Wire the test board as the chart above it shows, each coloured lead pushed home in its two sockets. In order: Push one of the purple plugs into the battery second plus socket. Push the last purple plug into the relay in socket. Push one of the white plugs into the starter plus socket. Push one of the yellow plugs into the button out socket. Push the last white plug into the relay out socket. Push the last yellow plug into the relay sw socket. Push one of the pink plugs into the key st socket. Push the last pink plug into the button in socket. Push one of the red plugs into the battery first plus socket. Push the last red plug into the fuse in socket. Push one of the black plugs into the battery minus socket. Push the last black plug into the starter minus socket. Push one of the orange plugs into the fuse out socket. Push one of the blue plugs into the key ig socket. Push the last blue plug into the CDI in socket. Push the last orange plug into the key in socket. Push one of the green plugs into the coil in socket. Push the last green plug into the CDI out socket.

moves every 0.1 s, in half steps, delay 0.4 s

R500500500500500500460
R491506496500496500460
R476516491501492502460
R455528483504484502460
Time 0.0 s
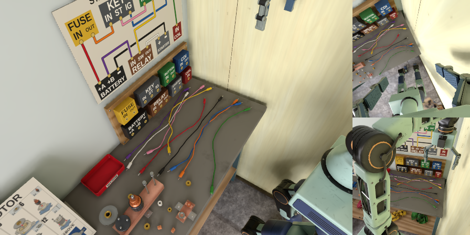C549 R569586413499600501574500567138e607526334

R438540475504478502460
R425550469505474504460
R416556467505474504460
R414556466503474505460
R414556466503474505467
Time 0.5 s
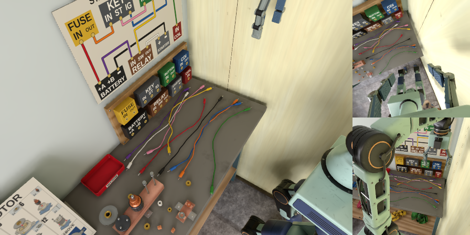C549 R563590410498600502568500573096e606526333

R414556466503474505500
R412556465504474507500
R414556466504474507500
R416554467504474507500
R412556465501474506500
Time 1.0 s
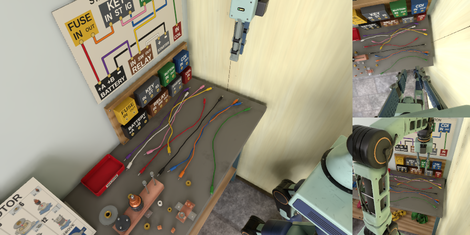C549 R538607400494600505546499589027e602527334

R414556466501474506500
R415556468502474508500
R414556466502474508500
R414556466501474506500
R414556466501474506500
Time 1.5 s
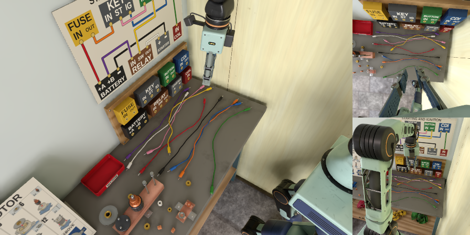C549 R516620392489599505526498597027e595529338

R414556466501474509500
R414554466501474509500
R415554468500474507500
R414554466500474507500
R416556467500474507500
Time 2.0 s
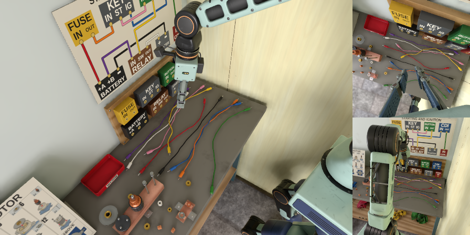C549 R491637382482598502499497600027e578536347

R416556467501474509500
R416560470501474509500
R418562473500474507500
R421564478500474507500
R424568483498474508500
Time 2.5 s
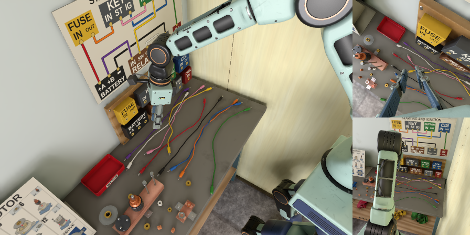C549 R468652372476597497475497597027e562548354

R432572493497474507500
R440576502497474507500
R455566507500478507500
R471550511500482507500
R485528509500488504500
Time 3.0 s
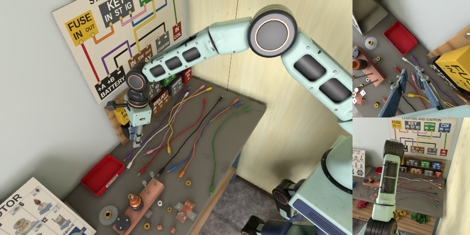C549 R448668366473596490454496589027e548564358

R494512506
hold
hold
R499502503
R497510502497500499500
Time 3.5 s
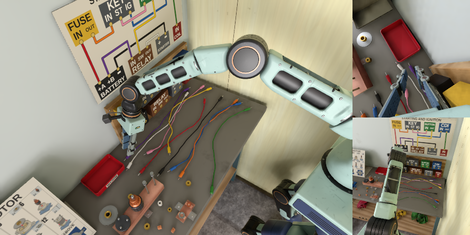C549 R440681368471595485440494580027e540582363

R493522500
R491534501496500498500
R491538501
R495532503
R499528506
R500520507494498494500
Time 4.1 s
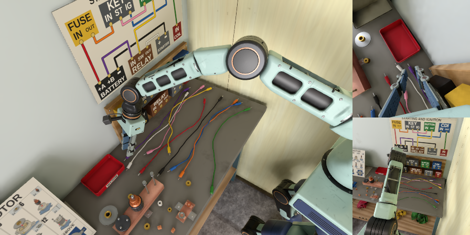C549 R439683367470594486441493580027e539583363

hold
R499506506
hold
R499506506492498495473
R499508506
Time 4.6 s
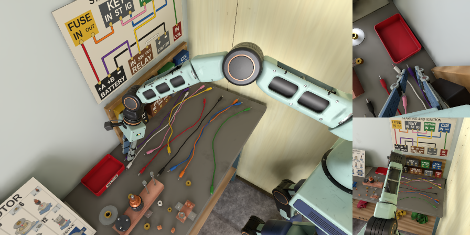C549 R438690367469594487441492580027e537587363

R499510506
hold
hold
hold
R504504500500500496500
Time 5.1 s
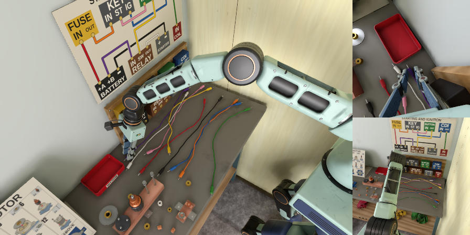C549 R438690367469594487441492580016e538587363

R507500496505500497514
R509506492504498495500
hold
hold
hold
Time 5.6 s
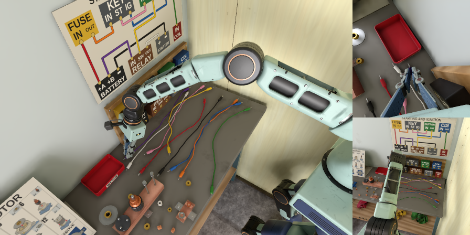C549 R438689368469594488441490580000e538585362

hold
R499500498
hold
hold
R500500500
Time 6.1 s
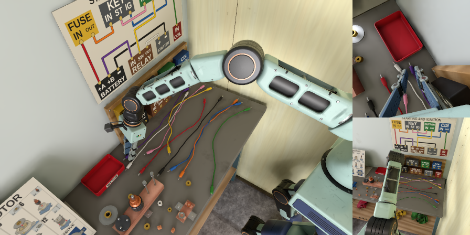C549 R439689367471595489440491579023e537585361

hold
R498502501
R497504502
R498506501
R500508500
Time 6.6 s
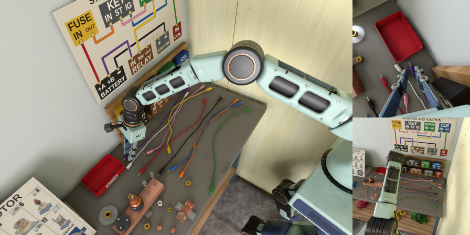C549 R439689366471595489440491579023e537585361

R500510500
R500512500
R500500500
hold
hold
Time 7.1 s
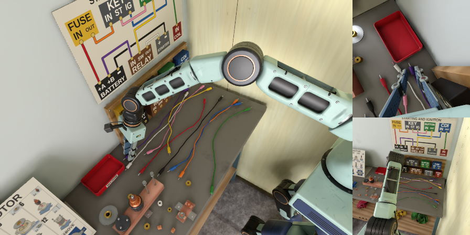C549 R438690367471595489440491579023e537586362

hold
hold
hold
R500504500501500502477
hold
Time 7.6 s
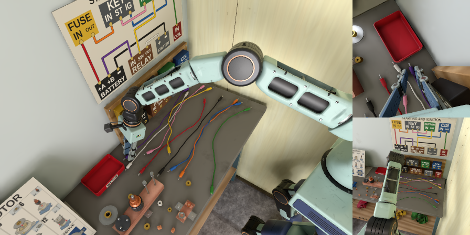C549 R439690367471595489440491579023e537586361

R500504500500500500500
hold
hold
hold
hold
R508486498
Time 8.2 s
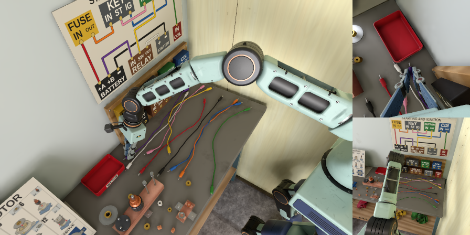C549 R439690367470595489440490579010e537586362

R513468494500502500500
R519446493500508500500
R525434494497516499500
R529422501497520499500
R531416509497520499500
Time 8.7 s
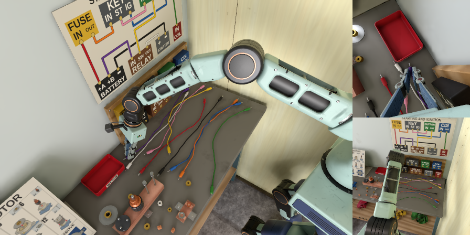C549 R440689366470595489440490579009e538584362

R533410520497520499500
R533404527497520499500
R532402529497518499500
R533402531497518499500
R534404533497520499500
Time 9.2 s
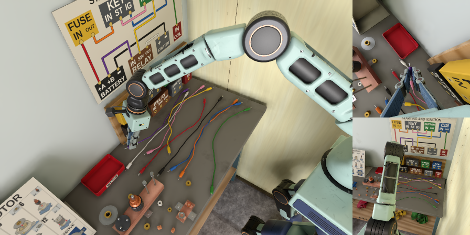C549 R447669367468595493453491588009e546567359

R535406535497520499500
R537408538497520499500
R542410545497520499500
R542414549497520499500
R545418554498520501500
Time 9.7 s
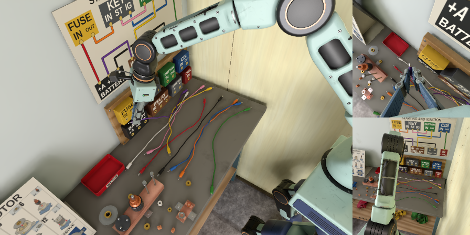C549 R456642375467594496470493595009e559552356

R546424556498520501500
R550428558498520501500
R553430556498520501500
R559432553498520501500
R567438544498520501500
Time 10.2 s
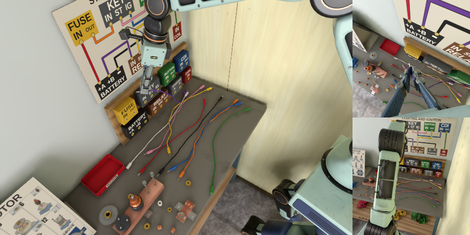C549 R468619388466594501489495599009e571542354

R572448533497520499500
R578458520497520499500
R582466511498520501500
R584474500498518501500
R584480495498518501500
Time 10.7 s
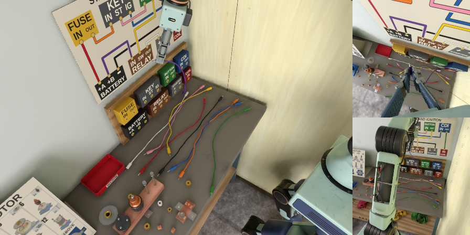C549 R484601402464593505508497600009e582536352

R582484492498520501500
R580486488497520499500
R565488491499516498500
R546492495499512498500
R523496500
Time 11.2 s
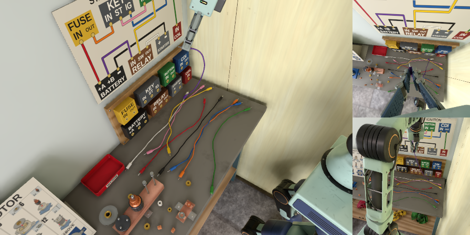C549 R508593403464593511528499596009e599528337

R507500500
hold
hold
hold
hold
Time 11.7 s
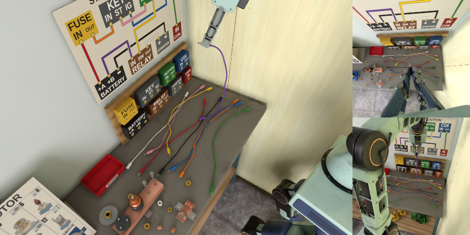C549 R519591402465593513536500593009e605526330

hold
hold
hold
hold
hold
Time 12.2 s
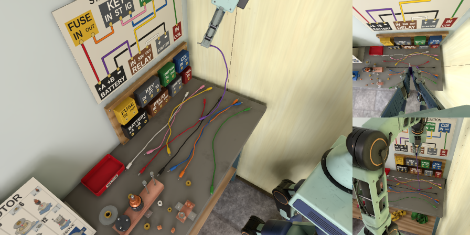C549 R519591402465593513536500593009e605526330

hold
R494514494500502500500
R487530490
R473552483499504498500
R466570479499506498500
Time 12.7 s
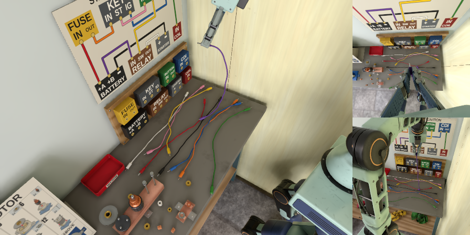C549 R519591402465593513536500593009e605526330

R461582475499508498500
R460586473499508498500
R457586472499506498500
R455588473500506500500
R454586474500508500500
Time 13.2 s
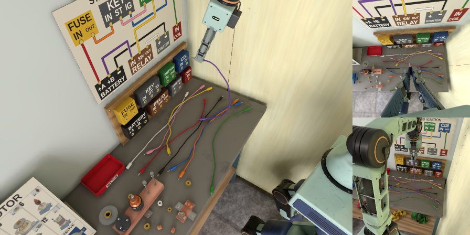C549 R512606397467593514540500591009e602527333

R453586473499508498500
R449584475501506497500
R449582478500506500500
R444582478500506500500
R444582481499506498500
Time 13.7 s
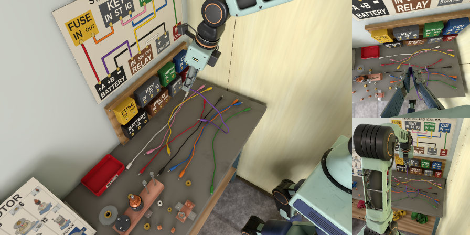C549 R499630390470594515547500588009e591530340

R441580480499508498500
R439580481500508500500
R439576481500506500500
R439576486500506500500
R440566494500508500500
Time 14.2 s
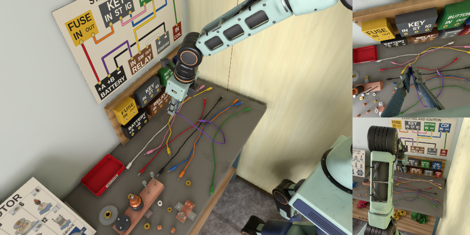C549 R484652384473595516552500585009e572539347

R441558503500506500500
R443544514500504500500
R447534521498504501500
R457522522
R470514521
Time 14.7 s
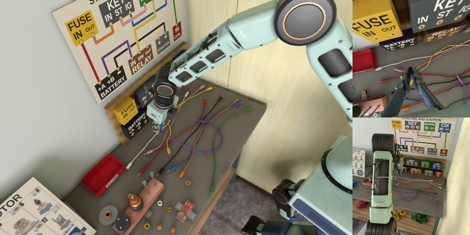C549 R469670381475595518557500582009e556550348

R484506512
hold
R500500500
hold
hold
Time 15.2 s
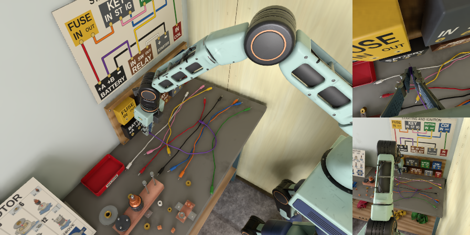C549 R458677386476596517559500581009e546563352

hold
hold
hold
hold
R498500501
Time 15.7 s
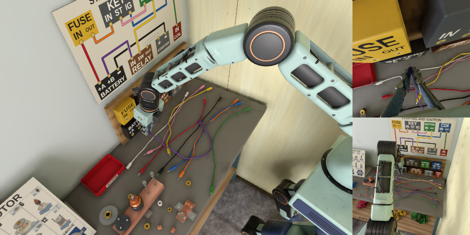C549 R458677386475595517559500581009e545563352

R495498503
R490498504
R489500505501498502500
R489500505
R490498506
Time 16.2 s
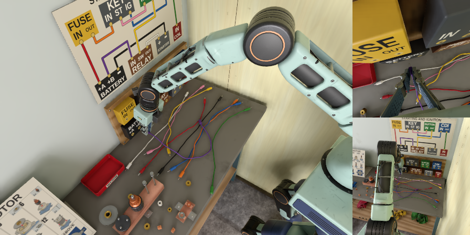C549 R457677386476595517559500581009e545564352

R490498506
R491500508501500502500
R491500508
R491498508
R487498510502500503500
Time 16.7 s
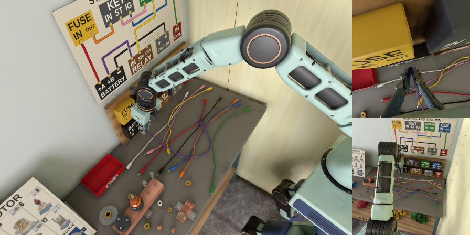C549 R455677387475595518558500581009e544565353

R484496512
R482496513505500504500
R482496513
R479496515504500507500
R477496519
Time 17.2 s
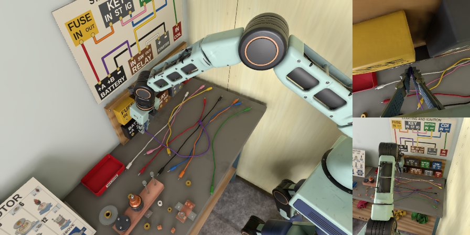C549 R453677388475595518558500581009e543567353

R473496521
R470496523505500509500
R466496525
R470494523
R466494525506498510500
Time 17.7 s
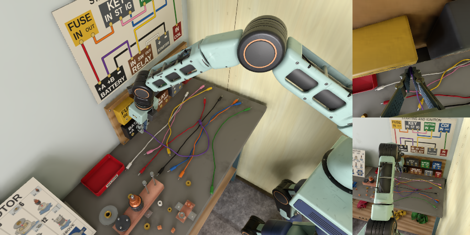C549 R453677389476595518558500581009e542569354

R462494530507498512500
R497506502500500500500
hold
hold
hold
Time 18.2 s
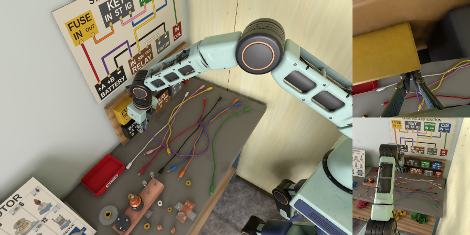C549 R452677389476596517558500581009e541570354

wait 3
R497504502
hold
hold
R498502501500500500511
R500500500
R506490499
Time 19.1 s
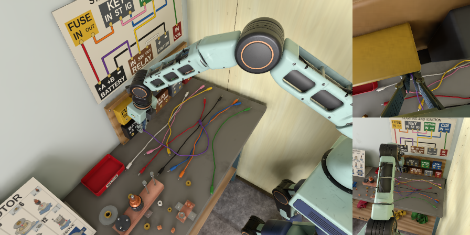C549 R452677389476596517558500581009e542569354

R516476495
R532464495501508502500
R550462497501516502500
R569474509499524503500
R581492521499530503500
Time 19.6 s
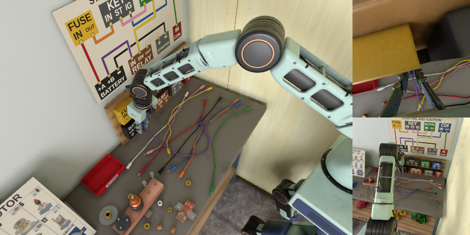C549 R452676389476596517558500581020e542568354

R587502526501532502500
R584502526502532503500
R585502528502534503500
R587506526501534502500
R583512524501534502500
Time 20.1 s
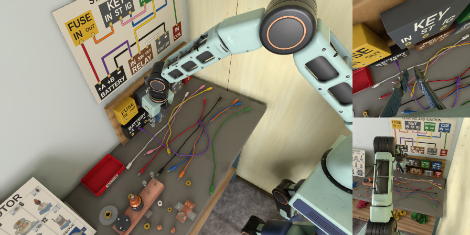C549 R469670392477595522573501568020e551555349

R583516524504534502500
R582522522504534502500
R578528520503534501500
R570534518503534501500
R561536514504532502500
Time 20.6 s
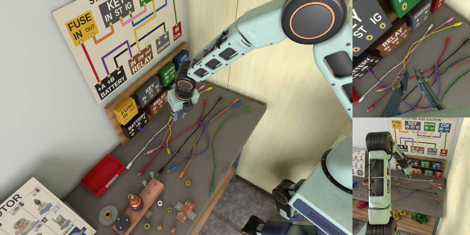C549 R492672399482594530591504542020e558547344

R546530509503526501500
R530522507503518501500
R515512505502510499500
R504504500502504499500
hold
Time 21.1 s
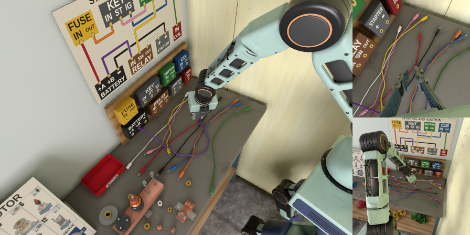C549 R512681404491592537599505511020e555548338

hold
R497510499491494496500
R496520500483490492500
R497528502480488491500
R494532499479488492500
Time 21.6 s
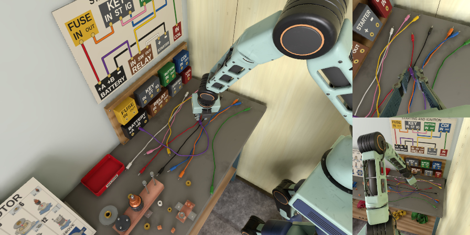C549 R514682404493592539600505506020e554549336

R496530498485492495500
R497526499494496499480
R499516498
hold
R503504501
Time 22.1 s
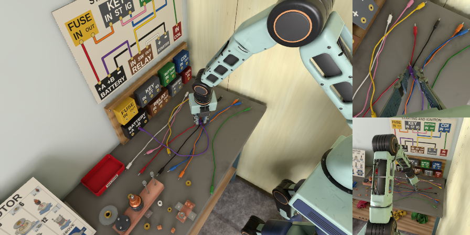C549 R513689405497597523599500515020e555552352

hold
hold
hold
hold
R503492501500498500500
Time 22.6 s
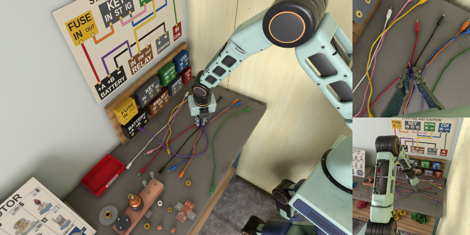C549 R512691404496597523599500516010e554554352

R502478499502492499500
R492460498504482500500
R482452497506472501500
R460458496507468503500
R440470494508466502500
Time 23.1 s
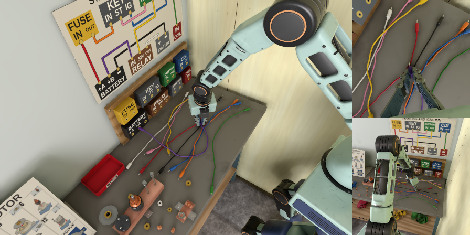C549 R513689404496597523598500518010e556552352

R425484492508466502500
R420492493508466505500
R421496497506466506500
R427498503506468506500
R430498508506466506500
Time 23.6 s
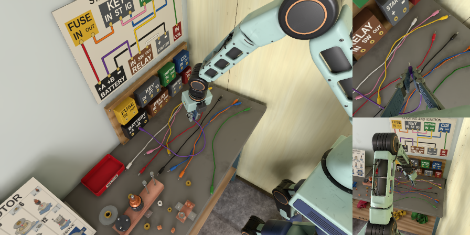C549 R503680403488596527590499543010e559548350

R437498513504466507500
R445498517504468507500
R453500522505470509500
R463500520503480505500
R474500516
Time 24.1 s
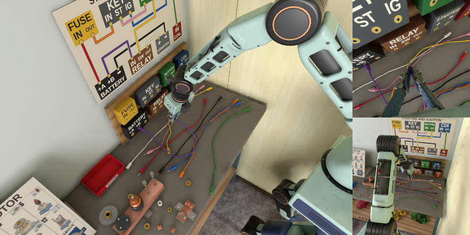C549 R482679403476593527572499569010e555553353

R485500507
R497500502
R501498502501500502500
hold
hold
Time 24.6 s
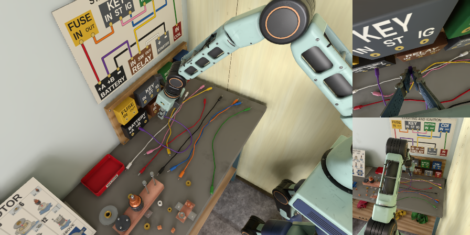C549 R472679408468592524559500581010e555558362

R500500500
R497500502498500497500
R493498504495498496500
R493500507
R493500507
R491500505
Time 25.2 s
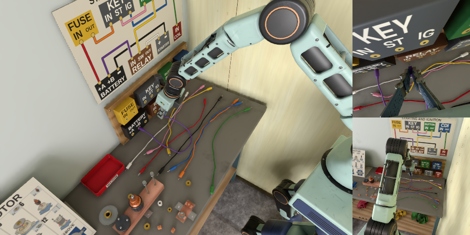C549 R472679408467591524559500581010e555559362

R490498506503500501500
R489498509
R486496511
R484496512
R482496513503500505500
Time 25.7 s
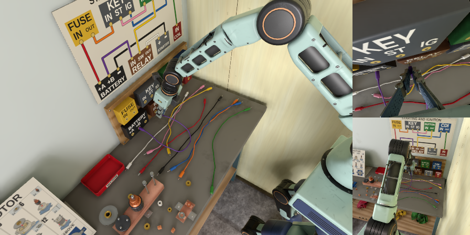C549 R470678409469592522558500581010e555561365

R481496514
R477496516
R475496520
R471496522504500507500
R468496524
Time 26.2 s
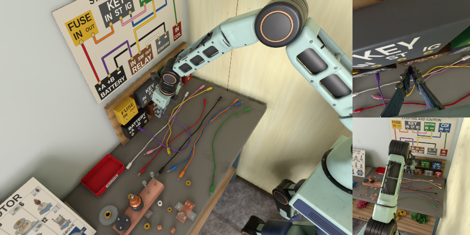C549 R469679410469593522558500581010e554562365

R466496525505500509500
R466496525
R465494526
R497506502500500500500
hold
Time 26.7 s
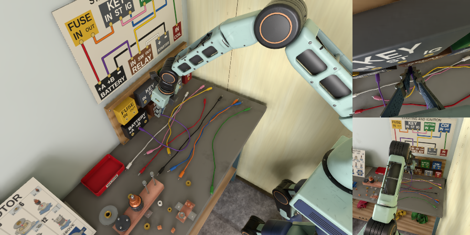C549 R468678411470593522558500581010e553564366

hold
hold
hold
hold
hold
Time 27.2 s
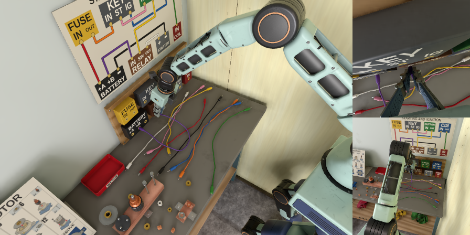C549 R468678411470593522559500581010e553563365

R497504502
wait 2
R498502501500500500510
R500500500
R503496498
R507488496
R510478496497508499500
R515474498497516499500
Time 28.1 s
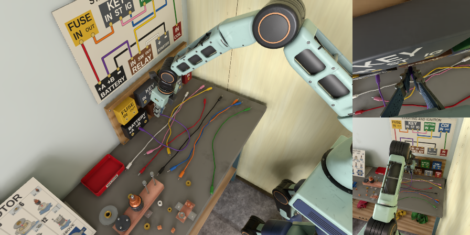C549 R468678411470593522559500581017e553563365

R525472506496526500500
R534474517495532503500
R540484534494536501500
R541494543494536501500
R540500546495536503500
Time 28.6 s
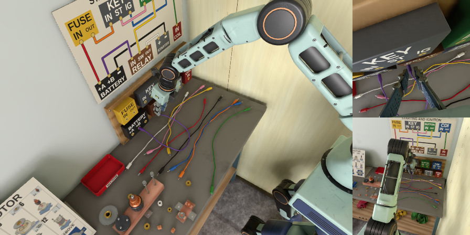C549 R472673411473593523567502574020e556558362

R541500548497538502500
R540500546497536502500
R539504544495536503500
R538506547496536505500
R535506546496536505500
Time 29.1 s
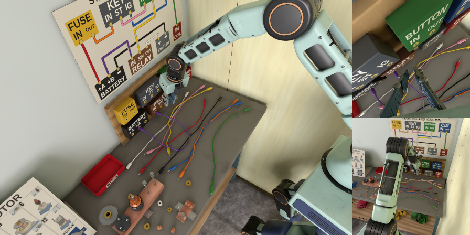C549 R482671421478594526586507550020e558556362

R535510546498536504500
R536514546498536504500
R533518546499536506500
R530520545499536506500
R526524543499536506500
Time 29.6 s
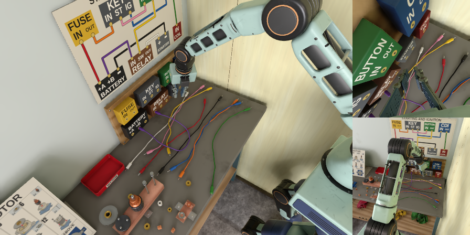C549 R492672433483594528598512518020e558558365

R522526540499536506500
R517526532499536506500
R513522525501534506500
R509518518500528504500
R506512513500520504500
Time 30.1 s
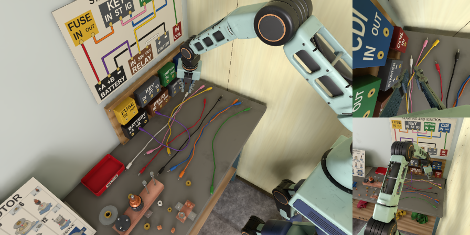C549 R500678446489595531597517481020e555564369

R502506508501510502500
hold
hold
R500500500
R498502501500500500496
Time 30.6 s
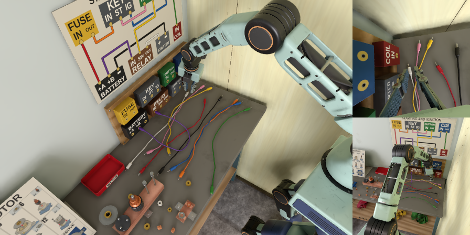C549 R502682451492594533589521460020e552568370

R491510501499500498500
R485518502
R483524503501500497500
R487528501501500497500
R489524502
R494520501499500498484
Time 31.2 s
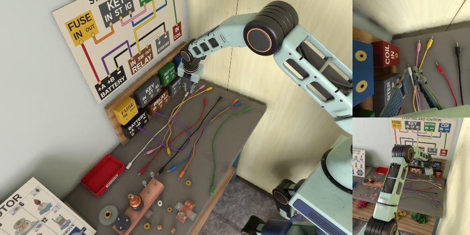C549 R502683451493594533589520460016e551570370

R498512501
R498506501
R500506500
hold
hold
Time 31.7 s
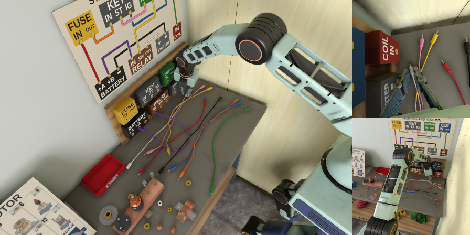C549 R498690451496595532590518460015e548577371

R500506500500500500500
hold
hold
R502504499
R503500498500498500500
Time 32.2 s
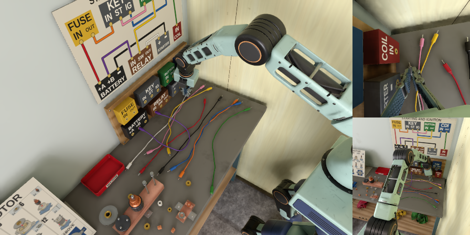C549 R498690451495594532590518460007e547577371

R506494494499486498500
R509488492498472497500
R509486495498464497500
R507478493498464497500
R506486494498476497500
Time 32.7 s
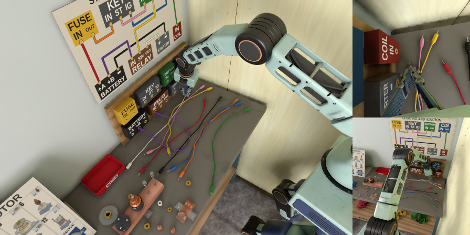C549 R499689451494595532591518463000e548575371

R501496497499492498500
hold
R500500500500500500520
R502500503497506502500
R501500506493514507500
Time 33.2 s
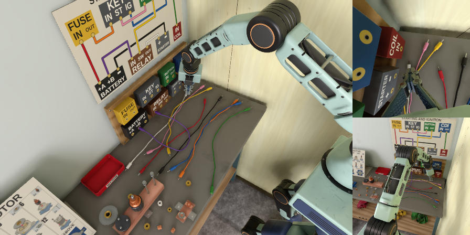C549 R501686450490595529598515486000e554570374

R502500508490522511500
R505500511487526513500
R503500512487526513500
R503502512490522511500
R500500504494512509500
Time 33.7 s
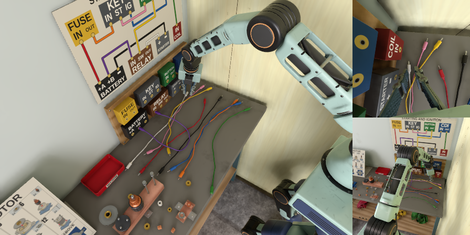C549 R501686450489596527596517479020e555571375

R501500502498504504500
hold
R500500500
R500500500500500500496
R497502499
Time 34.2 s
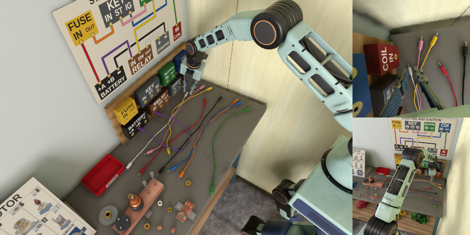C549 R501686453484597520589523460020e559572380

R491508496
R488512496
R490514499502500499500
R494514501
R496514500
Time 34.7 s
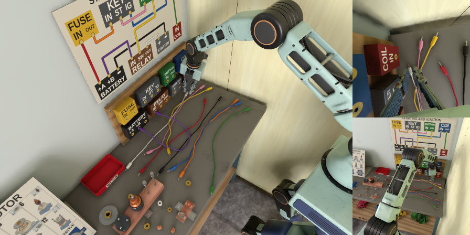C549 R501687452484597520589523460016e558573380

R500508500502492496500
R505504497504480491500
R506502494505472485500
R506502494507470484500
R504502495508470486500
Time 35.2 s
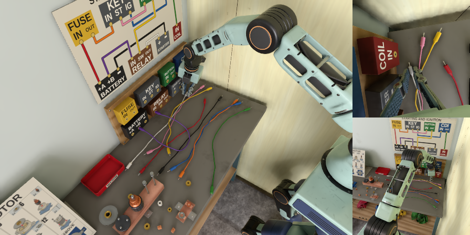C549 R499690452485597521590522462016e556576380

R504502495508468486500
R503502498510470487500
R502504499510470487500
R502504499510468487500
R502506499512470488492
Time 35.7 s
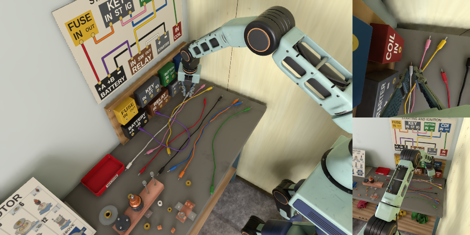C549 R500690451491597524599512490016e554575378

R500506500509478492492
R500508500503490498492
R501508502500498500494
R501510502499502498495
hold
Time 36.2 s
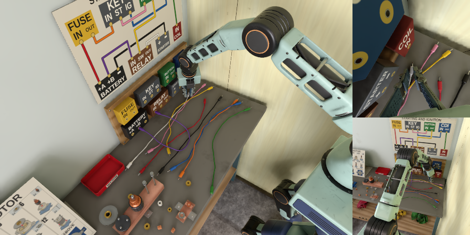C549 R500690450494595532599501515013e552574375

hold
hold
hold
hold
R501504502496502500513
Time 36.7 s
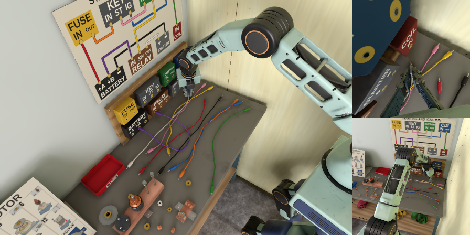C549 R500690451494594533598500518008e552574374

R501500502493504500500
hold
hold
hold
hold
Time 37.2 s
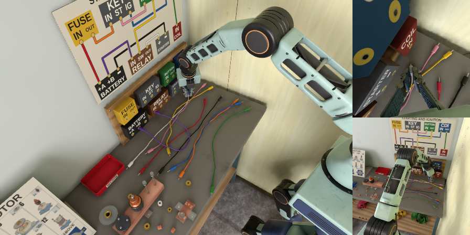C549 R501690451495595530599500516018e552575375

R500498500
hold
hold
hold
R505500504500512500505
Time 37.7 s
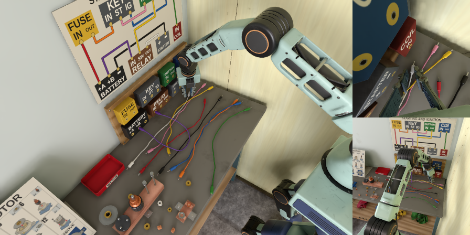C549 R500690451495595530599500516021e552575375

R509500506500524500500
R507502503499526498500
R503504498497524499500
R505506497498524501500
R506506494500522500474
R504508495499514498500
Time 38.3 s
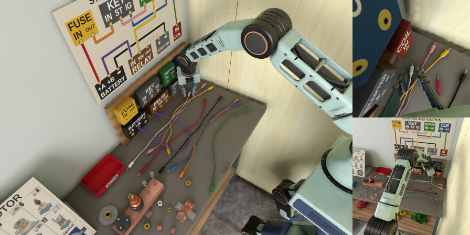C549 R502690451498595530600500505026e550576374

R502510496
hold
hold
hold
hold
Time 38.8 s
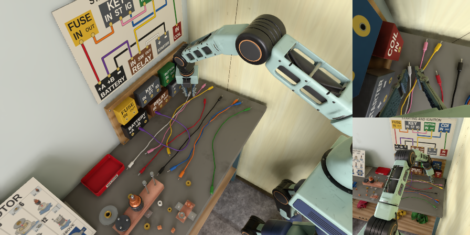C549 R503690451504596529599500488020e548578373

hold
hold
hold
hold
hold
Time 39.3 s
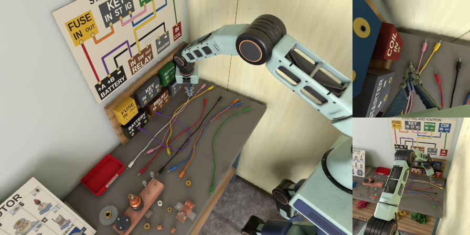C549 R503689451504596529599500487000e548578373

R500504500
R500494500500500500517
R502486508500506504500
R504478514501510509500
R505484511502506508500
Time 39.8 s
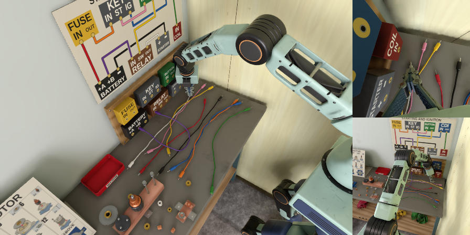C549 R503689451504596529599500487000e548578373

R500496504
R498502501500500500500
hold
hold
hold
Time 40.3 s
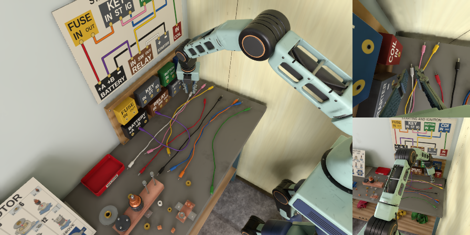C549 R503686453501596529598504483023e550575373

R500502500501508502493
R501502502499516503500
R503504501499522506500
R504508502499524506500
R501512502499518503500
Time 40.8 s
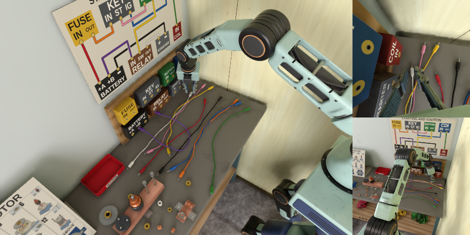C549 R503686453501596530598504482023e550576373

R498514501
R498514501500502500500
R500514500
R500510500
R500504500
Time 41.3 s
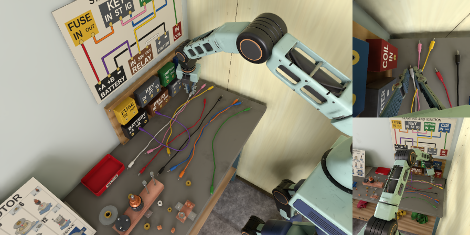C549 R503688453503596528593508465016e548578373

hold
hold
hold
hold
hold
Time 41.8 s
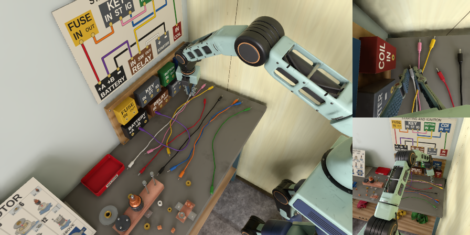C549 R503690453503596528593507465016e548580374

R497504495499494498500
R495504489499490494484
R495506489499492494500
R497508495
hold
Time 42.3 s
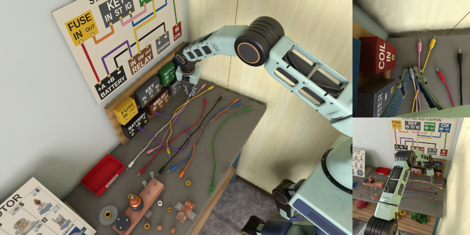C549 R503690453503596528594507465016e548580374

R499506498498500501500
hold
hold
R501502497500496500500
R501498494499490498500
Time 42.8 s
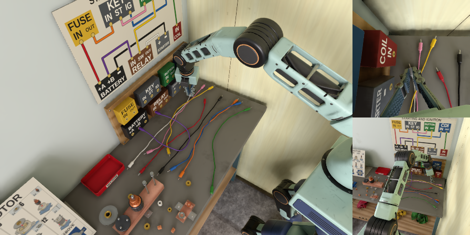C549 R503691452505596528595504470009e547580373

R503490493499478498500
R502482496500470500500
R504476495498466501500
R506472494499464498500
R505472490499464498500
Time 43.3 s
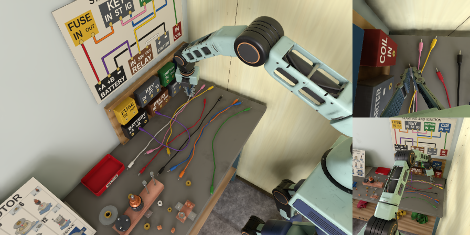C549 R503691451504596528596504473009e548579373

R505474485499464498500
R503476482499464498500
R501478478499464498500
R495480473499464498500
R493484469499464498500
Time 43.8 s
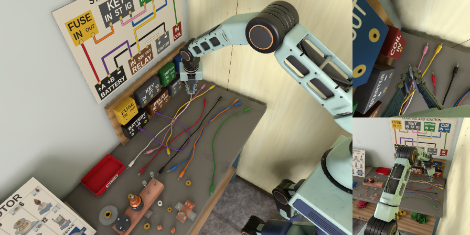C549 R504684450496596528600503504009e555570374

R490488469499464498500
R487490471500464500500
R481494477500464500500
R476494484499464498500
R473498491499464498500
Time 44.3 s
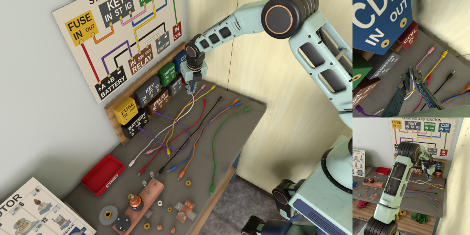C549 R504679443488596525593502537009e562562374

R475502497500464500500
R476502503501466502500
R480502505500468500500
R484502505500480500500
R490500504
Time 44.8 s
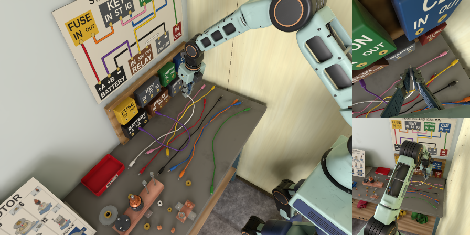C549 R498677438481596520573500568009e567561377

R496500500
R498500501
hold
hold
hold
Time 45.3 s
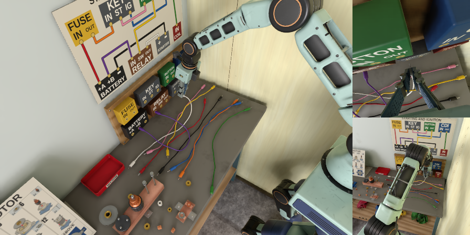C549 R494677439478596516559500581009e568564381

R497500502501498502500
R491500505
R491500508501498502500
R491500508
R493500507
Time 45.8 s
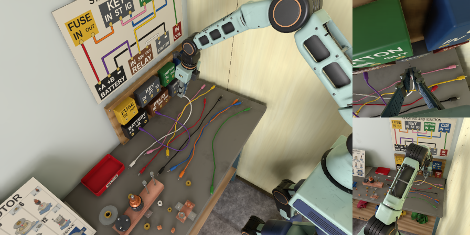C549 R493677439477596516559500581009e567564381

R491500505
R490500506503498501500
R489500509
R487500510502500503500
R484498512
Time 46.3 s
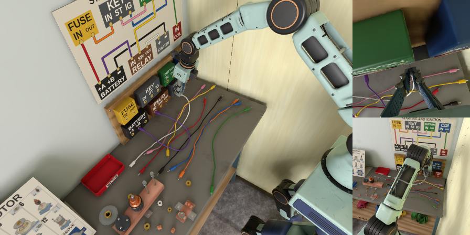C549 R491677440476596516558500582009e567566382

R484498512
R482498513505500504500
R480498517
R477498519504500507500
R473498521
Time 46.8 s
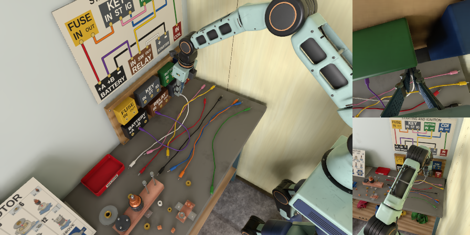C549 R490677441476596516557500582009e566567382

R471498522507502507500
R473498521507502507500
R470498523
R466496528
R462496530509500511500
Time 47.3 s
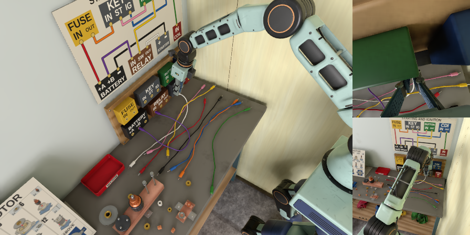C549 R489677442476596516557500582009e565569383

R497506502500500500500
hold
hold
hold
hold
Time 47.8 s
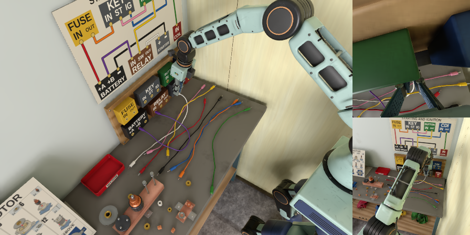C549 R489677442477596516558501582009e564570383

hold
hold
R497504502
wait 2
R498504501500500500511
R500502500
R502498499
R504492500
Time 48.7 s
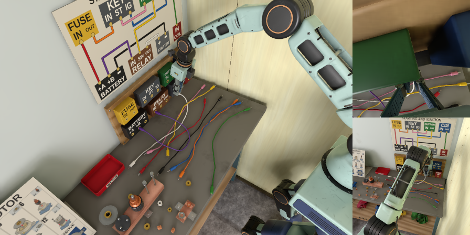C549 R489677442477596516558501582009e565569383

R505486497500508500500
R509482495500516500500
R514478496500526500500
R522476501500534500500
R529478506500538500500
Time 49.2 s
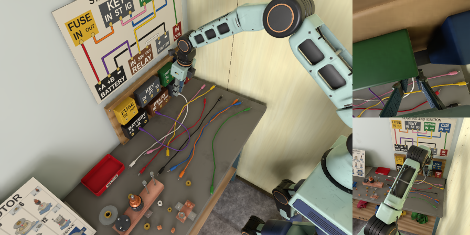C549 R489676442477596516558501581020e565568383

R535482511501538497500
R540492520501538497500
R541500521499538498500
R541502524500538500500
R541502524500538500500
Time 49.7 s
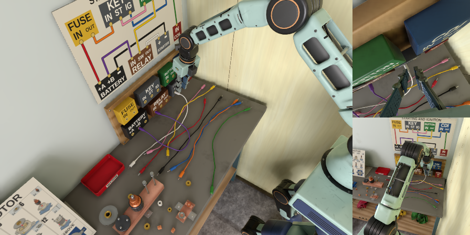C549 R495671442482596522579501562020e565562377

R541504524500538500500
R541504524499536498500
R541506524499536498500
R538510524500538500500
R540512523502538499500
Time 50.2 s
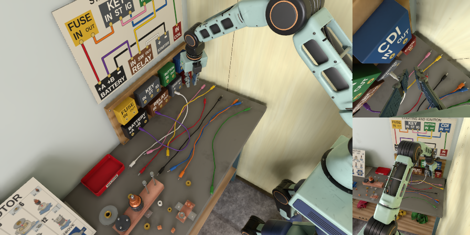C549 R506670448491596526595501530020e563560374

R540514523501538497500
R539514521499538498500
R536518520500536500500
R535520518500538500500
R531522516500538500500
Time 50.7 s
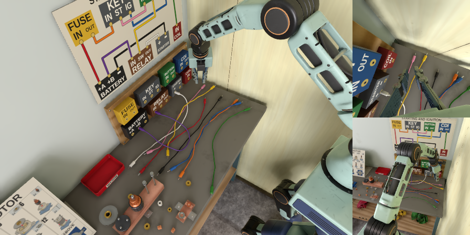C549 R517673455501596527600500495020e561563374

R530524514500536500500
R526522512500536500500
R521520508500538500500
R514518508502536499500
R510514505502528499500
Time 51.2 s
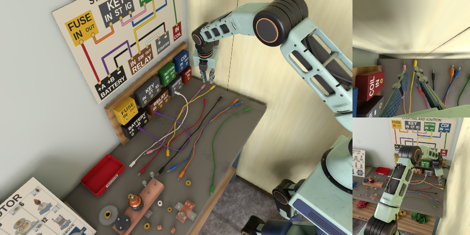C549 R526678460510597524592500461020e559568377

R509510504500522500500
R504504502500512500500
hold
hold
hold
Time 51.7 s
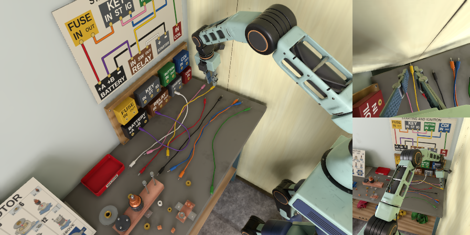C549 R530683462517597519574500433020e555576379

R498510501
R498522501
R496530500
R496528500500502500500
R498524501
R500520500500500500480
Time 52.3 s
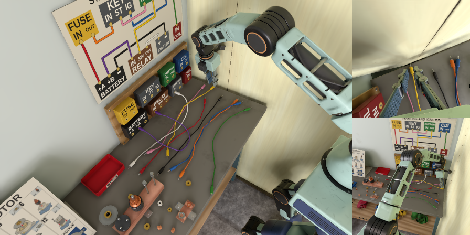C549 R530684462518597519573500432020e555578380

R500514500
R500506500
hold
hold
hold
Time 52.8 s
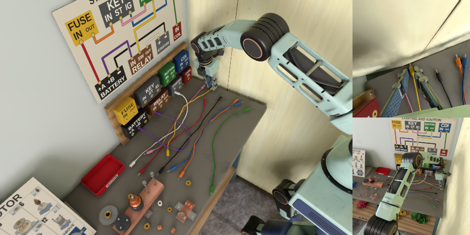C549 R530691462518597519573500431020e553582381

hold
R502496499500496500500
R502486499500490500500
R500472500500480500500
R500462500500470500500
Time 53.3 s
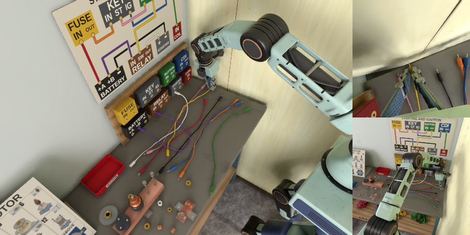C549 R530691462518597519573500432009e553582381

R499456498498464501500
R498450497498464501500
R496446493499464498500
R495444491499464498500
R494442490500464500500
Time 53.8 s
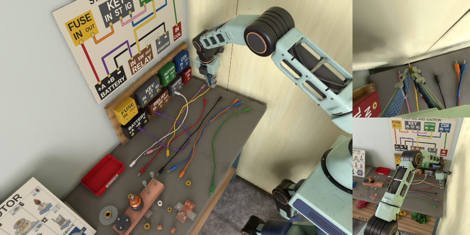C549 R530686462515596522582500443009e556576380

R493440488498464501500
R486440481498462501500
R481444477499464498500
R475452471499464498500
R468458463498464501500
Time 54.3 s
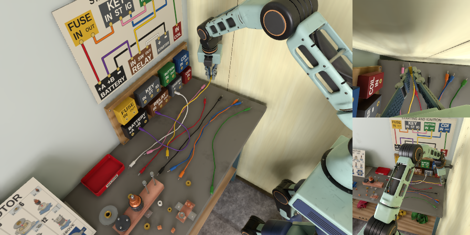C549 R529671460507596526597500474009e563563376

R464468461498464501500
R461478456500464500500
R457488453500462500500
R455494453498462501500
R455498457498464501500
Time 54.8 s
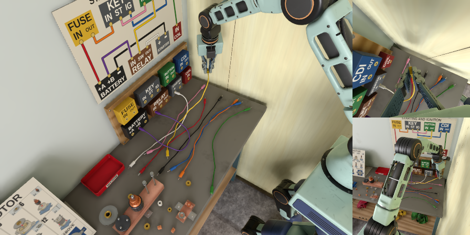C549 R522656452497597526599500512009e571551369

R455500462500464500500
R452498468500462500500
R450498477498462501500
R452502490498464501500
R458502500498464501500
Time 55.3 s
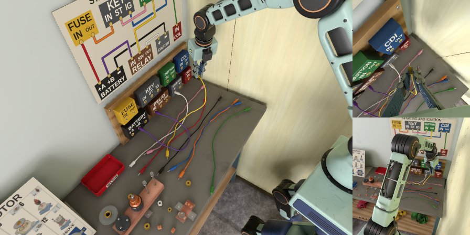C549 R511654440488597523589500545009e572548366

R460500508500464500500
R466500514501466502500
R475500513501478502500
R483500510
R491500505
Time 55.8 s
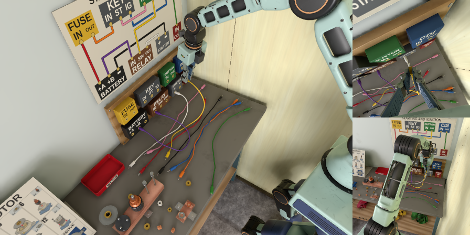C549 R499654436482597518571500571009e572551370

hold
R500500500
hold
hold
R498498501
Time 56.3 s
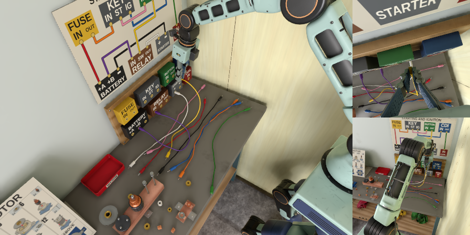C549 R493654439479597515558500581009e570556374

R494496501
R490496504
R491498505
R493500507
R491500508501500502500
R489498509
R489498509502500503500
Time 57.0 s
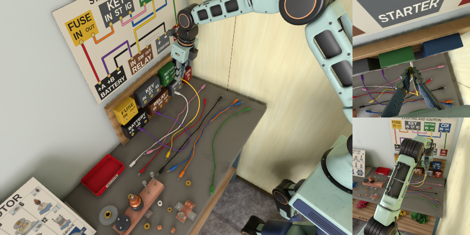C549 R492653439479596515559500581009e569556374

R486498511
R484496512503500505500
R482496513
R481496514
R477496516506500506500
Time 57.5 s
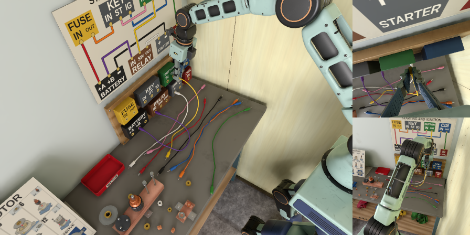C549 R491653440479597515558500581009e568558376

R475496520
R473496521507500507500
R473496521
R470496523
R466496525508500509500
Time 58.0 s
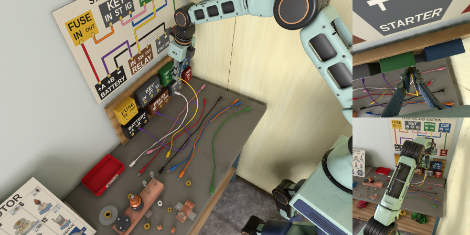C549 R489653441479597515558500581009e567560377

R495506503500500500500
hold
hold
hold
hold
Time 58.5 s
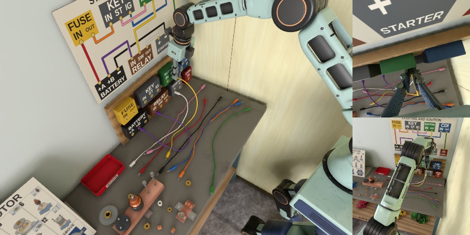C549 R489653442479597515558500581009e566561377

hold
hold
R495504503
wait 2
R498504501500500500510
R500500500
R504488495
R509472485500498500500
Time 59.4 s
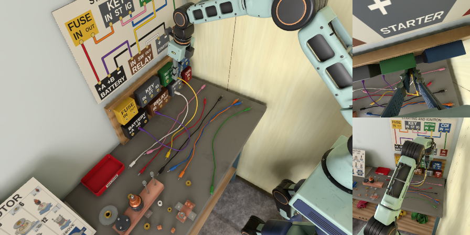C549 R489653442479597515558500581009e567560377

R501462464500492500500
R486464443500484500500
R466478425500474500500
R452494419500466500500
R447502418500462500500
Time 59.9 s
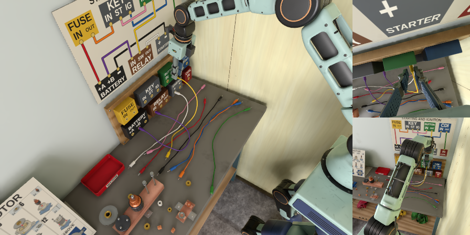C549 R490650439479597514557500582019e568558375

R444502417500462500500
R445502414498462501500
R444504412498462501500
R445502414498462501500
R446500416501464502500
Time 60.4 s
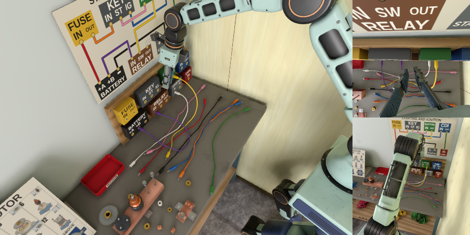C549 R478646417475597508529500596019e567553368

R446502416499464503500
R447506413498462501500
R448512415498462501500
R449516414499462503500
R452522414499462503500
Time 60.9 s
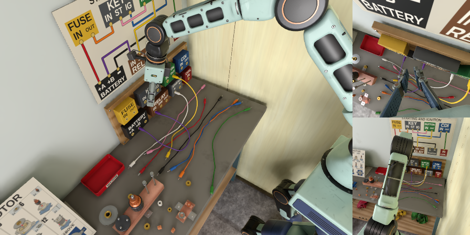C549 R463646393473596499494500600019e561555365

R455534420500464500500
R461552430500462500500
R471566441498462501500
R480578460498462504500
R486586478499464503500
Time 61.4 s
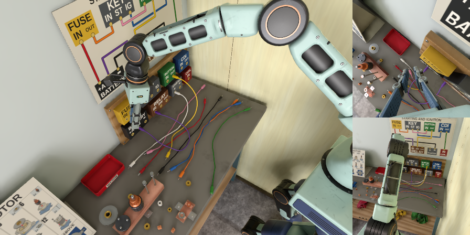C549 R450652370475596489460500592019e551563362

R490588487498464501500
R490582487498464501500
R494562490499470503500
R495542491501480502500
R498520497500490500500
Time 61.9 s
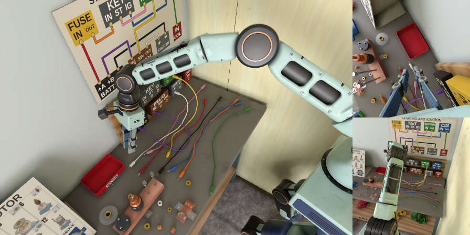C549 R445671360479596481433500574019e543575363

R499506498500496500500
hold
hold
R500512500
R498524501
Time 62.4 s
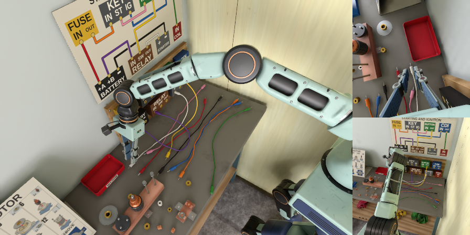C549 R443683358483596477419500559019e538588365

R498530501498500501500
R498528501
R501524502
R500520500500500500480
R500512500
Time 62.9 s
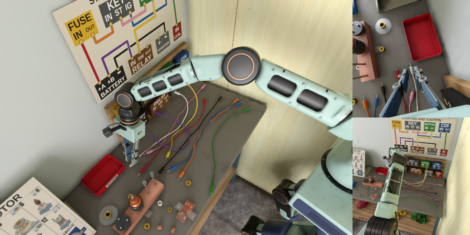C549 R443687358483596476419500559019e537591365

hold
hold
hold
hold
hold
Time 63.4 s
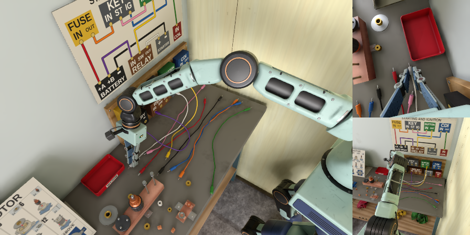C549 R443691359482596476419500559010e537593366

R503486501500504500500
R505466504500508500500
R506438510500518500500
R510422513499528498500
R510412513499534498500
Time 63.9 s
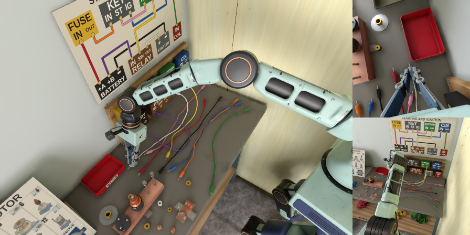C549 R443691359483596476420500559009e537593366

R511412514502534499500
R517412516502534499500
R528420515500534500500
R556452519499532498500
R585486523499534498500
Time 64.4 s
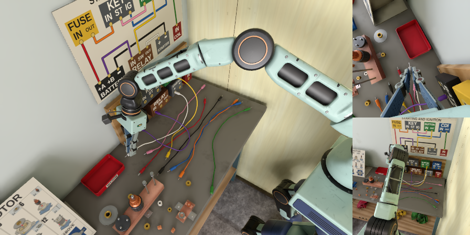C549 R446670362477596482437500578009e544574364

R601506527499534498500
R605514525499534498500
R604520523499532498500
R605522525501534497500
R603520530501534497500
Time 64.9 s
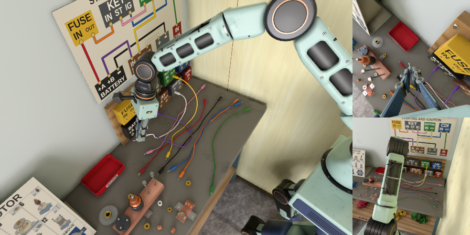C549 R460659367472596489463500593009e556558362

R595518536499532498500
R579520559499532498500
R559520581501534497500
R527520594501534497500
R503518604502534499500
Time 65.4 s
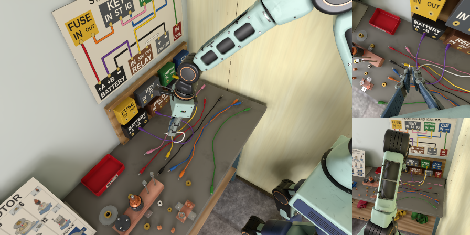C549 R488664374470595498493500600009e573543358

R486514607502534499500
R480514601502534499500
R472518592503534501500
R468522578501534502500
R461524566501534502500
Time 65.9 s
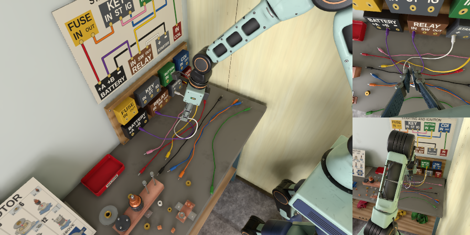C549 R497669398472596507525500597009e576544362

R459526556503532501500
R463524539503520501500
R471518525
R482510513
hold
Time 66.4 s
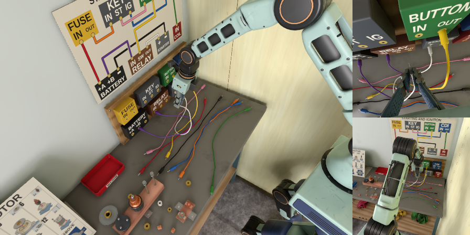C549 R488675422476596516556501583009e562557368

hold
R500498500
hold
R497498502
R495496503499502498500
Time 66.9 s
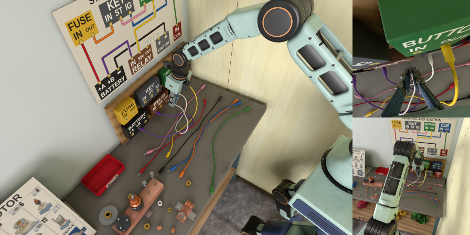C549 R484678425476596517559500581009e558562370

R491496505
R491498505500500500500
R491498508
R491500508501500502500
R487498510504500502500
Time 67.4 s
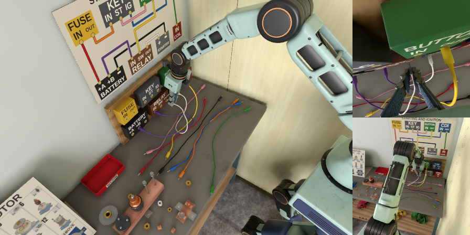C549 R482677426477596517559500581009e557563370

R487496510
R486496511503500505500
R486496511
R482494513
R479494515505500504500
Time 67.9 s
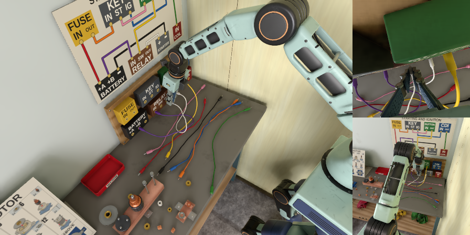C549 R481678427477596517559500581009e556564370

R477494516506500506500
R475494520
R475494520505500509500
R473494521
R468494524
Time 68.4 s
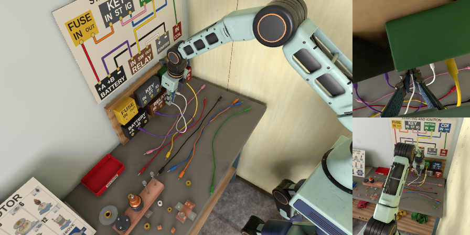C549 R480677428477596517559500581009e556566371

R465494526508500509500
R497506502500500500500
hold
hold
hold
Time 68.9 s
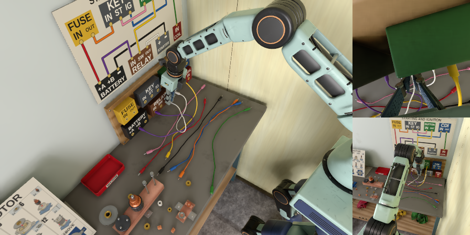C549 R479678428477596516559500581009e555567372

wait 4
R497504502
hold
hold
R498502501500500500510
R500500500
R502496499
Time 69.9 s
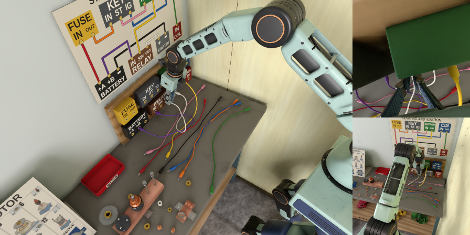C549 R479678428477596516559500581009e555566371

R507490496500498500500
R509484495500492500500
R511480491500484500500
R510474482500474500500
R509474473500468500500
R504480465500464500500
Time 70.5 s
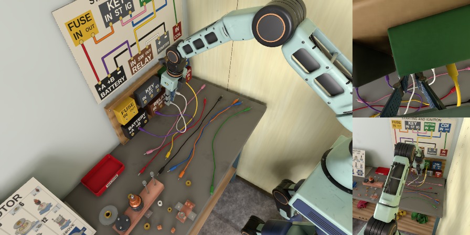C549 R480677428477596516559500581019e556565371

R501488455497464499500
R496494448497464499500
R494498448500462500500
R494502448500462500500
R495502449498464501500
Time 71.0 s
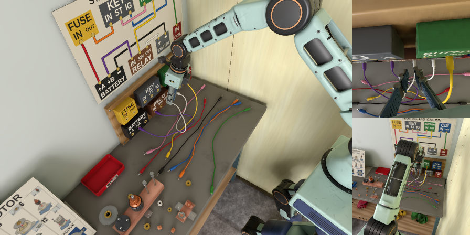C549 R482670421473596510534500594019e564559372

R494502448498464501500
R494500448500464500500
R495502447500464500500
R495504449498464501500
R495506449498462501500
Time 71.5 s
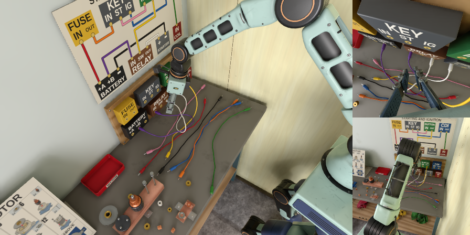C549 R481670407472596500500500600019e567557373

R496510451500464500500
R496510451500464500500
R495512449498464501500
R497514453498464501500
R497518453499464498500
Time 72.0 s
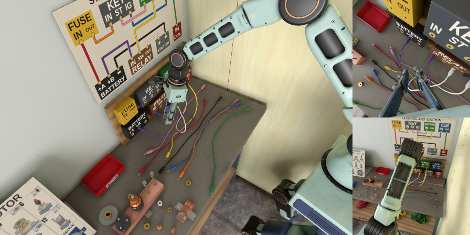C549 R479671394473596491469500595019e568557374

R498520454499464498500
R497522457498464501500
R499522461498462501500
R498522466500464500500
R498522471500464500500
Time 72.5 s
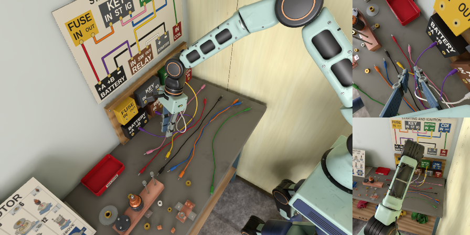C549 R478675379478596482437500577019e565561376

R501520478498464501500
R499512484498470501500
R501510490500480500500
R500504493500490500500
R501502497
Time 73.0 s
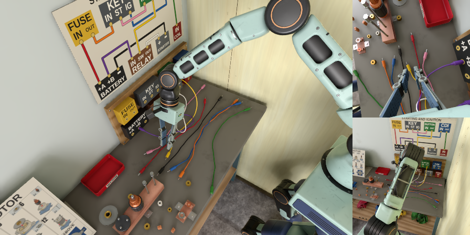C549 R478681371485596476416500554019e562566378

hold
hold
R498512501
R498524501
R500530500
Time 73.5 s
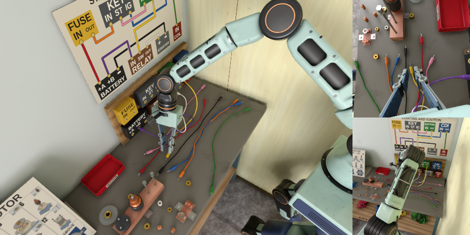C549 R478683368489596473408500539019e561570380

R501528502
R501526502
R500520500500502500480
R500512500
R500506500
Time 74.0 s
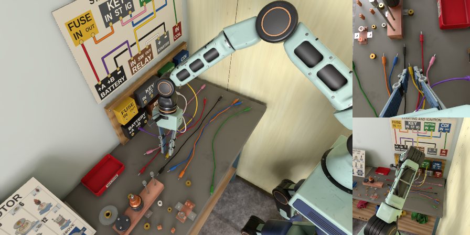C549 R478688368489596473408500540019e559572381

hold
hold
R502494499500504500500
R502482499500510500500
R503466501500522500500
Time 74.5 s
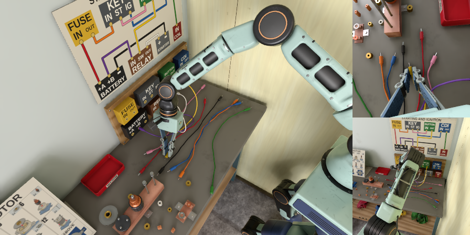C549 R478691368488596473409500541010e558575381

R509454504502532499500
R524452509500536500500
R538454516500538500500
R554466523499540498500
R562476525499538498500
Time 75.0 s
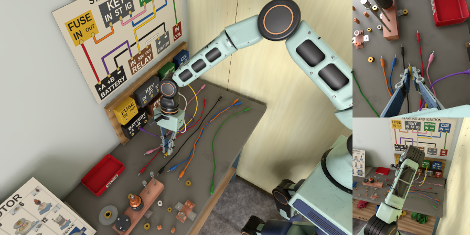C549 R479685369484596475416500554009e561568379

R566480527500538500500
R567482529500538500500
R567482532499538498500
R562482537499538498500
R547482546499538498500
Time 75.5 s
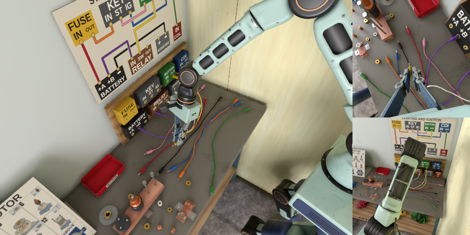C549 R493676374476596483441500580009e575552374

R529484559501538497500
R498492565501538497500
R470496566502538499500
R454500559502538499500
R446502554502540499500
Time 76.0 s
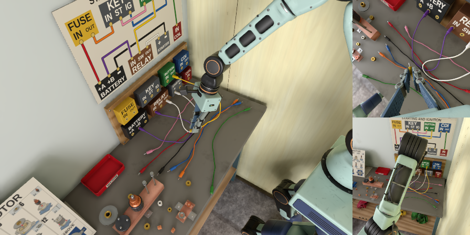C549 R507671386472596492473500596009e585543369

R446504550501540502500
R448506546503538501500
R452508544503538501500
R456512539503538501500
R458514535501538502500
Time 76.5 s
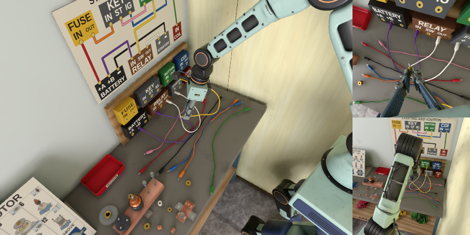C549 R497671401472596501505501600009e578547369

R460514534500540500500
R464516529502540499500
R468516524503536501500
R474514518503522501500
R481510514
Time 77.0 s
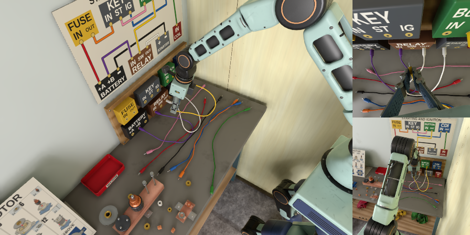C549 R485674411474596511540501591009e564554367

R491506508
hold
hold
hold
hold
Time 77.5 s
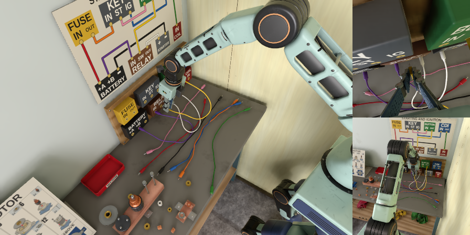C549 R478678417477596517559500581009e554562364

hold
R498500501
R495500503500502500500
R493500504
R491500505
R491500505501500502500
R490498506
R490498506501500502500
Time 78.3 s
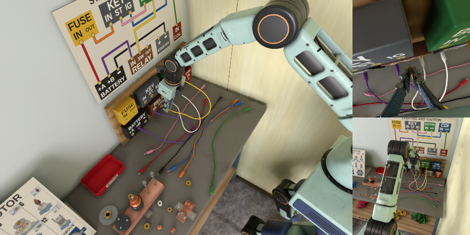C549 R477678417477596517559500581009e553562364

R488498507502500503500
R487498510
R484498512
R482496513503500505500
R481496514
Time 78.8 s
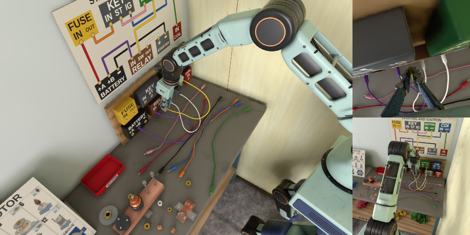C549 R475678418477596517559500580009e552564365

R477496516
R474496518
R470496521507500507500
R469496522
R469496522
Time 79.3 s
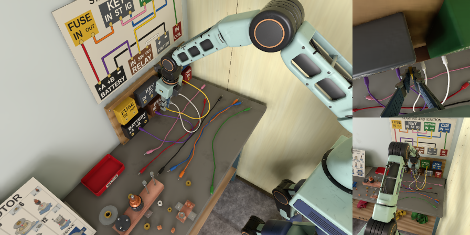C549 R474678419477596517559500580009e552565365

R468496524506500510500
R463496528
R460496530
R497506502500500500500
hold
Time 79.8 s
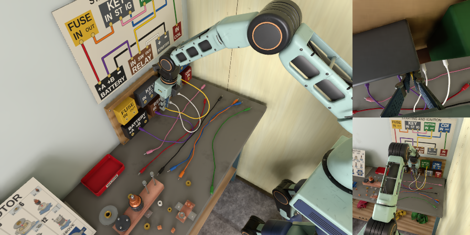C549 R473678420477596517560500580009e551566365

hold
hold
hold
hold
R497504502
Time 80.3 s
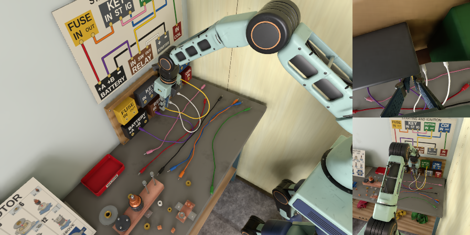C549 R473678420477596517559500580009e551566366

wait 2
R498502501500500500510
R500500500
R505494497
R509484495
R509474488500492500500
R507468477500484500500
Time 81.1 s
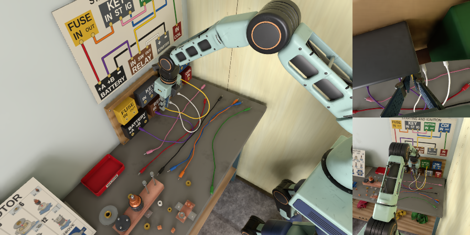C549 R473678420477596517559500580015e551566365

R501472460500476500500
R491478447500468500500
R479490440499464498500
R475500436499464498500
R471504433499464498500
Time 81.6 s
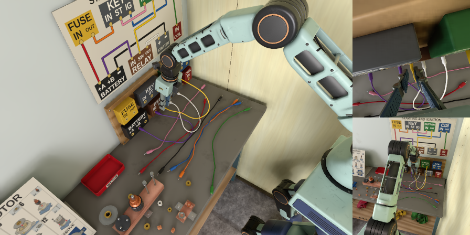C549 R475673417476596516555500584019e554561364

R474504434499464498500
R475508436499464498500
R476512437499464498500
R477518439497464499500
R479522440498464501500
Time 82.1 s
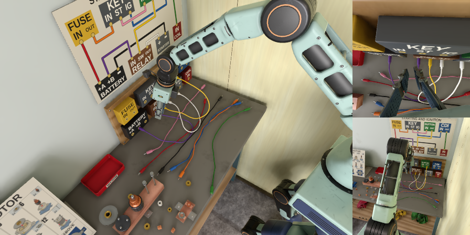C549 R469670399473596507522499597019e556558362

R482526443500464500500
R483530445500464500500
R485532453499464498500
R491530466499466498500
R494524475500472500500
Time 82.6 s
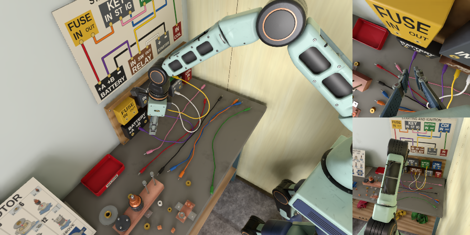C549 R464674384473596498492500600019e554561363

R497516483500480500500
R498508492498490501500
hold
R500500500500500500500
hold
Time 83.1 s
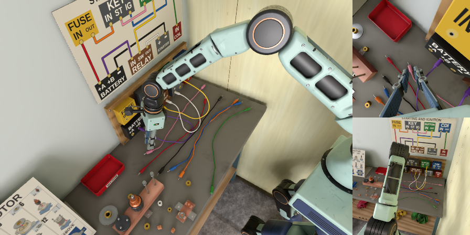C549 R460682372476597490461500592019e550567365

R500502500
R501512502
R500522500
R497528499
R497528499
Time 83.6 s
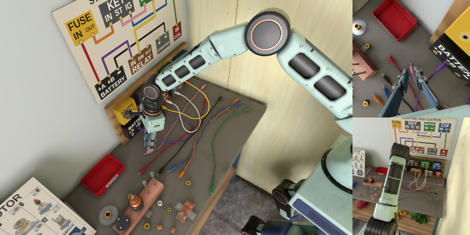C549 R460683371477597489457500590019e549569366

R500524500
R500518500500500500480
R500512500
R500506500
R500504500
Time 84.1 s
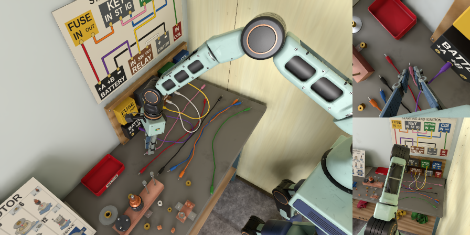C549 R460689371477597489457500590019e547572366

hold
hold
hold
hold
R502486499500502500500
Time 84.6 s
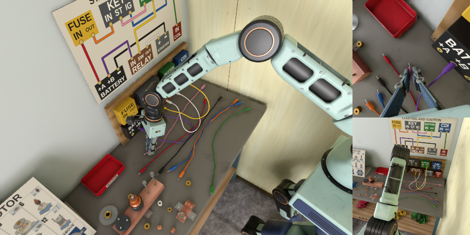C549 R460691371477597489457500590010e547573367

R503466498500506500500
R517444497500514500500
R537434491500520500500
R562440486500522500500
R585454481499522498500
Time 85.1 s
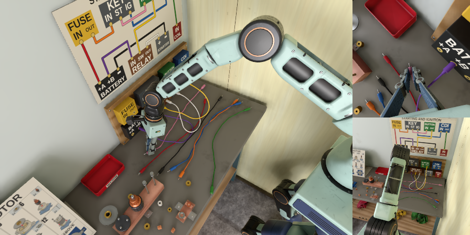C549 R460689371477597489458500591009e548571366

R595464479499524498500
R599464477499524498500
R599464477499522498500
R599466477501522497500
R599466477501524497500
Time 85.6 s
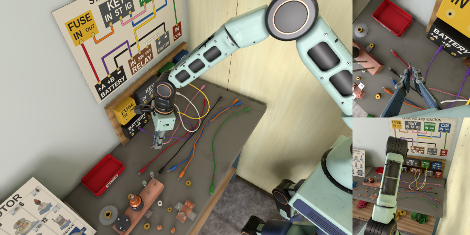C549 R472676368474596493474500596009e558554360

R597464478499524498500
R597460485499524498500
R583460501499522498500
R535466535498522497500
R478474567498522497500
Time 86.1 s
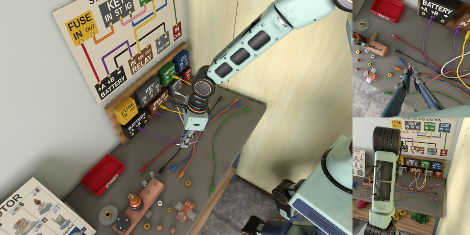C549 R499666362473596500495499600009e577537348

R441486583499524498500
R428492582502524499500
R427492580503524501500
R426494578503522501500
R428494577501522502500
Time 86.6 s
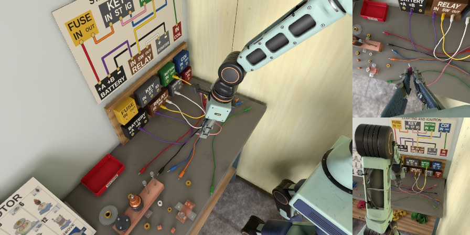C549 R511656370475597504519501598009e587531342

R430494573501524502500
R433494570502524503500
R434496561503524501500
R441498553503522501500
R445498548503522501500
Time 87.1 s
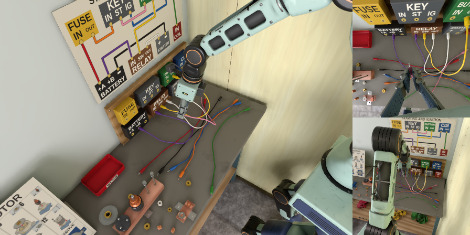C549 R491655391477597510540500592009e572541352

R455498537501514502500
R466498525
R482500513
hold
R500500500501500502500
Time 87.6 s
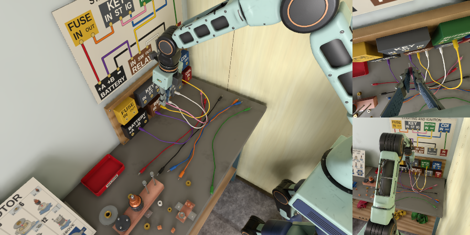C549 R476654405480597515557500582009e561550356

hold
hold
R498498501
R495498503
R493498504499502498500
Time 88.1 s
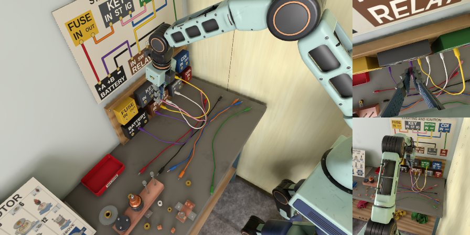C549 R472654409479597515559500581009e557554358

R491500505
R490500506500500500500
R490500506
R490498506501500502500
R490498506502500503500
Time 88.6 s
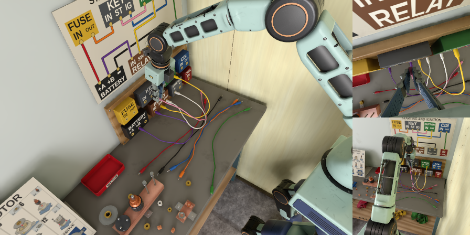C549 R471653409480597515560500580009e557555358

R487496510
R486496511
R482496513503500505500
R482496513
R479496515506500506500
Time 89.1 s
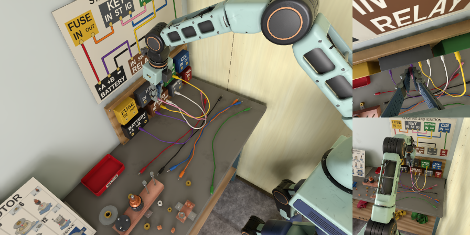C549 R469653410480597515560500580009e555557359

R475496517
R473496521505500509500
R471496522
R470496523
R470494523508500509500
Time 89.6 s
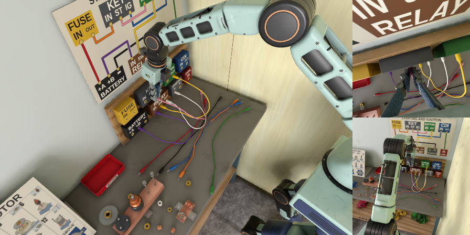C549 R468653411480597515560499580009e554558360

R466494525
R461494529
R495506503500500500500
hold
hold
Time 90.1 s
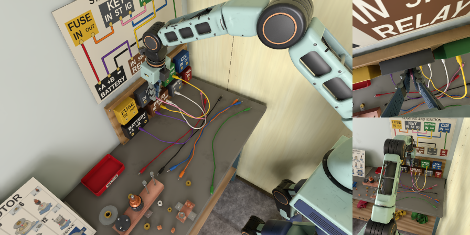C549 R467653411480597515560500580009e553560360

hold
hold
hold
hold
R497504502
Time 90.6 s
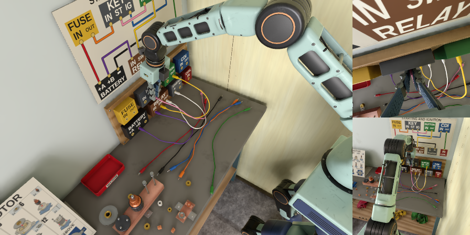C549 R467653412481597515560500580009e553559360

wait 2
R498504501500500500510
R501500502
R508488498
R517472497
R536464509501506502500
R553464529500514500500
R566476551500520500500
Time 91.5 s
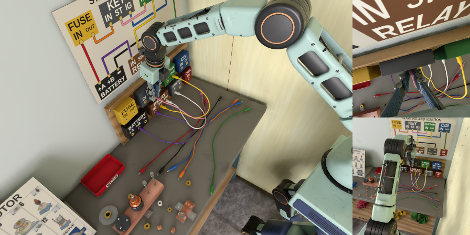C549 R467654412481597515560500580019e553559360

R571494566500526500500
R572504571500528500500
R572504571500528500500
R572508571500528500500
R571516569500530500500
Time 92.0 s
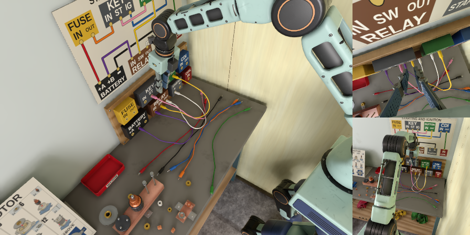C549 R480646419482597518568500573019e562551360

R568530564500530500500
R563544560502530499500
R555558551502528499500
R548570543500528500500
R539578533500528500500
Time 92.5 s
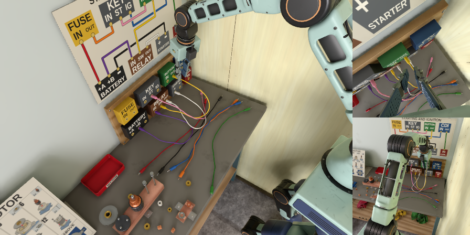C549 R497648436486597521584500554019e566551364

R530582526502528499500
R527582521502530499500
R525578518502528499500
R517560513501522502500
R511540510501516502500
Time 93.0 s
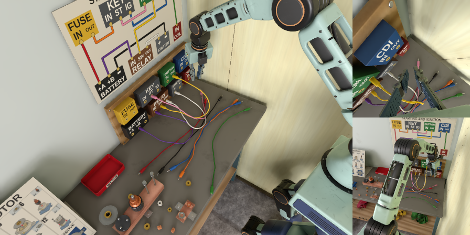C549 R512666450493597524596500527019e563559372

R508520505
hold
hold
hold
R498510501
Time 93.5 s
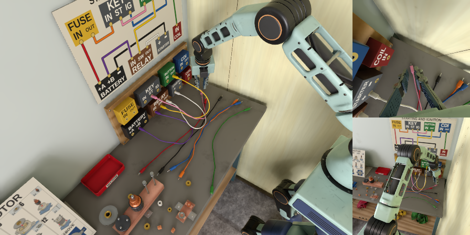C549 R517683454498597525600500507019e558567375

R497520499502502499500
R497528499
R499528498
R500524500
R500518500500500500480
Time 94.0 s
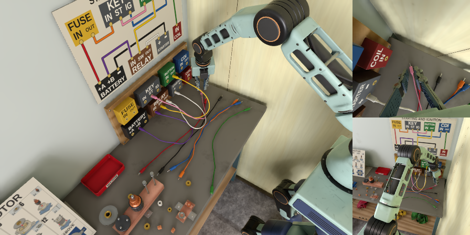C549 R517685454498597526600500507019e557568375

R500512500
R500506500
hold
hold
hold
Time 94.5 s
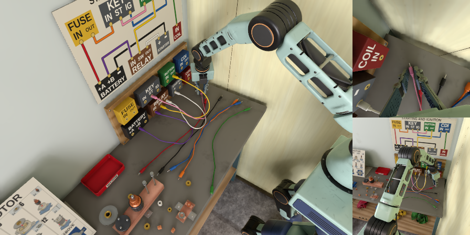C549 R517690454499596526600500506019e556571376

hold
R500486500500496500500
R502468499500492500500
R505442492500486500500
R511430484500480500500
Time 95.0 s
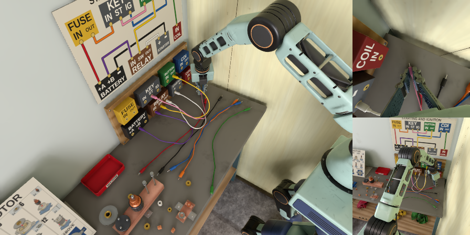C549 R517691454498596526600500506009e556572376

R520420471498476501500
R529420459497474499500
R532422450499474498500
R536422447499476498500
R536420445497476499500
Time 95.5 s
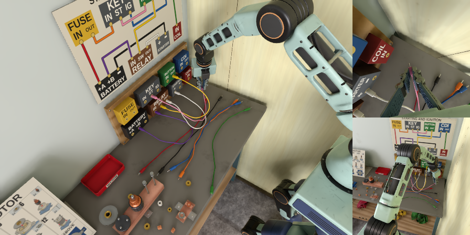C549 R518678452495596527598500518009e564559372

R531422443497474499500
R508432444497474499500
R479448447499476498500
R443472460499476498500
R412488472500474500500
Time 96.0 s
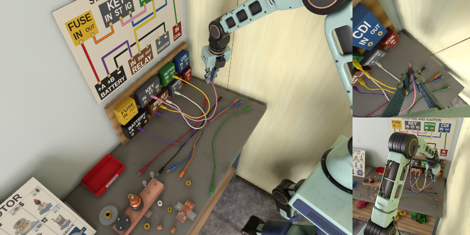C549 R527659439490596525592500539009e577543363

R401500484498474501500
R403504487498474501500
R409510497500474500500
R419514505501476502500
R430520515499476503500
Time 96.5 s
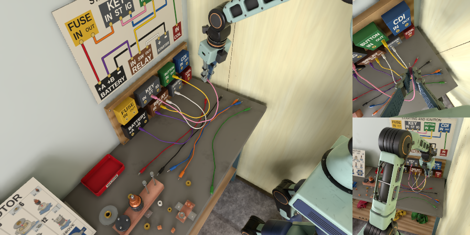C549 R515647426484597521579500562009e579540357

R443522521499476503500
R455520523
R469516519501496502500
R482508509
hold
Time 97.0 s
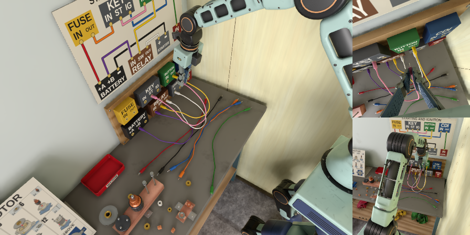C549 R493651427480597516562500578009e568550366

hold
hold
hold
hold
R497500502
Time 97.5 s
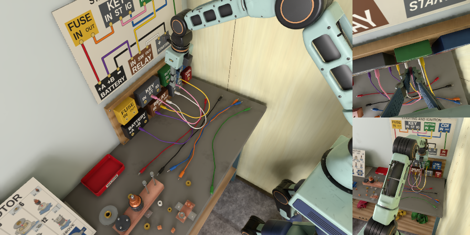C549 R487653430479597515559500581009e565554368

R494498506499500498500
R493498507
R491500505
R491500505501500502500
R491498508
R491498508501500502500
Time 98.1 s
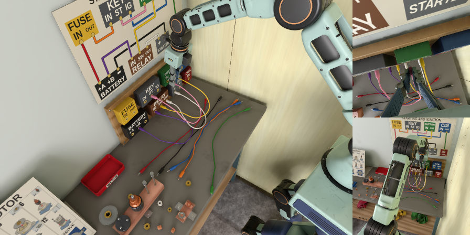C549 R486653431479597515559500581009e565555369

R487498510502500503500
R486498511
R483498515505500504500
R482496516
R480496517
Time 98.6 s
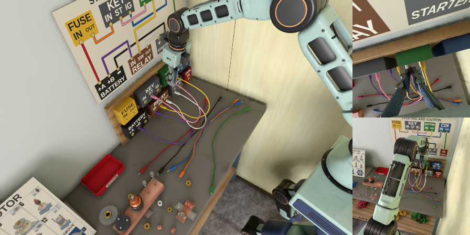C549 R485653432479597514559501581009e563557370

R477496519504500507500
R475496520
R471496522508500509500
R468496524
R466496528
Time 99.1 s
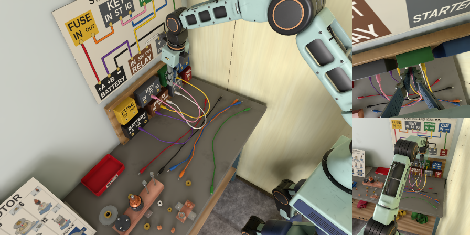C549 R484653433480597514559500581009e562559371

R464496529
R464496529509502511500
R495506503500500500500
hold
hold
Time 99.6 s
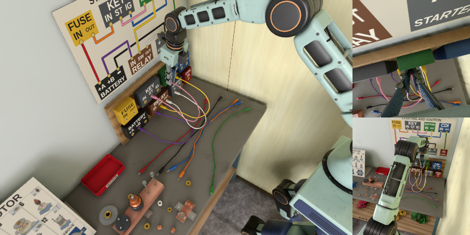C549 R483653433480597514558500581009e561560371

hold
hold
hold
R497504502
hold
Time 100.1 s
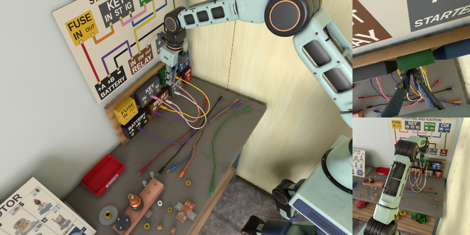C549 R483653433480597514558500581009e561560371

hold
R498502501500500500510
R500500500
R505490497
R510476489500498500500
R508466474500492500500
R502462457500486500500
R487474437500476500500
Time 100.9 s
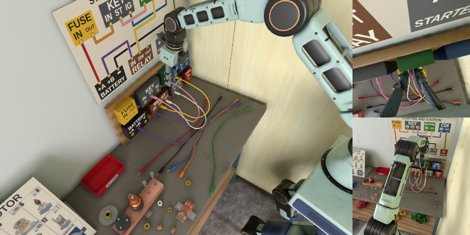C549 R483653433480597514558500581019e562560371

R474490424500468500504
R466502418500464500500
R463502417501464502500
R464500419499464503500
R465502420498464501500
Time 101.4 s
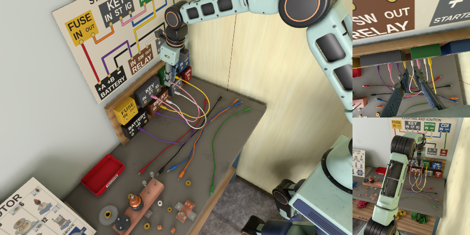C549 R482646420478597511543500590020e566552365

R464502419498464501500
R463502417500464500500
R464502419500464500500
R466504418498464501500
R466506418499464503500
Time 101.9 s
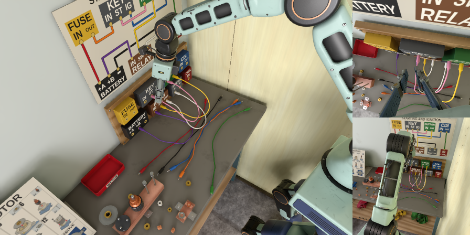C549 R472646398475597503511500599023e565550361

R469510418499464503500
R470518420498464501500
R472524421498464501500
R476532423498466501500
R482544429498466501500
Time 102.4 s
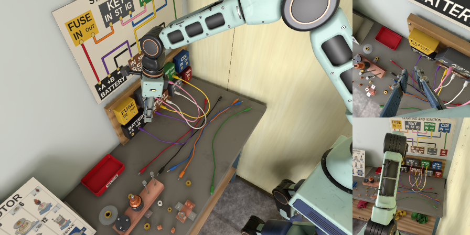C549 R463647376474596494477499597023e561551358

R485560448498464501500
R488572465498464501500
R490578480499466503500
R491578485499464503500
R491574489498464501500
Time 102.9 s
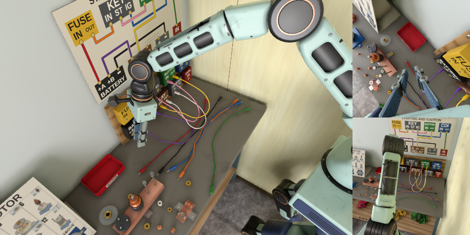C549 R458656357477596486449500586023e555555357

R492568491498466501500
R496550493498472501500
R497534495498480501500
R498516497499490503500
hold
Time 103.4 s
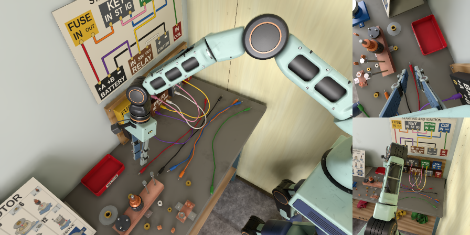C549 R455677353482596478424500565023e547569363

hold
hold
R500512500501500497500
R500524500
R499532498500498500500
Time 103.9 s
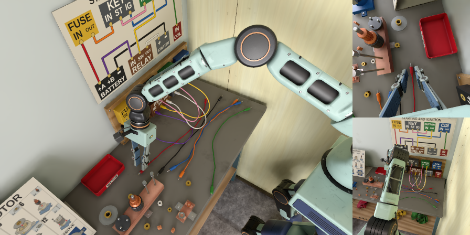C549 R454683351484596475416500554023e544577366

R499528498500498500500
R499524498
R499520498500500500476
R500512500
R501508502
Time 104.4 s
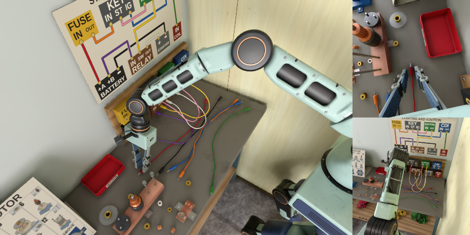C549 R454689351485596475416501554023e542580366

hold
R502506499
hold
hold
hold
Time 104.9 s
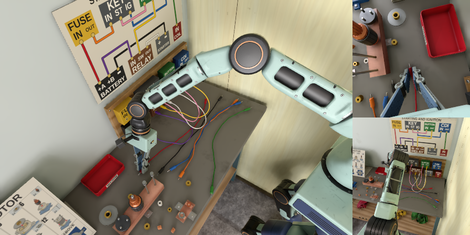C549 R454691351485596475416500554010e541582366

hold
R503498501500504500500
R504490502500510500500
R503476505500522500500
R503464505500532500500
R505454504500538500500
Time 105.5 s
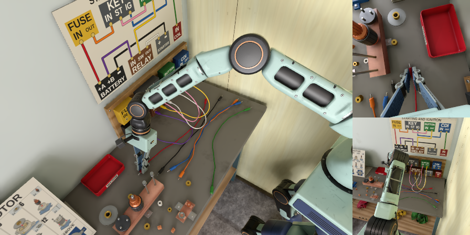C549 R454691351485596476416500554009e541582366

R506450506500538500500
R505446509499538498500
R505448509501538497500
R505448509502538499500
R506448506500538500500
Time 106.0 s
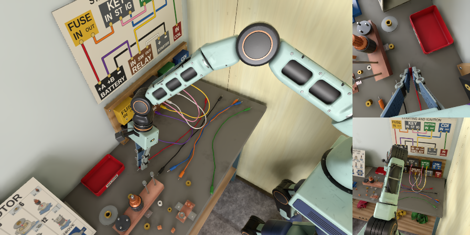C549 R455683352478596480433500574009e546570362

R507448507500538500500
R506450510502538499500
R509464518502538499500
R511486529500538500500
R509514537500538500500
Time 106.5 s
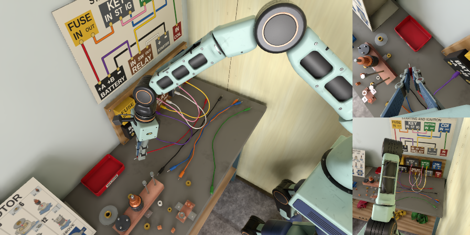C549 R456670354473596488460500592009e551559356

R507536538500538500500
R503548536500538500500
R499546536502538499500
R493538537502538499500
R487532536503538501500
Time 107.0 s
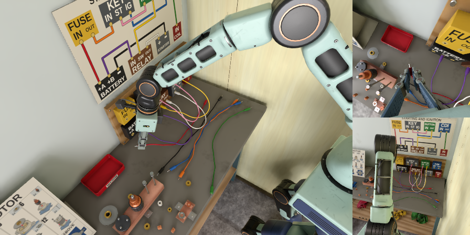C549 R459663361471596498495500600009e554553349

R482526535501538502500
R477518531501538502500
R476512529502538499500
R475508525502536499500
R480504517501522502500
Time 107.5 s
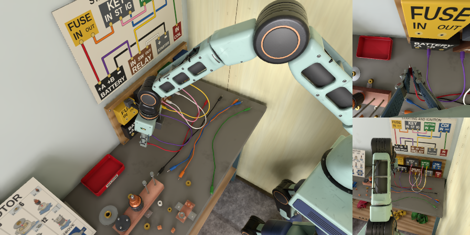C549 R457675371473596510534500594009e545560345

R484500512501508502500
hold
hold
R500500500
hold
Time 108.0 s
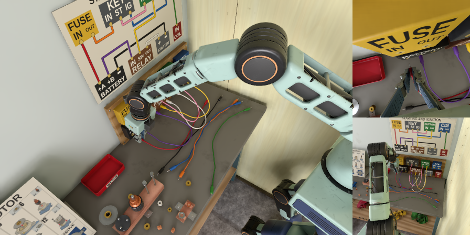C549 R451678377477596517558500581009e539567341

hold
R497500502
R490500504
R489500505
R491500505
R491498508
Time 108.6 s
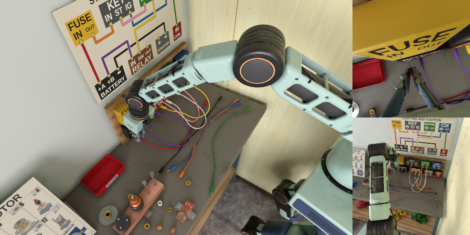C549 R450678378476596517559500581009e539568342

R491498508501500502500
R490500506
R488498507502500503500
R486498511
R484496512
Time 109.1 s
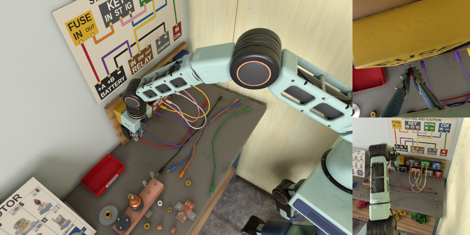C549 R448678380477596517559500581009e537570343

R482496513503500505500
R481496514
R477496516
R474496518504500507500
R470496521505500509500
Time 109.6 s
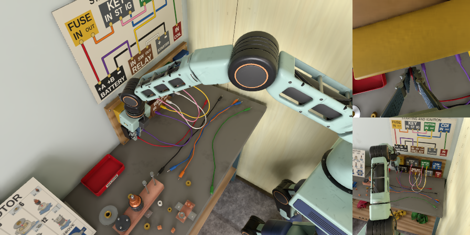C549 R447678381477596517559500581009e537572343

R468496524
R466496525
R466496525506500510500
R463496527
R497506502500500500500
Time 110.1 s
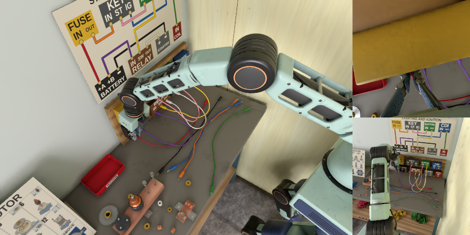C549 R446678381477596517559500581009e536573343

hold
R497506502500500500500
hold
hold
hold
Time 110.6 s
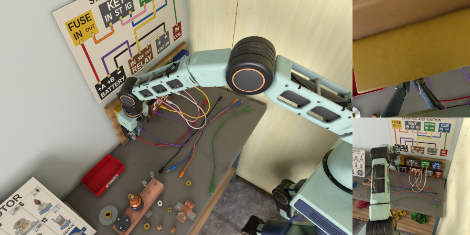C549 R445678381478596517559500581009e536573344

hold
R497504502
hold
hold
hold
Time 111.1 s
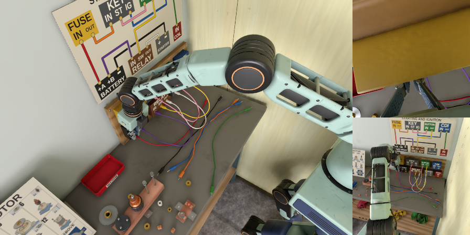C549 R445678381478596517559500581009e536574344

R498504501500500500510
R500500500
R507486496
R513468490
R522446482
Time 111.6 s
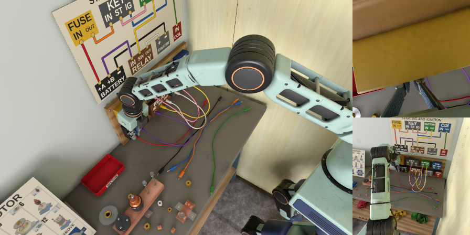C549 R445678381478596517559500581010e536574344

R527430479
R530422477
R533420477500502500500
R536422482499514498500
R542426493499528498500
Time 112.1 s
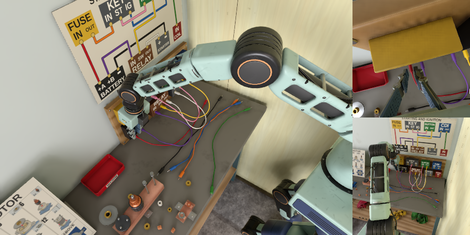C549 R448671379478596517559500581019e539567342

R555450525499534498500
R568474557499536498500
R573492577499536498500
R570498579499534498500
R572500583501534497500
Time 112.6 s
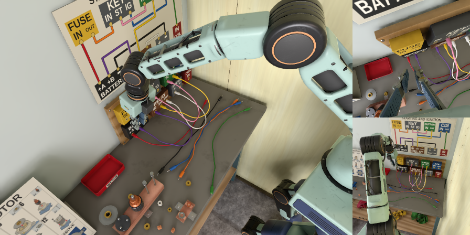C549 R458650375479596519567500574019e550552336

R572500583501534497500
R573500580500534500500
R573502580500534500500
R572506578500534500500
R572514578499536498500
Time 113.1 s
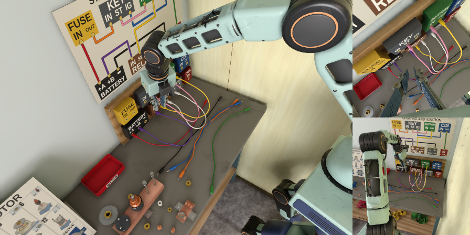C549 R476647394487596524587500549019e557547338

R568526573499534498500
R566540570500534500500
R562556558502534499500
R555566548502534499500
R549578538500536500500
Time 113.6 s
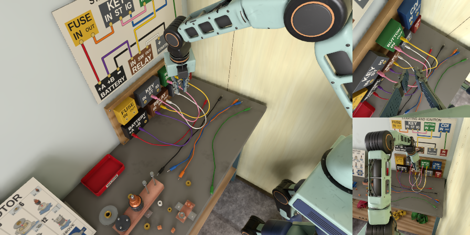C549 R498649417496597526599500515019e560547346

R543584532500534500500
R538584528500534500500
R534578524500532500500
R528564518500528500500
R520542513503520501500
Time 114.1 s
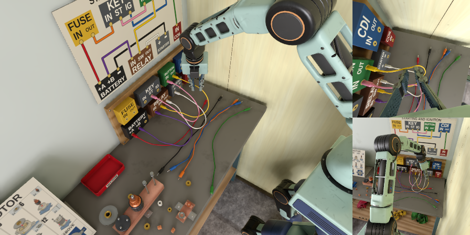C549 R512664430504597525599500486019e555553353

R511522507
R503506501500502500500
hold
hold
R509506511
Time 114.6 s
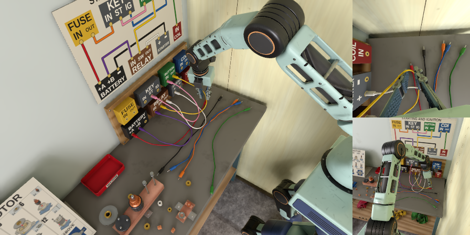C549 R520683437511597524591500459019e548564359

R521514522500502500500
R528518530
R527520533500502500500
R521524527
R515526517500502500500
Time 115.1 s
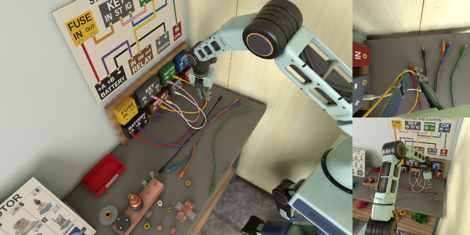C549 R521684437511597524591500459019e549565360

R507520507
R503514505
R500510507
R497508507
R496506500
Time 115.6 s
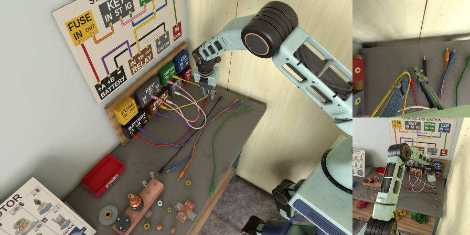C549 R526689444511597524590500457020e549569366

R495506491
R493504485
R493502481
R492500479
R490500480
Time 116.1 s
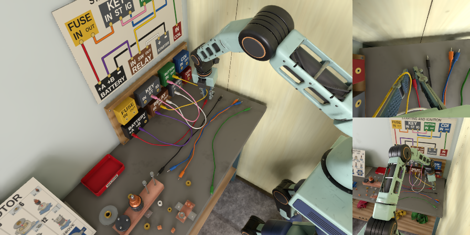C549 R524690445511597524590500457019e548571367

R488500481
R490500480
R491502482
R492504486500500500490
R495504491500500500490
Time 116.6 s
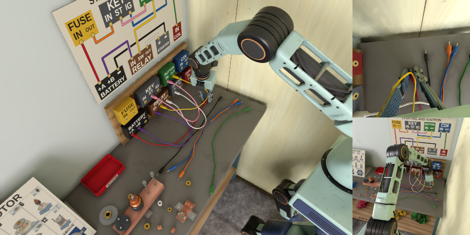C549 R522691441511597523590500457019e547570364

R498506497500500500483
hold
hold
R502486499500496500500
R502466496500492500500
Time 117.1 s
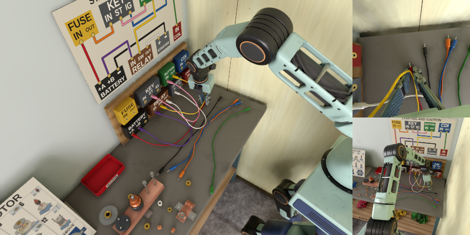C549 R520691437511597524590500457010e546569361

R507442484500484500500
R512432467499476498500
R521434442499470498500
R530444423497470499500
R534448411500470500500
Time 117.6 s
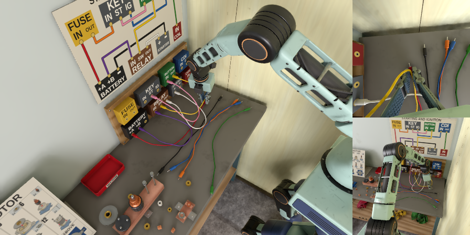C549 R520686436510597524592500461009e549563358

R532450407499470498500
R523452408499470498500
R511452411499470498500
R492452414497472495500
R478454415494472494500
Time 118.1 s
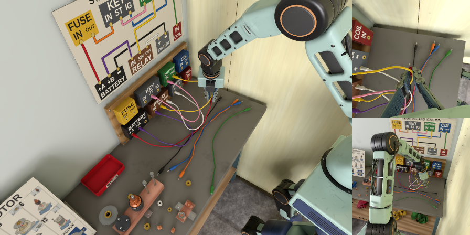C549 R527670417502596527599501487009e564542344

R457458423495470496500
R441464431498470497500
R427470435498468497500
R413472439497468499500
R406478438497468499500
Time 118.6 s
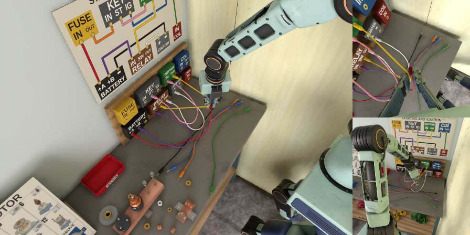C549 R521659400495596527599501512009e574535334

R400484437497468499500
R394486431496468500500
R389488423496466500500
R383488413495464503500
R378488406493464504500
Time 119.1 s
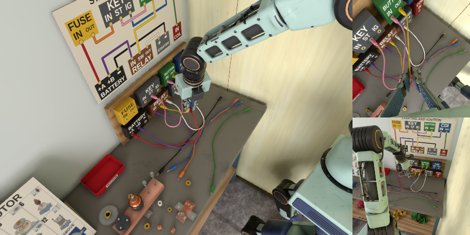C549 R500651390490596526592499539009e570537332

R500496488502500499500 B500500500
R525496487501508502500
R503488470500500504500
hold
hold
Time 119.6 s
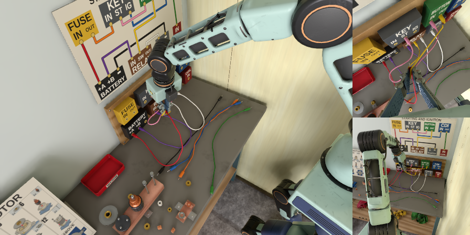C549 R477650388487596524580495560009e558545335

R495498489
R496500493
R495502496
hold
hold
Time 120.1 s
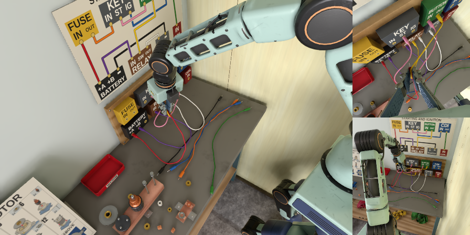C549 R481649387488596526582495557009e560544334

hold
hold
hold
R512500504
R529500513
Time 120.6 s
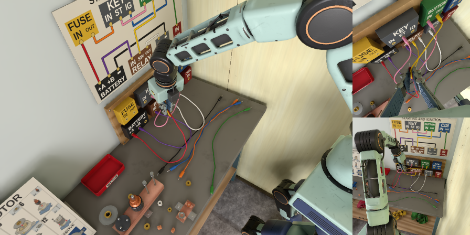C549 R481650388488596526582495557009e560544335

R547500523498506501500
R558502532498516501500
R565504540498524501500
R569506542499530498500
R568510545499534498500
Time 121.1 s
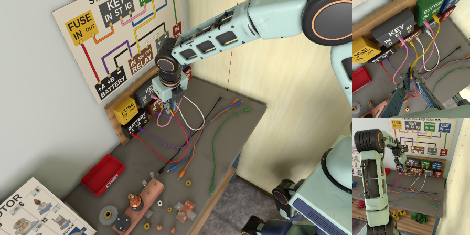C549 R487650390488596526583496556009e563541335

R567512551500534500500
R568518557498532501500
R568524561498532501500
R564532566500534500500
R554540568501534502500
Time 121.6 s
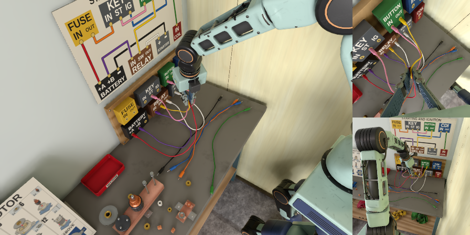C549 R503652400494596527594497534009e567539337

R538550568501532502500
R525558567501532502500
R508566563501532502500
R497568556501532502500
R492568547501532502500
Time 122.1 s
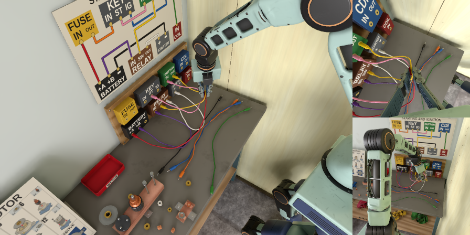C549 R520662420501596526600498501009e564543346

R491566539501532502500
R491562527501532502500
R493556519502530503500
R496546512502520503500
R497536507
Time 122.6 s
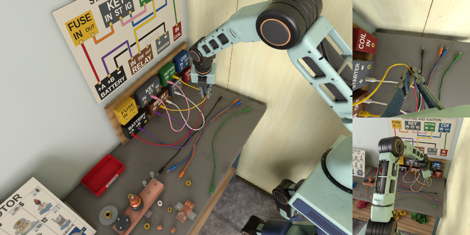C549 R520680434509597524595499470009e551560357

R499520503
hold
hold
hold
hold
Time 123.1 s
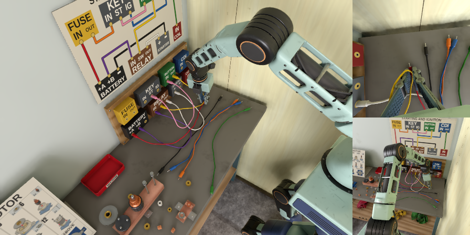C549 R519691437511597523590501457009e546569361

hold
hold
R497502499500500500510
R496500500
R496488498
R498472497
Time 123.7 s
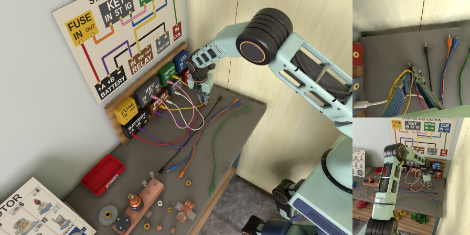C549 R519691437510597524590501457009e546569361

R498452497
R496440498
R495434496
R496434493
R497434495
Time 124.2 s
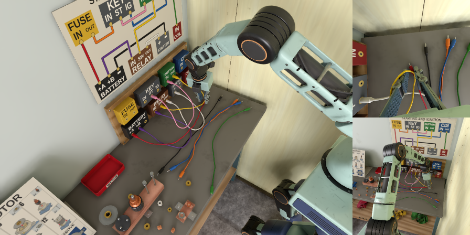C549 R518685437510597524590501457019e547566359

R498436497498500501500
R496448498
R496462498500500500500
R497482499
R500494500
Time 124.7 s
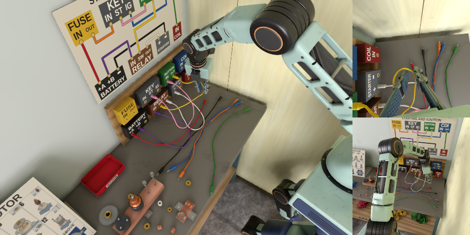C549 R517669435510597524590501457019e551559355

hold
hold
R491494489
R482484478
R477474470
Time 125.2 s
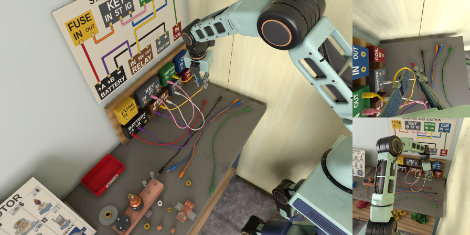C549 R517662435510597523590501457019e553555354

R479468470
R484460474
R489454483
R493456485498500501500
R495466489
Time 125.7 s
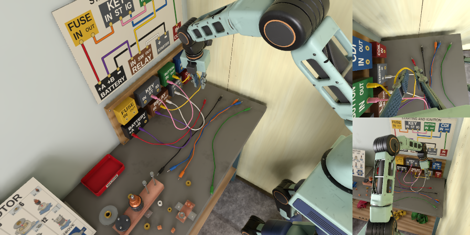C549 R513658430510597523590501457019e553554351

R497480495
R499494498500500500500
hold
hold
hold
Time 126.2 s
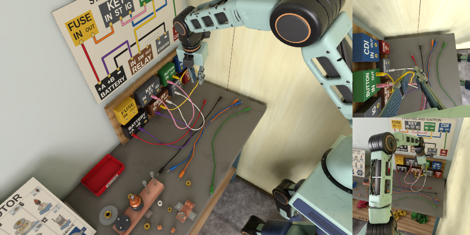C549 R511647426509597523590502457019e556549346

R502500492498500501540
R506498482495500503540
R507498477493500504540
R509498476493500504540
R509498476493500504500
R510498475492500503500
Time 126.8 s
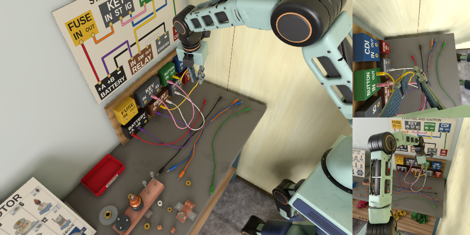C549 R511648425509597522590502457026e558548346

R509498476492500503500
R506498480493500504500
R504500488497500502500
R502500496
hold
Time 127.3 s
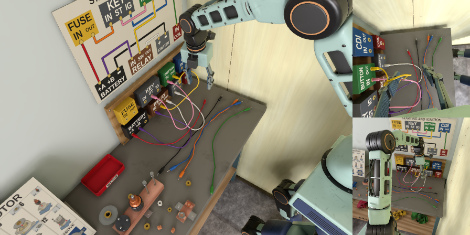C549 R513647419505598517590503457072e561545345

hold
hold
R499502487502496499468
R497504472502492499500
R495504461504490500500
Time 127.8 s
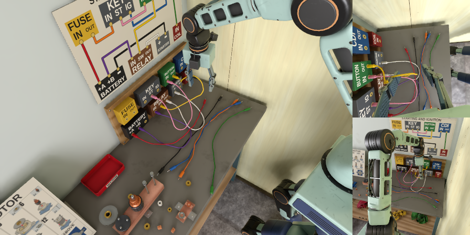C549 R514647416504599514590503457072e563543344

R495506458504490500500
R497506457506490499500
R497506457505490497500
R497504462503490498500
R497504469502492499500
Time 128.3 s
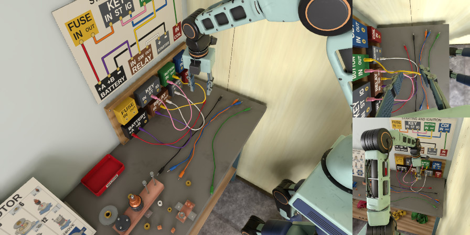C549 R513648410503599516593503462046e564542341

R498502482
hold
R499500498500500500500
hold
R500500500
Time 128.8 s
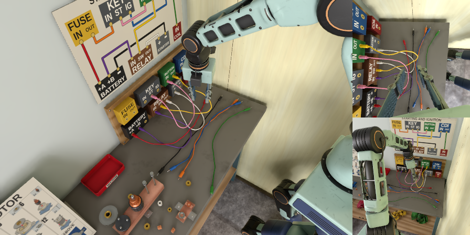C549 R513649400503598520595503470040e567538334

hold
hold
hold
hold
hold
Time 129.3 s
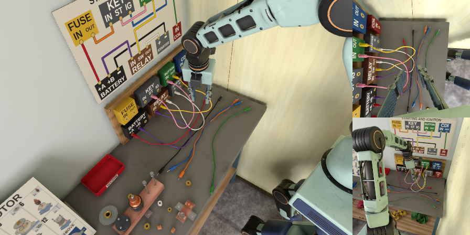C549 R513649399503598520595503470040e567538334

hold
R508500516500500500480
R518500533
R533500557
R545500576500502500500
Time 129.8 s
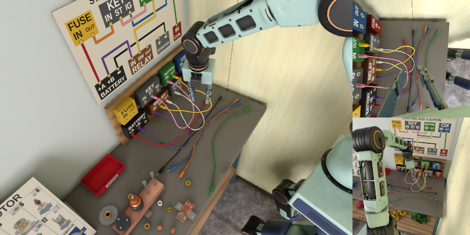C549 R513649399503598520595503470040e567538334

R550500589
R552502592
R550506592499500498500
R544512590
R525534579
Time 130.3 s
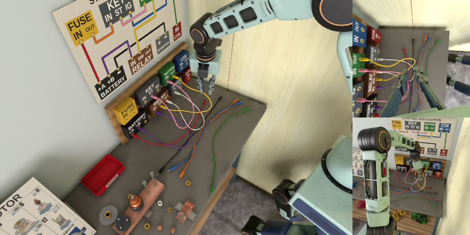C549 R522649416503598520595503470020e568540342

R506556567
R486572549502502499500
R474578535
R470576516
R469572503
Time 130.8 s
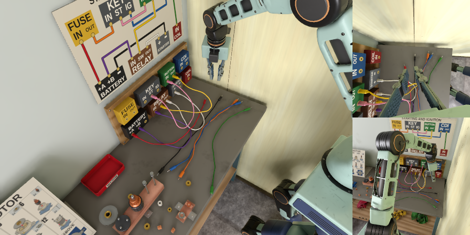C549 R531656438504598519595502469020e565547357

R468566487500500500500
R469556477
R476542473
R484534477
R490518487
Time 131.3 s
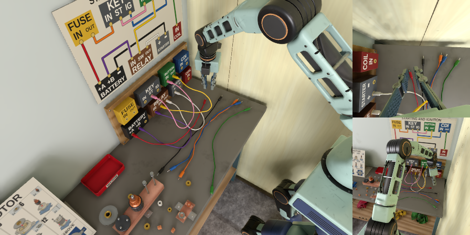C549 R523676442506598519595501469020e555561364

R495506496500500500500
hold
hold
R503510501492496503500
R504520502484492505500
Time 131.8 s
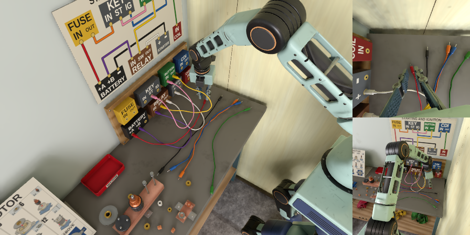C549 R519683437505598519595501468020e551564363

R505530504482490504500
R504532500483490503500
R502528496488494503500
R501522497494498501480
R501514497
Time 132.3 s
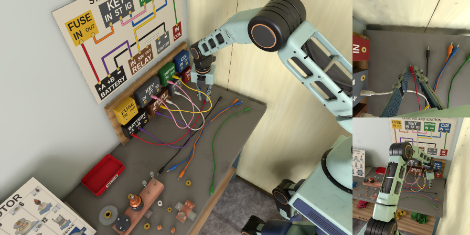C549 R519686438503599512596500472020e553565367

R499506498
hold
hold
R500504500500500500500
hold
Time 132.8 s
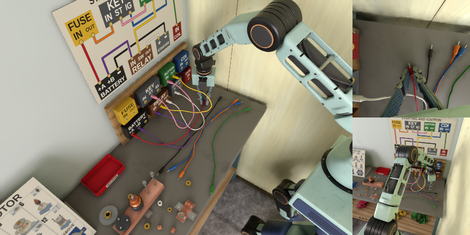C549 R519692437501600505597500476011e555570374

hold
R503488498500498500500
R507468496502494499500
R514446489503486501500
R526438477504480500500
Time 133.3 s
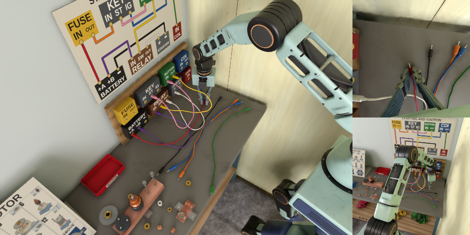C549 R520692437501600505597500476009e555570374

R541444460503476498500
R551456442502476499500
R552460432502476499500
R548458426503476498500
R525454419503476498500
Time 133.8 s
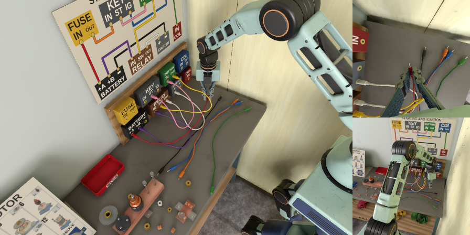C549 R524680434500600508599501487009e559560369

R501450417502478499500
R477446418502478499500
R464448419502476499500
R449452421503476501500
R436458427503476501500
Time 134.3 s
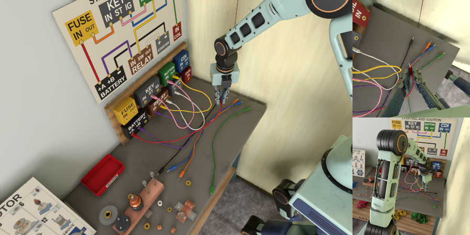C549 R534667412498599513599501512009e574539351

R424466434503476501500
R416476444503478501500
R408486454501476502500
R401492462502476503500
R397498467503476505500
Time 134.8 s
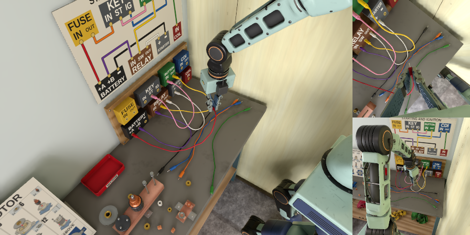C549 R522656393495599515595500532009e579533339

R398500469504476502500
R397500470504476502500
R397500470503476505500
R398500472503476505500e450534496
R402500474503476505500e448538497
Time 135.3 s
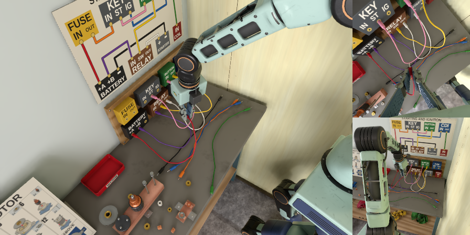C549 R494653380490598516584500554009e568539337

R406504485503476505500
R412506498501476506500
R424508514500476504500
R433508520502478503500
R448508523502488503500
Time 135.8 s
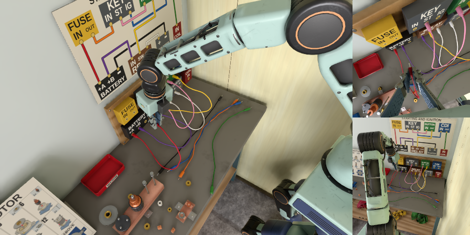C549 R466653373484597516570500571009e553549337

R462506519
R481502512
hold
hold
R501500502
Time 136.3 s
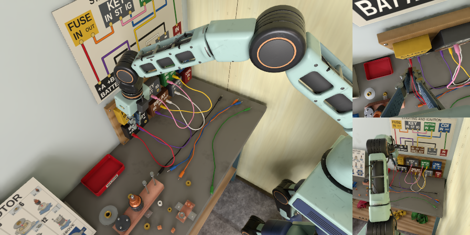C549 R451655377480597514559500581009e545559342

hold
hold
R498500501
R498500504501498502500
R495500508
R493500507
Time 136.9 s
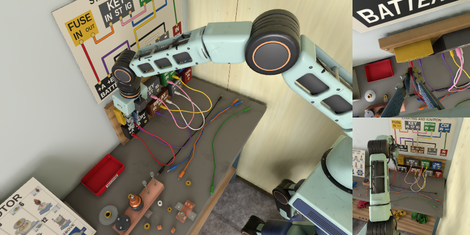C549 R450655378479597515559500581009e544561342

R490500506
R490500506501500502500
R491498508
R489498509
R486498511502500503500
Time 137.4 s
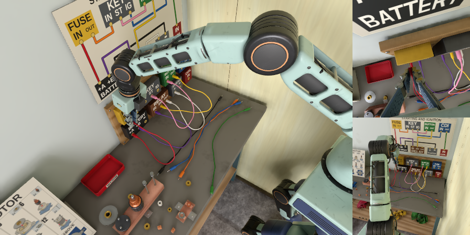C549 R448655380479597515558500581009e543562343

R482498513
R482498513503500505500
R479498515
R477498516
R474498519504500507500
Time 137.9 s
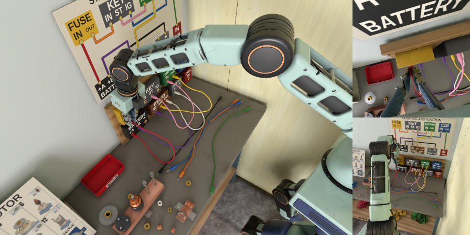C549 R447655380478597515558500581009e542564344

R471498522
R468496524505500509500
R468496524
R466496526505500509500
R495506503500500500500
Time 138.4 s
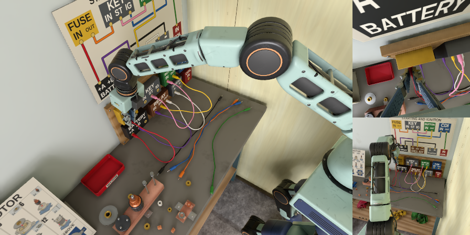C549 R446655381479597515558500581009e541566344

hold
hold
hold
hold
hold
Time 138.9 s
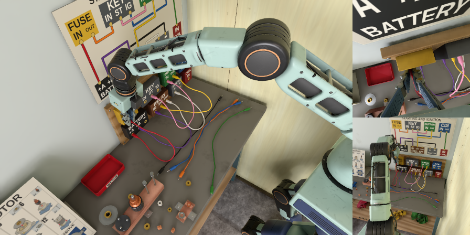C549 R446655381479597515558500581009e541566344

hold
hold
R495504503
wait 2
R498504501500500500510
R500502500
R503498498
R507488496500498500500
R510478494500492500500
R514476489500484500500
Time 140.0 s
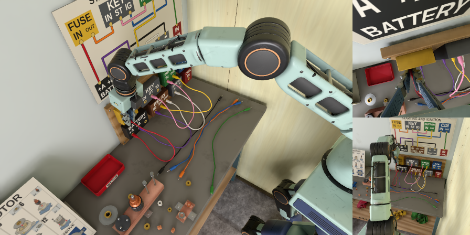C549 R446655381479597515558500581013e541565344

R520476478500474500500
R522476467500466500500
R525486461500464500500
R525500454500462500500
R525512449499462498500
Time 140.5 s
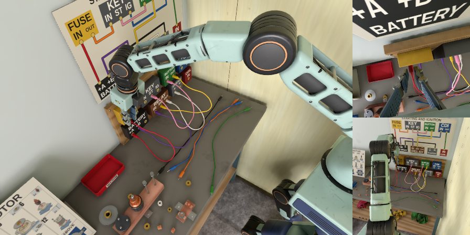C549 R448651380478596514554500584020e544561344

R524516452499464498500
R524522455498462501500
R526526458498462501500
R526534463498462501500
R524538466500462500500
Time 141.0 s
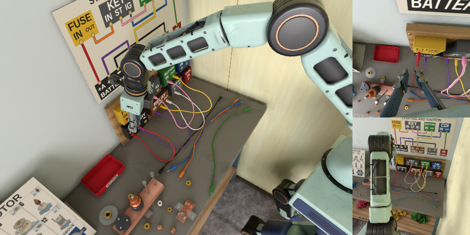C549 R454649369474596506522500597020e552552344

R524542474500464500500
R524546478497464499500
R521546485497464499500
R520548487498462501500
R520550487500462500500
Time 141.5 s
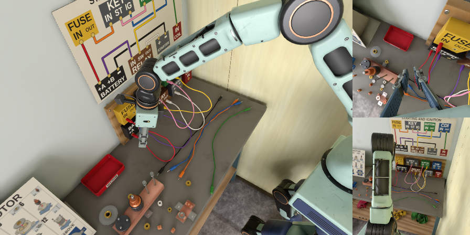C549 R461657358473596497487499599020e557549347

R521548489500462500500
R519546488498462501500
R518544491498464501500
R516538492498464501500
R514532492498464501500
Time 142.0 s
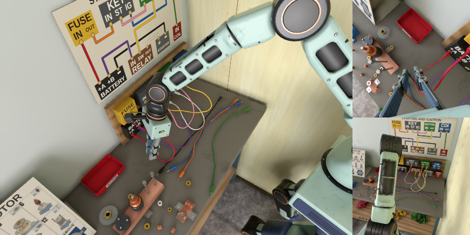C549 R467671353476596487451500587020e556555357

R509524495500470500500
R507516496500478500500
R503508498
hold
R500500500500500500500
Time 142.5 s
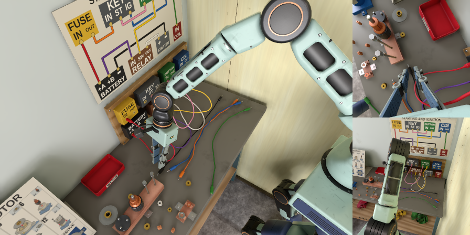C549 R472682351481596478425500566020e554562365

hold
R500502500
R500512500
R500522500500498500500
R500528500
R498528501
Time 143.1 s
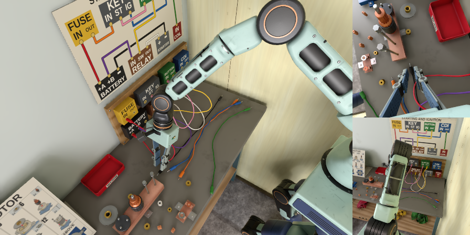C549 R472683351483596477420500560020e554563367

R500524500
R500518500498500501480
R500512500
hold
R502506499
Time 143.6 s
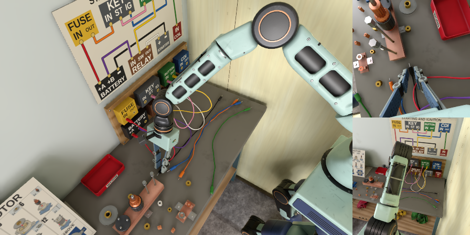C549 R472690351483596477419500559020e552567368

hold
hold
hold
hold
R503494498501504497500
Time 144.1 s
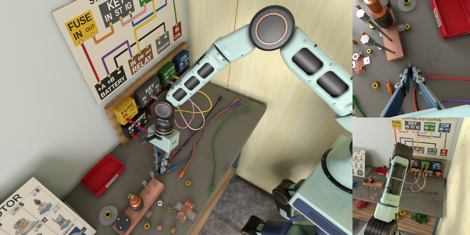C549 R472691351482595476419500559010e552568369

R507484496501510497500
R512466493500522500500
R523456488500532500500
R539458483500538500500
R551462480500538500500
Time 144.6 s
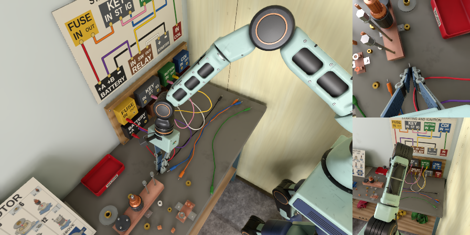C549 R472691351483596476420500560009e552568368

R560464486500538500500
R562464502501538497500
R559468522501538497500
R551470544499538498500
R541472559499538498500
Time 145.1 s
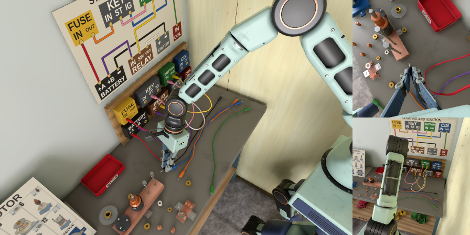C549 R480681347476595483441500580009e560553360

R532474570499540498500
R515480573502540499500
R497486575502538499500
R473490571502538499500
R457496564500538500500
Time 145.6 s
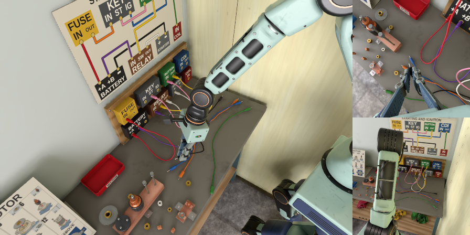C549 R495672355472596492473500596009e573540352

R442502555502538499500
R436506549502538499500
R437508543503538501500
R441510541503538501500
R444514539503540501500
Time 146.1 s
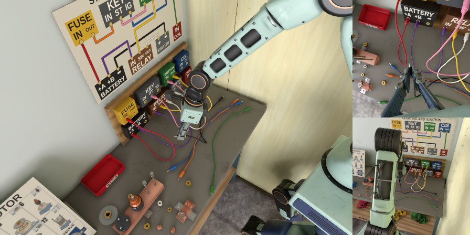C549 R492669374471596502509501600009e571541351

R448516534501538502500
R457518529501530502500
R460518527501522502500
R464522525
R467520523
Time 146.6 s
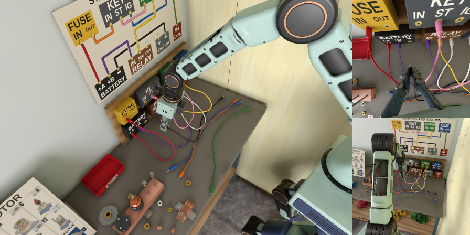C549 R474672387475596513547500588009e553553347

R474516519
R480512513
R490508506
hold
hold
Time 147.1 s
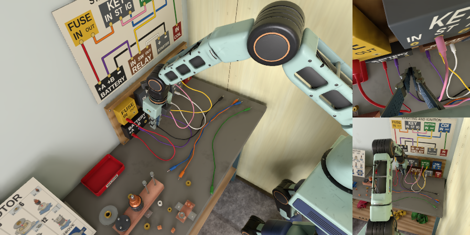C549 R464677394477596516558500581009e545562349

R500500500502502499500
R500500500
R499500498500500500500
hold
hold
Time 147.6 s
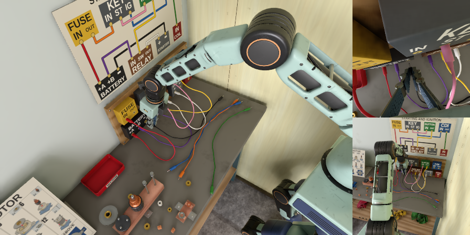C549 R462678395476596517558500581009e544564349

hold
R497498502
R493496504501500502500
R493498507
R491498508
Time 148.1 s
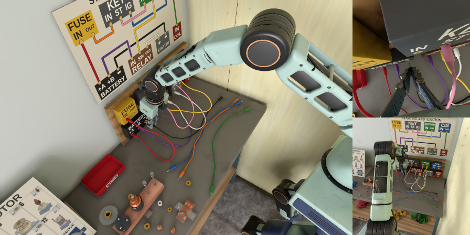C549 R462678395477596517559500581009e544564349

R490498506
R491500505501500502500
R490498506
R489496509502500503500
R486496511
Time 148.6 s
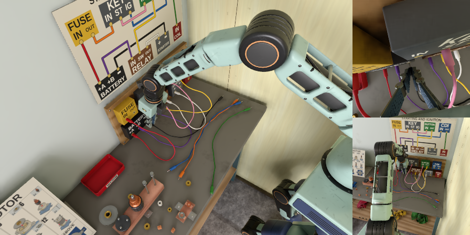C549 R460677396476596517559500581009e543565350

R484496512503500505500
R484496512
R481496514
R477494516504500507500
R474494519
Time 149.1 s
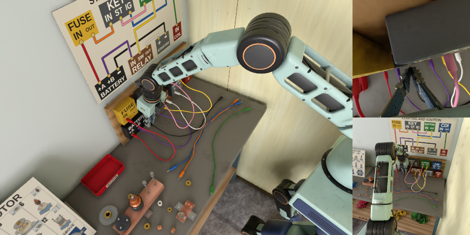C549 R459678397476596517559500581009e542566350

R472494520
R473494521505500509500
R471494522
R466494526
R463494528506500510500
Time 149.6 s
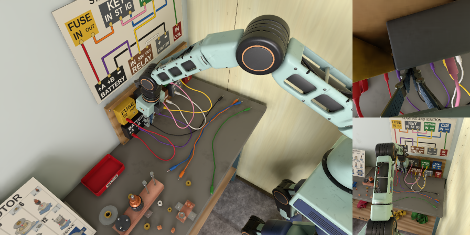C549 R458678398476595517559500581009e542568351

R497506502500500500500
hold
hold
hold
hold
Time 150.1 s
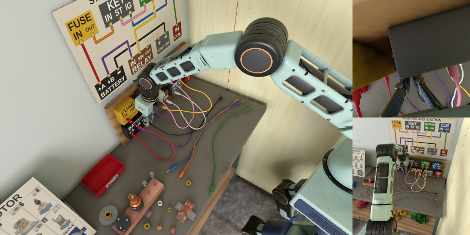C549 R457678398477596517559500581009e541569351

hold
hold
R497504502
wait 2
R498502501500500500510
R502500499
R507488496
R514472492
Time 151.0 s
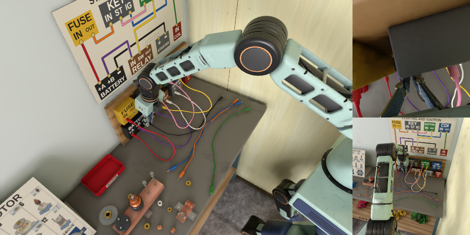C549 R457678398477596517559500581009e541568351

R519452486
R526438481
R527428479
R528428478500502500500
R530428479500516500500
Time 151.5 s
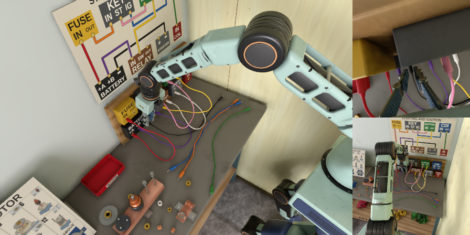C549 R459674397477596517559500581019e543565350

R533430484499532498500
R546440502499538498500
R561456523501540497500
R573476546500540500500
R574494558500538500500
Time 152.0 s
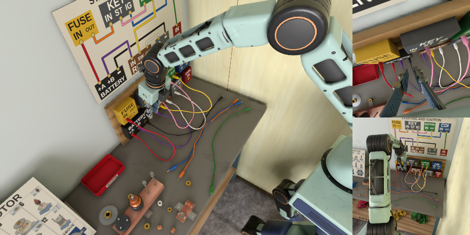C549 R467655391477596519565500576019e553552343

R576502566499538498500
R576500566501538497500
R577500563502538499500
R578500565502540499500
R576502566500540500500
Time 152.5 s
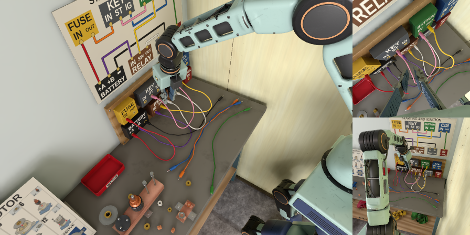C549 R485647401486596525588501548019e560544339

R575504564500538500500
R575512560500538500500
R574524558502538499500
R569538554501538497500
R563548545500538500500
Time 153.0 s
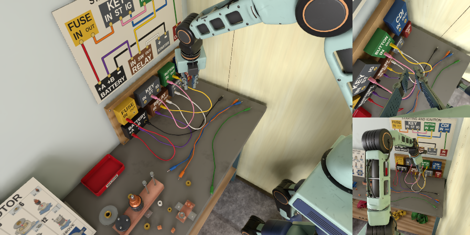C549 R505647419496596529599501513019e563543342

R560558540502540499500
R554566535502540499500
R543574528502538499500
R540578522500538500500
R537576517500536500500
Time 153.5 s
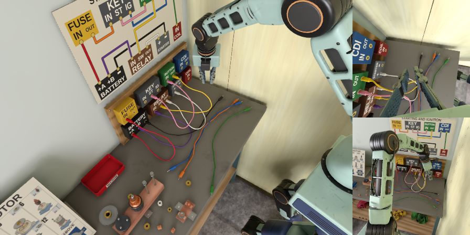C549 R524656433506596528597501477019e561546348

R534572517502536499500
R525554513503530501500
R517536508501522502500
R509518504500512500500
hold
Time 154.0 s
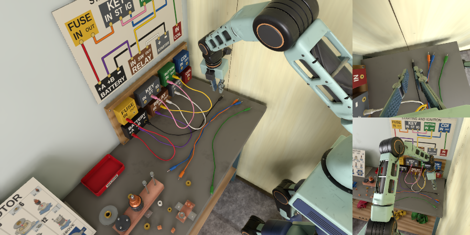C549 R535677440516596524583500444019e552558357

hold
hold
R500512500500498500500
R497522499
R497528499500498500500
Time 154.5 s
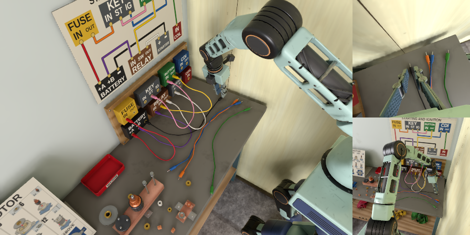C549 R538683441520596522574500433019e549565360

R498528501
R500526500
R500520500501500502480
R500510500
R502506499
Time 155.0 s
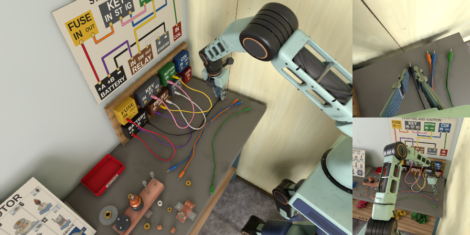C549 R538689441519596522575500434019e547568361

hold
hold
R502500499499496498500
R502494499499490498500
R500486500500478500500
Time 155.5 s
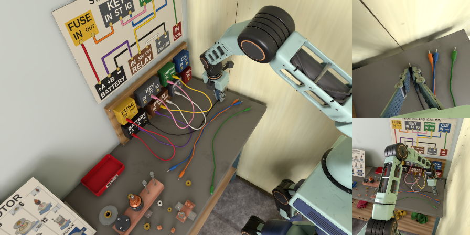C549 R538691442518596523575501434010e547569362

R499478498501470502500
R497472499502464503500
R494468499500464504500
R487468498499464503500
R480470498499464503500
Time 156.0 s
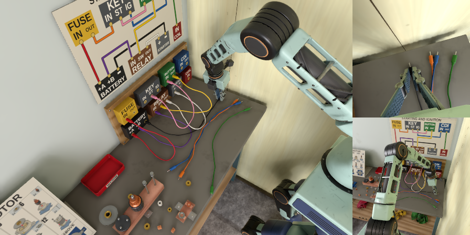C549 R538689441516596525582501443009e548567362

R470476497501464502500
R461484498499466503500
R457492499499466503500
R454496498499464503500
R454496498499464503500
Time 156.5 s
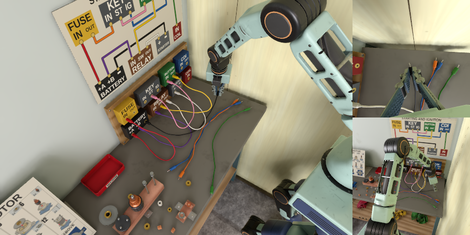C549 R535681441504595529596504474009e557556361

R453496501500464504500
R456498501500464504500
R459498502498464504500
R461498505498464504500
R462498507498464504500
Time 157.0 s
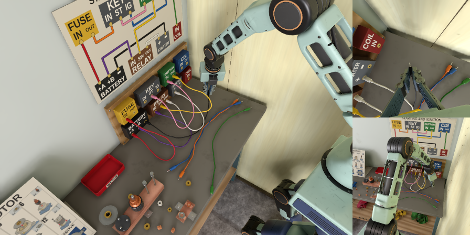C549 R523679440493595529600505507009e562554364

R463498509499464503500
R466498509499464503500
R469500510498464504500
R471500511498464504500
R471498513498464504500
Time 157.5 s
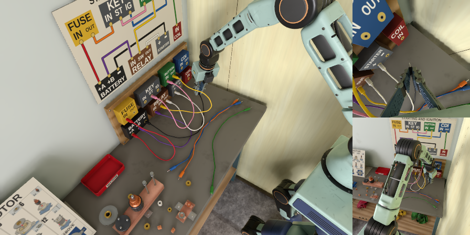C549 R511678442480595523590508543009e568557373

R475498513498464504500
R478500514498464504500
R482500513499466503500
R487500510498480501500
R491500505
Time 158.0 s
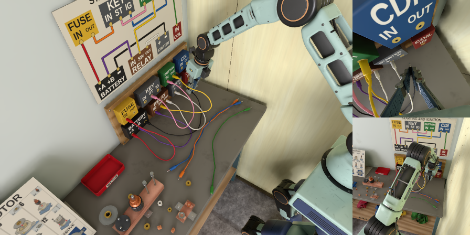C549 R503678445472595513570511570009e573563384

R495498503501500502500
hold
R500500500
hold
hold
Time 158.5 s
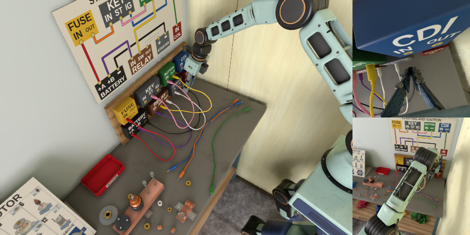C549 R500678447469595507558513580009e575568388

hold
R497498502500498500500
R493498504500496500500
R491498505
R491500505
R490500506
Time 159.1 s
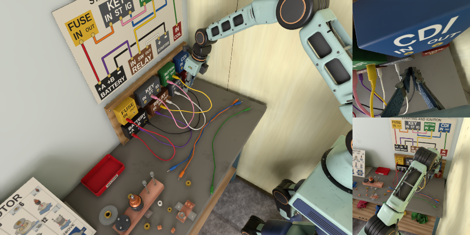C549 R500678447469595508558512580009e575567388

R490500506501500502500
R491498508
R489498509502500503500
R486498511
R484498512
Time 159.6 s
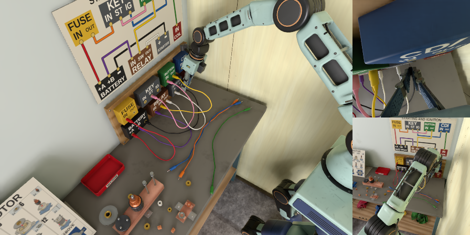C549 R497678449469595507557513581009e574569389

R481498514505502504500
R481496514
R477496516
R475496520506500506500
R472496522
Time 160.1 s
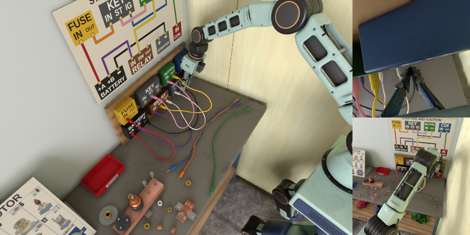C549 R497678450469595507557513581009e573571390

R468496524
R465496527508502509500
R461496529
R463494528
R497506502500500500500
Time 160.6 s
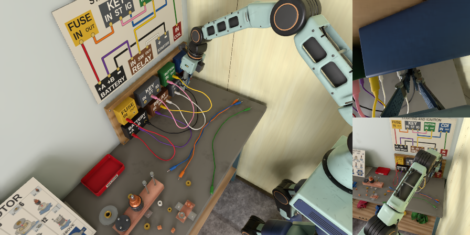C549 R496678450470595506556512582009e572573390

hold
hold
hold
R495506503
hold
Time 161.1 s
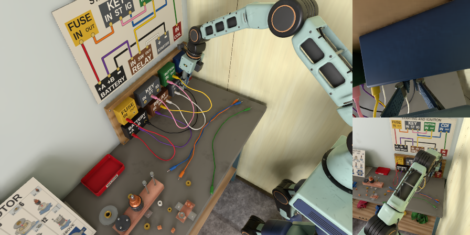C549 R495678451470595507557512581009e571573390

hold
R497504502
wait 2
R498502501500500500510
R503500501
R508486497
R517466494
R526444489
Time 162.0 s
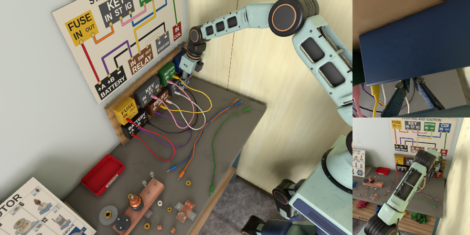C549 R495678451469595507557513581009e572573390

R534432486
R537422487
R537422484499496498500
R537424480499484498500
R530428469501470497500
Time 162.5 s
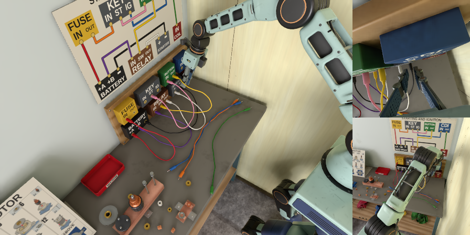C549 R501667449469595507557512581019e577563386

R515448444501464497500
R495472416501462497500
R480490399502462499500
R475498395502462499500
R475500395501462497500
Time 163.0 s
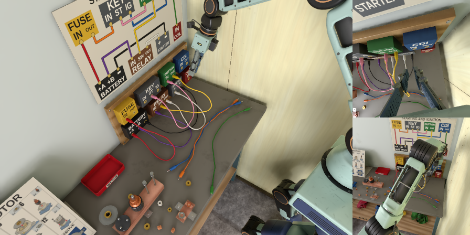C549 R509648440470595502541511591019e586551379

R475500395501462497500
R475500395502462499500
R475500395502462499500
R476500397502462499500
R476502397502462499500
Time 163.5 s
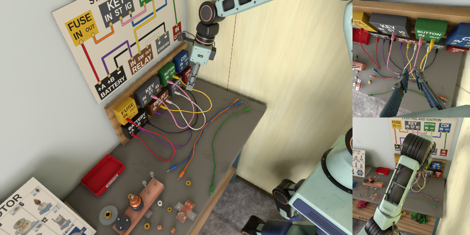C549 R504647415472596495510508599019e587544371

R476508397502462499500
R477516399503462501500
R480530404501462502500
R485544408501462502500
R489558417503462501500
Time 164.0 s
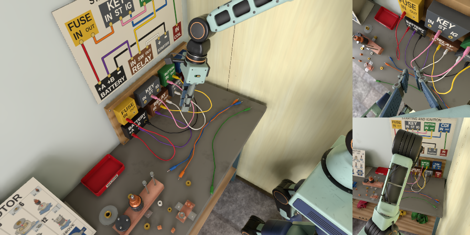C549 R497648384476596488472505596019e585540363

R491566428503462501500
R495576435501462502500
R499580444501464502500
R500582451501464502500
R500576455501464502500
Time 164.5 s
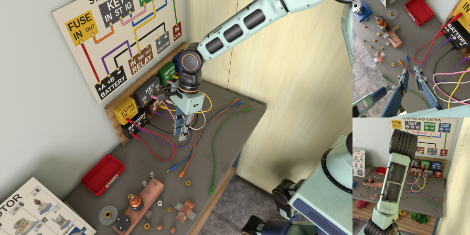C549 R493660360481597483440502580019e578543363

R501560464501470502500
R500542474501478502500
R499520487501490502500
R501506497
hold
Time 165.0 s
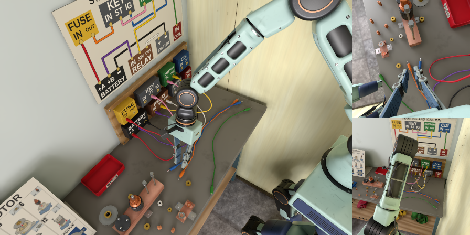C549 R492681348486597478417501556019e566553368

hold
R498510501
R498522501
R500528500
R500528500
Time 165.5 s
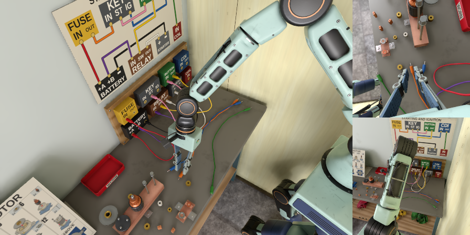C549 R493683346487597478415500552019e565555368

R500524500
R500520500500500500480
R500512500
R500506500
hold
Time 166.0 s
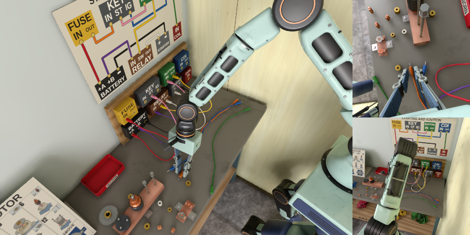C549 R492689346487597478415500552019e562558369

hold
R502494499500504500500
R502484499500510500500
R498466501500522500500
R498454504500532500500
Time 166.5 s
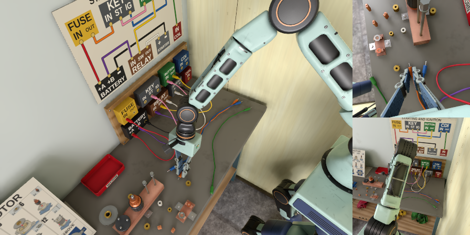C549 R492691346486597478415500552009e561559370

R494444506500538500500
R494440509499538498500
R488436515499540498500
R483434522500538500500
R481434526502538499500
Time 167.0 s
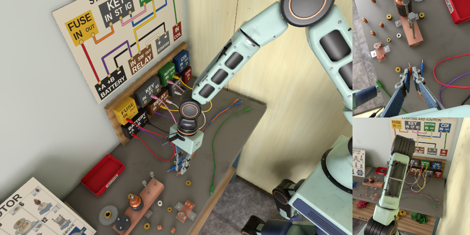C549 R492684346482597481426500567009e564554366

R477434528502538499500
R475438532500540500500
R470440540500540500500
R468450543500538500500
R461456548500538500500
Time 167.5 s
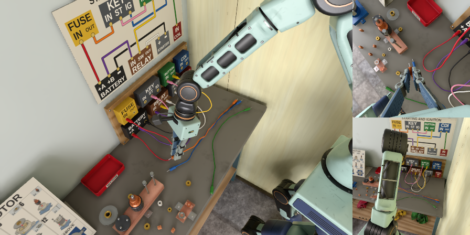C549 R487664352477597489458500591009e572542354

R459468551500538500500
R458476557502538499500
R456486558503540501500
R455494553503538501500
R457500548501538502500
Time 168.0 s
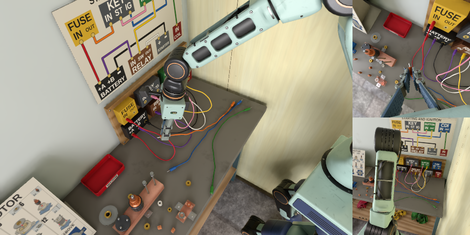C549 R479651363475597497490501600009e572540350

R458506542501538502500
R460510539501540502500
R463514535503540501500
R465514531503538501500
R466514526501536502500
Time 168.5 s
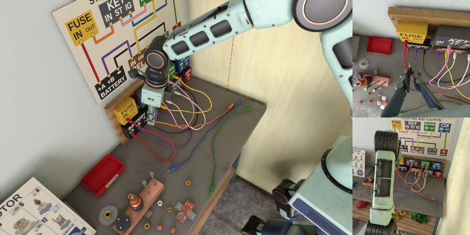C549 R468649377476597506526501596009e563546350

R472512520501522502500
R481510512
R491506508500502500500
hold
hold
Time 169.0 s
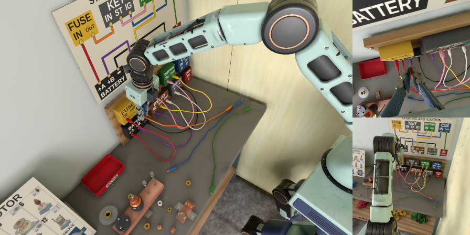C549 R457653386479597515558500581009e550556349

hold
hold
hold
hold
hold
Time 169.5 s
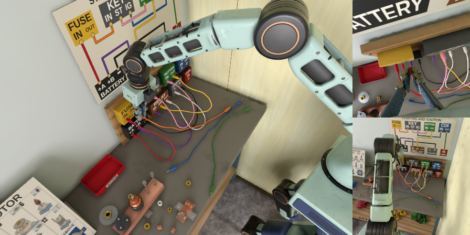C549 R456654387479597515559500581009e549558349

hold
hold
hold
R498498501
R495498503
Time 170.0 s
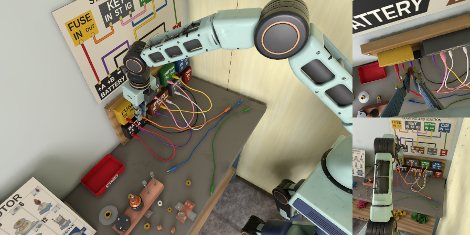C549 R456654387479597515559500581009e549558349

R493498504
R491498505
R490498506
R490500506
R490500506501500502500
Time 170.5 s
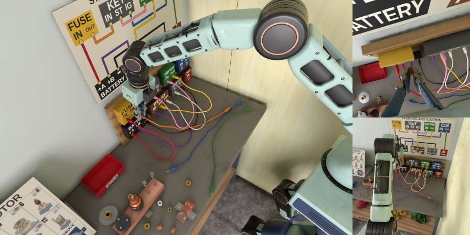C549 R455653387479597515559500581009e548559349

R489498509
R486498511502500503500
R484498512
R484496512503500505500
R481496514
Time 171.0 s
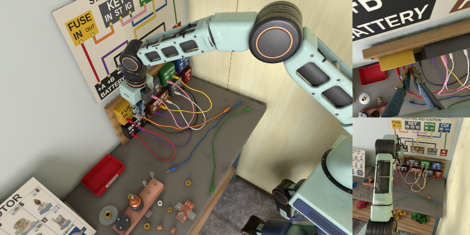C549 R454653388480597515559500581009e547561350

R477496516504500507500
R476496517
R473496521505500509500
R470496523
R468496524506500510500
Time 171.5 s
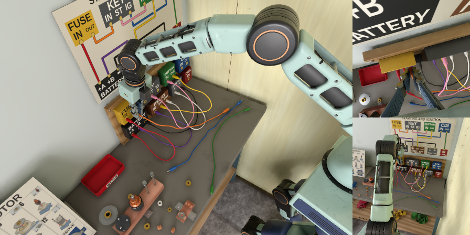C549 R453653389480597515559500581009e546562351

R468496524
R465496527506500510500
R495506503500500500500
hold
hold
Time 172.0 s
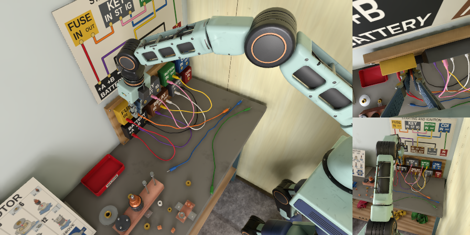C549 R452653389480597515559500581009e545564351

hold
hold
hold
hold
R495504503
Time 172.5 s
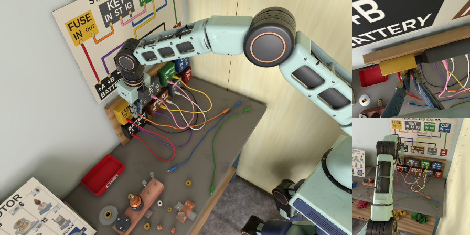C549 R452653389480597515559500581009e545563351

hold
R497504502
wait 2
R498504501500500500510
R500500500
R507490496
R514476492500498500500
R527466479500492500500
R539466464500484500500
R553476448500474500500
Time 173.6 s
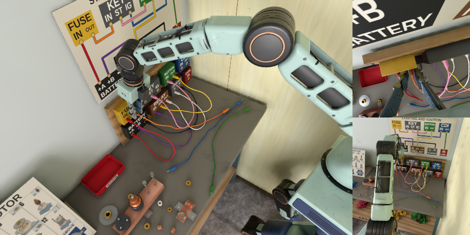C549 R452653390481597515559500581019e545563351

R560492437500466500500
R562504433499462498500
R560506434499462498500
R559510435497462499500
R560516437497462499500
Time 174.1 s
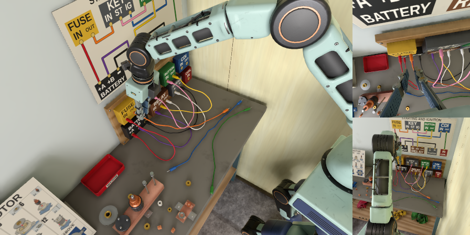C549 R463647378477597512543499590019e558548347

R555530440499460498500
R545546444499462498500
R533562454497462499500
R522572467497462499500
R511580479498462501500
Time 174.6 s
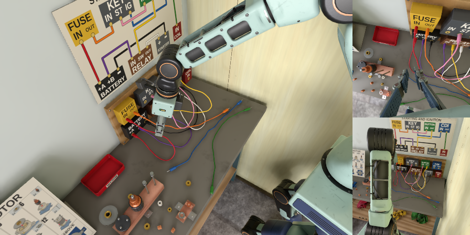C549 R478650363475597504512499599019e569540345

R502582485500462500500
R500580488500462500500
R497570492498464501500
R499554494498470501500
R501538497500478500500
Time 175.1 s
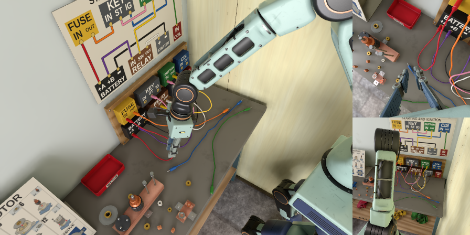C549 R485670353476597493473500596019e567544352

R501518497500488500500
hold
R500500500
hold
R500502500
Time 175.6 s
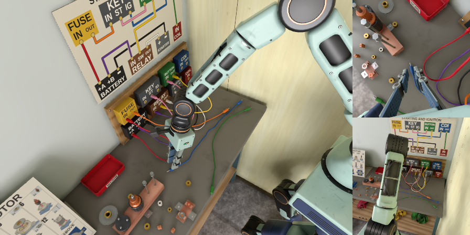C549 R484683351478597487450500587019e561553361

R498510501
R498522501
R498528501
R500528500
R499526498
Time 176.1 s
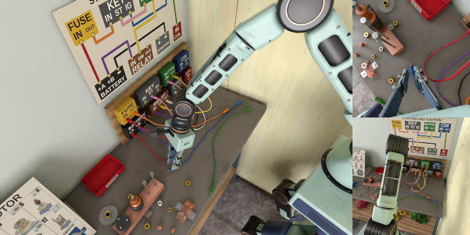C549 R484684351478597487450500587019e561553361

R499520498501502502480
R500512500
R503506501500500500500
R499506503
hold
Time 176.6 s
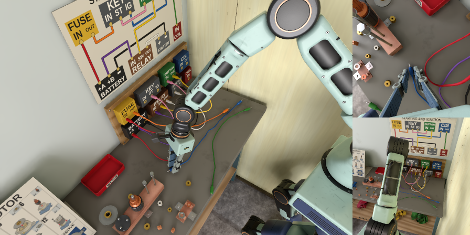C549 R484691351477597487451500587019e557557362

hold
hold
hold
R501488502500504500500
R504468502500510500500
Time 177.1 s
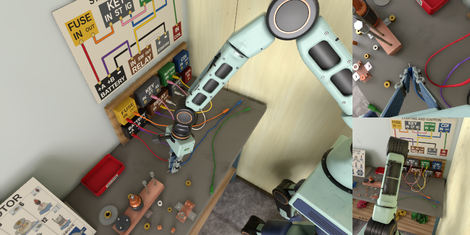C549 R484691351477597487451500587010e557557362

R505442504500518500500
R508424509500526500500
R513414518499532498500
R514406527499534498500
R517404534500534500500
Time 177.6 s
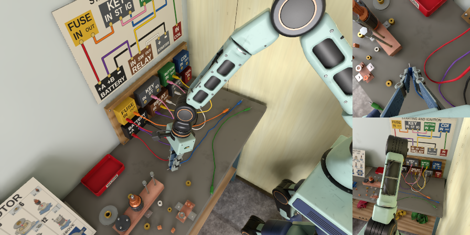C549 R485687352476597489455500589010e558555360

R516404542502532499500
R514412553501532497500
R509426567499532498500
R505446584500532500500
R501466596500532500500
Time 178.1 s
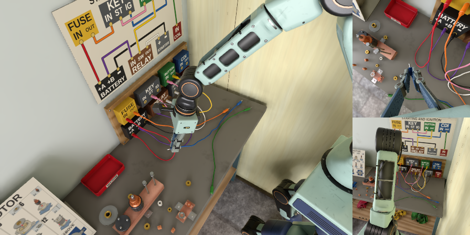C549 R489660359474596497487500599010e575538349

R495486602500532500500
R494498607502534499500
R493502606502534499500
R488504602503534501500
R481510592503532501500
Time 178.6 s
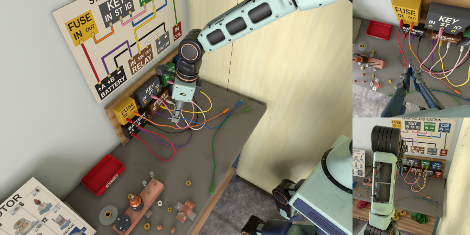C549 R490647379474597503514501599010e579536348

R473516578503532501500
R465522564501534502500
R462524552501530502500
R467524537503518501500
R473518524
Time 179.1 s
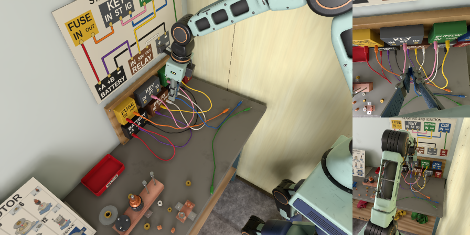C549 R486648406477597511543500590009e572543357

R484510512
hold
hold
hold
hold
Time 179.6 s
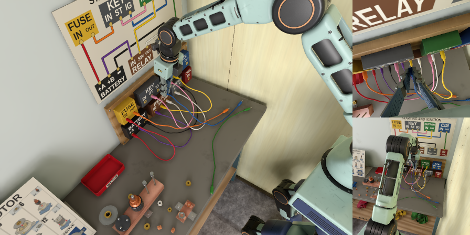C549 R478653417479597515559500581009e561553362

R497500499
R496498500500502500500
R492496503
R490498504499502498500
R491500505
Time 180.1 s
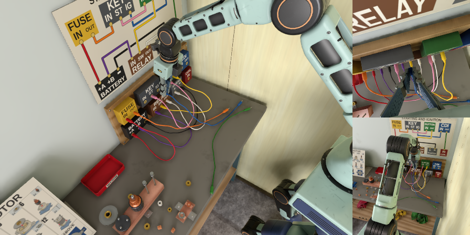C549 R478654417479597515559500581009e561554362

R491500508501500502500
R491498508
R488496507
R486496508502500503500
R485496509
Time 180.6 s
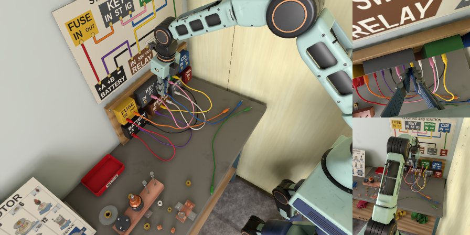C549 R475653418480597515560500580009e559556363

R483496511503500505500
R481496512
R480496513504500507500
R477496516
R474494519
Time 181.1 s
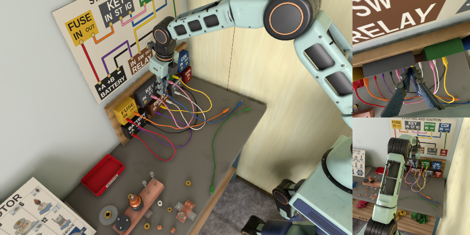C549 R474653419480597515560500580009e558557364

R470494521505500509500
R469496522
R470494521
R465494524506500510500
R462494526
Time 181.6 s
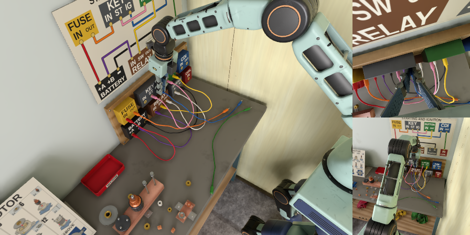C549 R473653420480597515560500580009e557559365

R495506503500500500500
hold
hold
hold
hold
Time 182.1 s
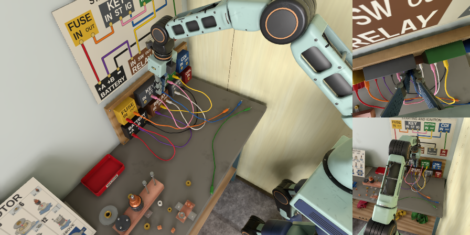C549 R473653420480597514560500580009e556560365

hold
R495504503
R497504502
hold
hold
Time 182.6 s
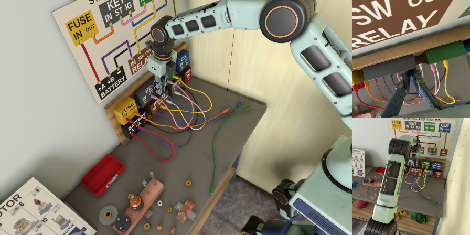C549 R473653420480597514560500580009e557559365

R498502501500500500510
R500500500
R505492497
R510480494500502500500
R526468493500508500500
R542464495500516500500
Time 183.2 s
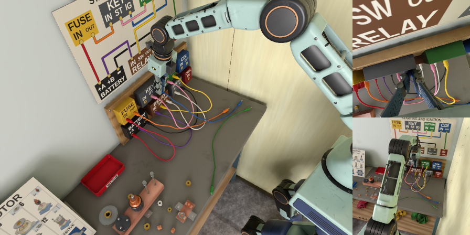C549 R473654420480597514560500580015e557559365

R562472502500526500500
R575486508500532500500
R583498512500536500500
R586500513499538498500
R584502514501536497500
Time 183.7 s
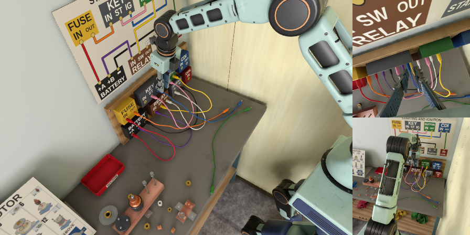C549 R480647419481597516566500575019e563551360

R582502515501536497500
R582502515500536500500
R584500514500536500500
R584502514501538497500
R584504514501538497500
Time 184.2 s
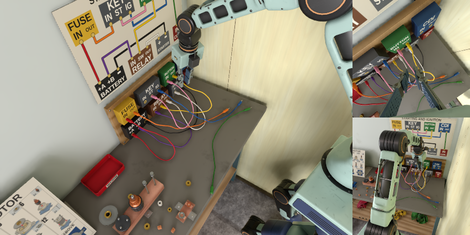C549 R500646422487597521586500551019e570543355

R581512513500536500500
R578518513500536500500
R574528513501536497500
R568538512501536497500
R565548509499538498500
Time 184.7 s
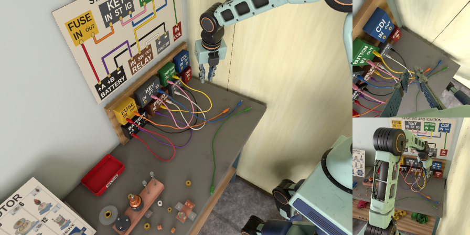C549 R525647426496597525599500516019e578537351

R559554508500538500500
R551560506502536499500
R541562505502536499500
R536566506502536499500
R535568504502536499500
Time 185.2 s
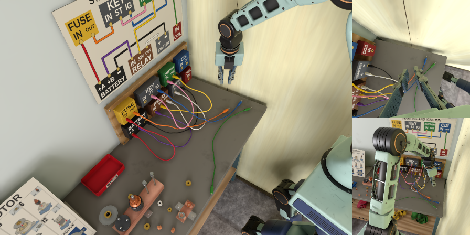C549 R542656429504597525599500485019e578538352

R533564503500536500500
R528558504500534500500
R521544503500528500500
R513528502502520499500
R507512500502512499500
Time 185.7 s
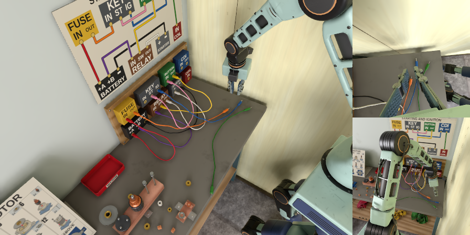C549 R554673431512597523588500452019e569545357

hold
R500500500
hold
R500502500500498500500
R501512502500494500500
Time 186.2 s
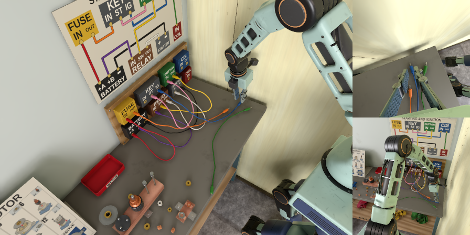C549 R559684432518597519574500433019e563551362

R503522501500490500500
R503528501498490501500
R503528501498494501500
R503524501500496500500
R500520500500498500480
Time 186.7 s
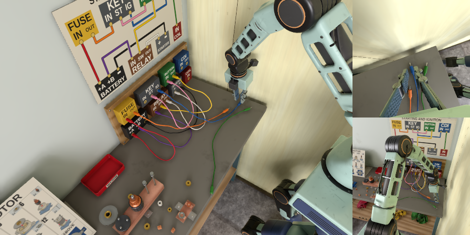C549 R559685432517597520576500435019e563552362

R501512497
R502508499
hold
hold
hold
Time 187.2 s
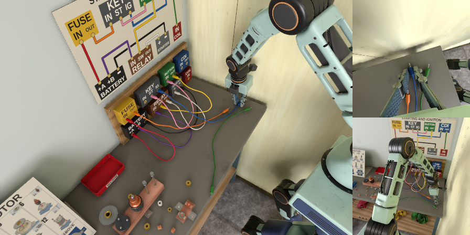C549 R559691432516597520579500439015e562555366

hold
R503496498499496498500
R502484499499490498500
R497464499500478500500
R496450500500468500500
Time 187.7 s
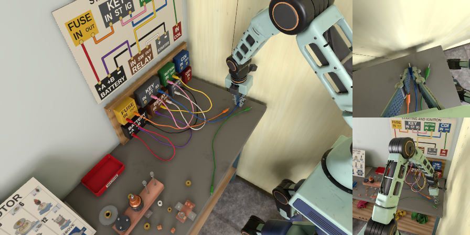C549 R559691432515597520579501439010e562555366

R489442505500464500500
R483438506500464500500
R472436508500462500500
R466436509498462501500
R458436512498462501500
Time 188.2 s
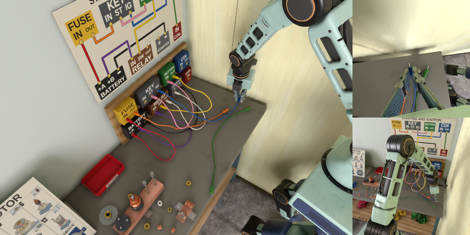C549 R559683432512597523589500454009e567550363

R456436513500462500500
R454440512500462500500
R447444514500462500500
R443450519500462500500
R439458519500464500500
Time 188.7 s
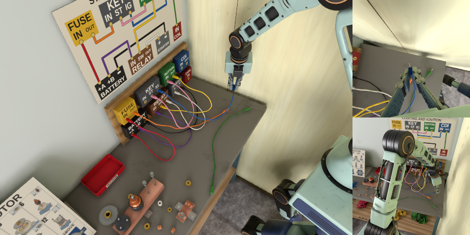C549 R549664435502597526600500492009e579540358

R433468521498462501500
R428476521498462501500
R429484523500462500500
R431492522501462502500
R437500523501464502500
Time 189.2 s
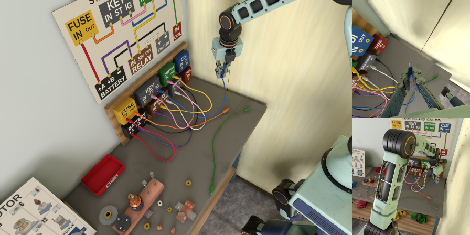C549 R535652439494597525597499523009e582539359

R440506525501464502500
R446510526501462502500
R452512525499462503500
R459514525499462503500
R464516522500464500500
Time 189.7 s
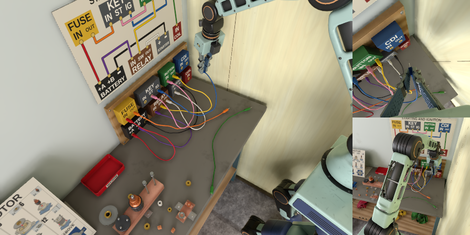C549 R517649444486597521583499556009e578545367

R471514518500478500500
R480510513
R490506506501500502500
hold
R500500500
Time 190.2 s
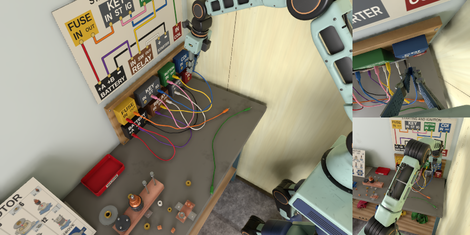C549 R504653451480597515559500581009e574558380

hold
hold
R497498502
R493496504
R491496505
R493498507
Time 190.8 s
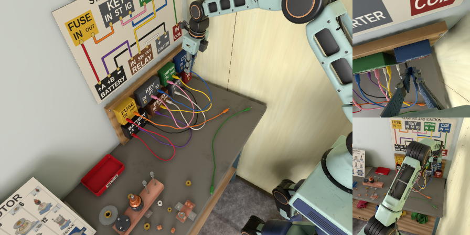C549 R503654452479597515559500581009e574559380

R491498508501502502500
R490500506
R488498507504500502500
R487496510
R486496511
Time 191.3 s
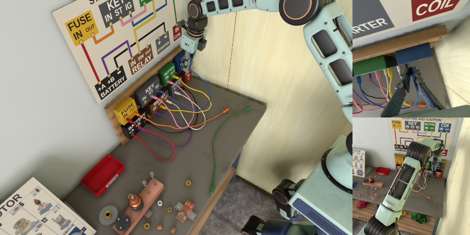C549 R501653454479597515559500581009e573560381

R482496513503500505500
R481494514
R479494515
R477494519506500506500
R473494521507500507500
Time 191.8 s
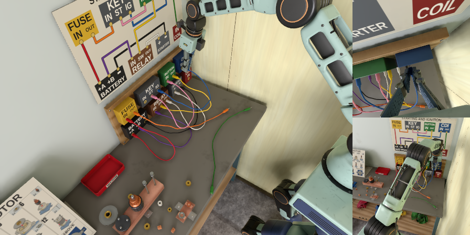C549 R500653454480597515559500581009e571562382

R470494523508500509500
R468494524
R465494527509502511500
R461494529
R461494529509500511500
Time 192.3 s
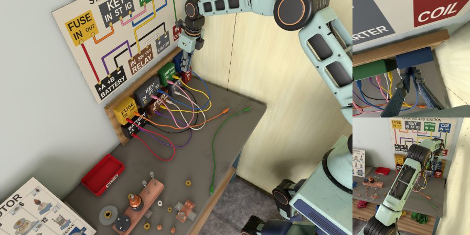C549 R500653455480597514559500581009e570564383

R495506503500500500500
hold
hold
hold
hold
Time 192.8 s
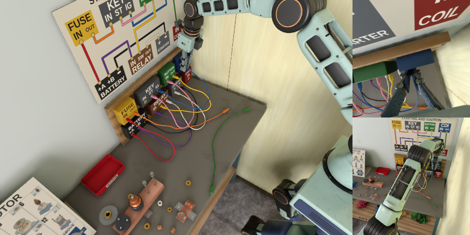C549 R498653456480597514559501581009e570565383

hold
hold
R497504502
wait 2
R499502503500500500510
R501500502
R502496499
R507488496
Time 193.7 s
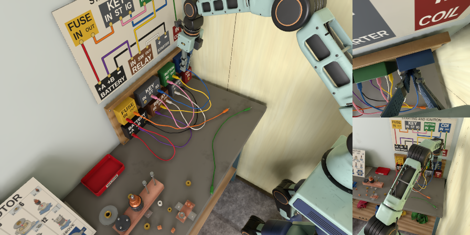C549 R498653455480597514559500580009e570564383

R512480493500508500500
R516476488500516500500
R522474482500526500500
R531476474500534500500
R539486469500538500500
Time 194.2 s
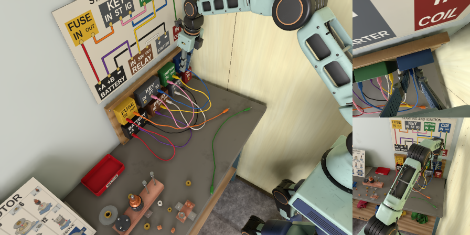C549 R499652455480597515560500580019e571562381

R544496465499538498500
R546502464499538498500
R547504462502538499500
R547504462502538499500
R547506462499538498500
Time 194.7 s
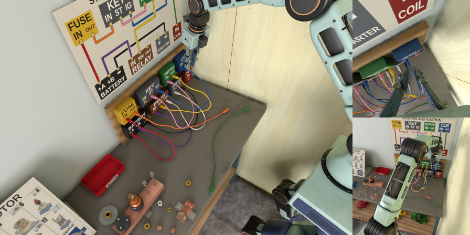C549 R506647450483597519578501563019e573553374

R546510464499538498500
R544516465499538498500
R543520466499538498500
R539526469500538500500
R536532471500538500500
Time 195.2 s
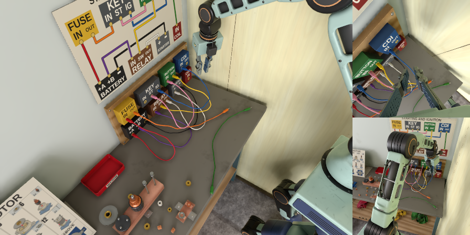C549 R520648439492597524596501528019e576542360

R534536472499538498500
R530540477501538497500
R527546479501538497500
R522548482500538500500
R518548484500538500500
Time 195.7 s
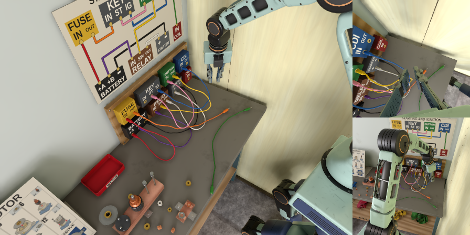C549 R531655430501597525600501492019e574540354

R517550485500538500500
R514550489502536499500
R513552490500538500500
R513548490500538500500
R511542491500538500500
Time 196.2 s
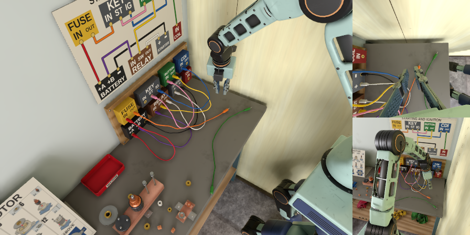C549 R537666425510597523592500461019e568543353

R509534492500536500500
R506526494500528500500
R505518497502520499500
R502508499500510500500
R500502500500504500500
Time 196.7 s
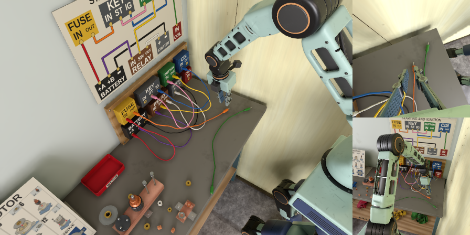C549 R541680422518597518570500429019e557552355

hold
hold
R502510499
R501522497
R501528497
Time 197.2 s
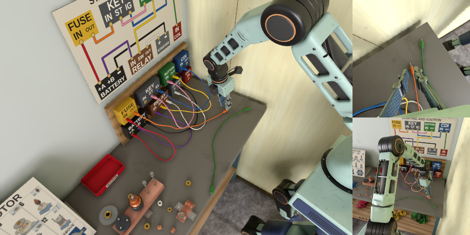C549 R541684422520597515560500420019e555555355

R500528500
R502524499
R500520500500500500480
R499512498
R500506500
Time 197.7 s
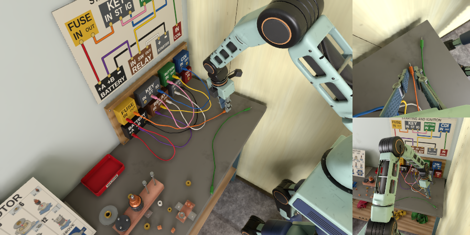C549 R541687421521597516560500420019e554556356

hold
hold
hold
hold
R501492497500496500500
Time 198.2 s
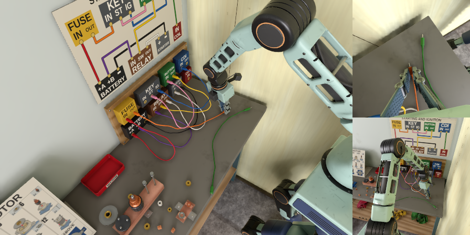C549 R541691422521597516560500420010e552559358

R501476497500490500500
R497454492500480500500
R494442483499470498500
R484442467499464498500
R473446453500462500500
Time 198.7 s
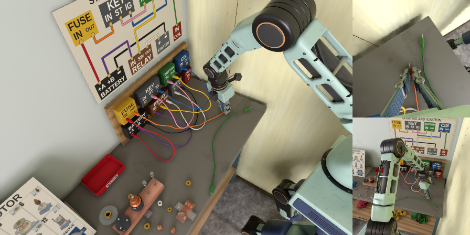C549 R541690421520597516562500421009e553557357

R464452442500462500500
R461456437499462498500
R459458434499462498500
R459460434498464501500
R458460432498464501500
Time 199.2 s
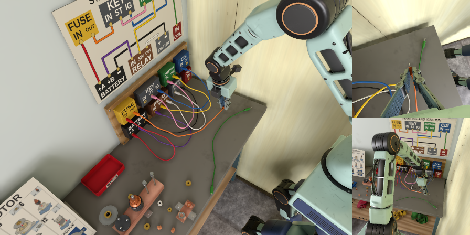C549 R538677414515597521580501441009e561547348

R459460434499464498500
R454458434499462498500
R450460439499462498500
R441460447498462501500
R433462459498464501500
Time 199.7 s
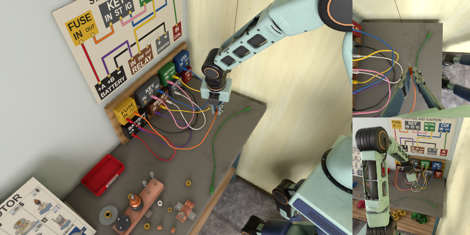C549 R526664395506597525597500475009e571536335

R425466474498464501500
R418470489500462500500
R418478508500462500500
R418484523498464501500
R418488534498464501500
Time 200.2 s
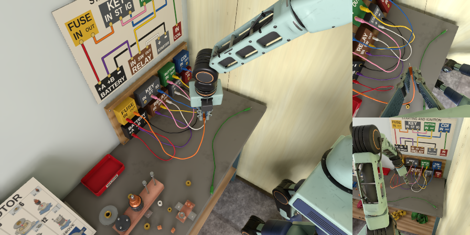C549 R511653381497597526599500511009e575534331

R424494540498462501500
R430500543501462502500
R435504543501462502500
R442508539499462503500
R445512536499462503500
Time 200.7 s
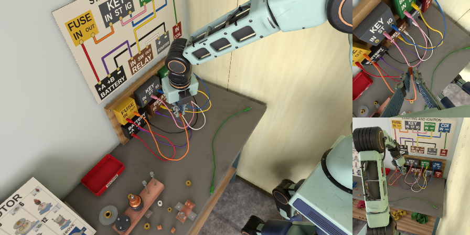C549 R489648385490597523590499544009e565540338

R453518534499462503500
R459520528501466502500
R467516523501478502500
R476512517
R487508510
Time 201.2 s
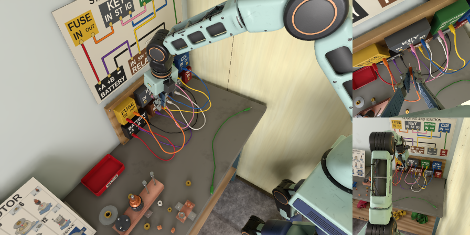C549 R472650396482597517569500573009e558550350

hold
hold
hold
hold
R498498501
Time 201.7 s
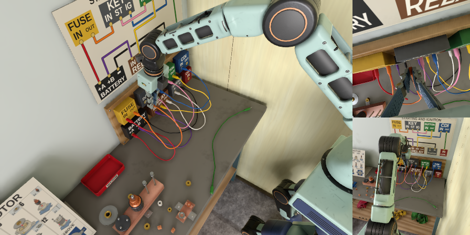C549 R466654400479597515559500581009e554555355

R495496503
R491498505
R491500505
R491498505
R491498505501500502500
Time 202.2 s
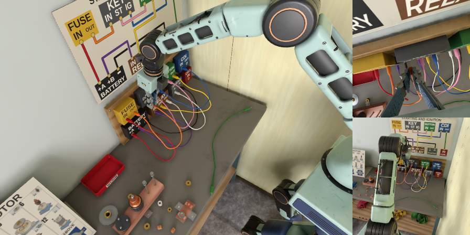C549 R465653401479597515559500581009e554555355

R491498508
R487496510502500503500
R486496511
R484496512503500505500
R484496512
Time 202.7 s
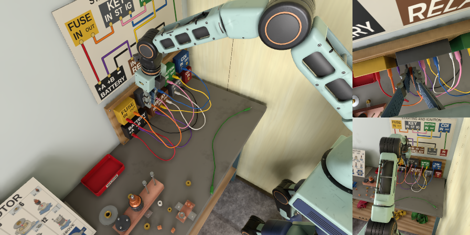C549 R463653402479597515559500581009e553557355

R481496514
R477496516504500507500
R475496520
R473496521
R470496523507500507500
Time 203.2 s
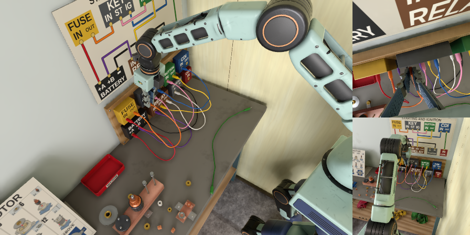C549 R462653402480597515559500581009e551559356

R470496523508500509500
R468494524
R463494528
R495506503500500500500
hold
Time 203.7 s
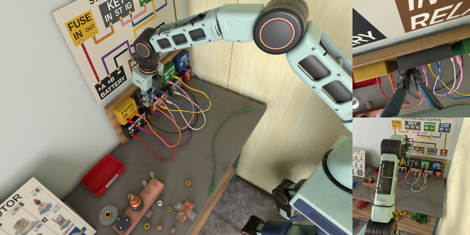C549 R461653403480597515559500581009e550560357

hold
hold
hold
hold
R498502501500500500500
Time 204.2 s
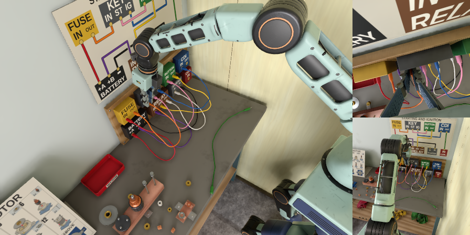C549 R461653403480597515559499581009e550560357

hold
hold
hold
R500500500
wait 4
R498502501500500500510
R497504502
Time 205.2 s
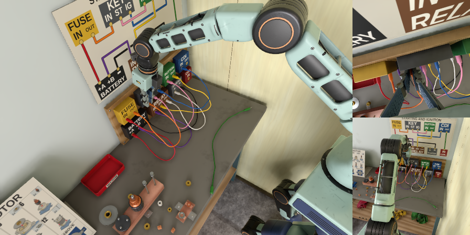C549 R461653403480597515559499581009e551560356

R497506502
hold
R500496500
R505486497
R516474495500504500500
R529466494500512500500
R543468497500522500500
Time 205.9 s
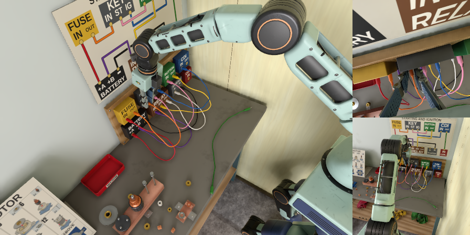C549 R461654403480597515559499581019e550560357

R561480504500530500500
R573490511500536500500
R578498515500538500500
R576500516502538499500
R579500517502538499500
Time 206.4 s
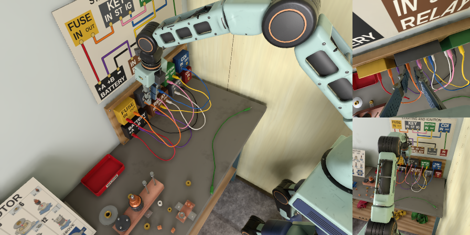C549 R469647402482597517568500573019e557551352

R579500517500538500500
R579502517500538500500
R576502516501536497500
R578502515501536497500
R578500515502538499500
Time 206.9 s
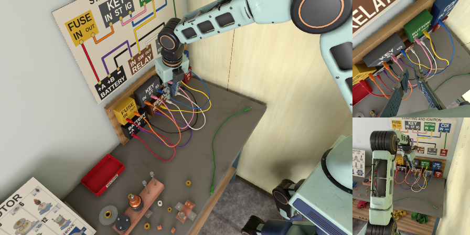C549 R487647406487596523587500548019e564544347

R580500516502540499500
R576500516500538500500
R576502516500536500500
R579506517501538497500
R578510515501538497500
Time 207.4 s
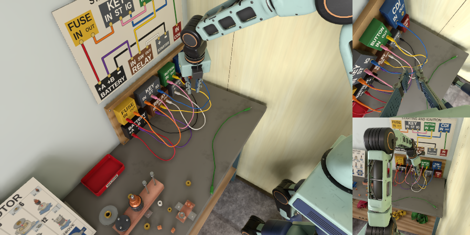C549 R511647411497596527599500511019e572538343

R573516516502536499500
R572524517502538499500
R568532514502538499500
R561538511500538500500
R560544510499538498500
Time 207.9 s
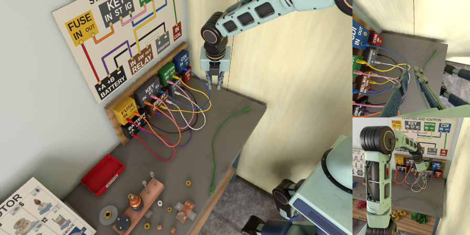C549 R531649416506596527597500477019e576535342

R553550510501536497500
R546556509502536499500
R543560509502538499500
R540560508502538499500
R536560506502536499500
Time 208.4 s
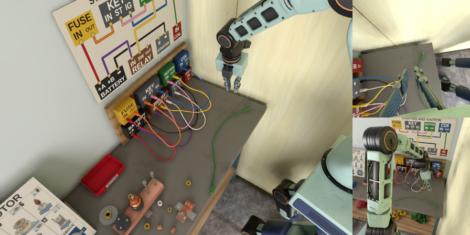C549 R547657419515596523585500447019e574537344

R534558505502538499500
R532554506500538500500
R526544505500534500500
R518532503500526500500
R513518502502516499500
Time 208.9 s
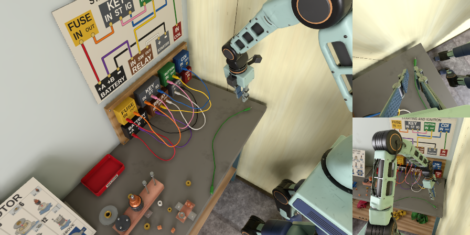C549 R559673422523596518561500421019e565545351

R506508501
hold
hold
hold
R499508498
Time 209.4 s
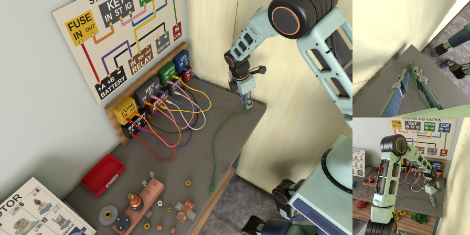C549 R565684423527596511538500407019e559552358

R501520497
R501526497
R502526499
R502522499
R500518500499500503480
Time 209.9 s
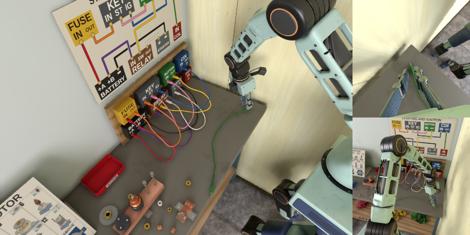C549 R565686422527596511537500407019e558554358

R500510500
R500506500500500500500
hold
hold
R500498500500496500500
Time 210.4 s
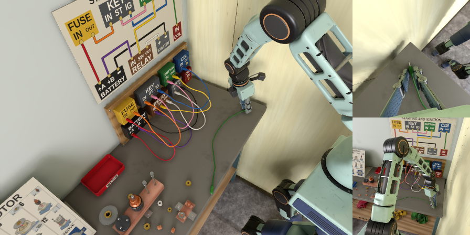C549 R565691422526596511537500407010e557556361

R499492498500490500500
R500480500500478500500
R500472500500468500500
R495466503501464502500
R488464507500464500500
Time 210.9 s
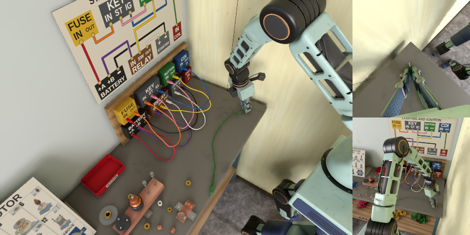C549 R565691422526596512540500409009e557556360

R481468514500464500500
R472474522500464500500
R463484528500462500500
R458492531501462502500
R456496532501464502500
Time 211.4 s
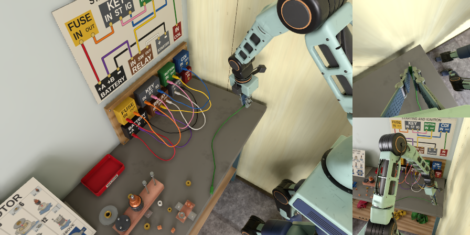C549 R563682424521596520567501426009e563548356

R456496532499464503500
R454498533499462503500
R457498534501462502500
R456498532501464502500
R456498532501464502500
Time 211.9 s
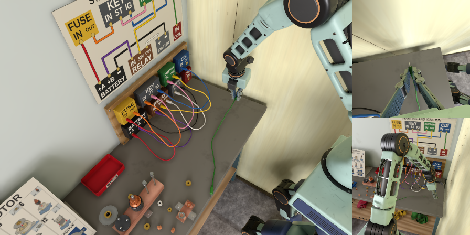C549 R552679432512596526589502454009e566548359

R458498531501464502500
R456498532499462503500
R456498532499462503500
R457498534499462503500
R458498531501464502500
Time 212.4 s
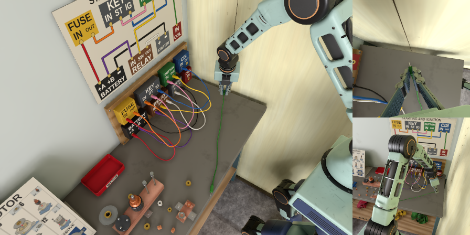C549 R541679440503596529599502483009e568550365

R460498530501464502500
R461498529499464503500
R463498528499462503500
R466498526499462503500
R465498524501462502500
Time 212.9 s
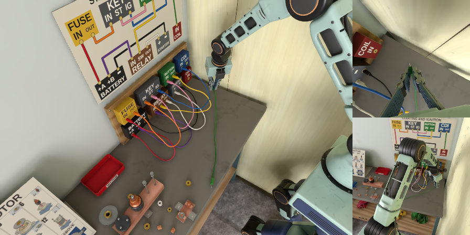C549 R529678448492596528598503518009e573553374

R467500523500464500500
R467500523498464501500
R470498523499462503500
R473498521499462503500
R476500517499464503500
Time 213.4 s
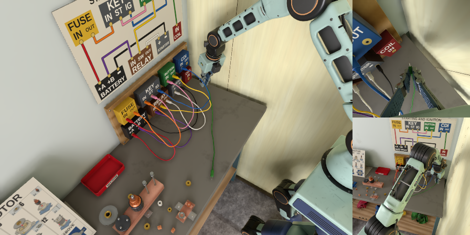C549 R520678455482596523586504551009e578559384

R477500516501466502500
R483500515500478500500
R489498509
R493500504
hold
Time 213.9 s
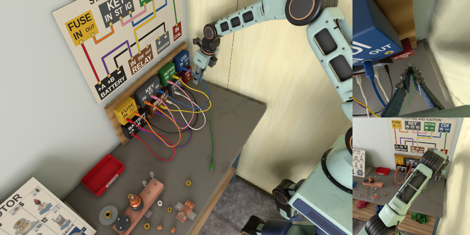C549 R512678461475596515564505577009e582569393

hold
hold
hold
R498500501501498502500
R495502503
R493502504
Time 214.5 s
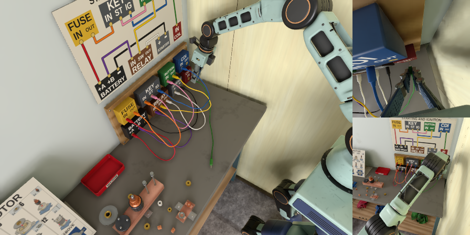C549 R510677463474596513559505581009e582573395

R491500505
R493498507501500502500
R491498508
R489498509502500503500
R486498511
R484498512
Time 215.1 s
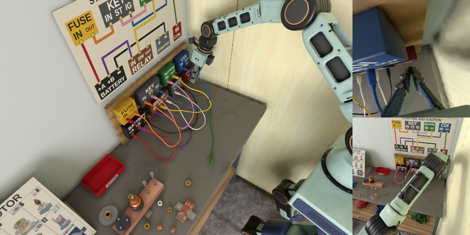C549 R509678464473595513558505581009e581574396

R484498512504500502500
R481498514505500504500
R477498516
R474498519504502507500
R472498520507502507500
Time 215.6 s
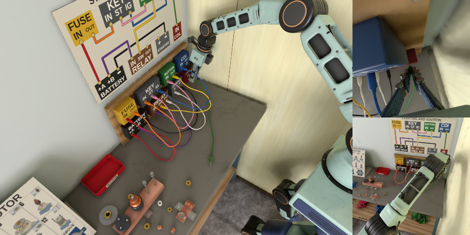C549 R508678464473595513558506581009e581576396

R472498522
R470496523507500507500
R468496524
R463496528508500509500
R498506504500500500500
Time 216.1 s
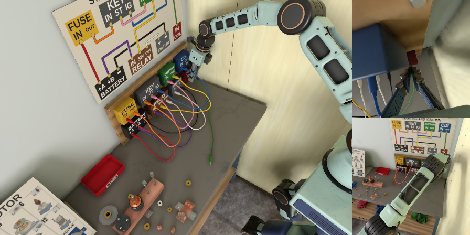C549 R507678465473595513558506581009e580577397

hold
hold
R495506503
hold
hold
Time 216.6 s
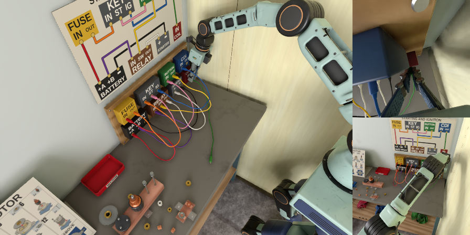C549 R506677465473596512558506581009e579578397

hold
R497504502
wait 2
R499504503500500500511
R502500499
R513496490
R525486480
R539476469
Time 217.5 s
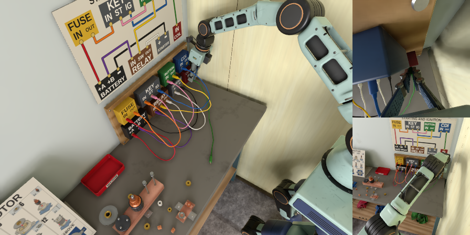C549 R506678465473596512558506581010e580577397

R549468458
R555466452
R557466448499498498500
R558466450499484498500
R558464450499470498500
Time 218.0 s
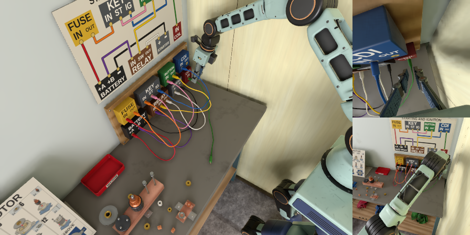C549 R514673459473595513558505581020e586566393

R560464449499464498500
R557466448497462499500
R557466448497462499500
R558466450499462498500
R558464450500462500500
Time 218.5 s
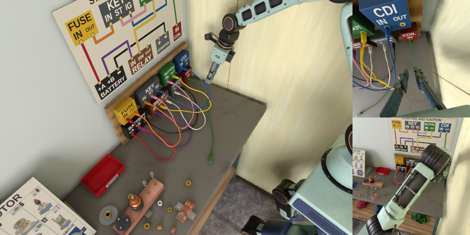C549 R530664445472596509543504590020e601551384

R558464450499462498500
R557466451499464498500
R551466450499464498500e543478464
R539468441500462500500e535478462
R519472432500462500500
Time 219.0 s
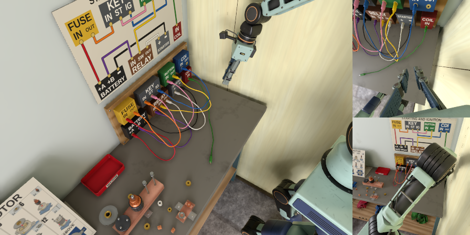C549 R544655433471596501513503599020e613544377

R477482429499464498500
R442494433499464498500
R426500433499462498500
R425500431500462500500
R426500433500464500500
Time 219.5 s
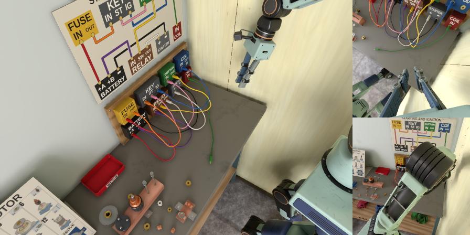C549 R553647415474596491476502597020e621536364

R426504433500464500500
R430512433501464502500
R438520430499464503500
R450534430499464503500
R458550432501464502500
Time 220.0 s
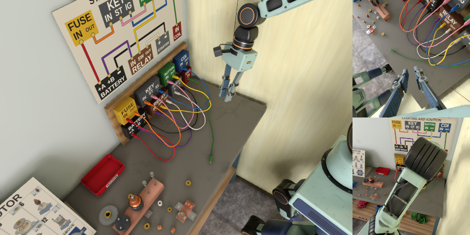C549 R532647396479596483444502583020e612538368

R472562435501464502500
R485568441501464502500
R498574447501464502500
R503578448500464500500
R507574454501464502500
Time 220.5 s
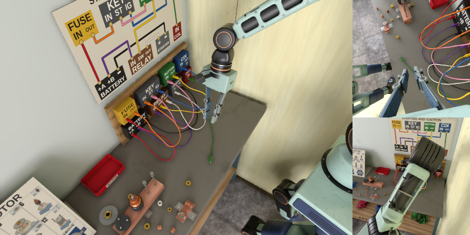C549 R520658378485596478419501559020e602543375

R507570458501466502500e467540530
R506554468501472502500
R503538479501480502500
R503518489500490500500
hold
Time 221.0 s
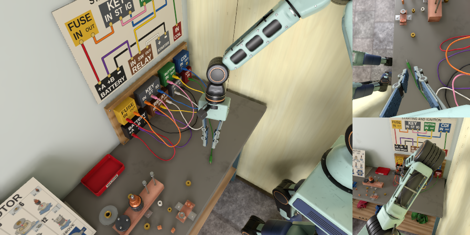C549 R520678364493597475404500529020e592553384

hold
hold
R500510500
R500522500
R498528501500498500500
R498528501
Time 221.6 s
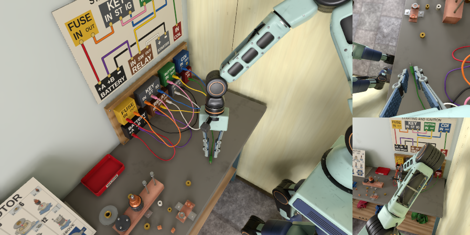C549 R521684361495597474402500520020e589557386

R500524500
R499518498503500501480
R500512500
R500506500500500500500
hold
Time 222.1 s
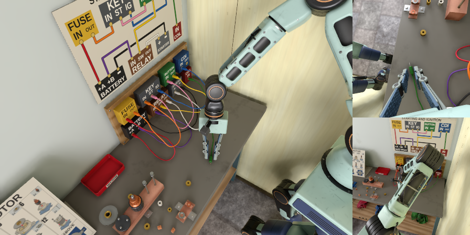C549 R521689362495597474402500519020e586560388

hold
hold
hold
R500492500500504500500
R501478502500510500500
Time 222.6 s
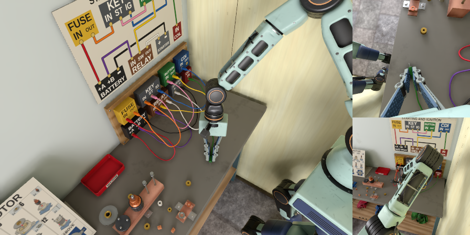C549 R520692361495597475402500519010e584561388

R500460504500522500500
R502448511500532500500
R500444526500536500500
R499444540499536498500
R500450557499538498500
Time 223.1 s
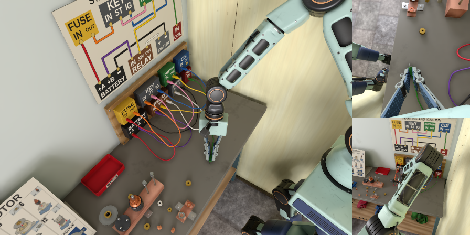C549 R521688362494597475403500524009e587557386

R499454567500538500500
R499454571500538500500
R499456571500536500500
R499456571500536500500
R499458571500538500500
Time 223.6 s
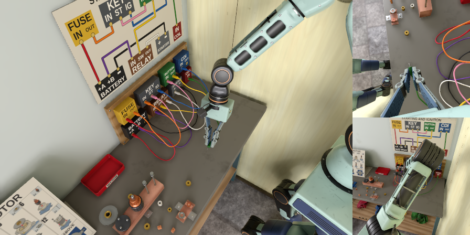C549 R521674372486597479417500556009e597548379

R499458571500538500500
R499460571500536500500
R501462574502536499500
R500466575502538499500
R499472578500538500500
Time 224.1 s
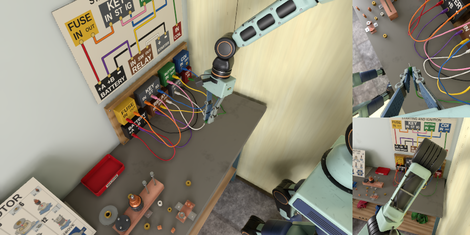C549 R520662391479597485441500581009e603544376

R497476579500538500500
R498482581500538500500
R498486581502536499500
R499490583503536501500
R498492584503538501500
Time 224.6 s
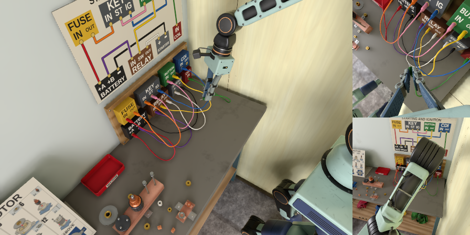C549 R520653409476597492469500595009e603543375

R499494583502538499500
R496496580502538499500
R491500576503538501500
R487504569503536501500
R480508562502536499500
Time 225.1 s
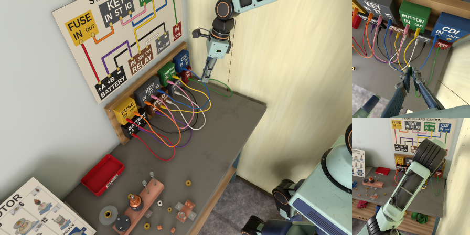C549 R520649434474597501507501600009e598548380

R473514555500538500500
R469518545503538501500
R470518535503534501500
R474514526503522501500
R480512517
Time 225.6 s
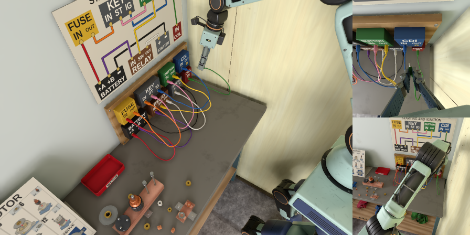C549 R517649452476597509538500593009e591555385

R489506509
hold
hold
hold
hold
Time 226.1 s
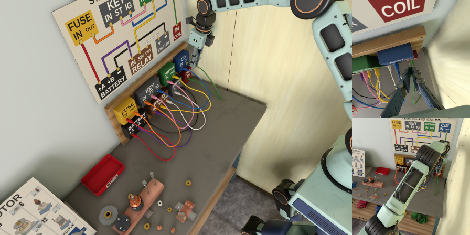C549 R509653460479597515559500581009e581562388

R500500500
R497498502
R493498504
R491498505
R490500506
R490500506
R490500506
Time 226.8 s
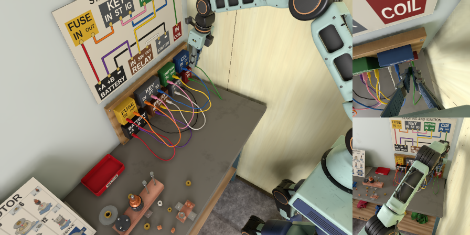C549 R509653461479596516559500581009e581563388

R490498506502500503500
R488498507
R487496510
R486496511502500503500
R482496513
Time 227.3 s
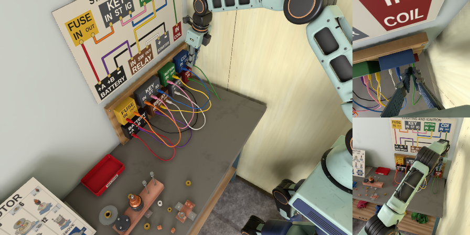C549 R507653462479597515559500581009e579566389

R481496514505500504500
R477496516506500506500
R477496516
R477496516
R472496520507500507500
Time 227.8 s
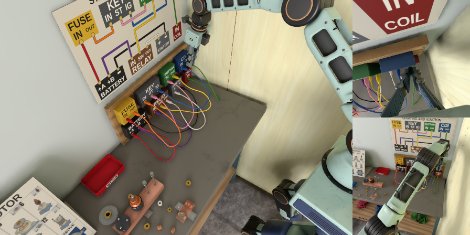C549 R506653463479597515559500581009e578567390

R470496523
R466496526508500509500
R496506505500500500500
hold
hold
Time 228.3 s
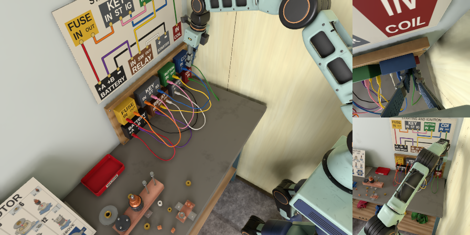C549 R505653464479597515559500581009e576569390

hold
hold
hold
hold
R495506503
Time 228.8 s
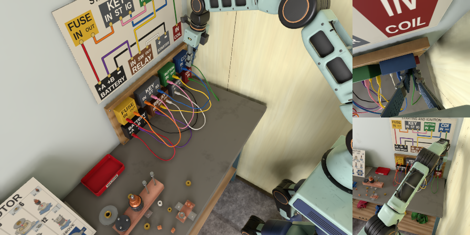C549 R505653464480597514559500581009e577569390

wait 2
R498504501500500500510
R500500500
R509486495
R516464488
R527444476
R537432465
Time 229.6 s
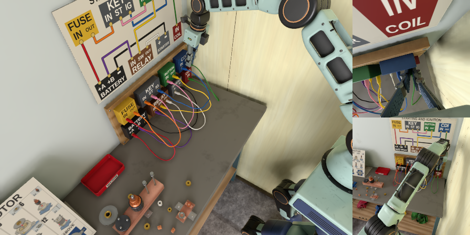C549 R505654464480597514559500581015e577568390

R544426454
R547428447
R547432447
R547436450
R536450459
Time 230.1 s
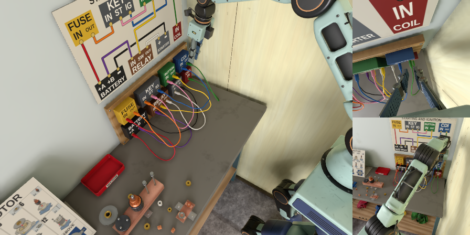C549 R510643459479597515559500581019e583558385

R525464473
R510482486
hold
hold
hold
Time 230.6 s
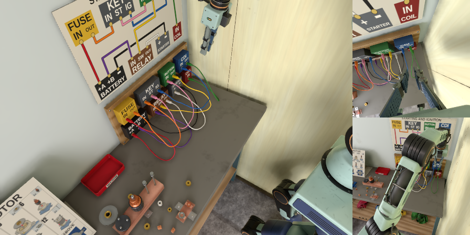C549 R523625445479597515559500581019e594541369

hold
hold
hold
hold
hold
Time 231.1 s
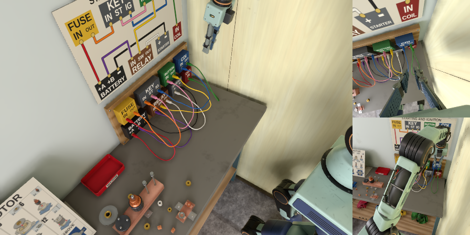C549 R524623444479597515559500581019e595540369

hold
hold
hold
hold
hold
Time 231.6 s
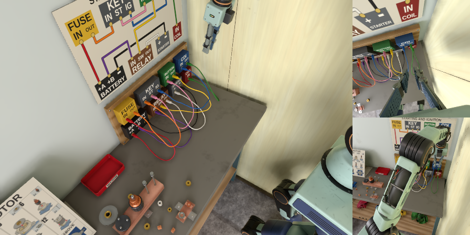C549 R524623444480597515559500581019e595540369

hold
hold
hold
hold
hold
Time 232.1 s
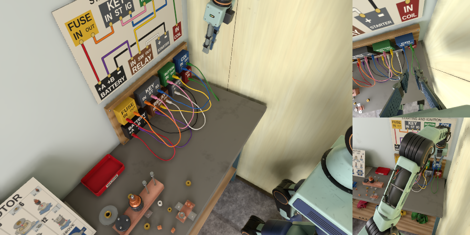C549 R524623444480597515559500581019e595540369

done
